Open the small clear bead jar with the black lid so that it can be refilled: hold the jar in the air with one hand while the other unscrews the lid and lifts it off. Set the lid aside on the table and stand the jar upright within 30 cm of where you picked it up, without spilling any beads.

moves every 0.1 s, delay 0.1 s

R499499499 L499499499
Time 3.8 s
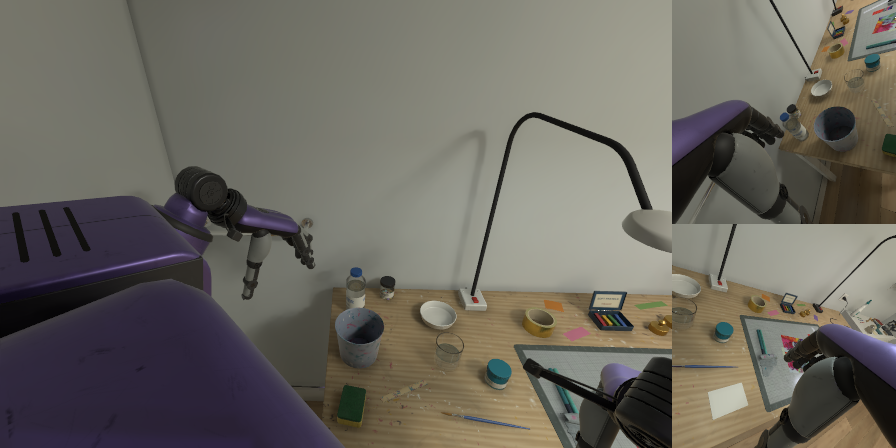C530 R616667336500600500574500567168t526482716i537682718m507683719r478684713l451681680e661608214 L462650439499600500426500433168t526518716i537318718m507317719r478316713l451319680e376652347

hold
Li502500500m501500500r500518502l500504502
R499499499 Li503500500m502500500r501572489l503539511
Li504500500m503500500r503603448l510593492
Lm503500500r504588407l513606444
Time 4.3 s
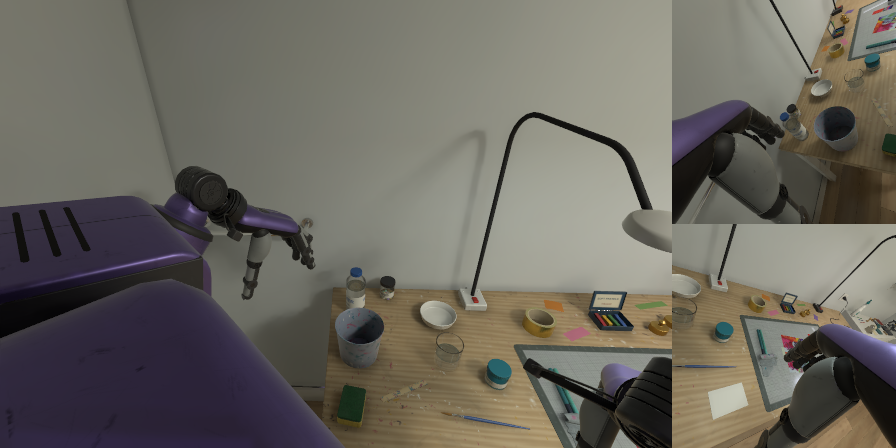C530 R616667336500600500574500567168t526482716i537682718m507683719r478684713l451681680e661608214 L462650439499600500426500433168t526518716i539318718m508317719r478343714l452330685e376652347

Lr503541418l507566419
Lr502508456l504519435
Ll500499477
Lr501500497l501500497
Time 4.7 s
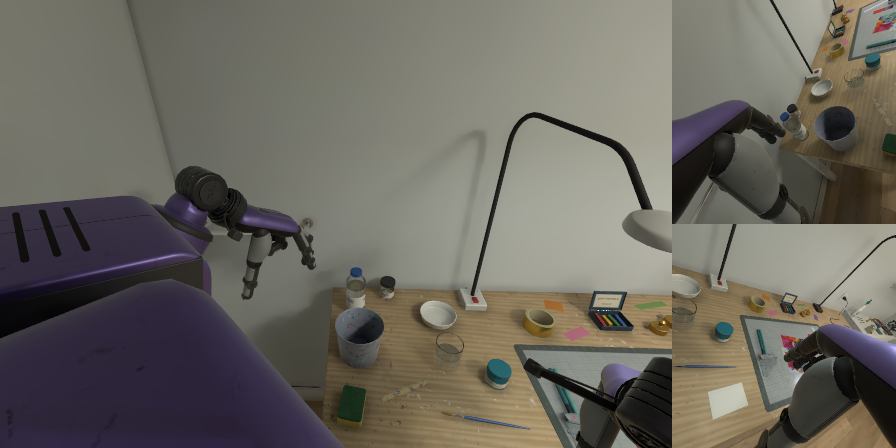C530 R616667336500600500574500567168t526482716i537682718m507683719r478684713l451681680e661608214 L462650439499600500426500433168t526519716i541318718m511317719r482430619l462432613e376652347

Ri499500500m500497500 Lr500499498l501500497
Ri496500500m500466497r500482502l500496502 Ll501500497
Ri493500499m501423474r501428488l503461511 Ll501500497
Ri491500499m503405433r503397448l510407492 Ll500500498
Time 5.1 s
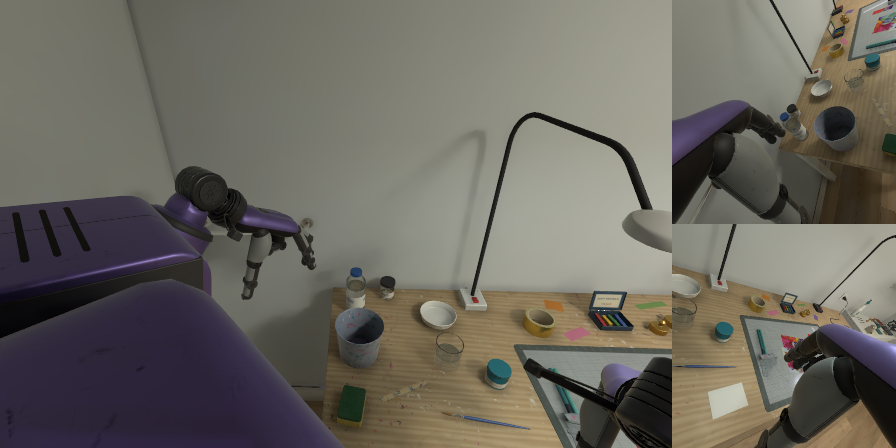C530 R616667336500600500574500567168t526482716i536682718m507674719r478680713l451680681e661608214 L462650439499600500426500433168t526519716i541318718m511317719r483430616l463432607e376652347

Rm503431425r504412407l513394444
Rm503471446r504459419l509431421
Rl503480437
Rm501498489l500500476
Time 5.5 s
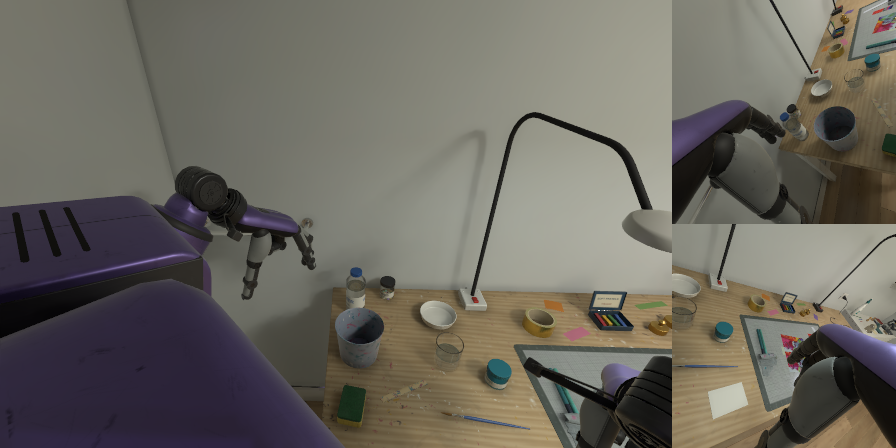C530 R616667336500600500574500567122t526481716i527682717m510577642r482570628l463566634e661608214 L462650439499600500426500433168t526519716i541318718m511317719r483429615l463432605e376652347

Rm500500492r500500497l500503492
Rr500501498l501502495
Rl501502495
R498500501501500501500t500508501i500485502 L504500501500501500500t500492502i500511501m500508500
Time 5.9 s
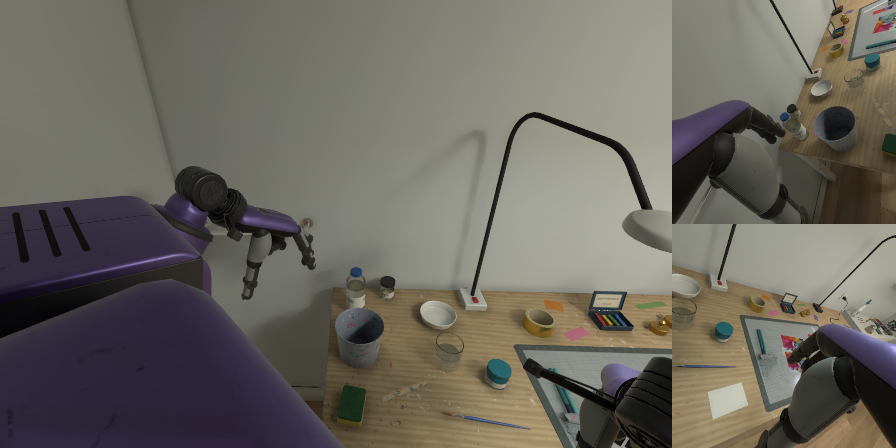C530 R616667336500600500574500567122t526481716i527682717m511576630r482570617l462568607e661608214 L462650439499600500426500433168t526519716i541318718m511317719r483429615l463432605e376652347

R498502504503500502500t500512501i500481502 L512501505501503500500t500488502i500515501m500512500
R497504507506501504500t500512501i500483501 L524502510501505501500t500489501i500513500m500512500
R496507510508501506500t500513500i500488500 L535503515502506501500t500489500i501511500m500512500
R495509513510501507500t500513500i500487500 L542504518503508501500t500490499i501512500m500512500
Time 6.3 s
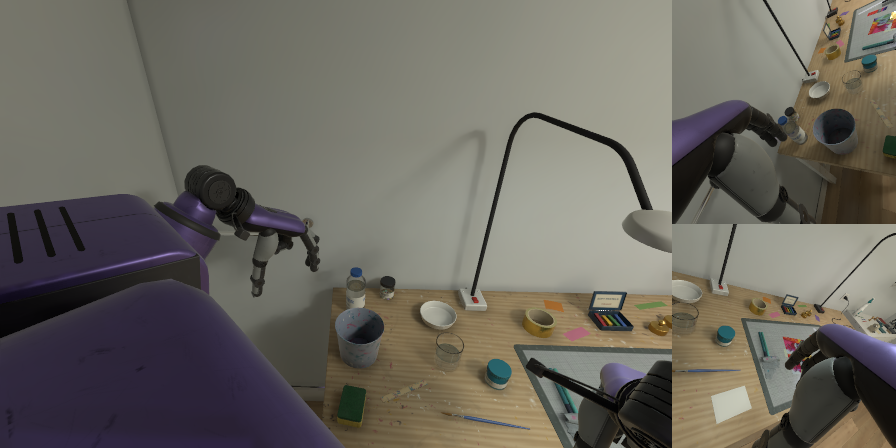C530 R615668339497600504574499567101t526493717i527664719m511576630r483570616l463569605e661610212 L468651442498600500423499436151t527508718i541333719m511328719r483429615l463432605e377650351

R495510515512501509500t500513500i500487500 L545504519503509501500t500489500i500512500m500512500
R494511516513502510500t500513500i500488500 L546504520504509500500t500489500i500511500m500512500e529491534
R494512517513502510500t500513500i500488500 L547504520505509498500t500488500i500512500m500512500e534496529
R493512517514502509500t500512500i500489500e494523480 L548504520506509497500t500489500i500512500m500512500e535498525
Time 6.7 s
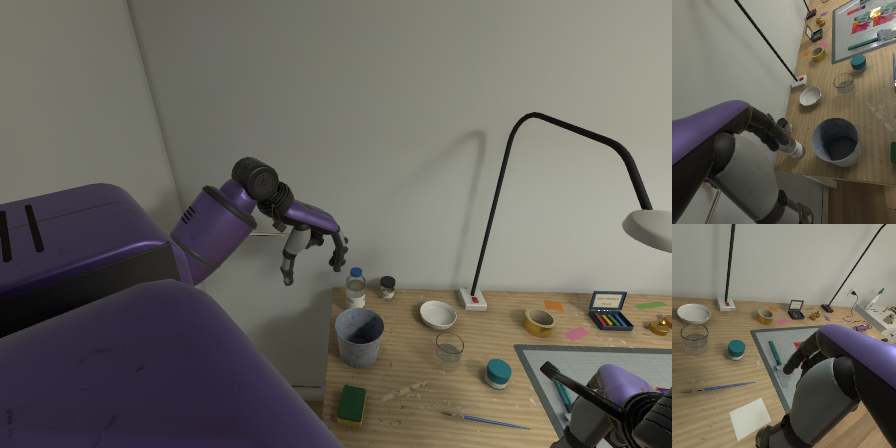C530 R612672347484597519575499566078t526508718i527648719m511576630r483570616l463569605e659619205 L487654451492600501415493447124t527495718i541347719m511343719r483429615l463432605e385642369

R493511517514502509500t500511500i500495500 L547504521506508496500t500490500i500512500m500512500e537498523
R492511516514502509500t500499500 L548504520505509496500t500490500i500510500m500512500e540499521
R492511515514502510500t500507500i500491500m500500497r500500497l500500498 L548504520505509496500t500490500i500505500m500510500e544500519
R492511515514502510500t500502500i500498500m501500500r500500499l500499500 L549504520506509496500t500490500i500503500m500505500e546501516
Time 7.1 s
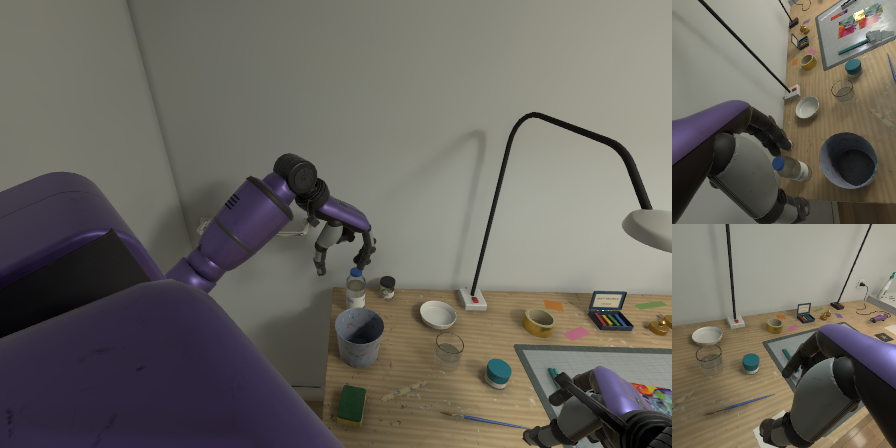C530 R609677356472589535577499564060t527521718i527639719m511576630r483570616l463569605e657628198 L508656461489599505409492460095t527481718i542362719m511358719r483429615l463432605e400637382

R492511516514503509500t500505500m500500501r500500501 L549504519506509496500t500499500i500503500l501499499e547501514
R490511515514503509500t500503500m500500502r500500502l501500501 L548505520506509496500t500490499i499508499m500506499r500500496l501499496e548500513
R489510515514503509500r500500501 L546507521506510497500t500499500i500501500m500501500r499500500l500500499e548498511
R489509515514503509500 L543511522507512497500t500489499i500503500m500506499r500500498l500500498
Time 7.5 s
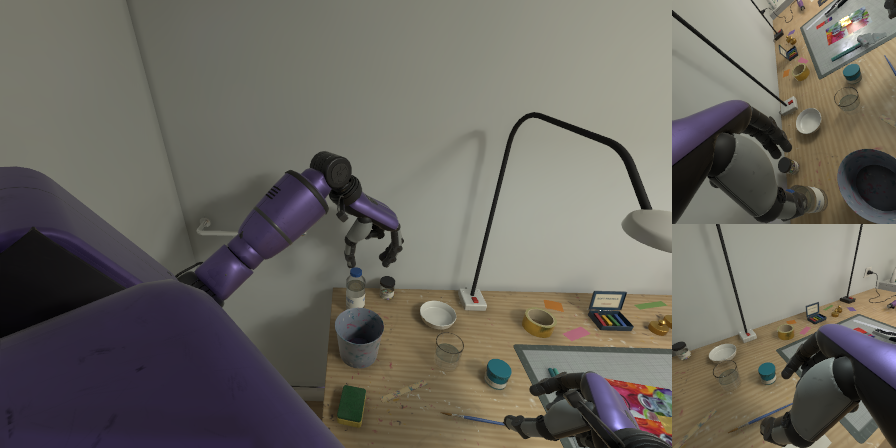C530 R604681365460576551578499563056t527524718i527637719m511576630r483570616l463568605e650639191 L529659470488599509404491473082t527474718i541367719m511364719r483429615l463431604e419633391

R488509515514503510500 L540516524508514497500t500502500i500496500m500498500r500500503l500500502
R487510515514503510500 L532521523508516497500
R486510515514504509500 L523524522508517496500i500497500r500500502
R486509514514504509500 L513526520508516496500
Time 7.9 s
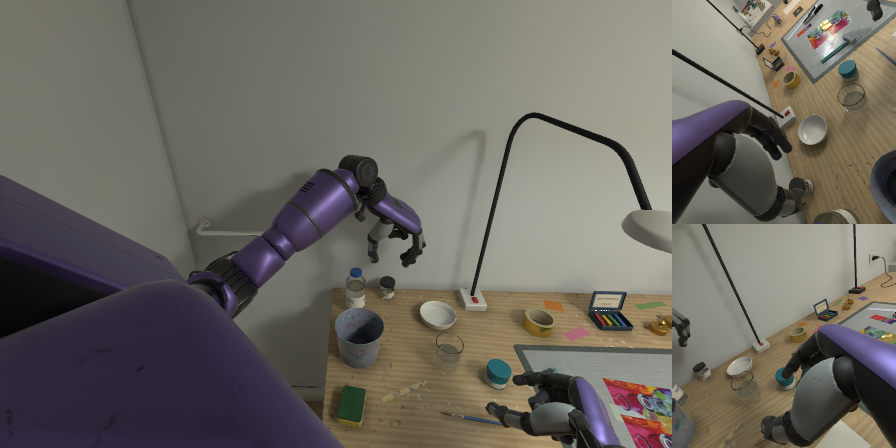C530 R598685373451559564579499562054t527526718i527637719m511576630r483570616l463568605e640650187 L547667482488598516401489495077t527469717i541366719m511366719r483430615l462431604e436628397

R485508514514504510500e455533501 L505527518508516497500
R486509514513504510500 L500528517509516497500
R486509515513504509500 L497530517508516498500
R486509514512505509500 L495530516507515499500
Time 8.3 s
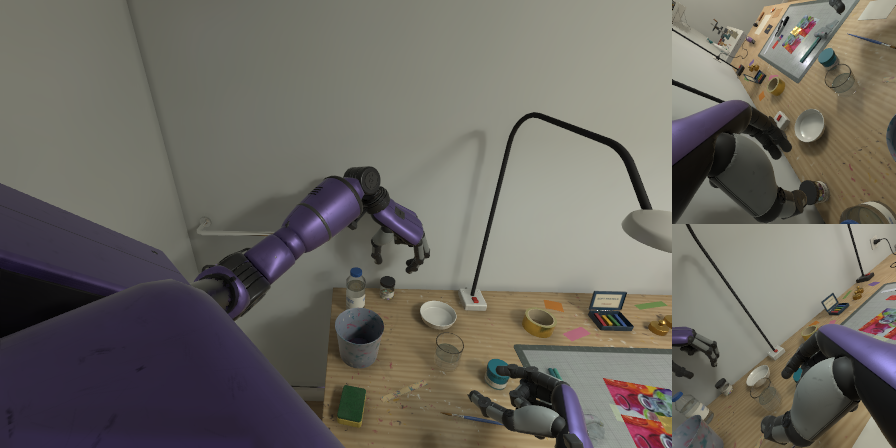C530 R592687381445539574580499560054t527526718i527637719m511576630r483570616l463568605e624663185 L551679491495596527403489520079t527471717i541365719m511365719r483430616l462431604e442626398

R487508512510505508500 L496526515506514499500
R490506508507505506500 L497521511505512499500
R493504506505504505500 L498515507504508499500
R495502503503503503500 L498508503503504500500
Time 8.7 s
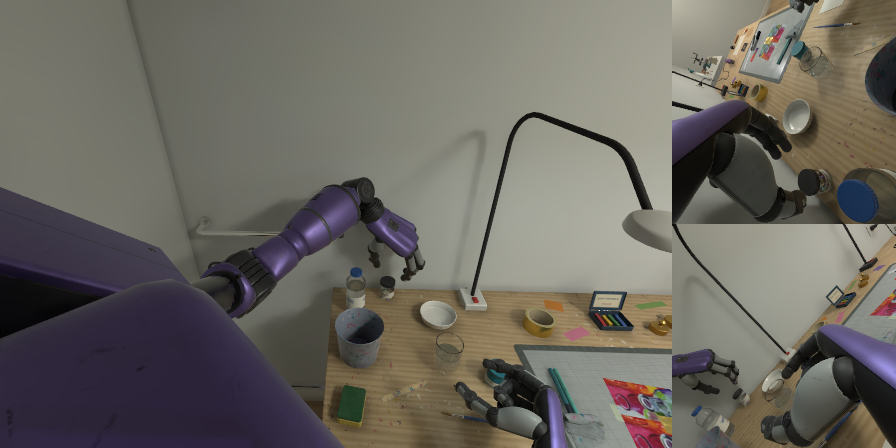C530 R587689387443521579581499559054t527526718i527637719m511576630r483570616l463568605e604673187 L550691499502594534410487541079t527471717i541365719m511365719r483430616l462431604e446625399

hold
hold
hold
R499500499500501500500
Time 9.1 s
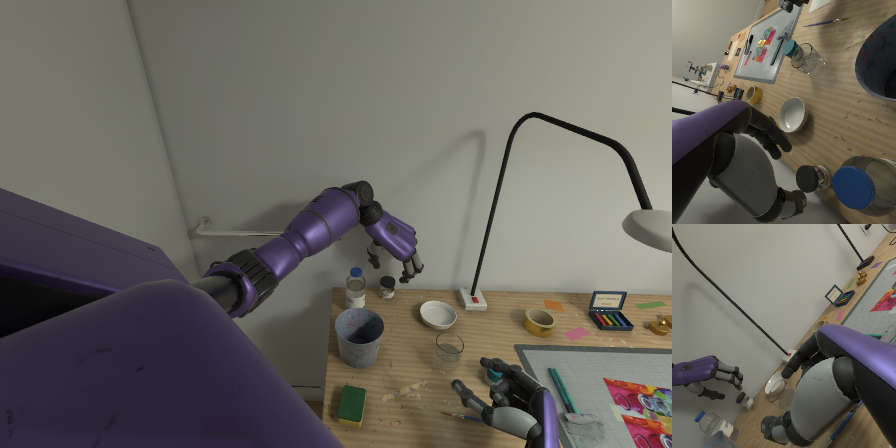C530 R586690388444517581582500557054t527526718i527637719m511576630r483570616l463568605e598675188 L550693500504593536411486544079t527471717i541365719m511365719r483430616l462431604e447625399

hold
hold
hold
R499498499
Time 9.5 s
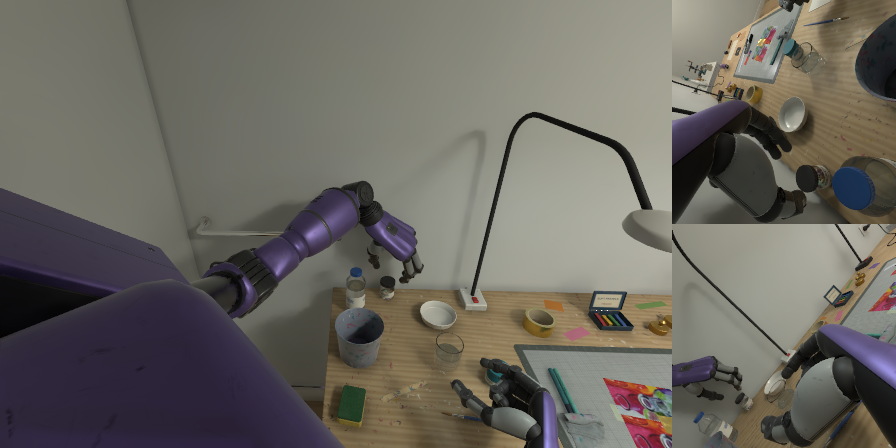C530 R586690388444517581583500556054t527526718i527637719m511576630r483570616l463568605e596675188 L550693500504593536411486544079t527471717i541365719m511365719r483430616l462431604e447625399

L499498499
R498498499
hold
R499499499 L499498498
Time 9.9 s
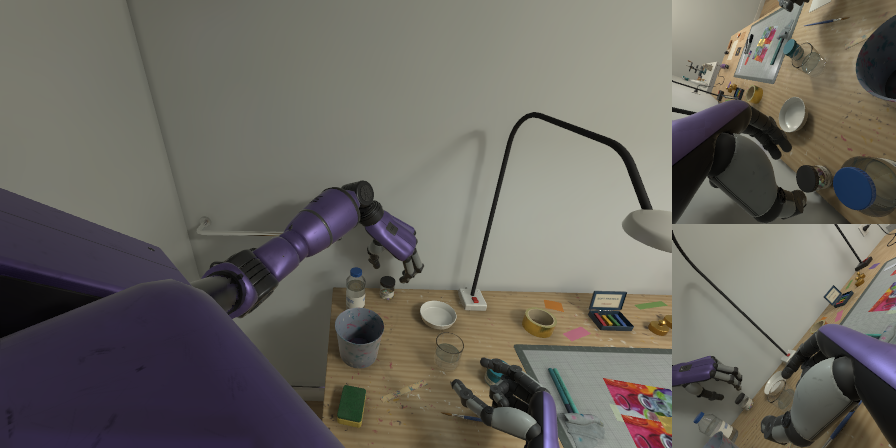C530 R586690388445517581583500556054t527526718i527637719m511576630r483570616l463568605e596675188 L550693500504593537411486544079t527471717i541365719m511365719r483430616l462431604e447625399

hold
L498500500t500495500i500504500m500503500
L498507505m500504500
R499499499 L498514510500500499500i500504500
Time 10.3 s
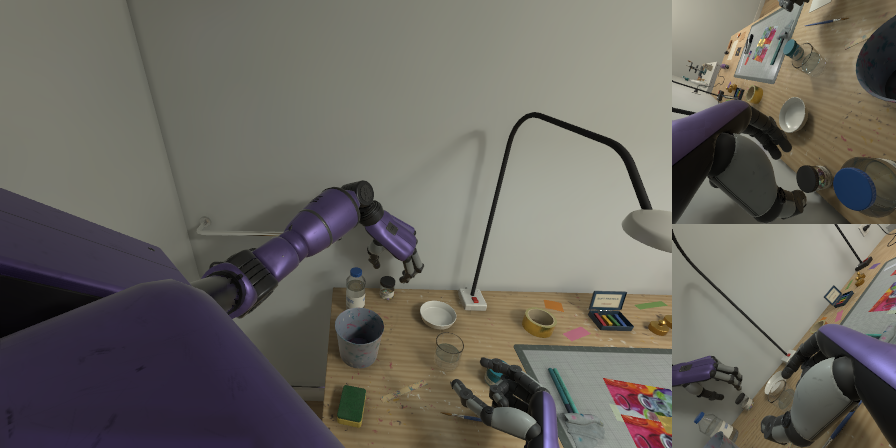C530 R586690388445517581583500556054t527526718i527637719m511576630r483570616l463568605e596675188 L550693500503593537411486544078t527470717i541366719m511366719r483430616l462431604e447625399

L498520510t500495500r500500499l501500499
L498521507t499500500r499500500l501500500
L499520501t500495500i500503500m500502500r500500498l501500499
L499519498t500502500i500501500m500501500r500500501l500500501
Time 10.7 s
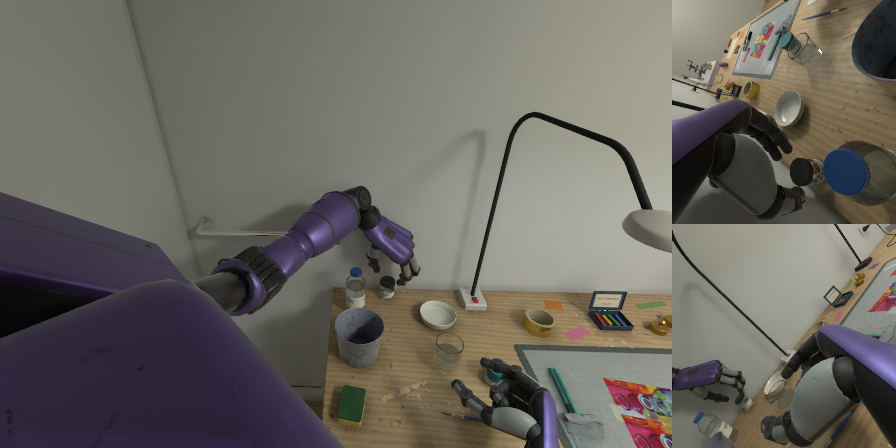C530 R586690388445518581583500556054t527526718i527637719m511576630r483570616l463568605e596675187 L550701505504594535411487545069t527465717i541370719m511369719r483430615l463431604e452622399

L498517498
L498515498i500499500r500500501l500500501
L499508497i500499500
L499502497
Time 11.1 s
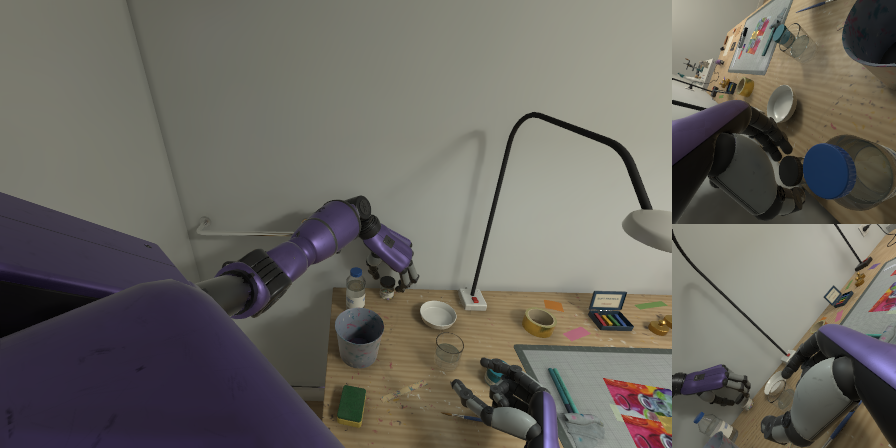C530 R586690388445518581583500556054t527526718i527637719m511576630r483570616l463568605e596675187 L550710505504593536411487544069t526466717i541371719m510370719r483430616l462431605e454624398

hold
Lt500496500i500504500m501503500
Lt500489500i500511500m501511500
Lt500489500i500511500
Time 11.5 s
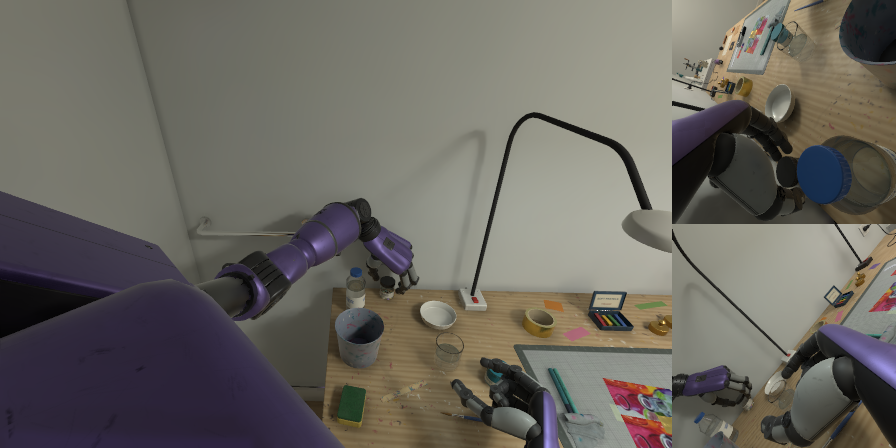C530 R586690388445517581583500556054t527526718i527637719m511576630r483570616l463568605e596675188 L550710505504593537411487544069t527466717i541371719m511371719r483430616l462431605e454625398

Lt500490500i500511500m500511500
Lt500497500i500505500m500504500
Lt500496499i500502499m499501499r500500499l501500499
Lt501483496i499506498m499506497r500500495l501499496
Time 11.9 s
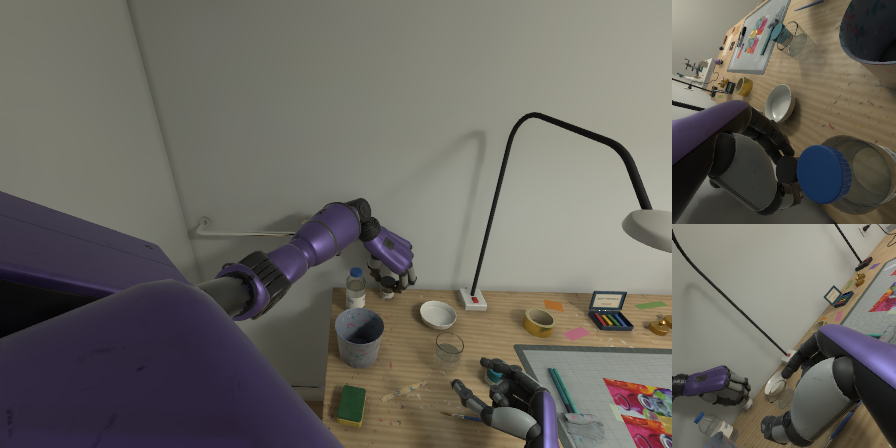C530 R586690388445517581583500556054t527526718i527637719m511576630r483570616l463568605e596675188 L550710505504593536411487544050t526458718i542382720m511382719r483430616l462431605e454625398

Lt502470492i498512496m499512495l501499495
Lt503469491i498515496m500514495r500500495l501499496
Lt503470492i498517496m500516495r500500495l501499496
Lr500499495l501499496
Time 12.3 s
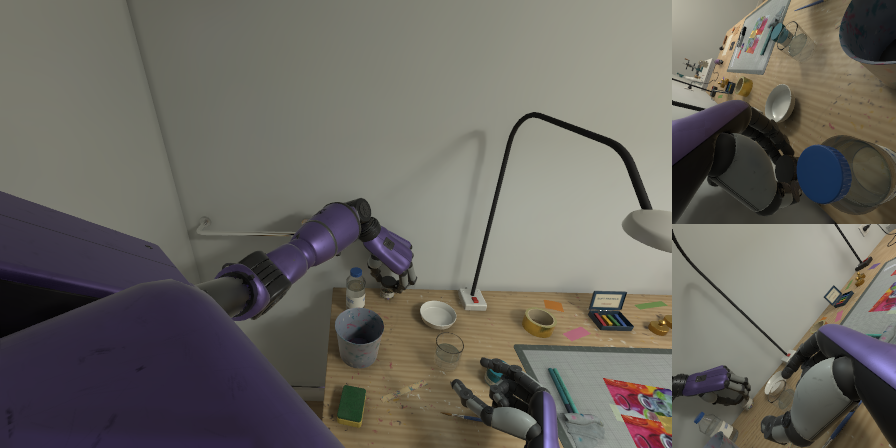C530 R586690388445517581583500556054t527526718i527637719m511576630r483570616l463568605e596675188 L550711505504593536411487544046t526454717i541382719m511381718r483430611l463430600e454625398

Lr500499495l501499496
Lr500499495l500499496
L498497498
L498489495r499499495l500499496
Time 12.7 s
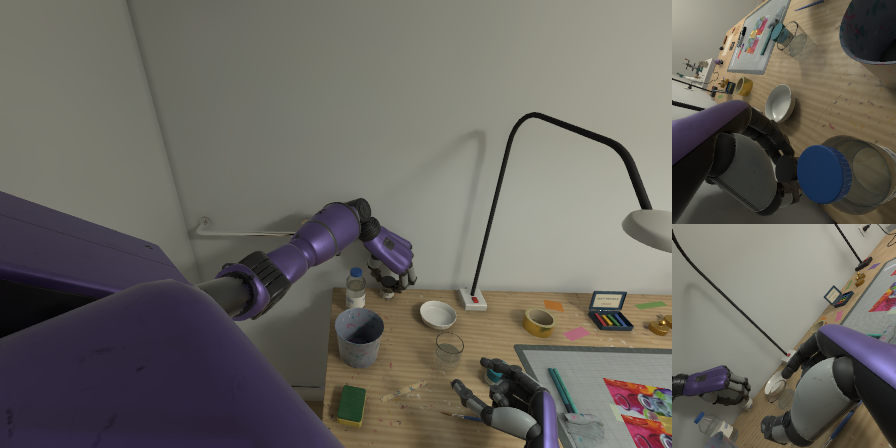C530 R586690388445517581583500556054t527526718i527637719m511576630r483570616l463568605e596675188 L550710505504593536411487544046t526454717i542382719m511382719r483429605l463429595e454625398

L499480491
L500469483500502500500r499498496l500499496
L500465475499504500500
L503469465499507500500
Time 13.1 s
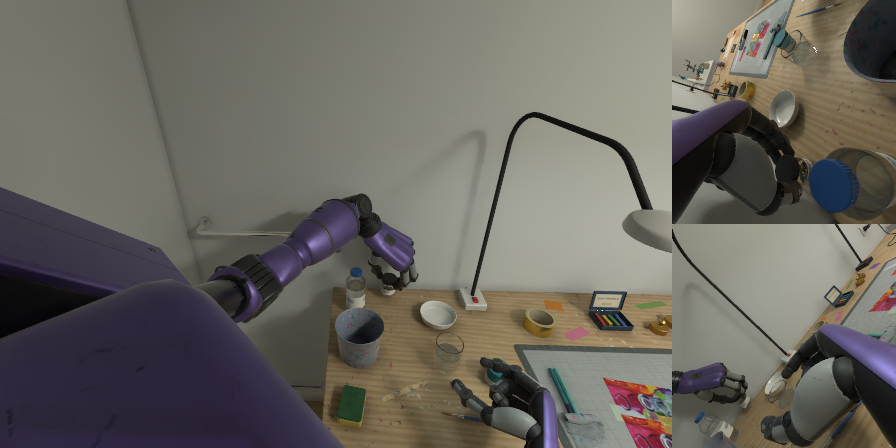C530 R586690388444517581583500556054t527526718i527637719m511576630r483570616l463568605e596675188 L550703501504593537412486545045t526454717i542383719m511382719r483428600l462428591e448627397

L505478457498511500500t504470492r500497499l500499499
L508483452498513500500
L508483452497513501500
L507483452497513501500
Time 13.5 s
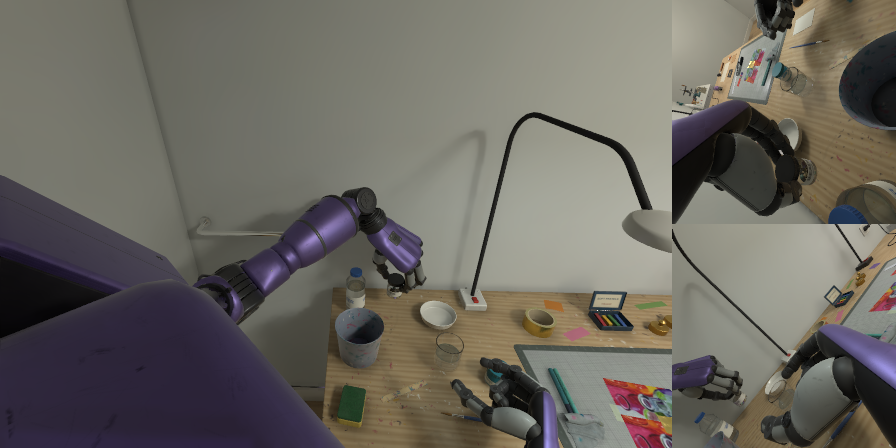C530 R586690388444517581583500556054t527526718i527637719m511576630r483570616l463568605e596675188 L553691483511592538419486557045t526454717i542383719m511382719r483425598l461427589e438632394

L508483452497513501500
L509486451496514501500
L510487451496514501500
L511488450496513501500
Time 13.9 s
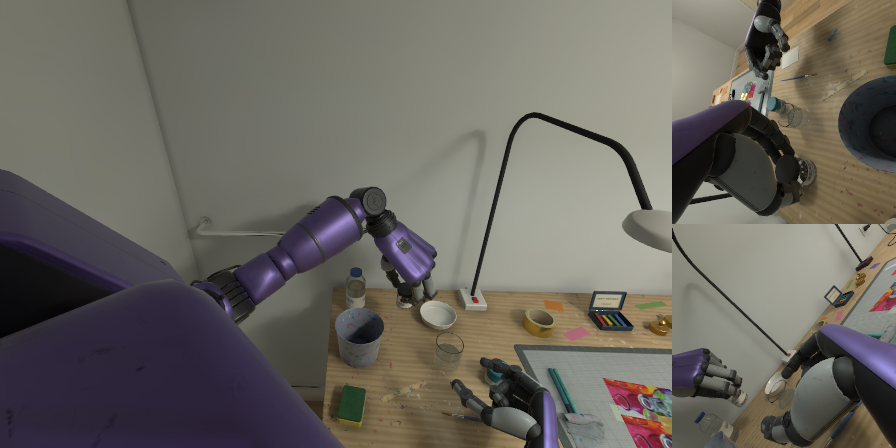C530 R586690388444517581583500556054t527526718i527637719m511576630r483570616l463568605e596675188 L557684461517592536432484572045t527454717i542383719m511382719r483425598l461426589e434635392

L511490450497513501500
L512491450497514501500
L513493450497514501500
L513494450497514500500
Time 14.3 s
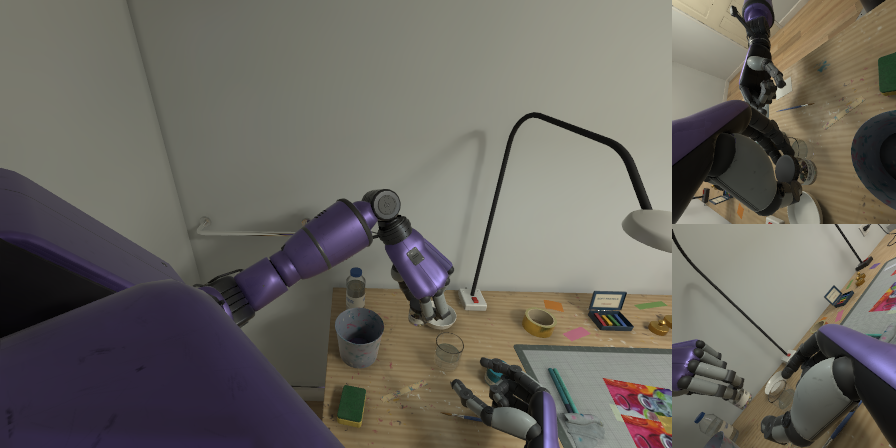C530 R586690388444517581583500556054t527526718i527637719m511576630r483570616l463568605e596675188 L563680439523592532448484584045t527454717i542383719m511382719r483425598l461426589e434637390

L513494450497513500500
L513494453497512501500
L512495458498512501500
L509497469498509500500
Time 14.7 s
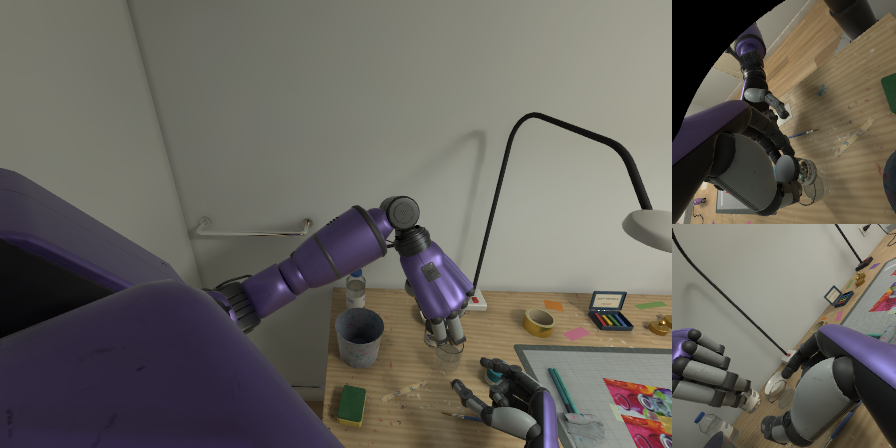C530 R586689388444517581583500556054t527526718i527637719m511576630r483570616l463568605e596675188 L569677417528592526466484593045t527454717i542383719m511382719r483425598l461426589e439639389

L505498478497506500500
L501498489
hold
hold
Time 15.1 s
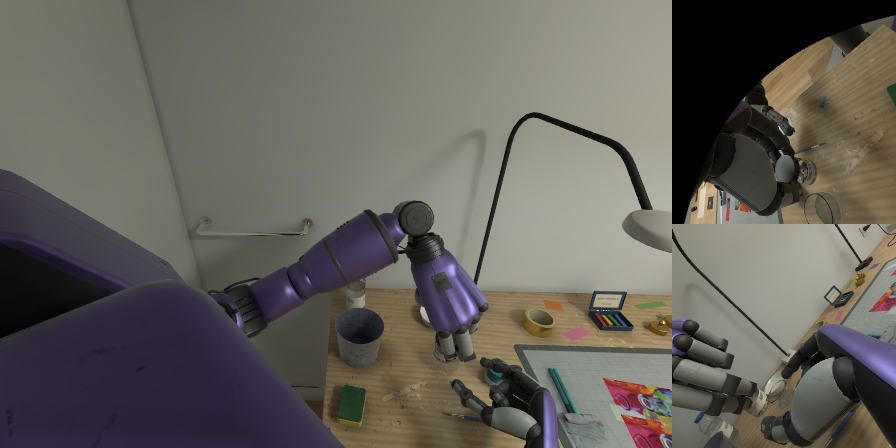C530 R586690388445517581583500556054t527526718i527637719m511576630r483570616l463568605e596675188 L572677407530593523475485596045t527454717i542383719m511382719r483425598l461426589e442640388

L500499499
hold
hold
R494499506t500505500i500495500 L499499500499500501500
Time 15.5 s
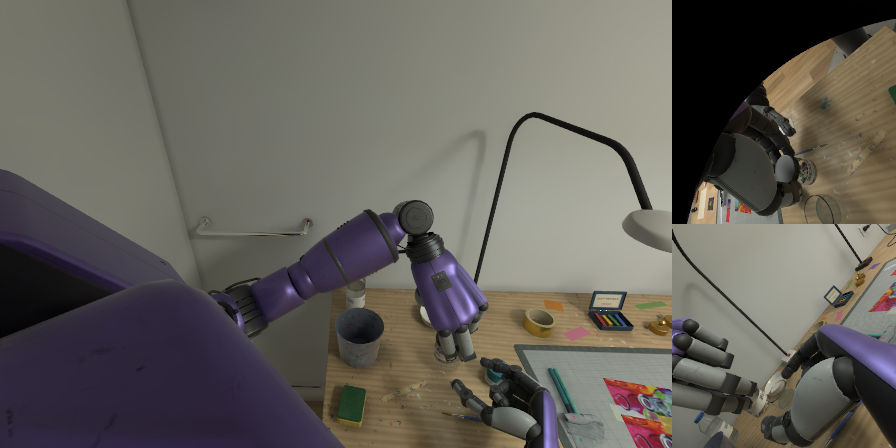C530 R586690388445517581583500556054t527526718i527637719m511576630r483570616l463568605e596675188 L572677407530593521475487596045t527454717i542383719m511382719r483425598l461426589e442640388

R487498515 L500498501498500502500
R480497525 L501498502497500503500
R476497531t500504500i500495500 L501498501497500503500
R475497532e481491542 L501499500498500502500
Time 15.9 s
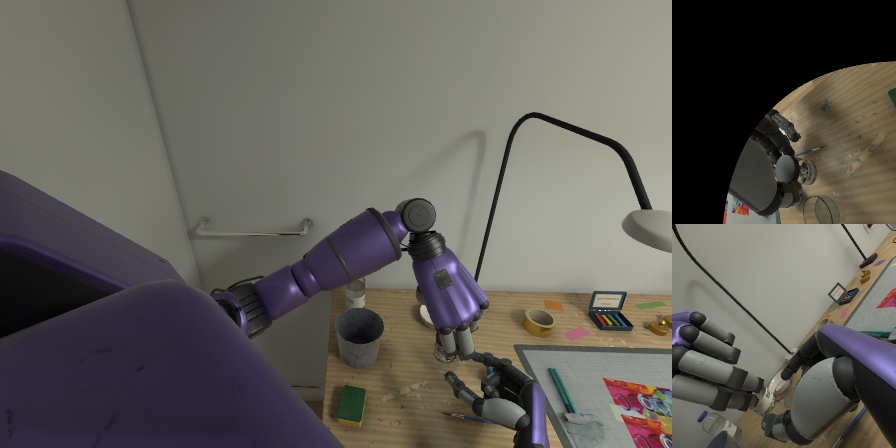C530 R582689395444517581582500557047t527531718i527633719m511576630r483570616l463568605e592675194 L572677408528594518475489596045t527454717i542383719m511382719r483425598l461426589e445639389

R476497529t500499500i499500500e485490539 L500499499499500502500
R482497522t500505499i500495499m500500498r500500498l500500498e489490532
R487498514t500503500i500497500m500500499r500500499l500500499e494491524
R493498506t500506500i500496500m499500500r499500500l501500500e500493516 L499498499
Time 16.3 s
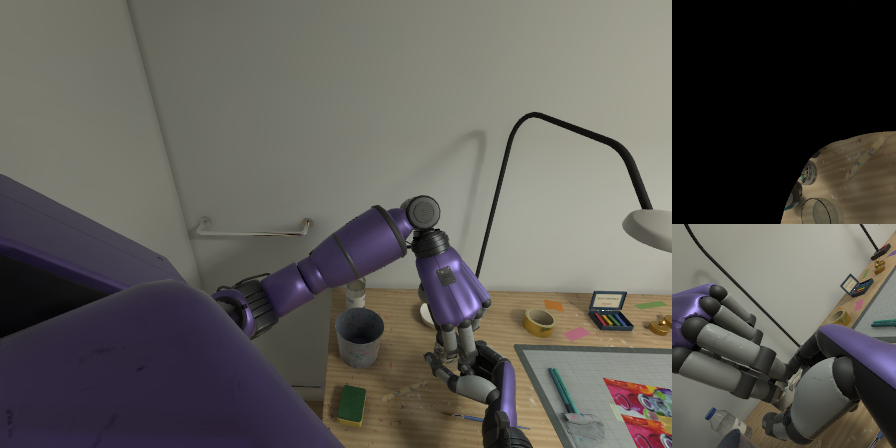C530 R572688408444516581582500557044t527533717i526630719m511576630r483570616l463568604e585672207 L572677408525596515476491597045t527454717i542383719m511382719r483425598l461426589e448638389

R497499501t500509499i500492499m500500499r500500499l501500499e503494511
Rt499502500i499499500m500500501r500500501l500500501e505495509
hold
Rl500500501
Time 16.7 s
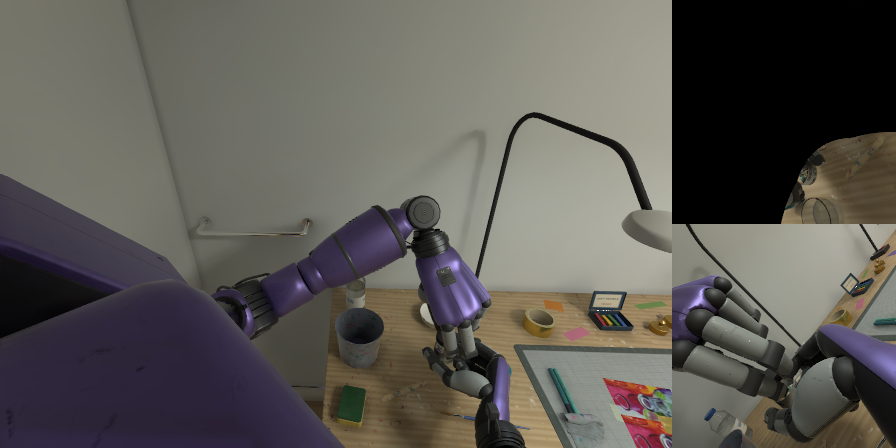C530 R571688410445517581583500556032t527542717i527623719m511576628r483570614l463568603e584672210 L572677408525596516476490597045t527454717i542383719m511382719r483425598l461426589e448638389

Rt500502500i500497500
Rt500506500i500497500m500501500r500500499l501500499
R499499500t501502500r500501500l501500500e505494510
Rt500505500i500496500m500500499r500500499l501500499e506494510
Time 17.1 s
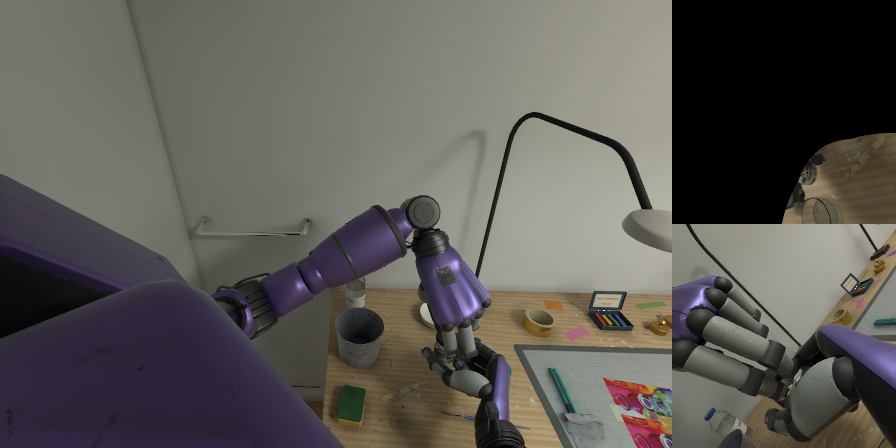C530 R571688410445517581583500556033t526541717i526624719m511576630r483570616l462568604e584672210 L572676408525596516476490597045t527454717i542383719m511382719r483425598l461426589e448638389

Rt500498500i500498500m500500501r500500501l500500501 Li497517495
hold
hold
Rt501502500i500498500l501500500
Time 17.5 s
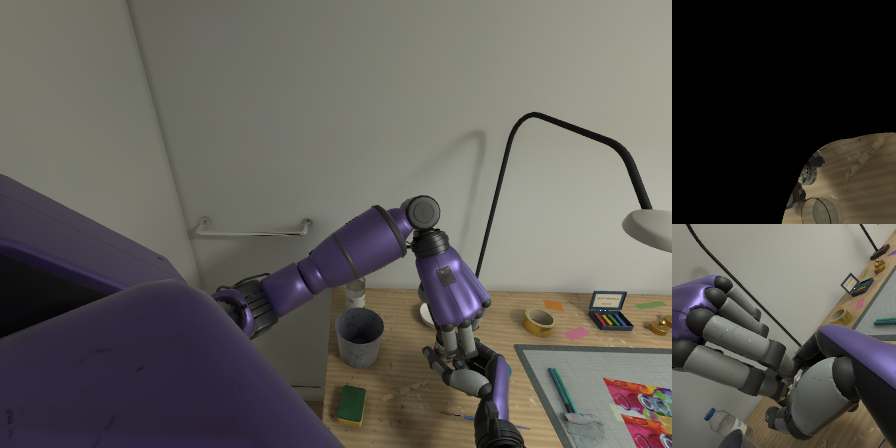C530 R571688410445517581583500556031t526542717i527622719m511576630r483570616l462568604e585671210 L572676408525596516476490597045t526454717i542383719m511382719r483425598l461426589e448638389

Rt501509499i501492499m500500497r500501497l501500497
Rt500503500i500497500m499500500r500500499l501500499e505494509
Rt501510498i501489498m500500496r500501496l500501497
Rt499497501i499502501m500500502r500500502l500500501
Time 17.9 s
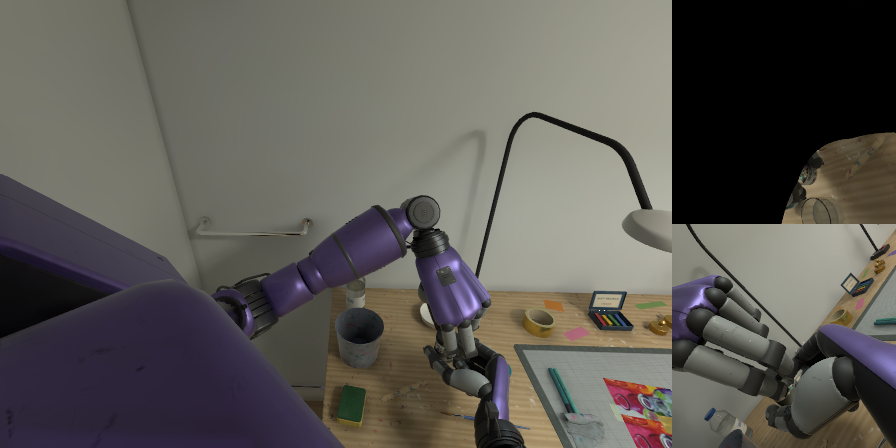C530 R571688410445517581583500556023t527547717i527618719m511576628r483571614l463568603e585671210 L572677408525596516476490597045t526454717i542383719m511382719r483425598l461426589e448638389

Ri499502500
Rt499497501i499501500r500500502
Rt500509498i500490498m500501497r500500497l501500498
Rt500502500i499498500m500501501r499500500l501500501
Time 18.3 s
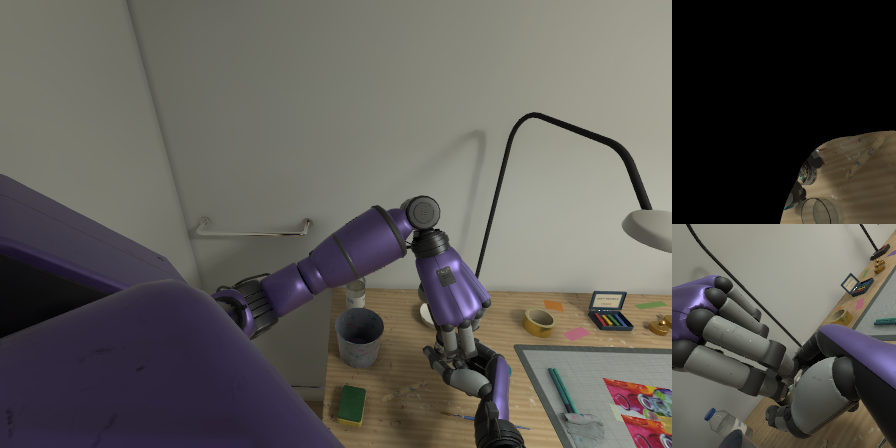C530 R571689410445517581583500556026t526545718i527619719m511576630r483571616l463568604e586671210 L572677408525596516476490597045t526454717i542383719m511382719r483425598l461426589e448638389

Rt500505499i500497499m500500499r500500499l501500500
Rt501511498i501491498m500500497r500501497l500501497
Rt502523494i503479494m500499494r500500495l501501495
Rt503528492i504473492m500500494r500500495
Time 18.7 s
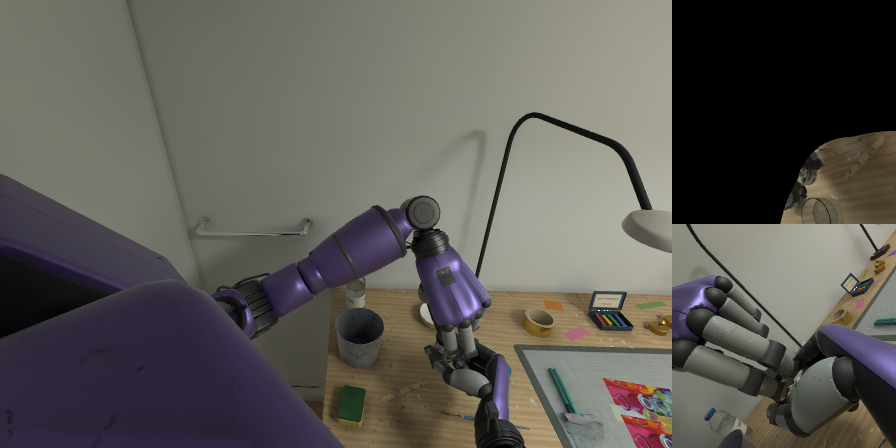C530 R571689410445517581583500556018t526551717i527614718m511576628r483571614l463569603e586671210 L572677408525596516476490597045t527454717i542383719m511382719r483425598l461426589e448638389

R499499499t503528492i504473492m500500494r500500495l501501496
R499499500t503528492i504472491m500500494r500501495l501501496e505495510
R498498501m500500495r500501495l501501496e506494511
R498498502i504472491m500500495r499501495l500501496e505493512
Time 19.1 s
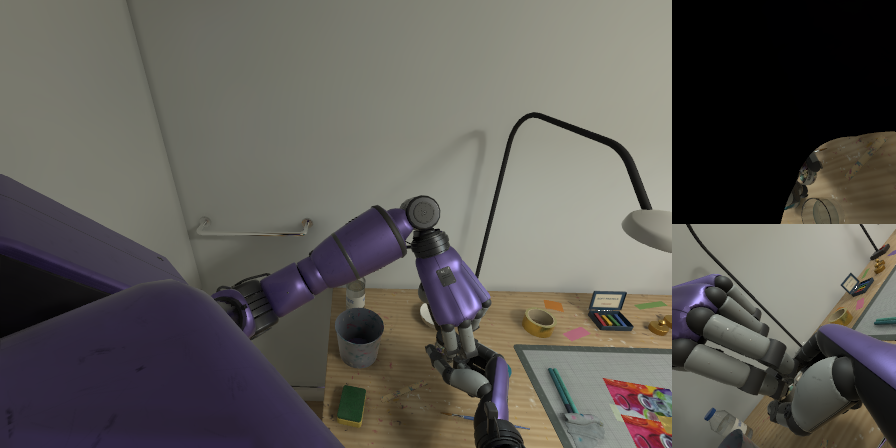C530 R570689410445517581583500556014t527554716i528612718m512576619r483571607l463570596e586671210 L572676408525596516476490596045t527454717i541383719m511382719r483425598l461426589e448638389

R497499502m500500495r499501495l500501496e504493513
R496499503m500501495r499501495l500501496e503493513
R496499503e503493514
R497498502t502525492i503475492m500502497r500502497l500501498e504493513
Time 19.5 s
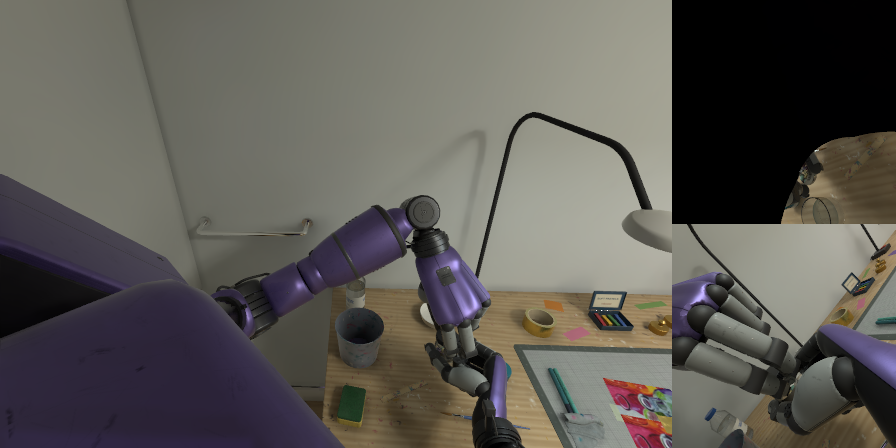C530 R570688412445517581583500556008t527558716i528608717m512576613r483572601l462572591e586670212 L572676408525596516476490597045t527454717i541383719m511382719r483425598l461426589e448638389

R498498501e505493511
R498498501e504493511
Rt503525492m499501499r499503499l500501499e503494511
hold
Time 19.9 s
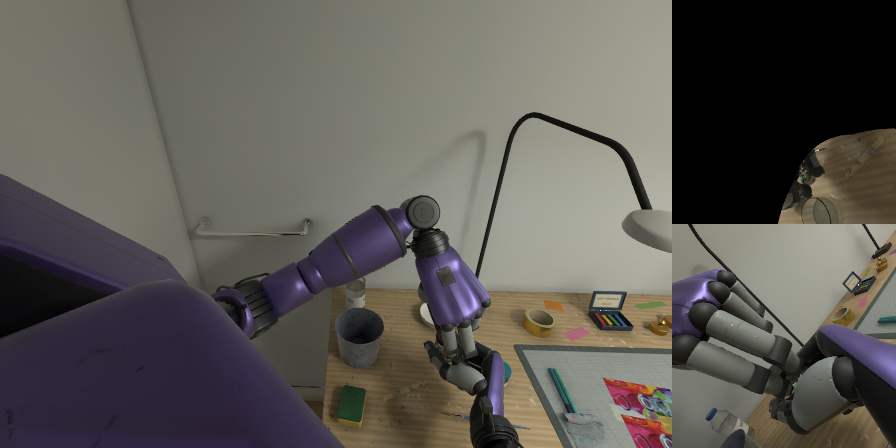C530 R569688413445517581583500556006t527559715i528606716m512578610r483573599l462573590e587669213 L572677408525596516476490597045t526454717i541383719m511382719r483425598l461426589e447638389

hold
Lt502485497i499508498m500508498
Lt501500500i500500501m500501500
Lt500501500i500498500m500499500
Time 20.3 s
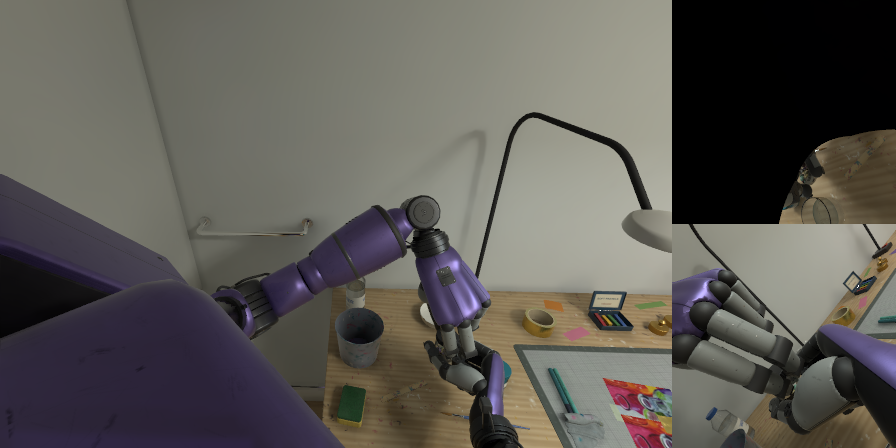C530 R569688413444517581583500556007t527560715i528606716m511579609r482576598l461574589e588669213 L572677408525596516476490597046t526455717i542383719m511382719r483425598l461426589e448638389

Lt500502500i500497500m500497500
Lt500502500i500496500m500496500
Lt500506500i500492500m500492500r500501503l500501502
Lt501507500r500500506l502505505
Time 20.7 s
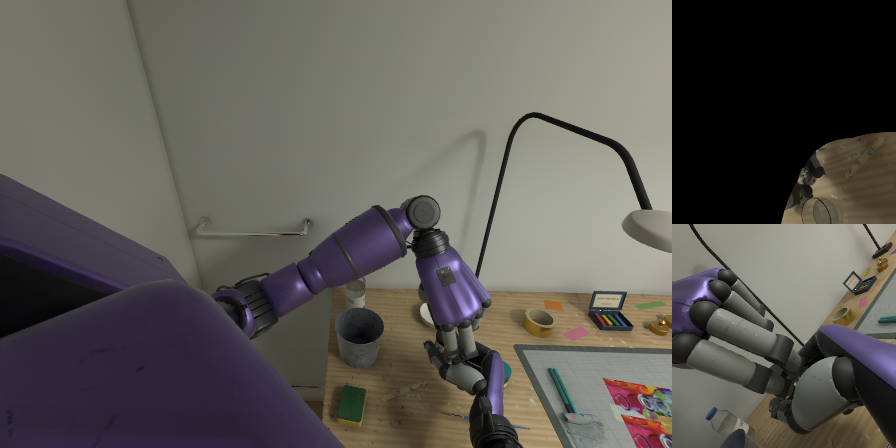C530 R569688413444517581583500556006t527560715i528606716m511579609r482576598l461574589e588669213 L572676408525596516476490597052t526458717i542380719m511379719r483425598l461426589e448638389

Lt501505500r500502506l502504510
Li500498500r500503511l501502506
Lr500503509l501501504
L500499500499501501500r499500506l501500503
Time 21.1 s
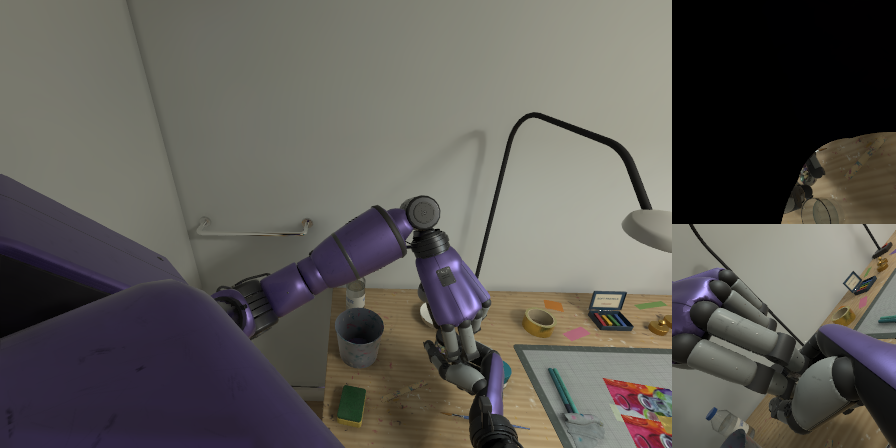C530 R569688413444517581583500556006t527560715i528606716m511579609r482576598l461574589e588669213 L572677408525596516476490597065t527464717i542373719m511373719r483427606l462431597e448638389

L500498500498502503500r500500504l501500503
L501497500497503506500l500500503
L502496500496505508500r500501502l500500503e535477513
L502495499495507510500r500501502l500500503e539467517
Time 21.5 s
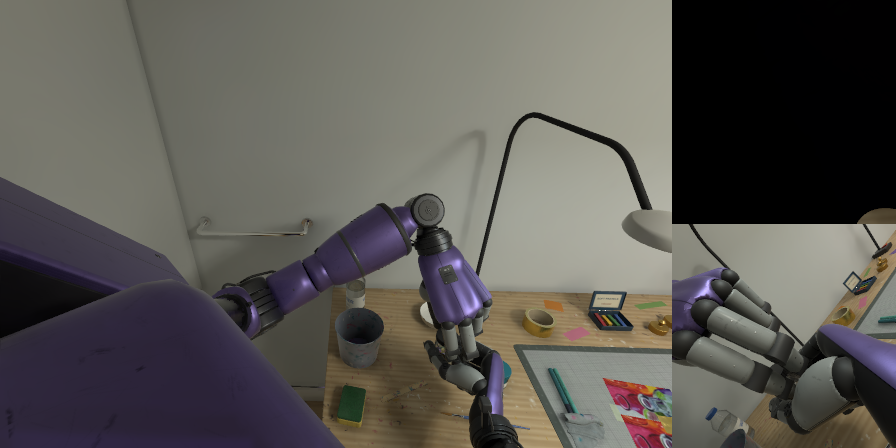C530 R569689413445517581583500556006t527560715i528606716m511579609r482576598l461574589e588669213 L572676408521597512479492598065t527464717i542373719m511373719r483428614l462431600e452636390

L502494501495507511500l501500503e543464516
L503494501495506510500e543466512
L502495500496505509500e539469509
L500496499498503506500e529477506
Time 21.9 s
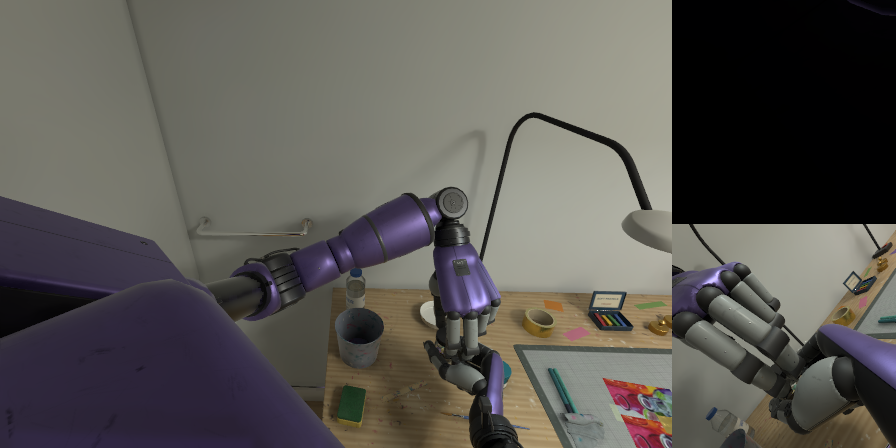C530 R569689413444518581583500556006t527560715i528606716m511579609r482576598l461574589e588669213 L573675408506600502492499600065t527464717i542373719m511373719r483429616l463431604e465623397

L499497499
hold
hold
Lt500493500i500508500m500508500
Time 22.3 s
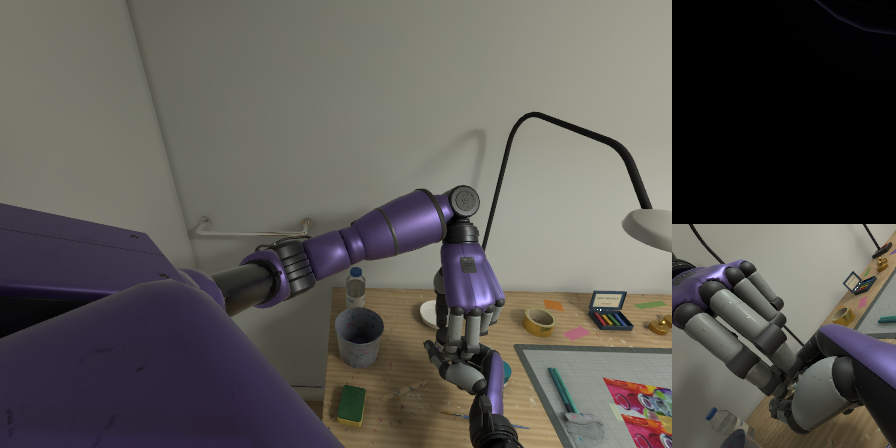C530 R569688413444517581583500556006t527560715i528606716m511579609r482576598l461574589e588669213 L573674408499600500495500600065t527464717i542373719m511373719r483429616l463431604e469617399

Lt500489500i500511500m500511500
Lt500489500i500511500m500511500
Lt499500500i500499500m500499500
Lt501490498i499501499m500502498r500500496l500500497
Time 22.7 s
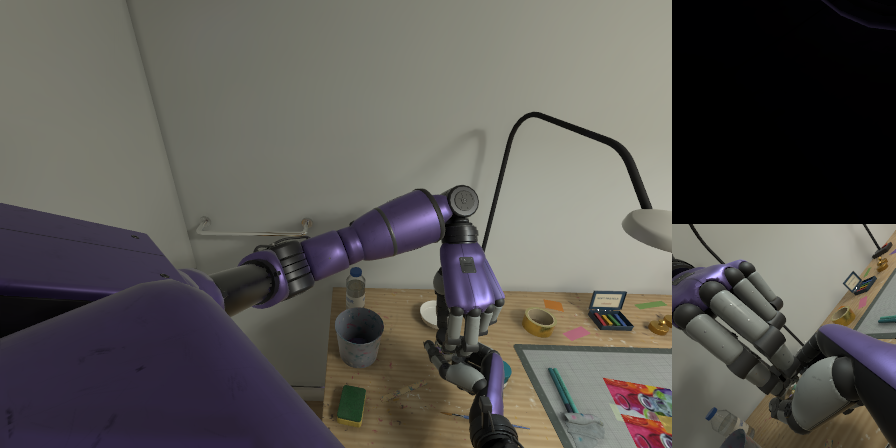C530 R569688413444517581583500556006t527560715i528605716m511579609r482576598l461574589e588669213 L573674408500600500494500600050t526458718i542382719m511381719r483429616l463431604e468617399

Lt502478494i498507497m499508496r500500495l501499496
Lt503469492i498513496m499513495r500500495l501499496
Lt502472493r500500495l501499496
Lt502470492i498515497m500516495r500500495l501499496
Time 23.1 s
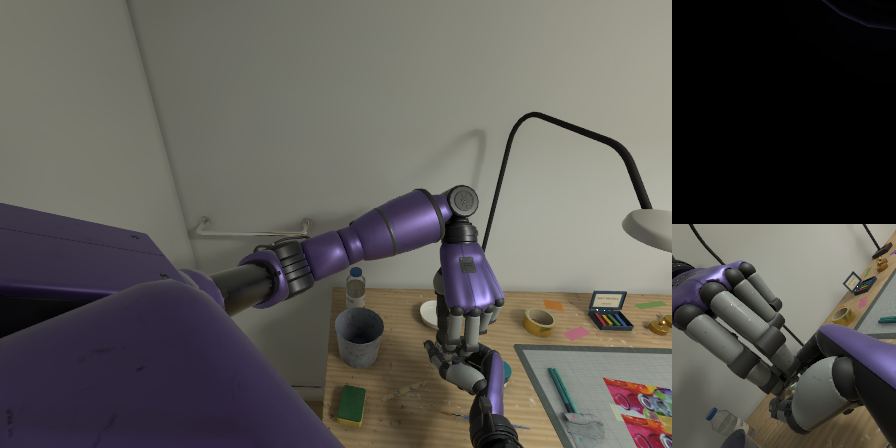C530 R569688413445517581583500556006t527560715i528605716m511579609r482576598l461574589e588669213 L573674408500600500494500600047t527455717i541382718m511381718r483429611l463430600e468617399

Lr500499495l501499496
Lr500499495l501499496
Lr499499495l500499496
hold
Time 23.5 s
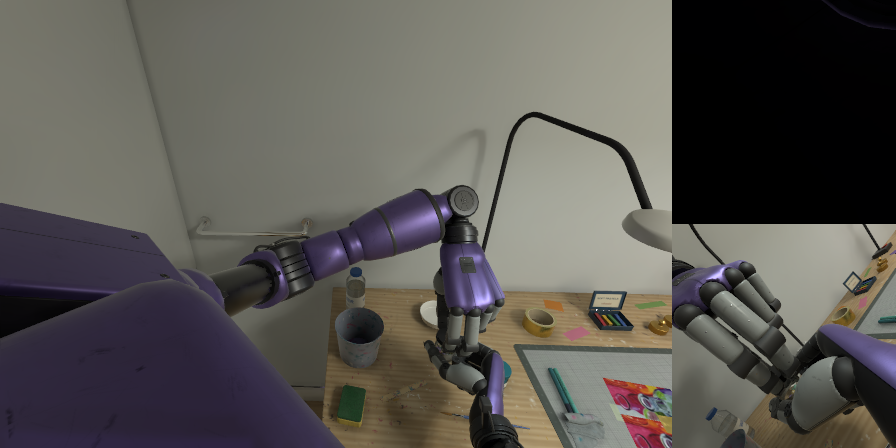C530 R569688413445517581583500556006t527560715i528605716m511579609r482576598l461574589e588669213 L573674408500600500494500600047t526456717i541383719m511382718r483429606l463429595e468617399

L499499499500498500500r499499495l500499496
L499499499500494500500e507495501
L499499499500490500500r500498497l500499497e500492504
L499498499499488499500
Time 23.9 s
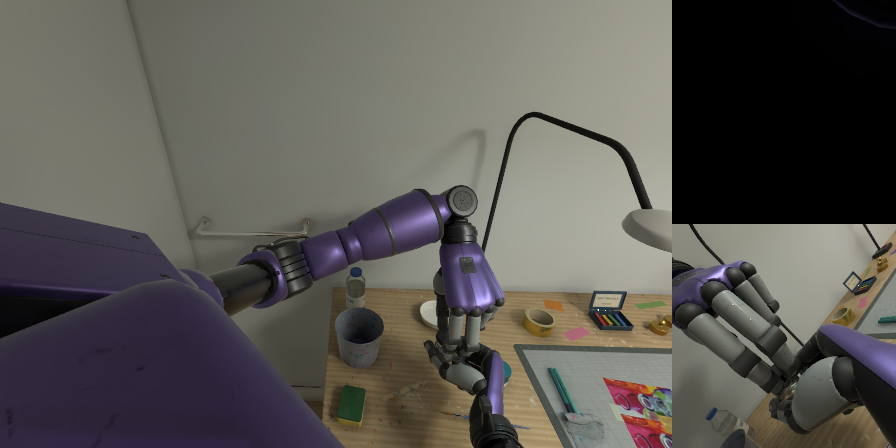C530 R569688413444517581583500556006t527560715i528605716m511579609r482576598l461574589e588669213 L573674408499600500490500600047t525456717i541383719m511382718r482428600l462428590e467617400

L499498499499487498500t505469492r500497499e495500501
L499499499499486498500
L500499499500485499500t509470493i498512497r499498499
L500498499500485499500
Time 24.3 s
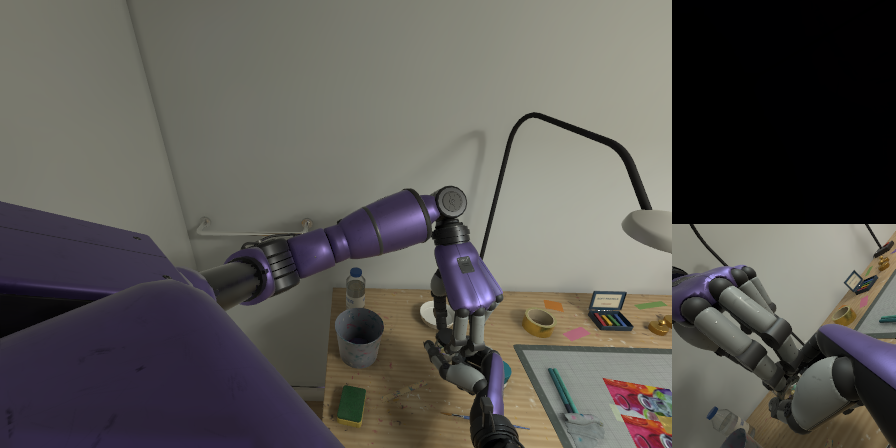C530 R569689413444517581582500557006t528560715i528605716m511580609r482576598l461574589e589669213 L573675407499600500472500596046t521455717i541384719m511381719r483426599l462427589e459617401

L500498499499486498500
L499498500499486498500t512470492m499517494
L498498500500485499500
Rt500525492 L499499500500485499500
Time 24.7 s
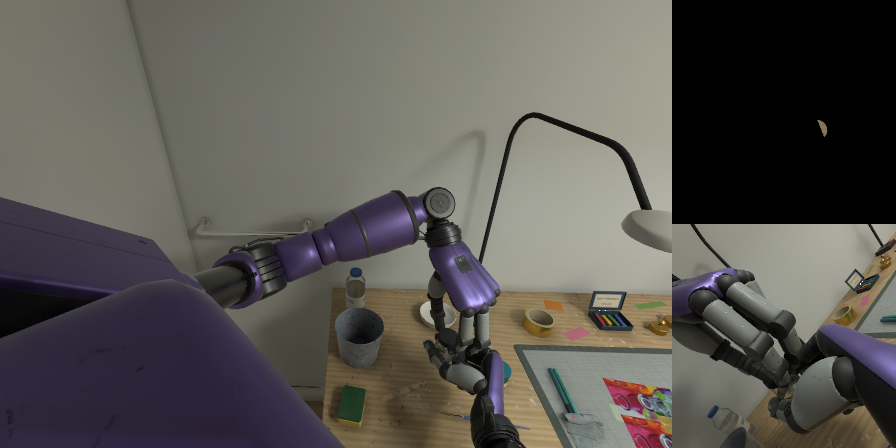C530 R568689413443517580582500558005t529560715i528603716m511580608r482576598l461574589e590668214 L573674407499600500453500588046t520454716i542384719m512380719r482425598l461427589e452620401

L499498500500484499500t515470493i498512497r500499499
L499498500500483499500
L499498500500482498500
L498498500500482498500
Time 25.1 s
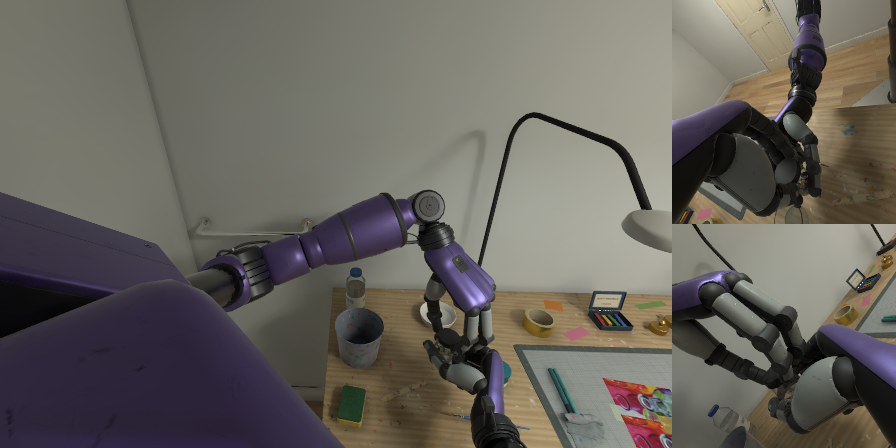C530 R568689413442518580581500558005t529560715i528603716m511581608r482576598l461574589e591668214 L573674407499600500435499576046t521454717i542384719m512380719r482425598l461427589e444622401

L498498500500482498500
L498499499500481499500t505471492i497516496m499517494
L498499499500477499500e485504497
L498499499500472499500
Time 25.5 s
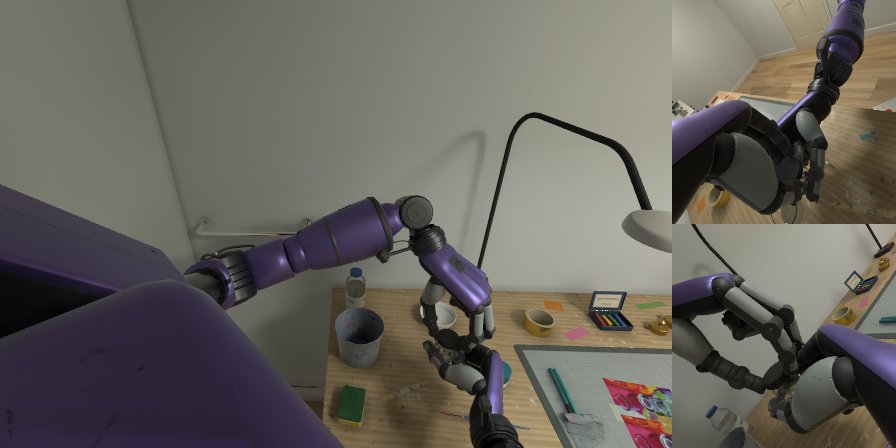C530 R568689413444518581582500557005t528560715i528602716m511580607r482576598l461574589e589669213 L573674407499600500417499555046t531454717i542381719m511381719r482425598l461427589e435624399

L498499498500469498500t501471492i498517495e485517488
L498499498501467498500e496536475
L499499498501465499500e510551464
L499499499501464500500t500471492m500515495e520549464
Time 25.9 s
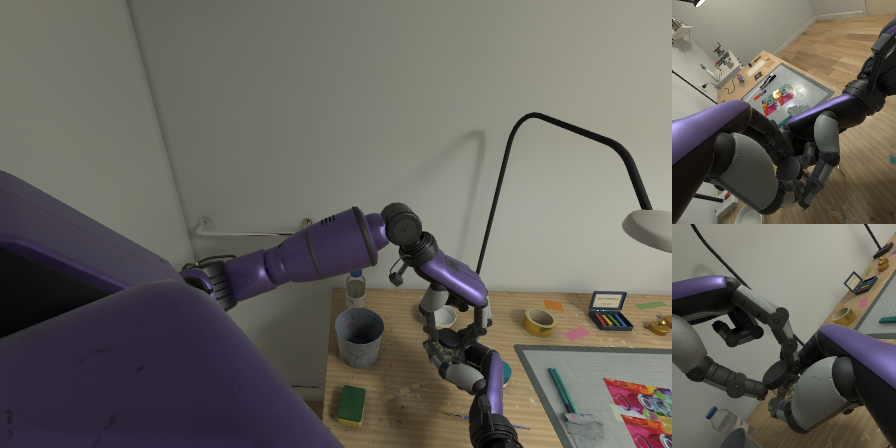C530 R569689413444518581582500557005t528560715i528602716m511580607r482576598l461574589e589669213 L573674407500600499401500510046t531454717i542382719m510382719r482425598l461427589e425631394

L500500499501464501500
L500499499501464502500
L500499499501461503500
L500499498501459504500t499471492
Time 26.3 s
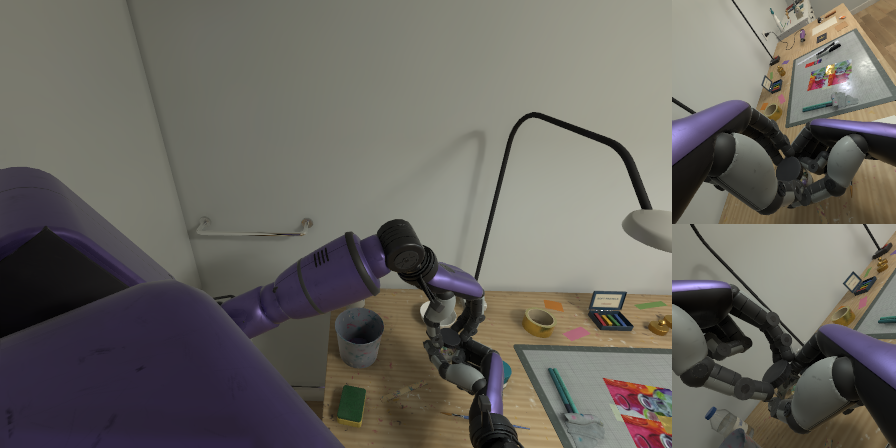C530 R569688413445518581583500556005t528560715i528602716m511580607r482576598l461574589e589669213 L573674408503600498412502453046t531454717i542382719m511382719r482425598l461427589e428647380

L501499498502462504500e555513488
L501498499502466504500
L500498499501474504500
L500498499500482504500t499476494i498512497m500511497
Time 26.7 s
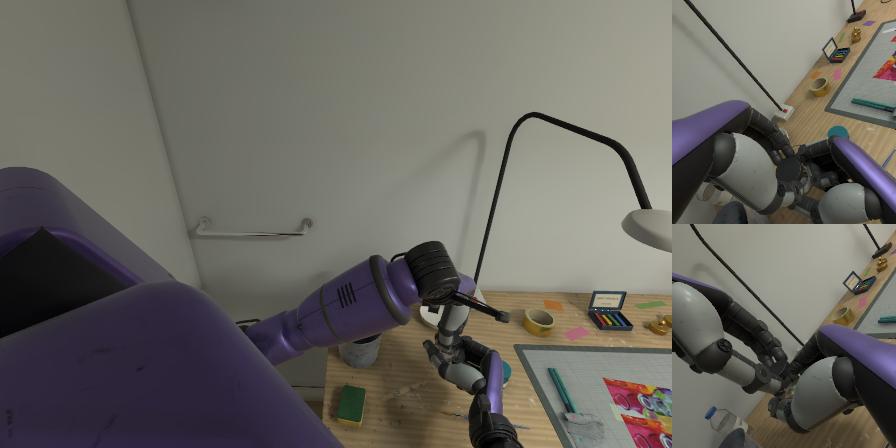C530 R568688413444518581583500556005t529560715i528602716m511580607r482576598l461574589e589668214 L573674408504600500455502411046t530455717i542383719m511382718r482425598l461427589e444656372

L499498499499490504500t500491498i499504499m500504499
Lt501500500i500499500m500499500l500500501
Lt501502500i500498500m500498500l500500501
Rt500527491i503482494m500499503 Lt501502500i500496500m500497500l501500500
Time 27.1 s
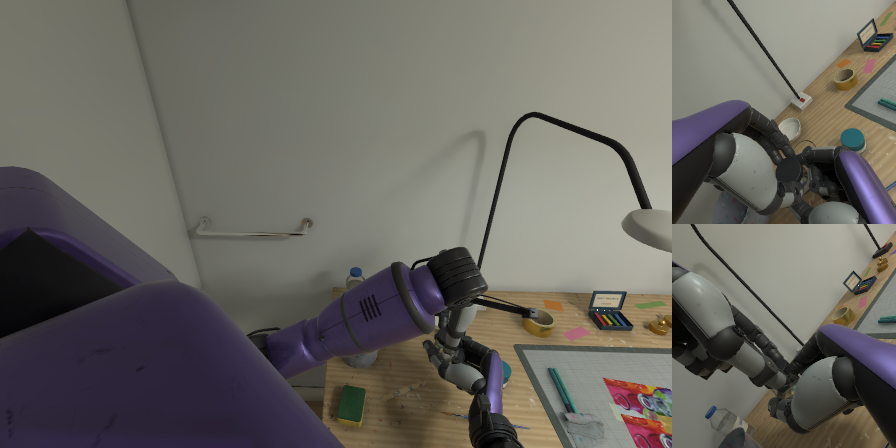C530 R568689413444519581583500556005t529560715i528602716m511580607r482576598l461574589e590668213 L573674407502600500472501404049t529457718i542382719m511382718r482425598l461427589e453657369

Lt500503500i500496500m500496500l501500500
Lt498506499i500492500m500493500r500500505l501501503
Lt497506500i500494501m500494501r500501507l501503510
Lt497503500i500496500r500506509l501502506
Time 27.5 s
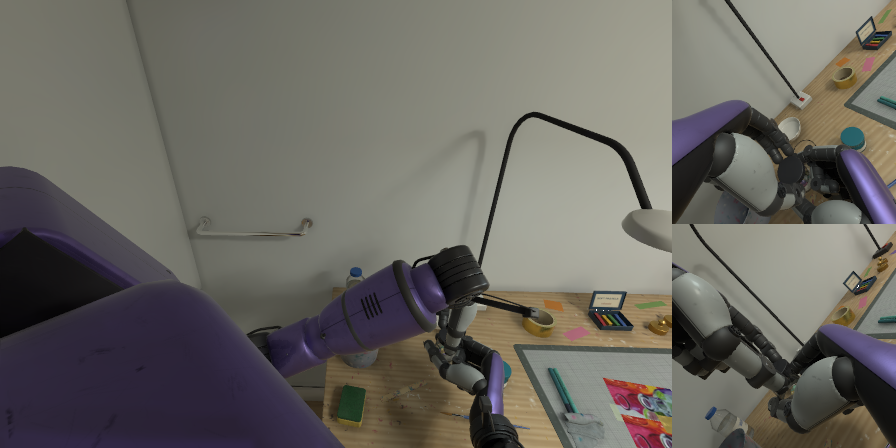C530 R569689413444518581582500557005t529560715i528603717m511580607r482576598l461574589e589669213 L573674408501600500471500404058t530461718i542376719m511377718r483425599l461427590e453657369

Lr500504509l502504506
L500499499500501500500m500499500r500500506l502503505
L500499499500510500500r500499506l501501507e493493509
L499499499501522500500r500500504
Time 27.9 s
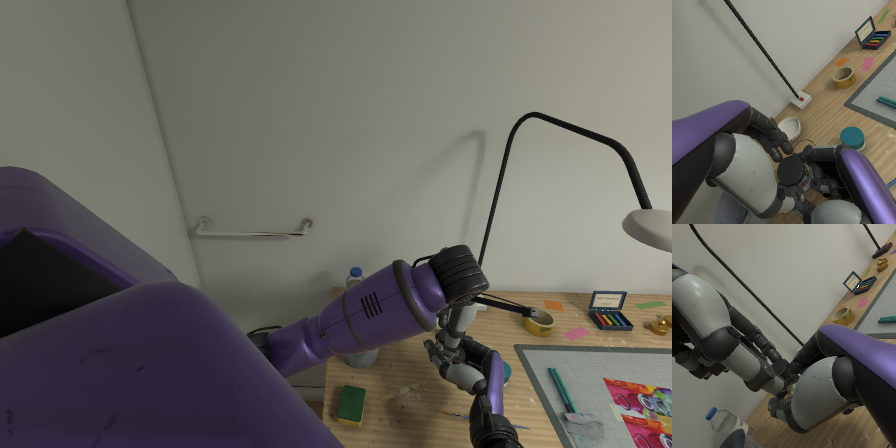C530 R569688413444517581583500556005t529560715i528603717m511580607r482576598l461574589e588669213 L573674408500600499470500404065t527464718i542373719m511373719r483429610l463432599e453657370

L498499500500535499500r500501503l500499503
L498499499499544499500r500501502
L498497500499544497500
L498496500498540496500
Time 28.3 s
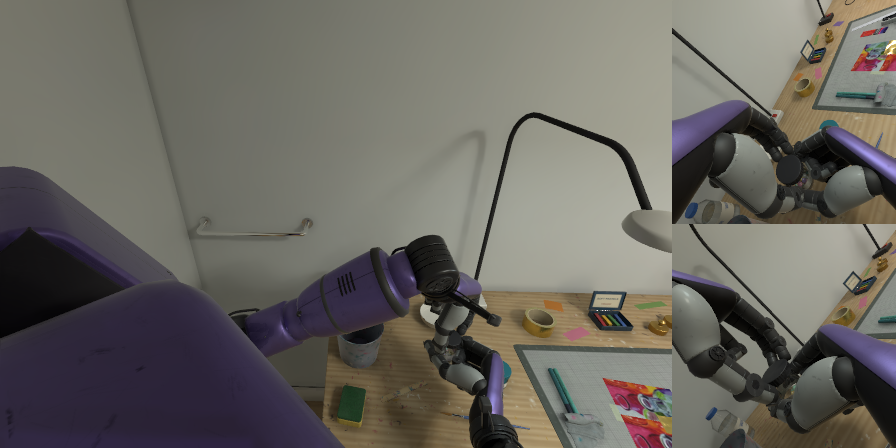C530 R569688413444517581583500556005t529560715i528603717m511580607r482576598l461574589e588669213 L573675407496600501428498431065t527464718i542372719m511372719r483429614l462432604e438650379

L498497499498538496500
L498497500498536496500
L498498500497534496500
Rt499526491i503481493 L499497500497533496500e503471522
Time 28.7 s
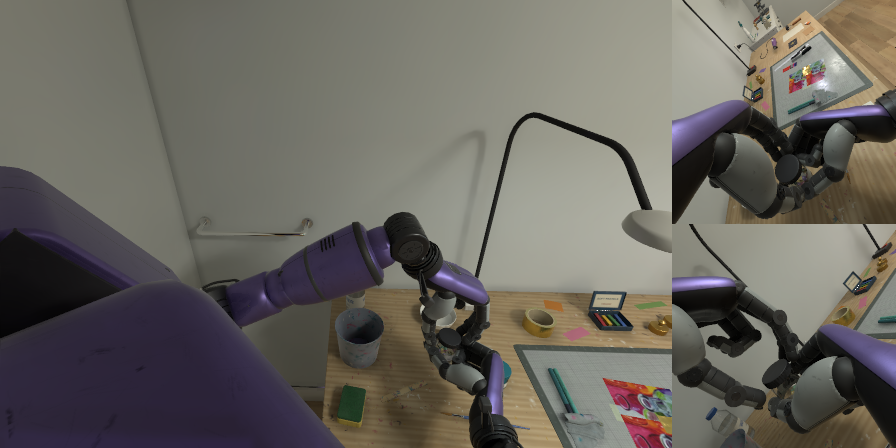C530 R569688413445517581583500556005t529560715i528603717m511580607r482576598l461574589e588669213 L573675407496600502401496487065t527464718i542373719m511372719r483429615l462432604e427638389

L499498500498533496500e511469524
L499496502498532497500
L498498500498532498500
L499498499498535499500
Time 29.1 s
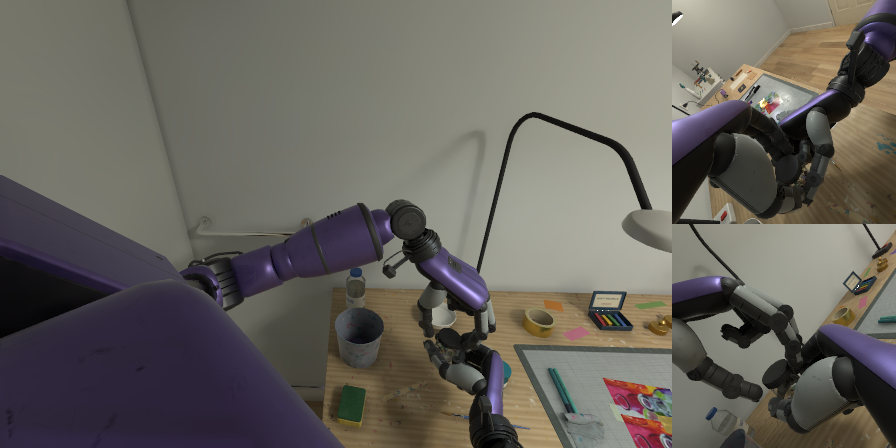C530 R569688413445518581583500556005t528560715i529603717m511580608r482576598l461574589e588669213 L573674408499600501408498540065t527464718i542372719m511372719r483429615l462432604e430626398

L499499499499537500500
L501498499499539501500
R500499499 L500498499500541502500
L501497499501539502500e571475503
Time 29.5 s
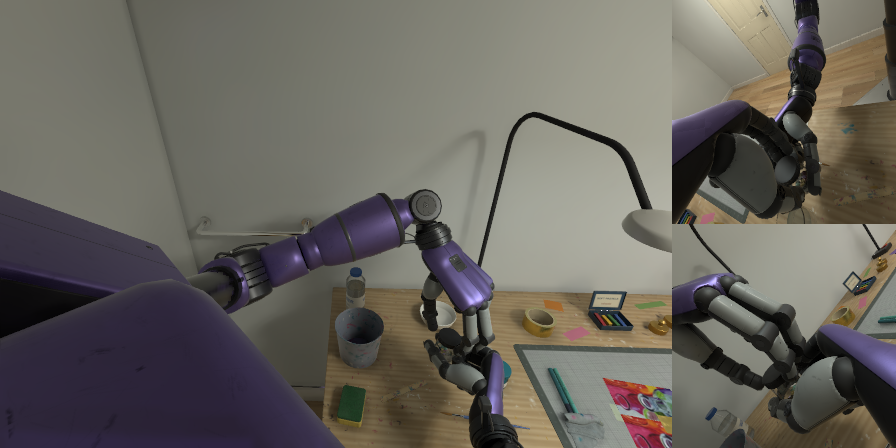C530 R569688413445518581583500556005t528560715i529603717m511580608r482576598l461574589e588669213 L573674407502600499447502585065t527464718i542372719m511372719r483429615l462432604e448622400

L501497498501531502500e559473503
L500498499502520503500t500493500i500506500m500506500e545475502
L499498500502509502500t500488500i500511500m500512500
Lt500488500i500511500m500512500
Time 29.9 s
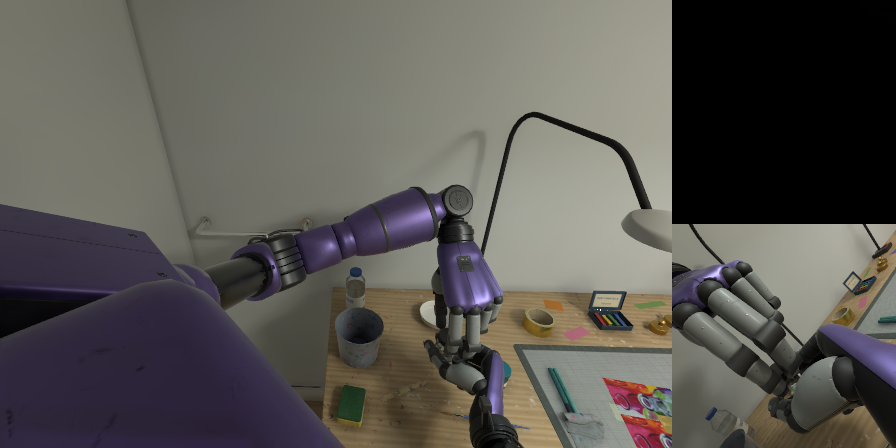C530 R569689413444517581583500556005t528560715i529603717m511580608r482576598l461574589e588669213 L573674407501600499493501600063t527463718i542373719m511373719r483429615l462432604e465613402

Lt500500499i499499500m500500499
Lt500491497i499500499m500503497r500500498l501500498
Lt501478494i498506498m499509496r500500495l501499495
Lt502470492i498513497m499515495r500500495
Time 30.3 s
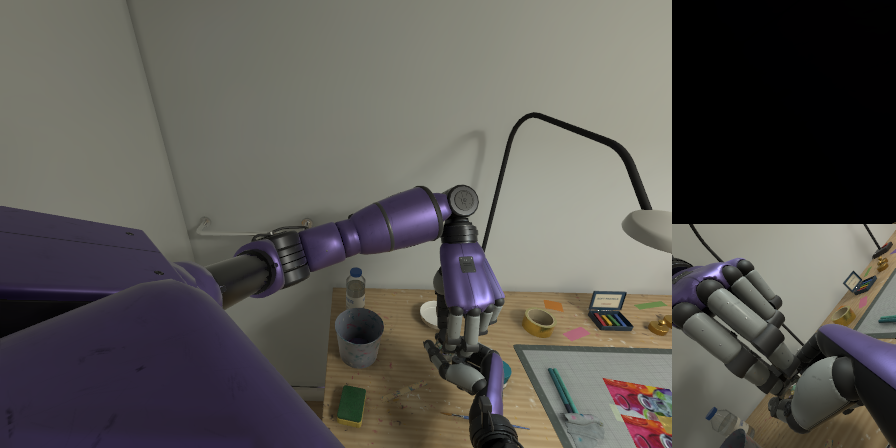C530 R569689413444517581583500557005t528560715i529603717m511580608r482576598l461574589e588669213 L573674408501600500495500600051t527456717i541379719m511378719r483429615l463432604e466612403

Lr500500495l501499496
L499498498500495500500t503471492i499514497m500518495r500499495l501499496
L499498498500485500500r500499495l501499496
L499499499500473500500r499499495l501499496
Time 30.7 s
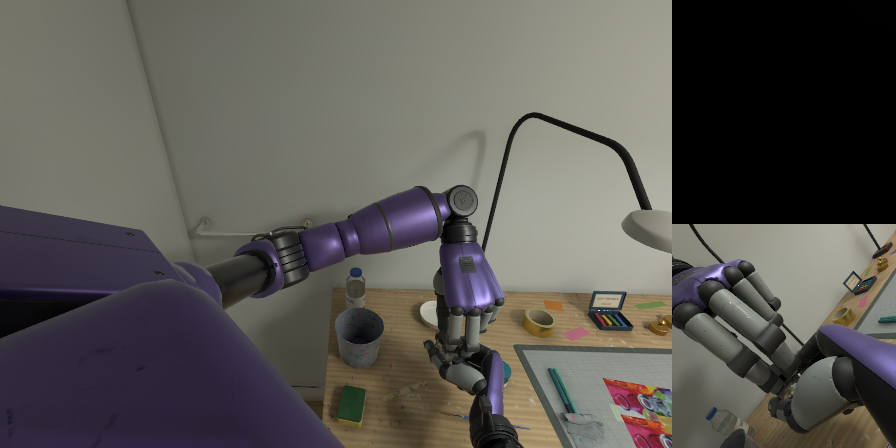C530 R569689413444517581583500557005t528560715i529603717m511580608r482576598l461574589e588669213 L573674408500600500492500600046t527452717i541382718m510378719r483429608l463430598e465612403

L499499499500463499500r499499495l500499496
L498498499499458498500e454514499
L498498500499458497500r500499495l500499496
L498498500499461496500
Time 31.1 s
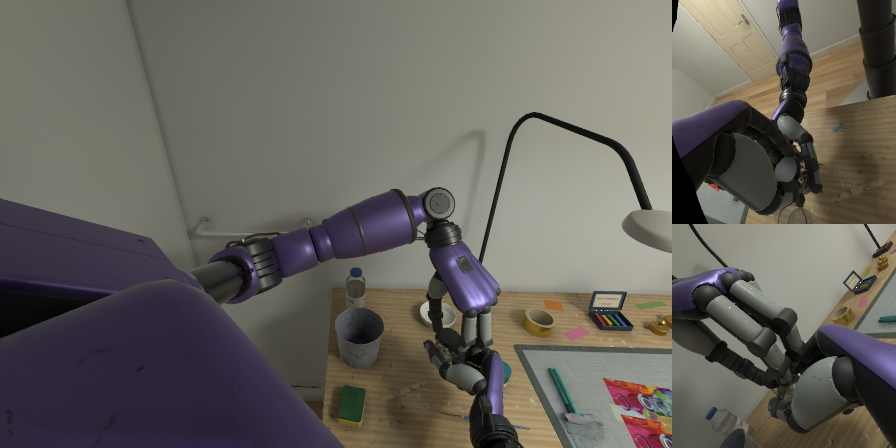C530 R569689413444517581582500557005t529560715i529603717m511580608r482576598l461574589e588669213 L573674407497600501443497582046t527453717i542383719m511379719r483429602l462429593e447617403

L499498500499464496500t501471492r500498497l500499497
L499498501499466497500
L499498500500468498500r499497499l500499499e482512491
L499498500500469498500
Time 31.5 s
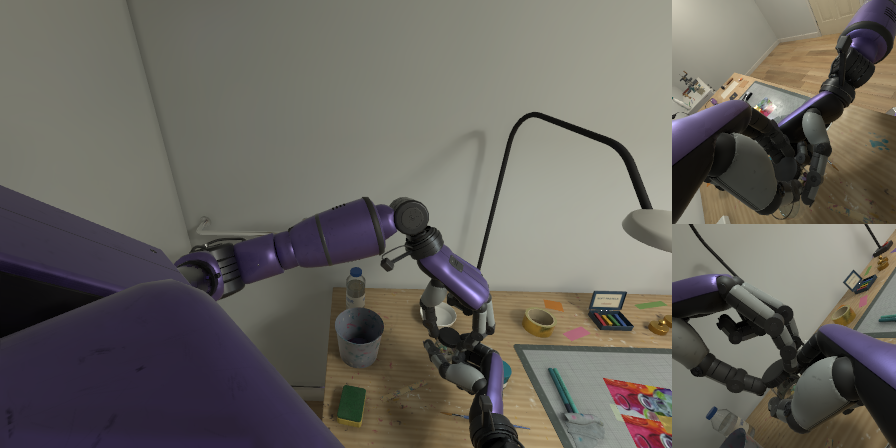C530 R568688413444518581582501557005t529560715i529603717m511580608r482576598l461574589e589669214 L573674407498600500407498537046t528453717i542382719m511379719r483427599l462427589e428620401

L499499500501469498500e494515490
L499498500501469499500
L499498500501470500500
L499498500501470500500
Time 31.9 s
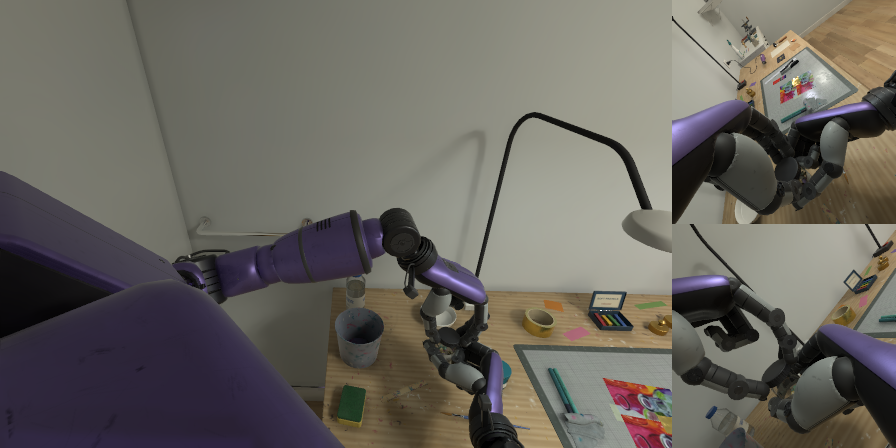C530 R568689413444518581582501557005t529560715i529603717m511580608r482576598l461574589e590668214 L573674407500600499401500487046t528453717i542382719m511379719r482425598l461427589e420625397

L500499500501467501500
L500499500501465502500
L500498500501463502500
L500500499500460503500
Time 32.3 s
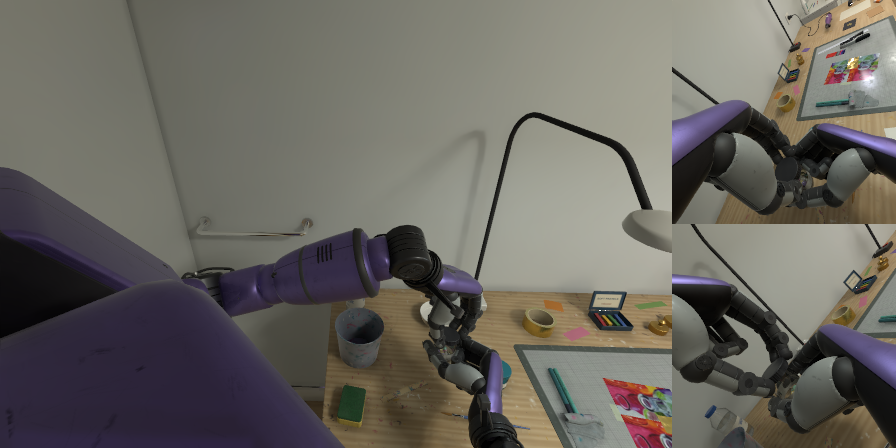C530 R568689413444519581582501557005t529560715i529603717m511580608r482576598l461574589e590668214 L573673408503600499422502438046t528453717i542383719m511379719r482425598l461427589e425634392

L500501498500464504500
L502501497501472505500
L502499497501484506500t502470492r500499499
L501497498
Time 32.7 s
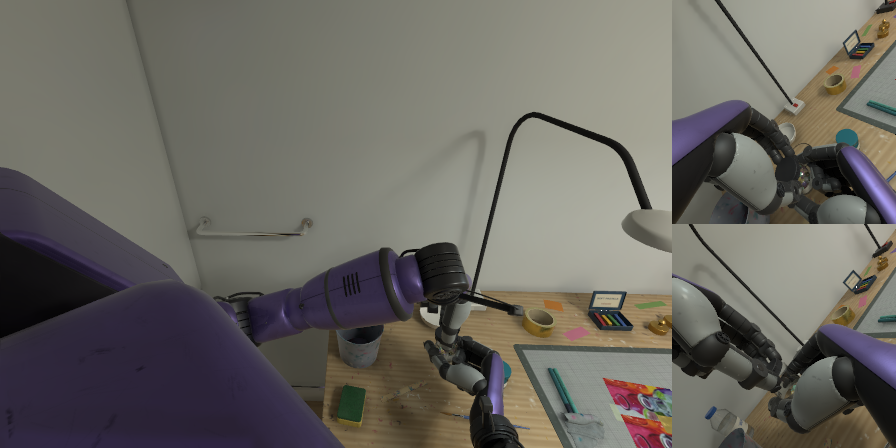C530 R569689413444518581582500557005t529560715i529603717m511580608r482576598l461574589e589669213 L573673408505600499467501406046t527453717i542383719m511379719r482425598l461427589e443645384

L500496499
hold
Rt498523492i502484495r500500499
Rt497517495i500491498m500499501
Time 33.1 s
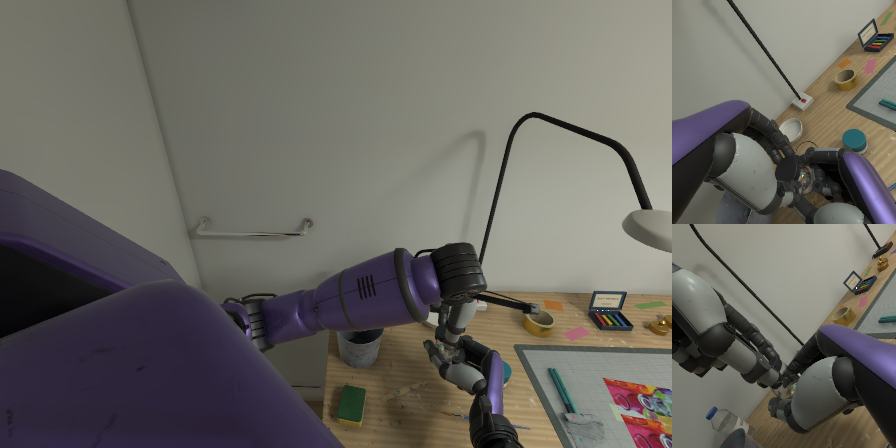C530 R569689413444518581582500557005t528560715i529603717m511580608r482576598l461574589e588669213 L573672408501600500472500404045t528453717i542383719m511379719r483425598l461427589e448644384

L499499498500500500500
Ri501490497
Rm500499502 L499497499
L499488500
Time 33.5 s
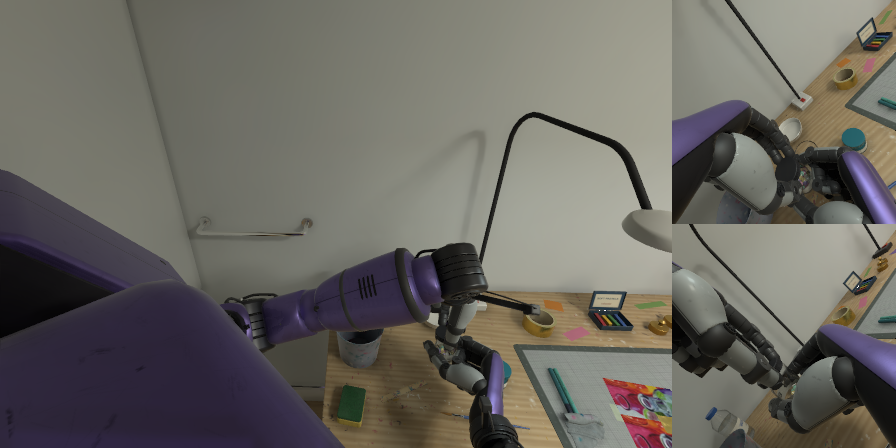C530 R569688413444517581583500556007t527559716i528604717m511580608r482575597l461574589e588669213 L573672408501600500471500404045t528453717i542383719m511379719r483425598l461427589e448644384

L495482504500501500500
L484486516500504500500e489487512
L473496529500506500500
L467504539499507500500
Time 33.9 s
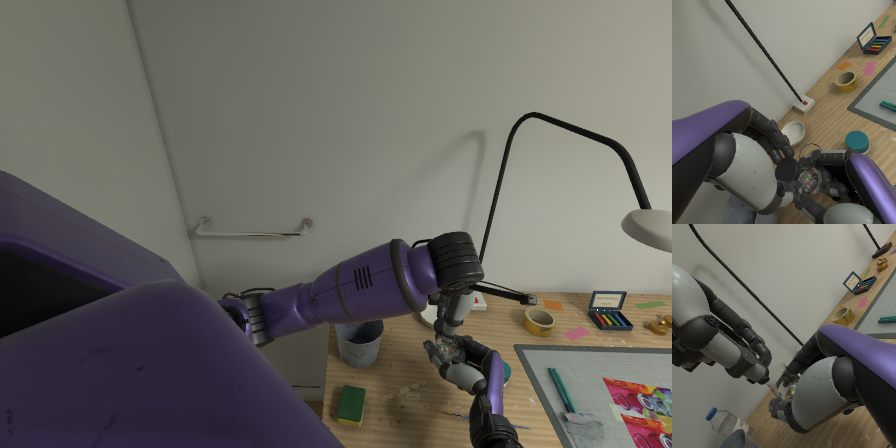C530 R569688413444517581583500556006t527559716i529604717m511580608r482575597l461574589e587669213 L570667411500600501469501405045t528453717i542383719m511379719r483425598l461427589e445641387

L467512541499508499500
L475523537500508499500
Rt500518494 L483534533501506499500
L492544527501505499500e485503495
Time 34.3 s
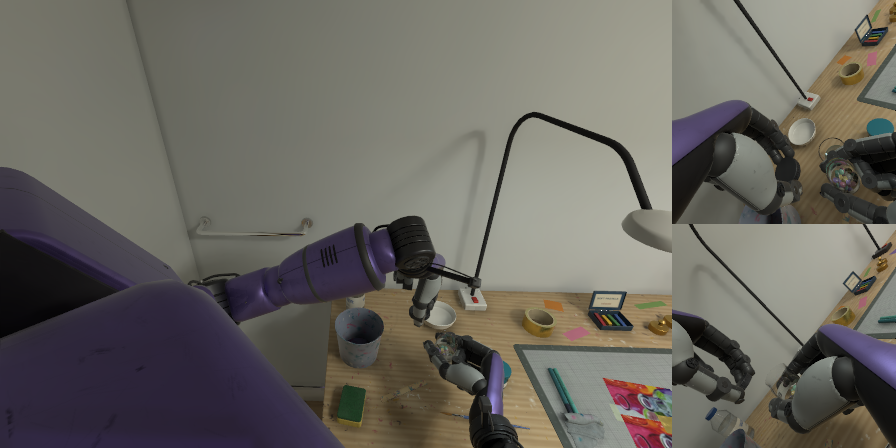C530 R569689413445517581583500556006t527559716i529604717m511580608r482575597l461574589e588669213 L558672428499600499456498410045t528453717i542383719m511379719r483425598l461427589e426636390

L499549522502504498500e493507493
L502550519503503498500
L502549518503503497500
L502549518503504497500
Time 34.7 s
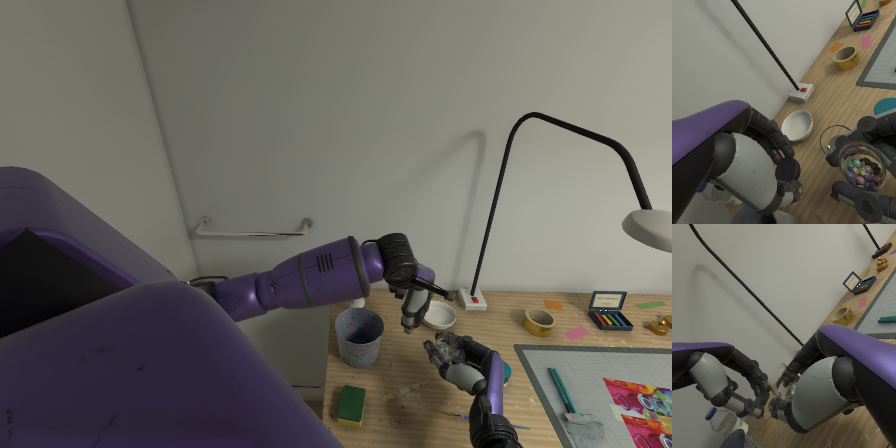C530 R569689413445518581583500556006t527560716i529604717m511580608r482575597l461574589e588669213 L557693439498600498449497414045t528453717i542383719m511379719r483425598l461427589e420637388

L501548516503503497500
L500541510503501497500
L499532504503500497500
L499522499
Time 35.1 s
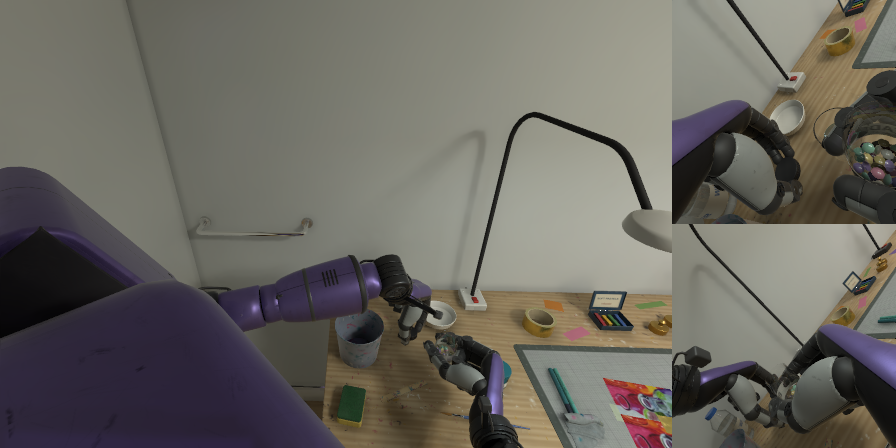C530 R569689413445518581583500556006t527560716i529604717m511580608r482575597l461574589e588669213 L559714446498600498444497417045t528453717i542383719m511379719r483425598l461427589e420641385

L498517498e508508495
L498513498
Rt501518495 L499511499
hold
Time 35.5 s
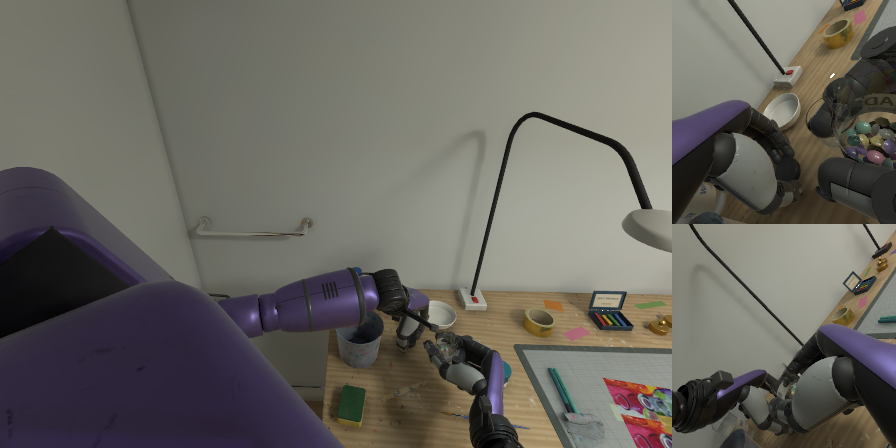C530 R569688413445517581583500556006t527560716i529604717m511580608r482575597l461574589e588669213 L559722446500600499444499417045t528453717i542383719m511379719r483425598l461427589e419643383

L499501499
hold
hold
L499499499
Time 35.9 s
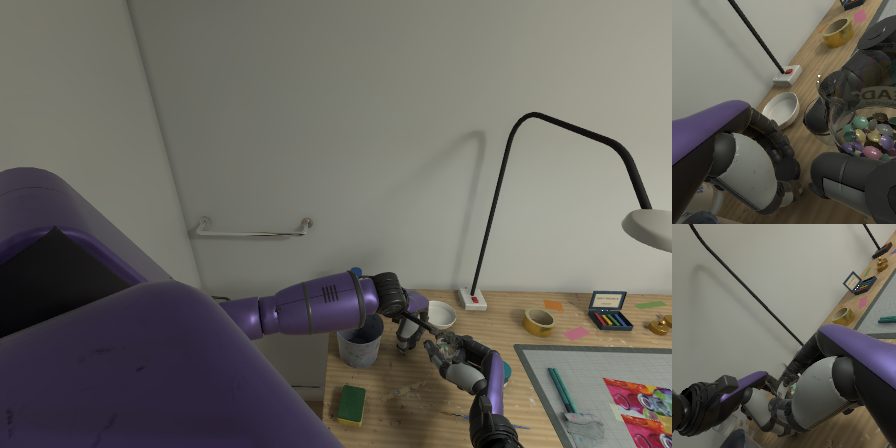C530 R569688413444517581583500556006t528560716i529604717m511580608r482575597l461574589e588669213 L559723446500600500445500417045t528453717i542383719m511379719r483425598l461427589e419644382

hold
hold
hold
Lt501475494i498509498m500513496
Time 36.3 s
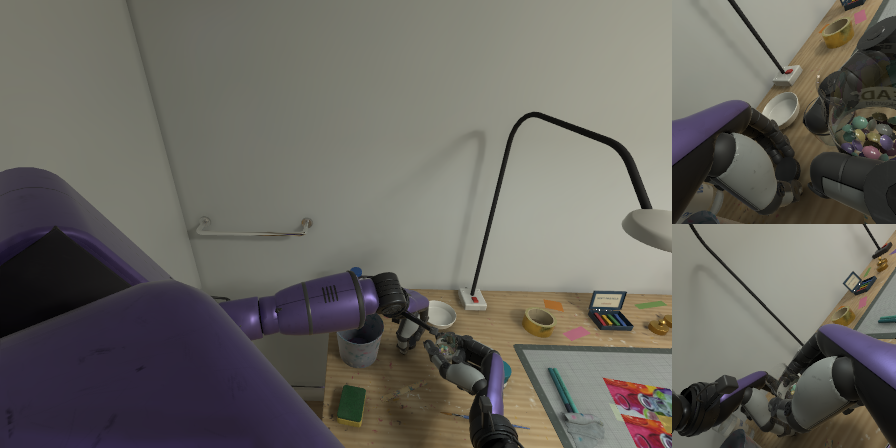C530 R569688413444517581583500556006t528560716i529604717m511580608r482575597l461574589e588669213 L559723446500600500445500417045t528453717i542383719m511379719r483425598l461427589e419644382

Lt500491498i499504499m500505499
Lt500501500i500499500m500499500
Lt500502500i500498500m500498500
Lt500503500i500497500m500497500
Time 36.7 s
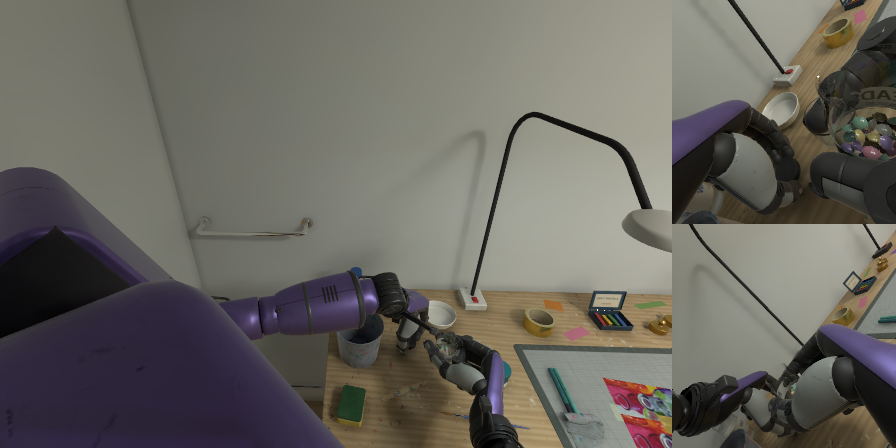C530 R569688413444517581583500556006t528560716i529604717m511580608r482575597l461574589e588669213 L559723446500600500445500417048t528454717i542382719m511378720r483425598l461427589e419644382

Lt500504500i500496500m500496500r501500500l499500500
Lt499508500i500492500m500494500r501501503l499501503
Lt499509500m500493499r501504511l501504509
Lt499509501r500503508l501502506
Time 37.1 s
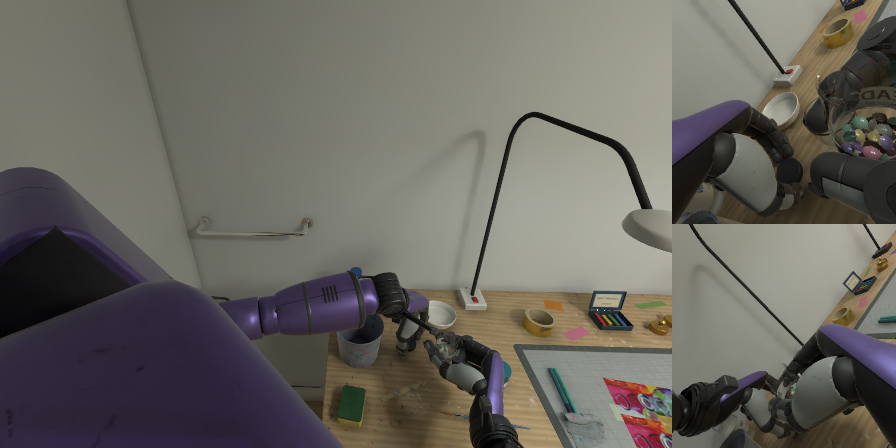C530 R569688413444517581583500556006t528560716i529604717m511580608r482575597l461574589e588669213 L559723446500600500445500417057t527459717i542377719m511374719r483425598l460427589e419644382

Lt499506501m500499500r500505508l502503509
L499498499t499507501i500497501m500500501r499503506l501499505
L499492499l501500503
L499483500t500502500r499500504l501500503
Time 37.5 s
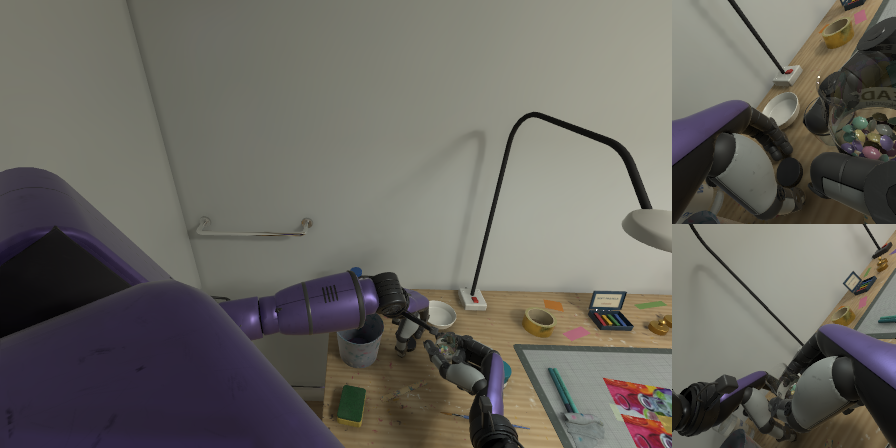C530 R569688413444517581583500556006t528560716i529604717m511580608r482575597l461574589e588669213 L559723446500600500445500417070t526468718i542372719m511370719r484431610l462431600e419644382

L498469499t500498500r500499503
L498459495500501501500t500496500
L497453489r500499502l501501502
L496452484499501501500e508487513
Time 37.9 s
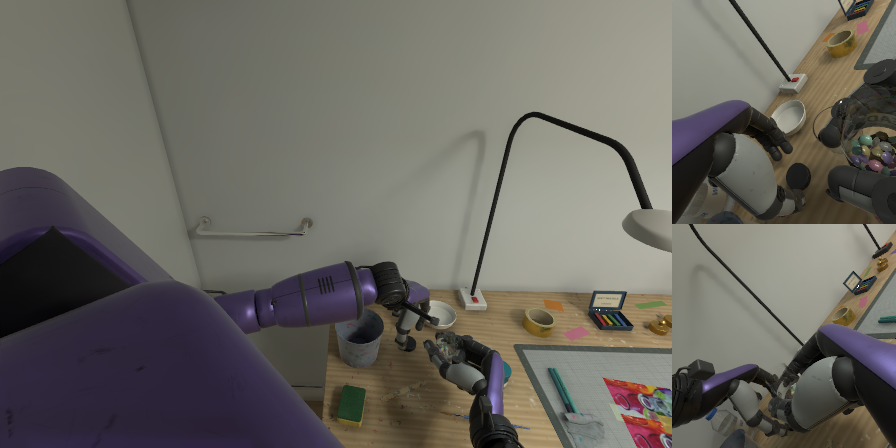C530 R569688413444517581583500556006t528560716i529604717m511580608r482575597l461574589e588669213 L558711445501600501445501417072t526468718i542370720m511369720r483431614l463431603e417641384

L496451482498502501500
L496451482
Rt501518494 L497452481498502502500
L497452481
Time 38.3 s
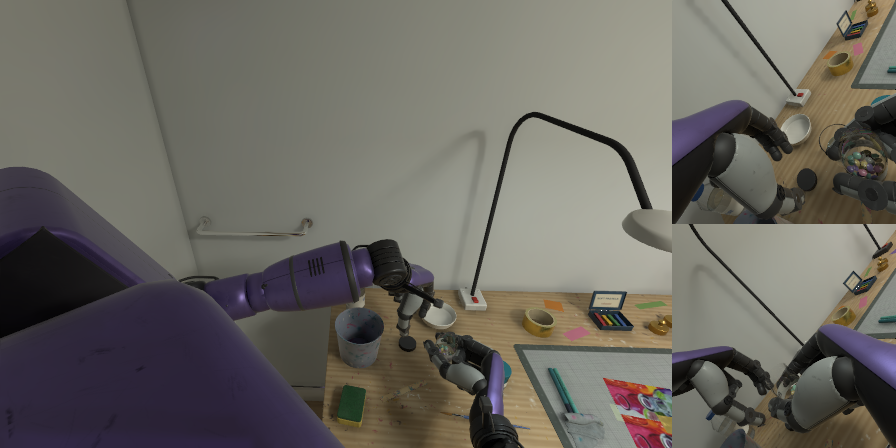C530 R569688413444517581583500557006t528560716i529604717m511580608r482575597l461574589e588669213 L557690438502600502443502418071t526466718i542370720m511369720r483430616l463431604e414635389

L500454478498502502500
L506459473
L516471465498502502500
L525482461498503502500e547506504
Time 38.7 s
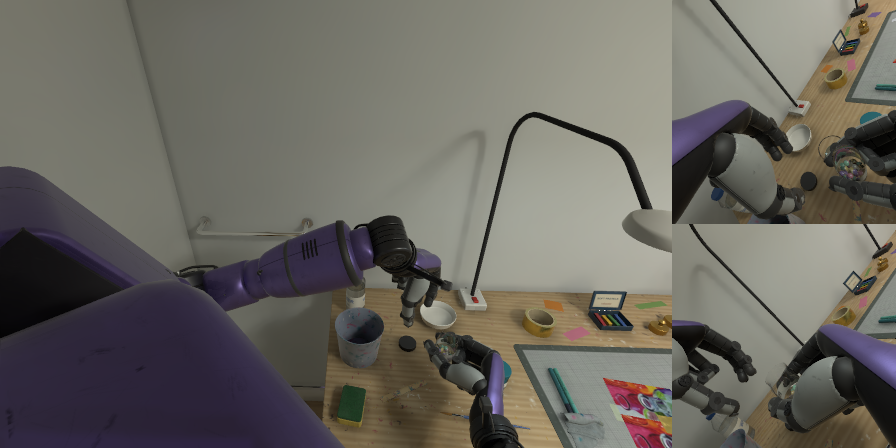C530 R569688413444517581583500557006t528560716i529604717m511580608r482575597l461574589e588669213 L558670428502600502442503419070t526466718i542370720m511369720r483430616l463432604e416631392

L529492462
L527497467499502502500
L521500473499502501500
L514499481499502500500
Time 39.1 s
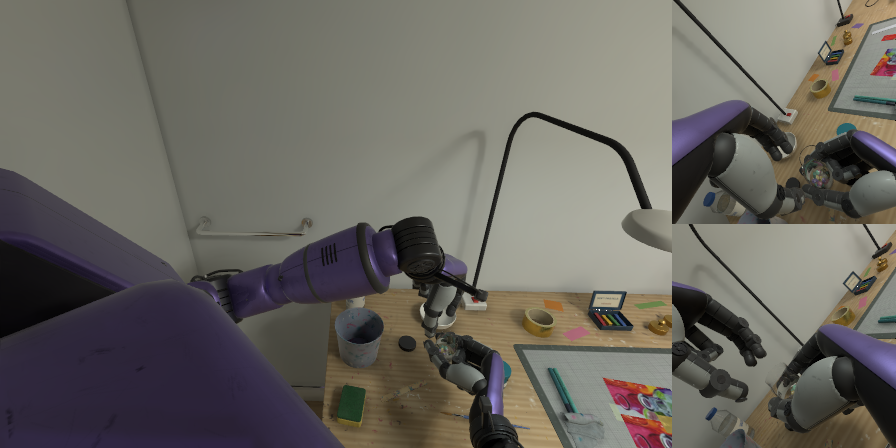C530 R569688413444517581583500556006t528560716i529604717m511580608r482575597l461574589e588669213 L568666413500600501440501420070t526466718i542370720m511369720r483430616l463432604e431635392

L506499490
L501499497
hold
hold
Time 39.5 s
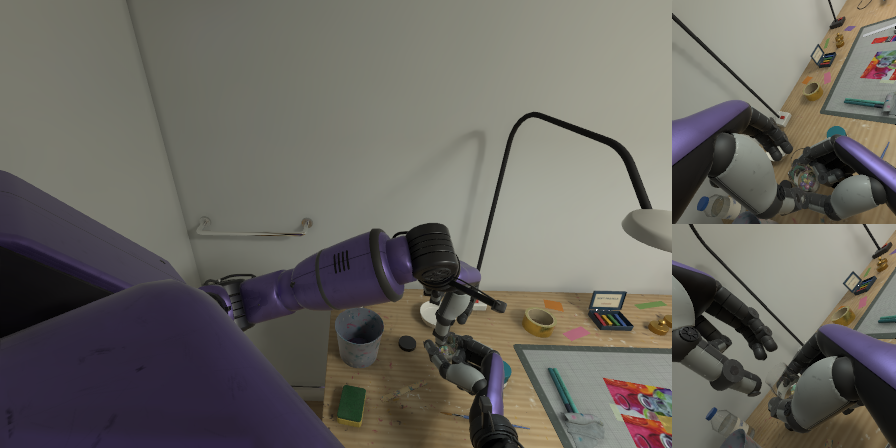C530 R569688413444517581583500556006t528560716i529604717m511580608r482575597l461574589e588669213 L572666408500600501439501421070t526466718i542370720m511369720r483430616l463432604e436636391

hold
hold
hold
hold
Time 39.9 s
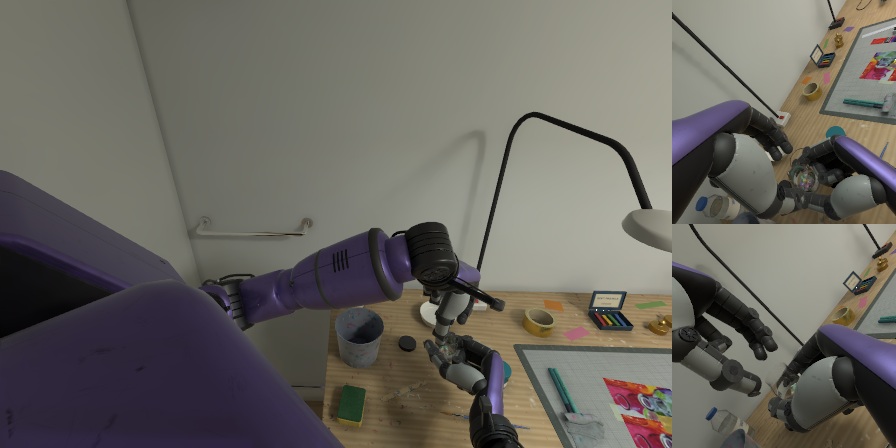C530 R569688413444517581583500556006t528560716i529604717m511580608r482575597l461574589e588669213 L572666408500600500439500421070t526466718i542370720m511369720r483430616l463432604e436636391

hold
L500505498501500501500t500498499i500502499m500501499
L501512498502500503500t501492499i499505499m500504499r500499498l500500498
L503516498503500503500t500496500i500504500m500504500r500499500l500501500
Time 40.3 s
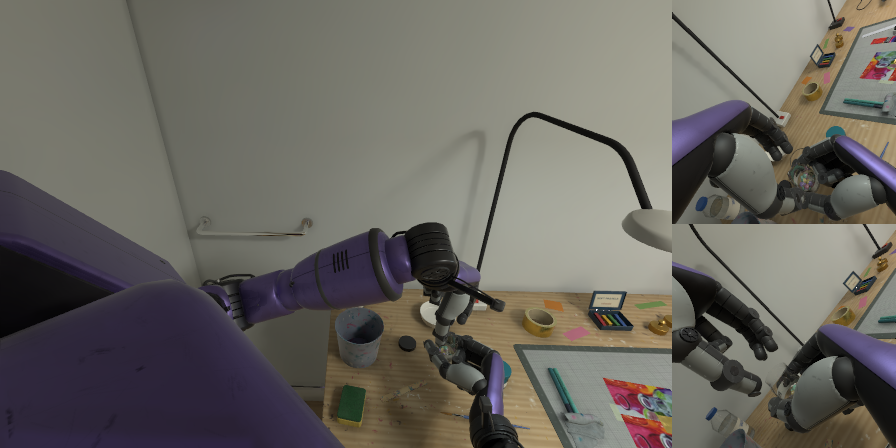C530 R569688413444517581583500556006t528560716i529604717m511580608r482575597l461574589e588669213 L573667408499600501439500421070t526466718i542370720m511370719r483430616l463432604e436637391

L503515497503500503500t500495500i500502500m500502500r500499499l500500499
L502513497503500503500t501487498i500506499m500506499r499499496l500499496
L501510498503500502500t500501500i500500501m500501500r499500501l500500501
L501506498i500499500
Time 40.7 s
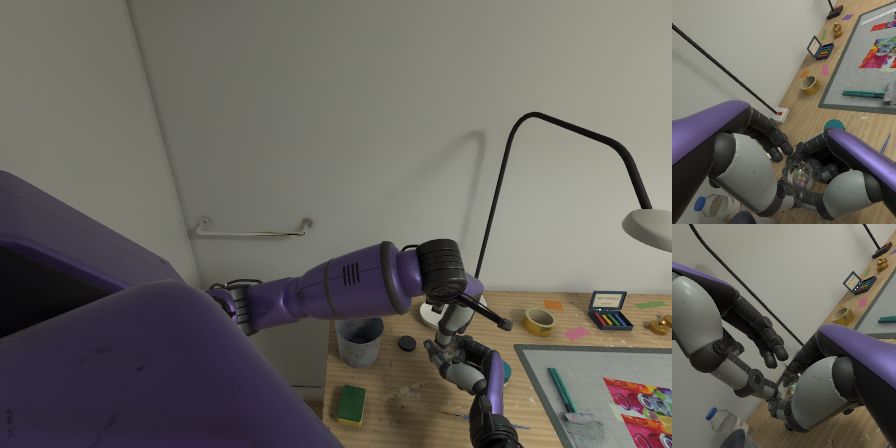C530 R569688413444517581583500556006t528560716i529604717m511580608r482575597l461574589e588669213 L574674407494600505439500421057t527458717i541375719m511374719r483429614l463431602e439638389

Rt501519494i501488496 Lt499509501l501500503
Rt501522492i501485495 Li500497500r500500501l501500501
Rt501521493m500499501 L498499499t500497500i500503500m500504500
Rt501517494i501490497 Lt500488500i500510500m500512500
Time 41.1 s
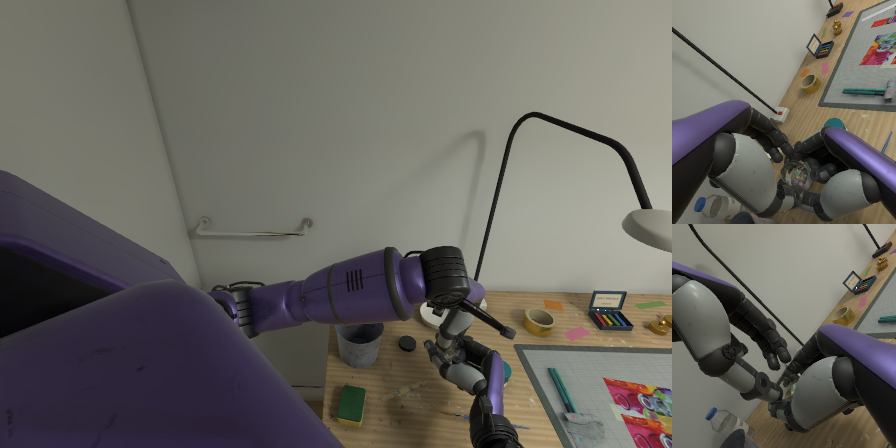C530 R569688413444517581583500556006t528560716i528604717m511580608r482575597l461574589e588669213 L574676407494600506439501421060t526461717i541375719m511374719r482430616l463432604e440639389

Li500511500
Rt500517494 Lt500490500i500510500m500505500
Rt500521493i502487496 Lt501495498i500500499m500501498r500500498l500500498
Rt499517495i501490497 Lt502482495i499505498m500506497r500500495l501500496
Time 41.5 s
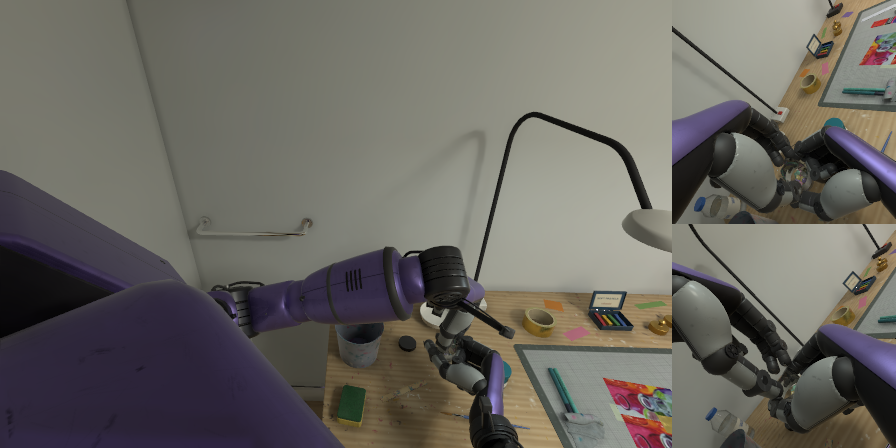C530 R569688413445517581583500556006t529560716i528604717m511580608r482575597l461574589e588669213 L574676407494600506439501421043t526453718i541384720m511384720r482430616l463432605e439639389

Lt503471491i498511496m500513495r500500495l501499495
Rt499519494i501488496 Lt502471492i498513497r500500495l502499495
Rt500522493i502485495 Lt502470491i498516496m499515495r500499495l501499496
Rt500525491i503482494 Lm499515495r500499495l501499496
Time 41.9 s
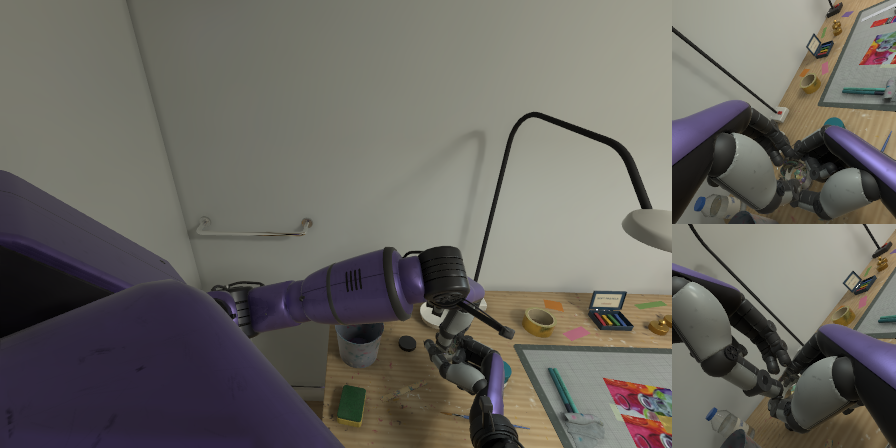C530 R569688413444517581583500556006t529560716i528604717m511580608r482575597l461574589e588669213 L574676407494600506439501421041t527450717i541383719m511384718r483430611l463431599e439639389

Rt500527490i503480493 Lr500499495l501499496
Rt499521493i502486496m500499501 Lr500499495l500499496
Rt499519494i501488496
Lr499499495l500499496
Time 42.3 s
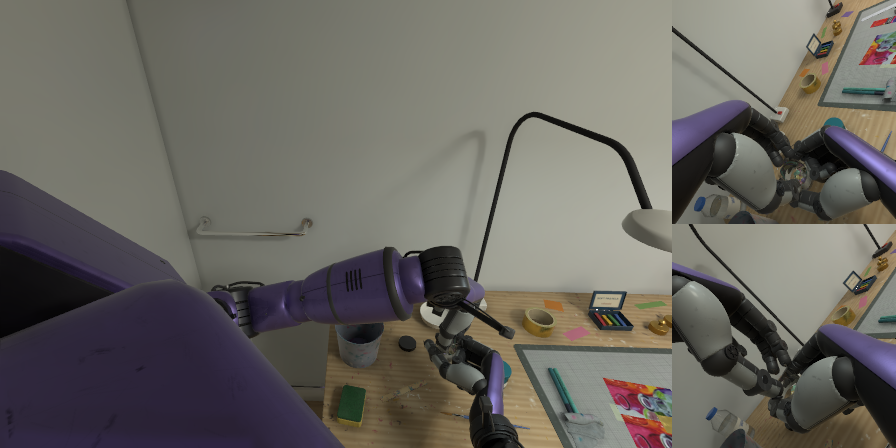C530 R569688413444517581582500557005t529561715i528604717m511580608r482575597l461574589e588669213 L574676407493600506439501421040t526451717i541384719m510385718r483429604l463429594e439639389

R500499498t498517495i501490497
R500499497t499511497i501494499 Lr499498497l500499497
R501499496t499504499i500498500m500500501e505496506 Lr500498498l500498498
R503499494t500499500i500500499e508495505
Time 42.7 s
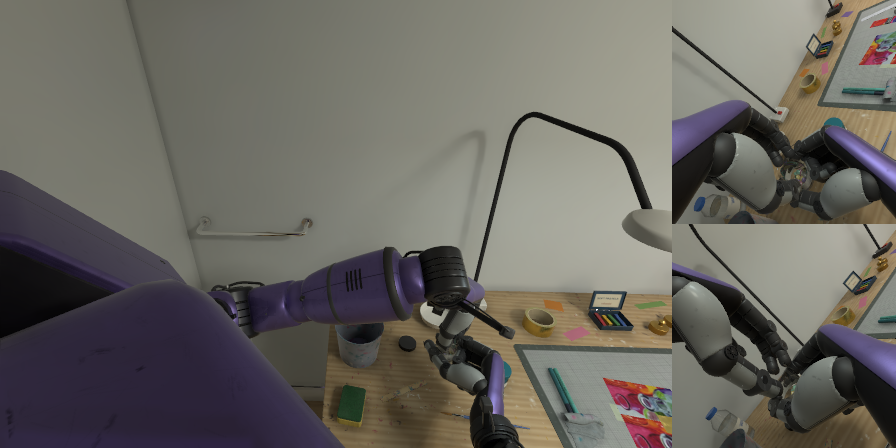C530 R569688413444517581582500557006t529560716i528605717m511580608r482575597l461574589e589669213 L574676407493600506439501421040t526451717i541384719m510385718r482428600l462428590e440639389

R504499493t500498499i500501499e509496503 Lr500497498
R504499493t500501499i500498499e509496503
R504499493t501500500i500498500e509496503
R504498494t500492501i500504500m500499503r500499503l500499502e509495504
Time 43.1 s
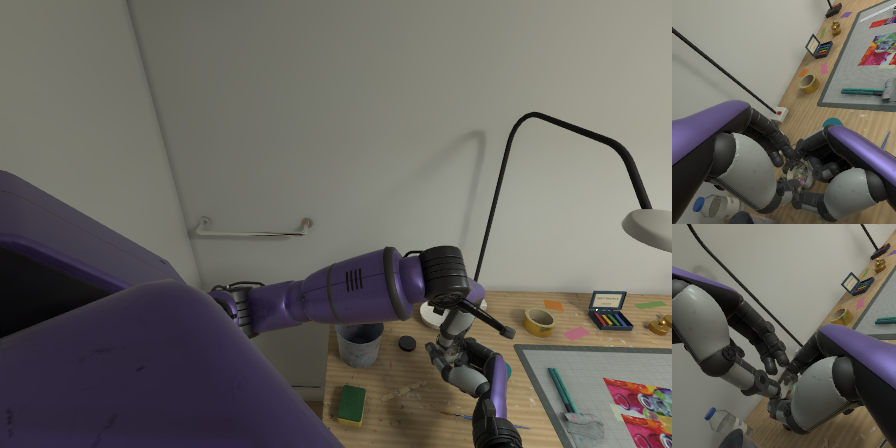C530 R570689411445518581583500556010t529558715i528609718m512580609r482575597l461574589e593668211 L574676407494600505438500421040t527451717i542384719m510386718r483425598l461427589e440639389

R504498494t499484501i500512500m500497511l502495505e509495504
R504499494t498487501i499508500m500498507r501496511l501495506e508496503
R504499493t498488501i499515501m500498511r501498507l501497510
R504499492i499509501m499502507
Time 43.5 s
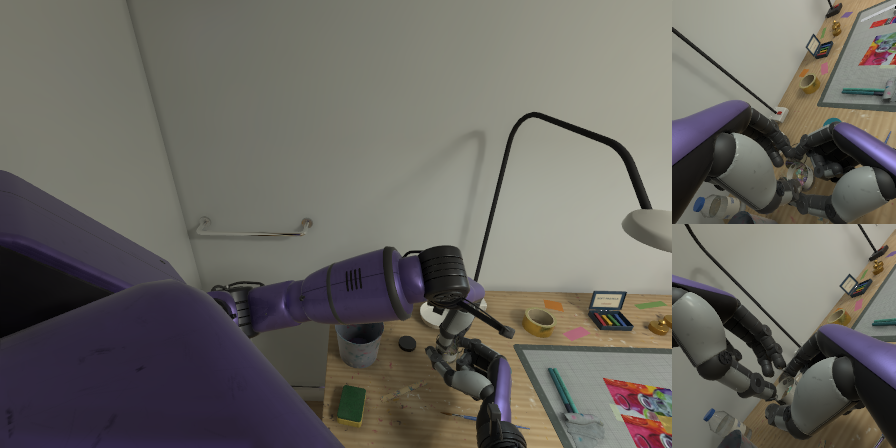C530 R571688409445517582583500556027t528545717i527619718m512577617r483573602l462569593e597668210 L574676407494600506439501421039t526451717i542384719m510386718r483425598l461427589e439639389

R506498490t499493501i499510501r500499504l501500506
R508498487i500502500m500498506r499499503l501500503
R511499482t500489500i500508500m500498506r499499504l501500503
R514499478t500489500i500507500r499500504l501500503
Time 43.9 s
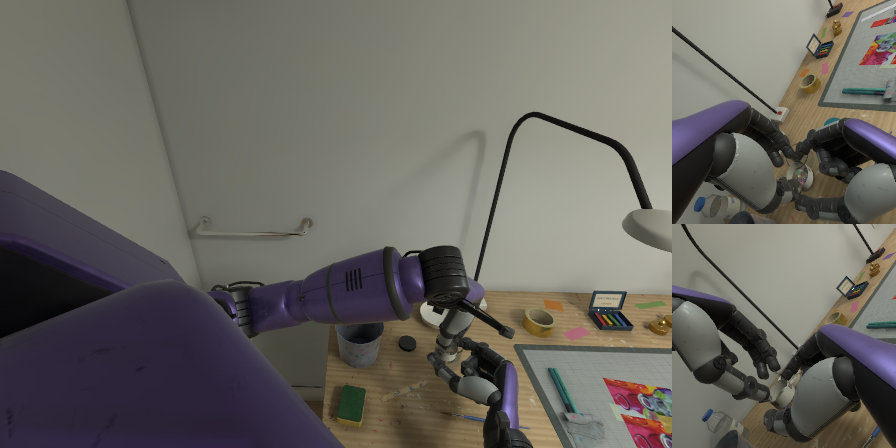C530 R574688405445518582583500556041t527537718i526630720m511578625r483571610l462568601e600668206 L574676407494600506439501421039t526451717i542384719m510386718r483425598l461427589e440639389

R516498476
R517498475m500500501r500500504 L499499501
R515499477e513498485 L497500508
R513499481e510498489 L493500518499500499500
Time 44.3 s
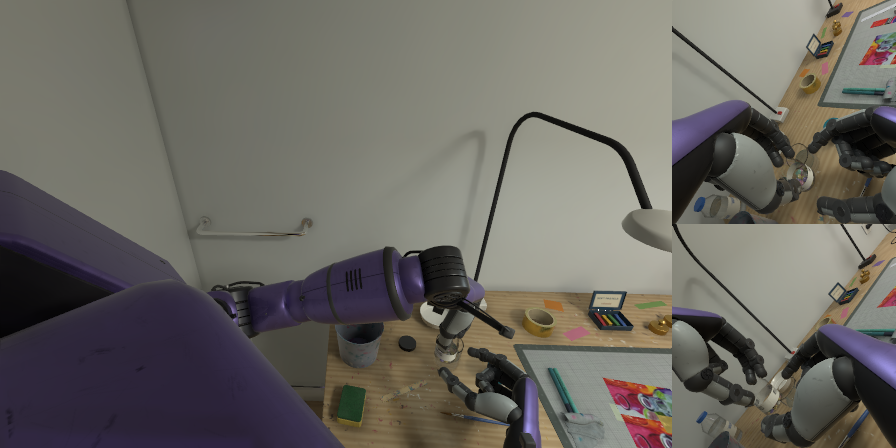C530 R581688394445518582583500555054t527527718i526637720m511576630r482571614l463568604e607669195 L574676408494600506439501421039t526451717i542384719m510386718r483425598l461427589e439639389

R508498487e506499495 L489501530498500498500
R504499492e503499499 L486503539497500497500e485490508
R502499496e500499504 L484503545e483488508
Re498499507 L483503548498499496500e483490506
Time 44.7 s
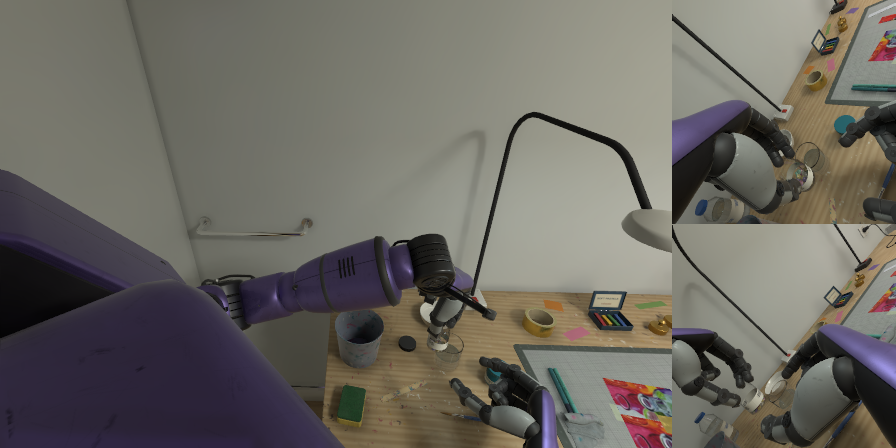C530 R586688388445518582583500556055t526526718i526637720m511576630r483571615l463568604e612669189 L570677419494600503438499422039t526451717i542384719m510386718r483425598l461427589e433635391

L483506548e486493504
L483510548500499496500e489494503
L484514547
L484517545501499497500
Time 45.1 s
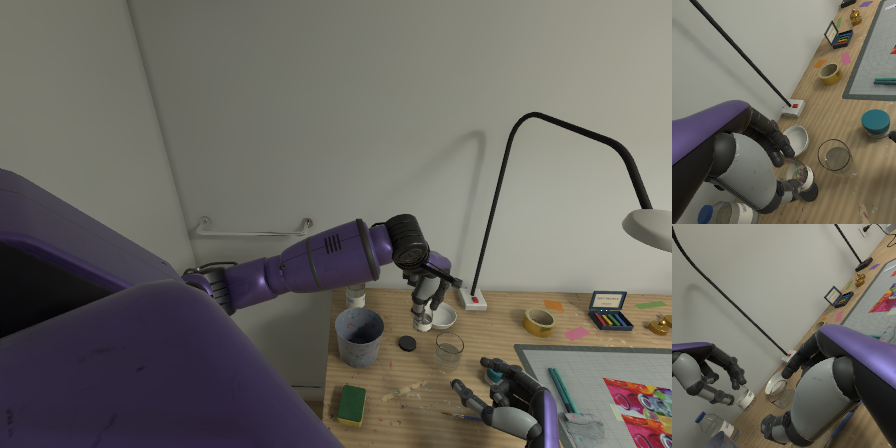C530 R586688388444518581583500556055t527526718i526637720m511576630r483571615l463568604e612669189 L564681440497600499438497422039t526451717i542384719m510386718r483425598l461427589e424630394

L485520544
L485521544
L486522543
L486523541
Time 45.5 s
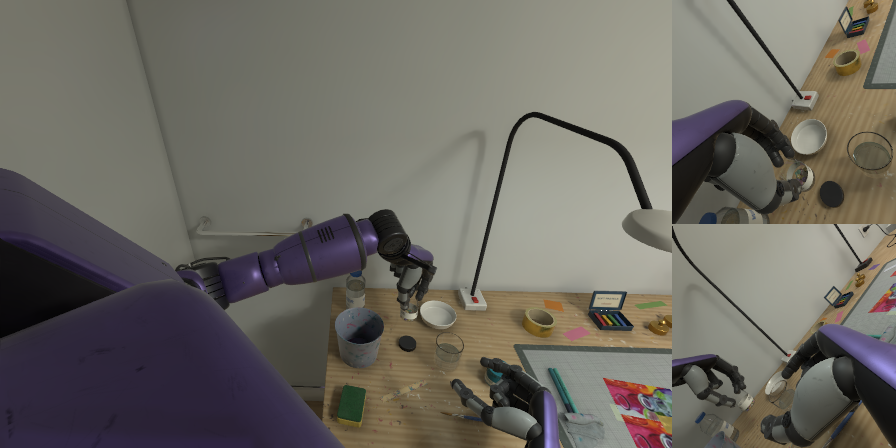C530 R586688388445518581583500556055t527526718i526637720m511576630r483571615l463568604e612669189 L558690460497600497437496422039t526451717i542384719m510386718r483425598l461427589e421628395

L489526532
L492528521
L495525509m500512496
L497519501
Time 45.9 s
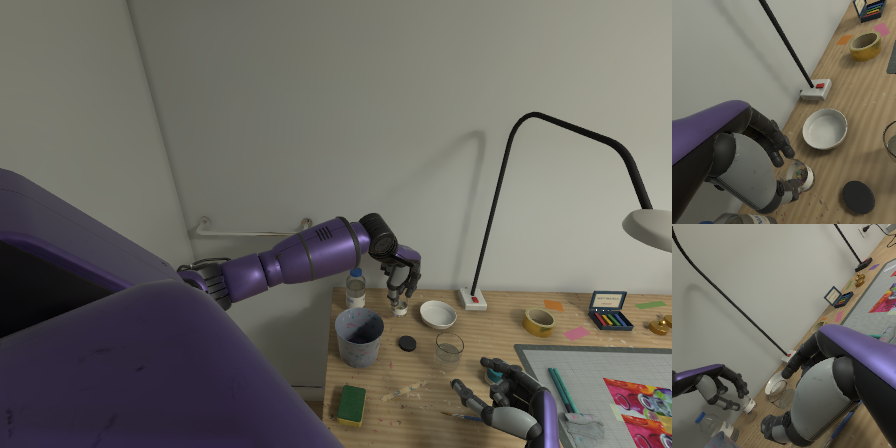C530 R586688388445518581583500556055t527526718i526637720m511576630r483571615l463568604e612669188 L554701474498600497438496422039t526451717i542384719m510386718r483425598l461427589e422629395

L499513499
L499511498502499499500
L499510499
L498509499
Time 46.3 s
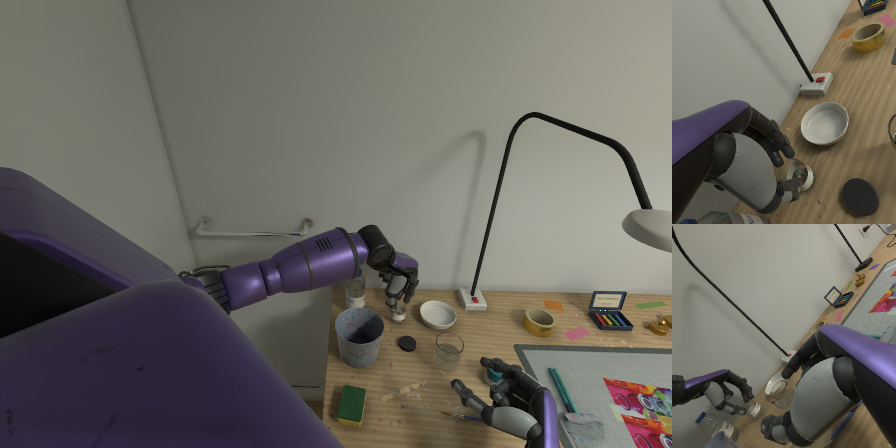C530 R586688388444517581583500556055t527526718i526637720m511576630r483571615l463568604e611669189 L554709475499600499438499421039t526450717i542384719m510386718r483425598l461427589e422632393

L498505499
hold
hold
hold
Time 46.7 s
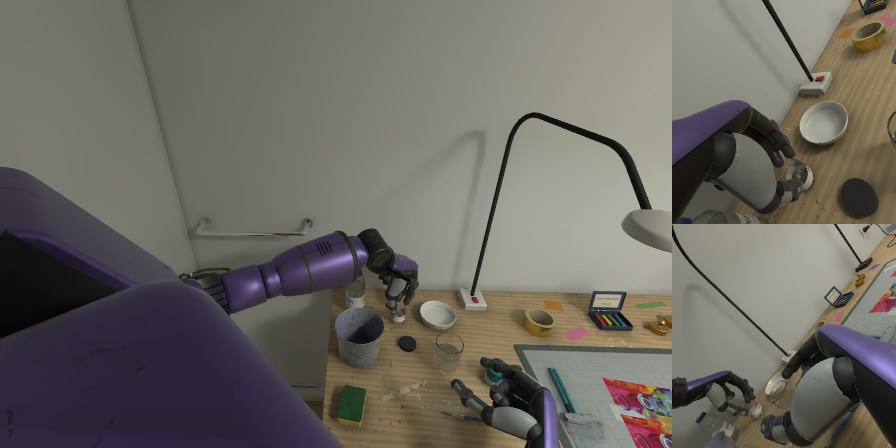C530 R586688388445517581583500556055t527526718i526637720m511576630r483571615l463568604e611669189 L554710476500600500438500421039t526451717i542384719m510386718r483425598l461427589e422633392

hold
L499499499500500500500
hold
hold
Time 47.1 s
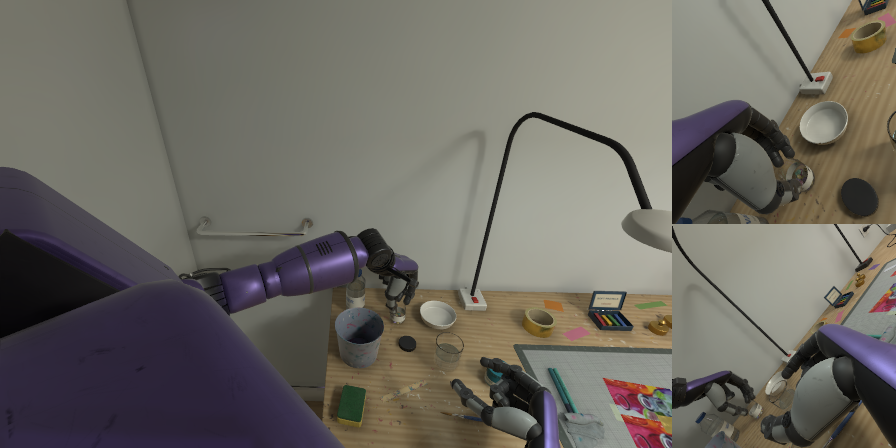C530 R586688388444517581583500556055t527526718i526637720m511576630r483571615l463568604e611669189 L554709475500600500438500421039t526451717i542384719m510386718r483425598l461427589e421633392

hold
Lt502474493i498514497m501510497
Lt501489498i499506499m500504499
Lt500501500i500499500m500499500l500500501
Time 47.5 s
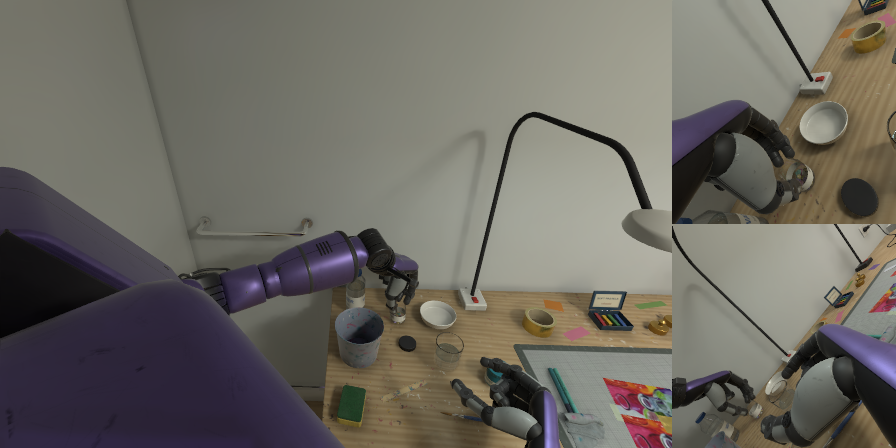C530 R586688388444517581583500556055t527526718i526637720m511576630r483571615l463568604e611669189 L554710475500600500438500421040t526451717i542384719m510386718r483425598l461427589e421633392

Lt500502500i500498500m499498500l500500501
Lt500502500i500497500m500497500l501500500
Lt500503500i500496500m500496500r501500500l500500499
Lt500508500i500492500m501491500r501504504l501503504
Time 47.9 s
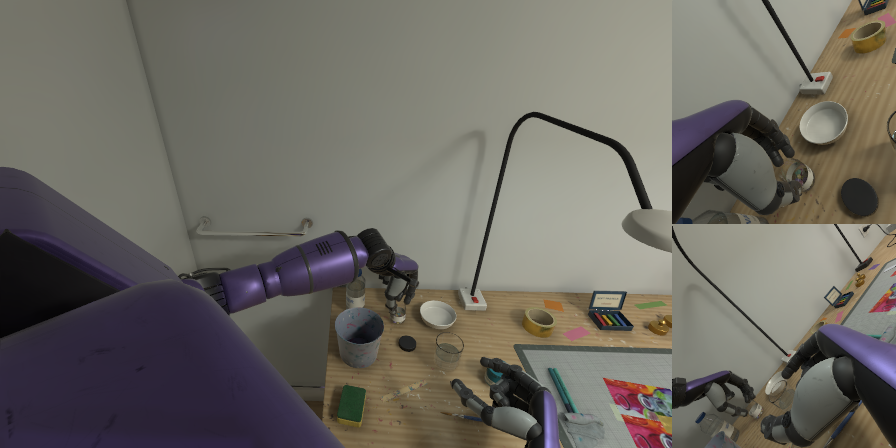C530 R586688388444517581583500556055t527526718i526637720m511576630r483571615l463568604e611669189 L554710475500600500438500421045t526454717i542381719m510383718r483425598l461427589e421633392

Lt500508500i500494500r501505507l500502506
Lr499501509l501504510
Li499499500r499501506l500501506
Lt500503500i499498500m500497500l501500505
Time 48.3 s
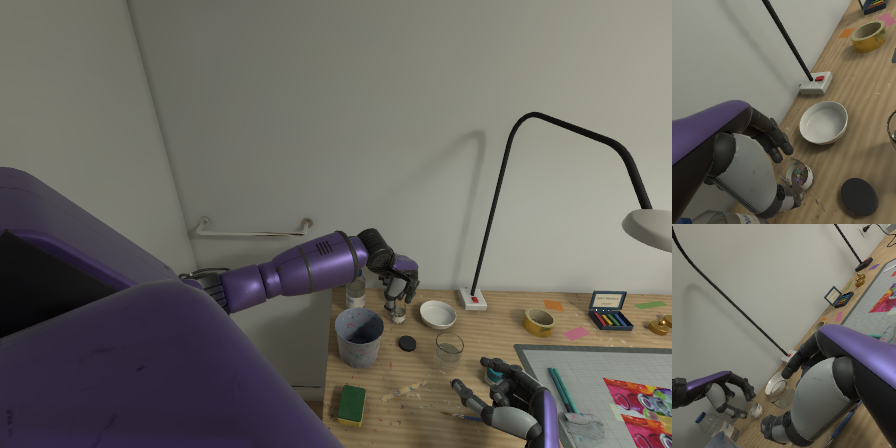C530 R586688388444517581583500556055t527526718i526637720m511576630r483571615l463568604e611669189 L554710475500600500438500421060t526461717i542374719m511375719r484429604l461429595e421633392

L499494500t500505500i500496500m500495500r500500503l501500503
L498488500i500496500r500500504l501500503
L498477500l501500503
L498466499r500500504l501500502
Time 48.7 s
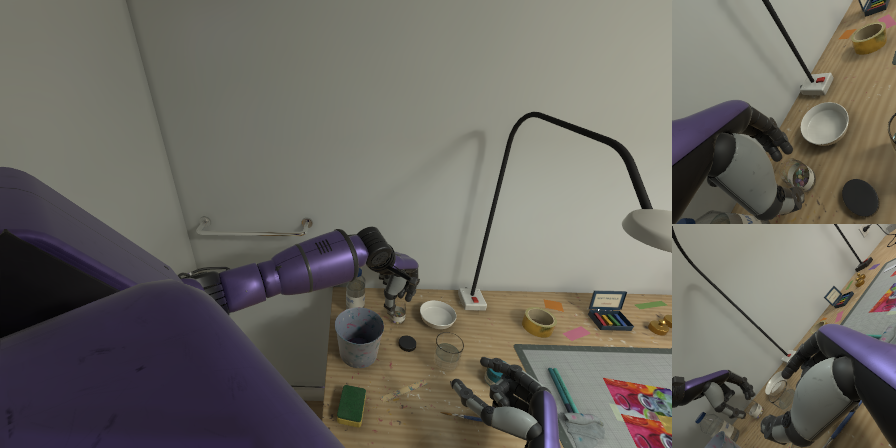C530 R586688388444517581583500556055t527526718i526637720m511576630r483571615l463568604e611669189 L554708475500600500438500421069t526465717i542371719m511370719r483429610l462430601e421632392

L497457498r500500504l501501502
L496454496
L496457496r500501502l501501501
L496463497498500501500
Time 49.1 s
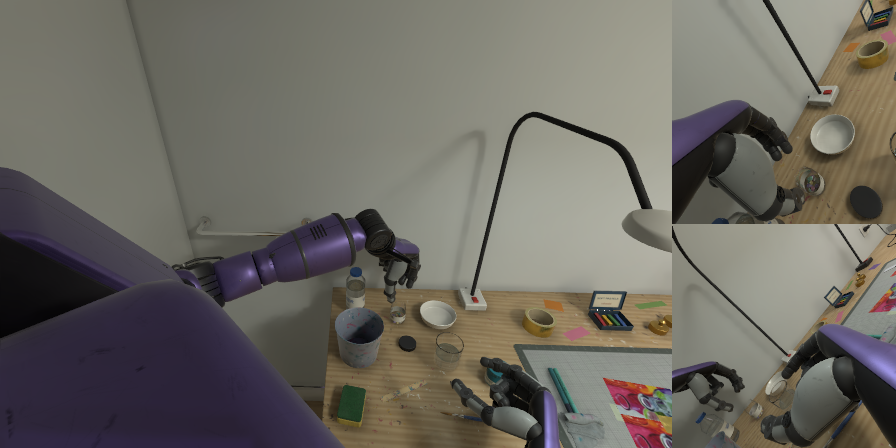C530 R586688388444517581583500556055t527526718i526637720m511576630r483571615l463568604e611669189 L553691475501600502439502421070t526466717i541370719m511370719r483429614l463431604e418627395

L497472497
L497479498
L498489499
L499496499
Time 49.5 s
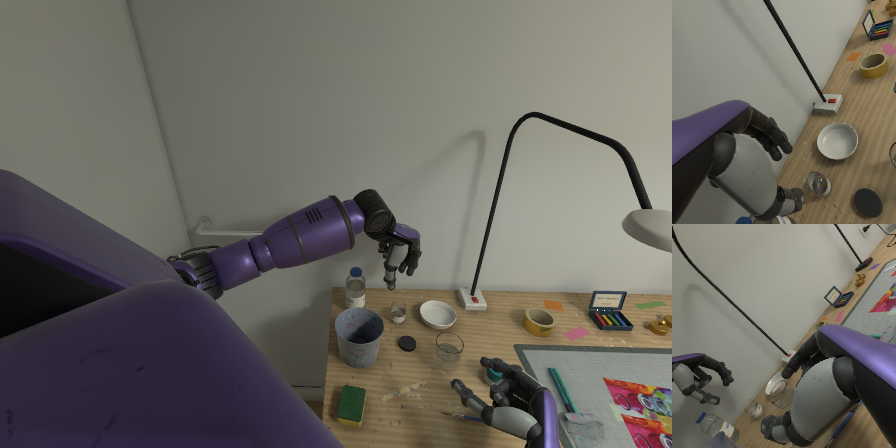C530 R586688388444517581583500556055t527526718i526637720m511576630r483571615l463568604e611669189 L552678474500600501439501421070t526466717i541370719m511370719r483430615l463432604e417623398

hold
L499499499
hold
hold
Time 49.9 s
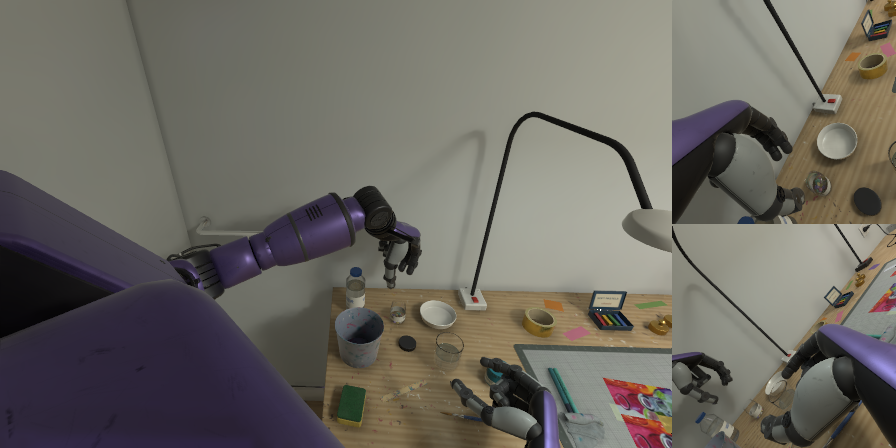C530 R586688388444517581583500556055t527526718i526637720m511576630r483571615l463568604e611669189 L552677473500600500439500421070t526466717i541370719m511370719r483430615l463432604e417622398

hold
hold
hold
hold
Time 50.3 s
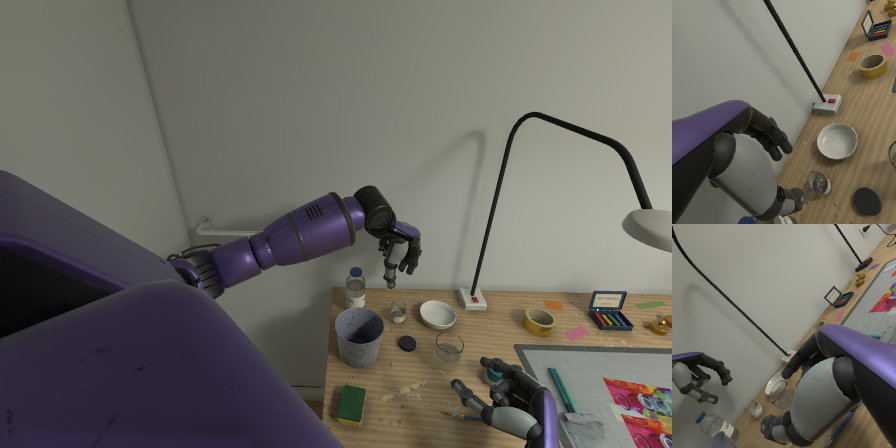C530 R586688388444517581583500556055t527526718i526637720m511576630r483571615l463568604e611669189 L552677473500600500439500421070t526466717i541370719m511370719r483430615l463432604e417622398

hold
hold
hold
hold
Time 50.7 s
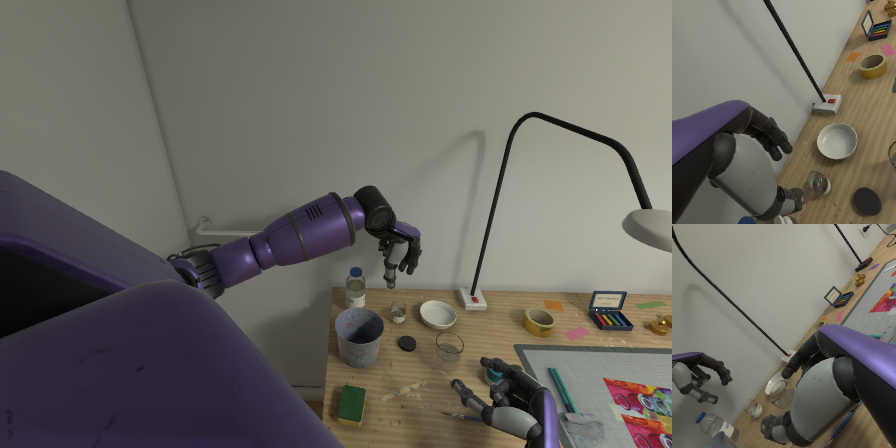C530 R586688388444517581583500556055t527526718i526637720m511576630r483571615l463568604e611669189 L552677473500600500439500421070t526466717i541370719m511370719r483430615l463432604e417622398

hold
hold
hold
hold
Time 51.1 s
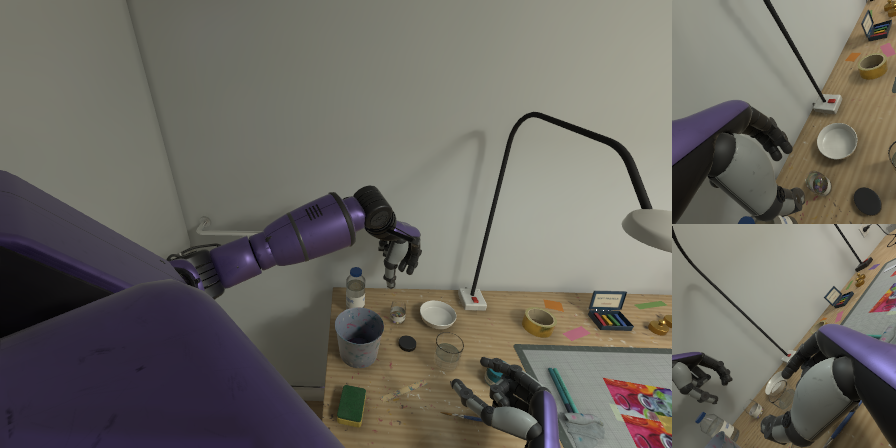C530 R586688388444517581583500556055t527526718i526637720m511576630r483571615l463568604e611669189 L552677473500600500439500421070t526466717i541370719m511370719r483430615l463432604e417622398

hold
hold
hold
hold
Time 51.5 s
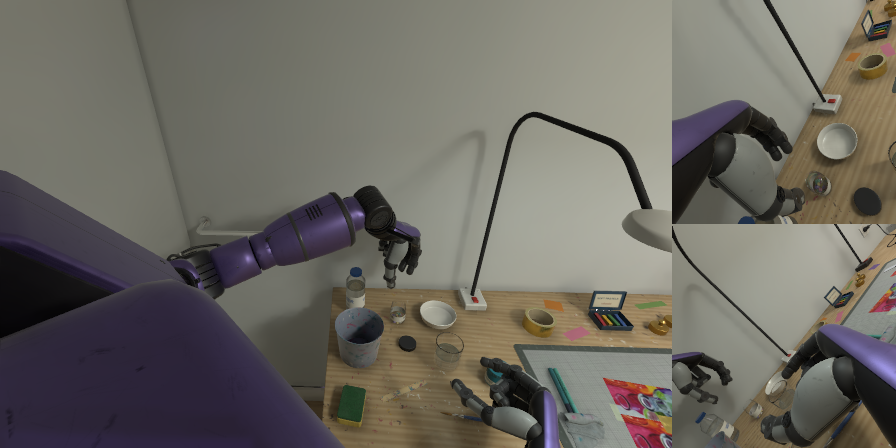C530 R586688388444517581583500556055t527526718i526637720m511576630r483571615l463568604e611669189 L552677473500600500439500421070t526466717i541370719m511370719r483430615l463432604e417622398

done
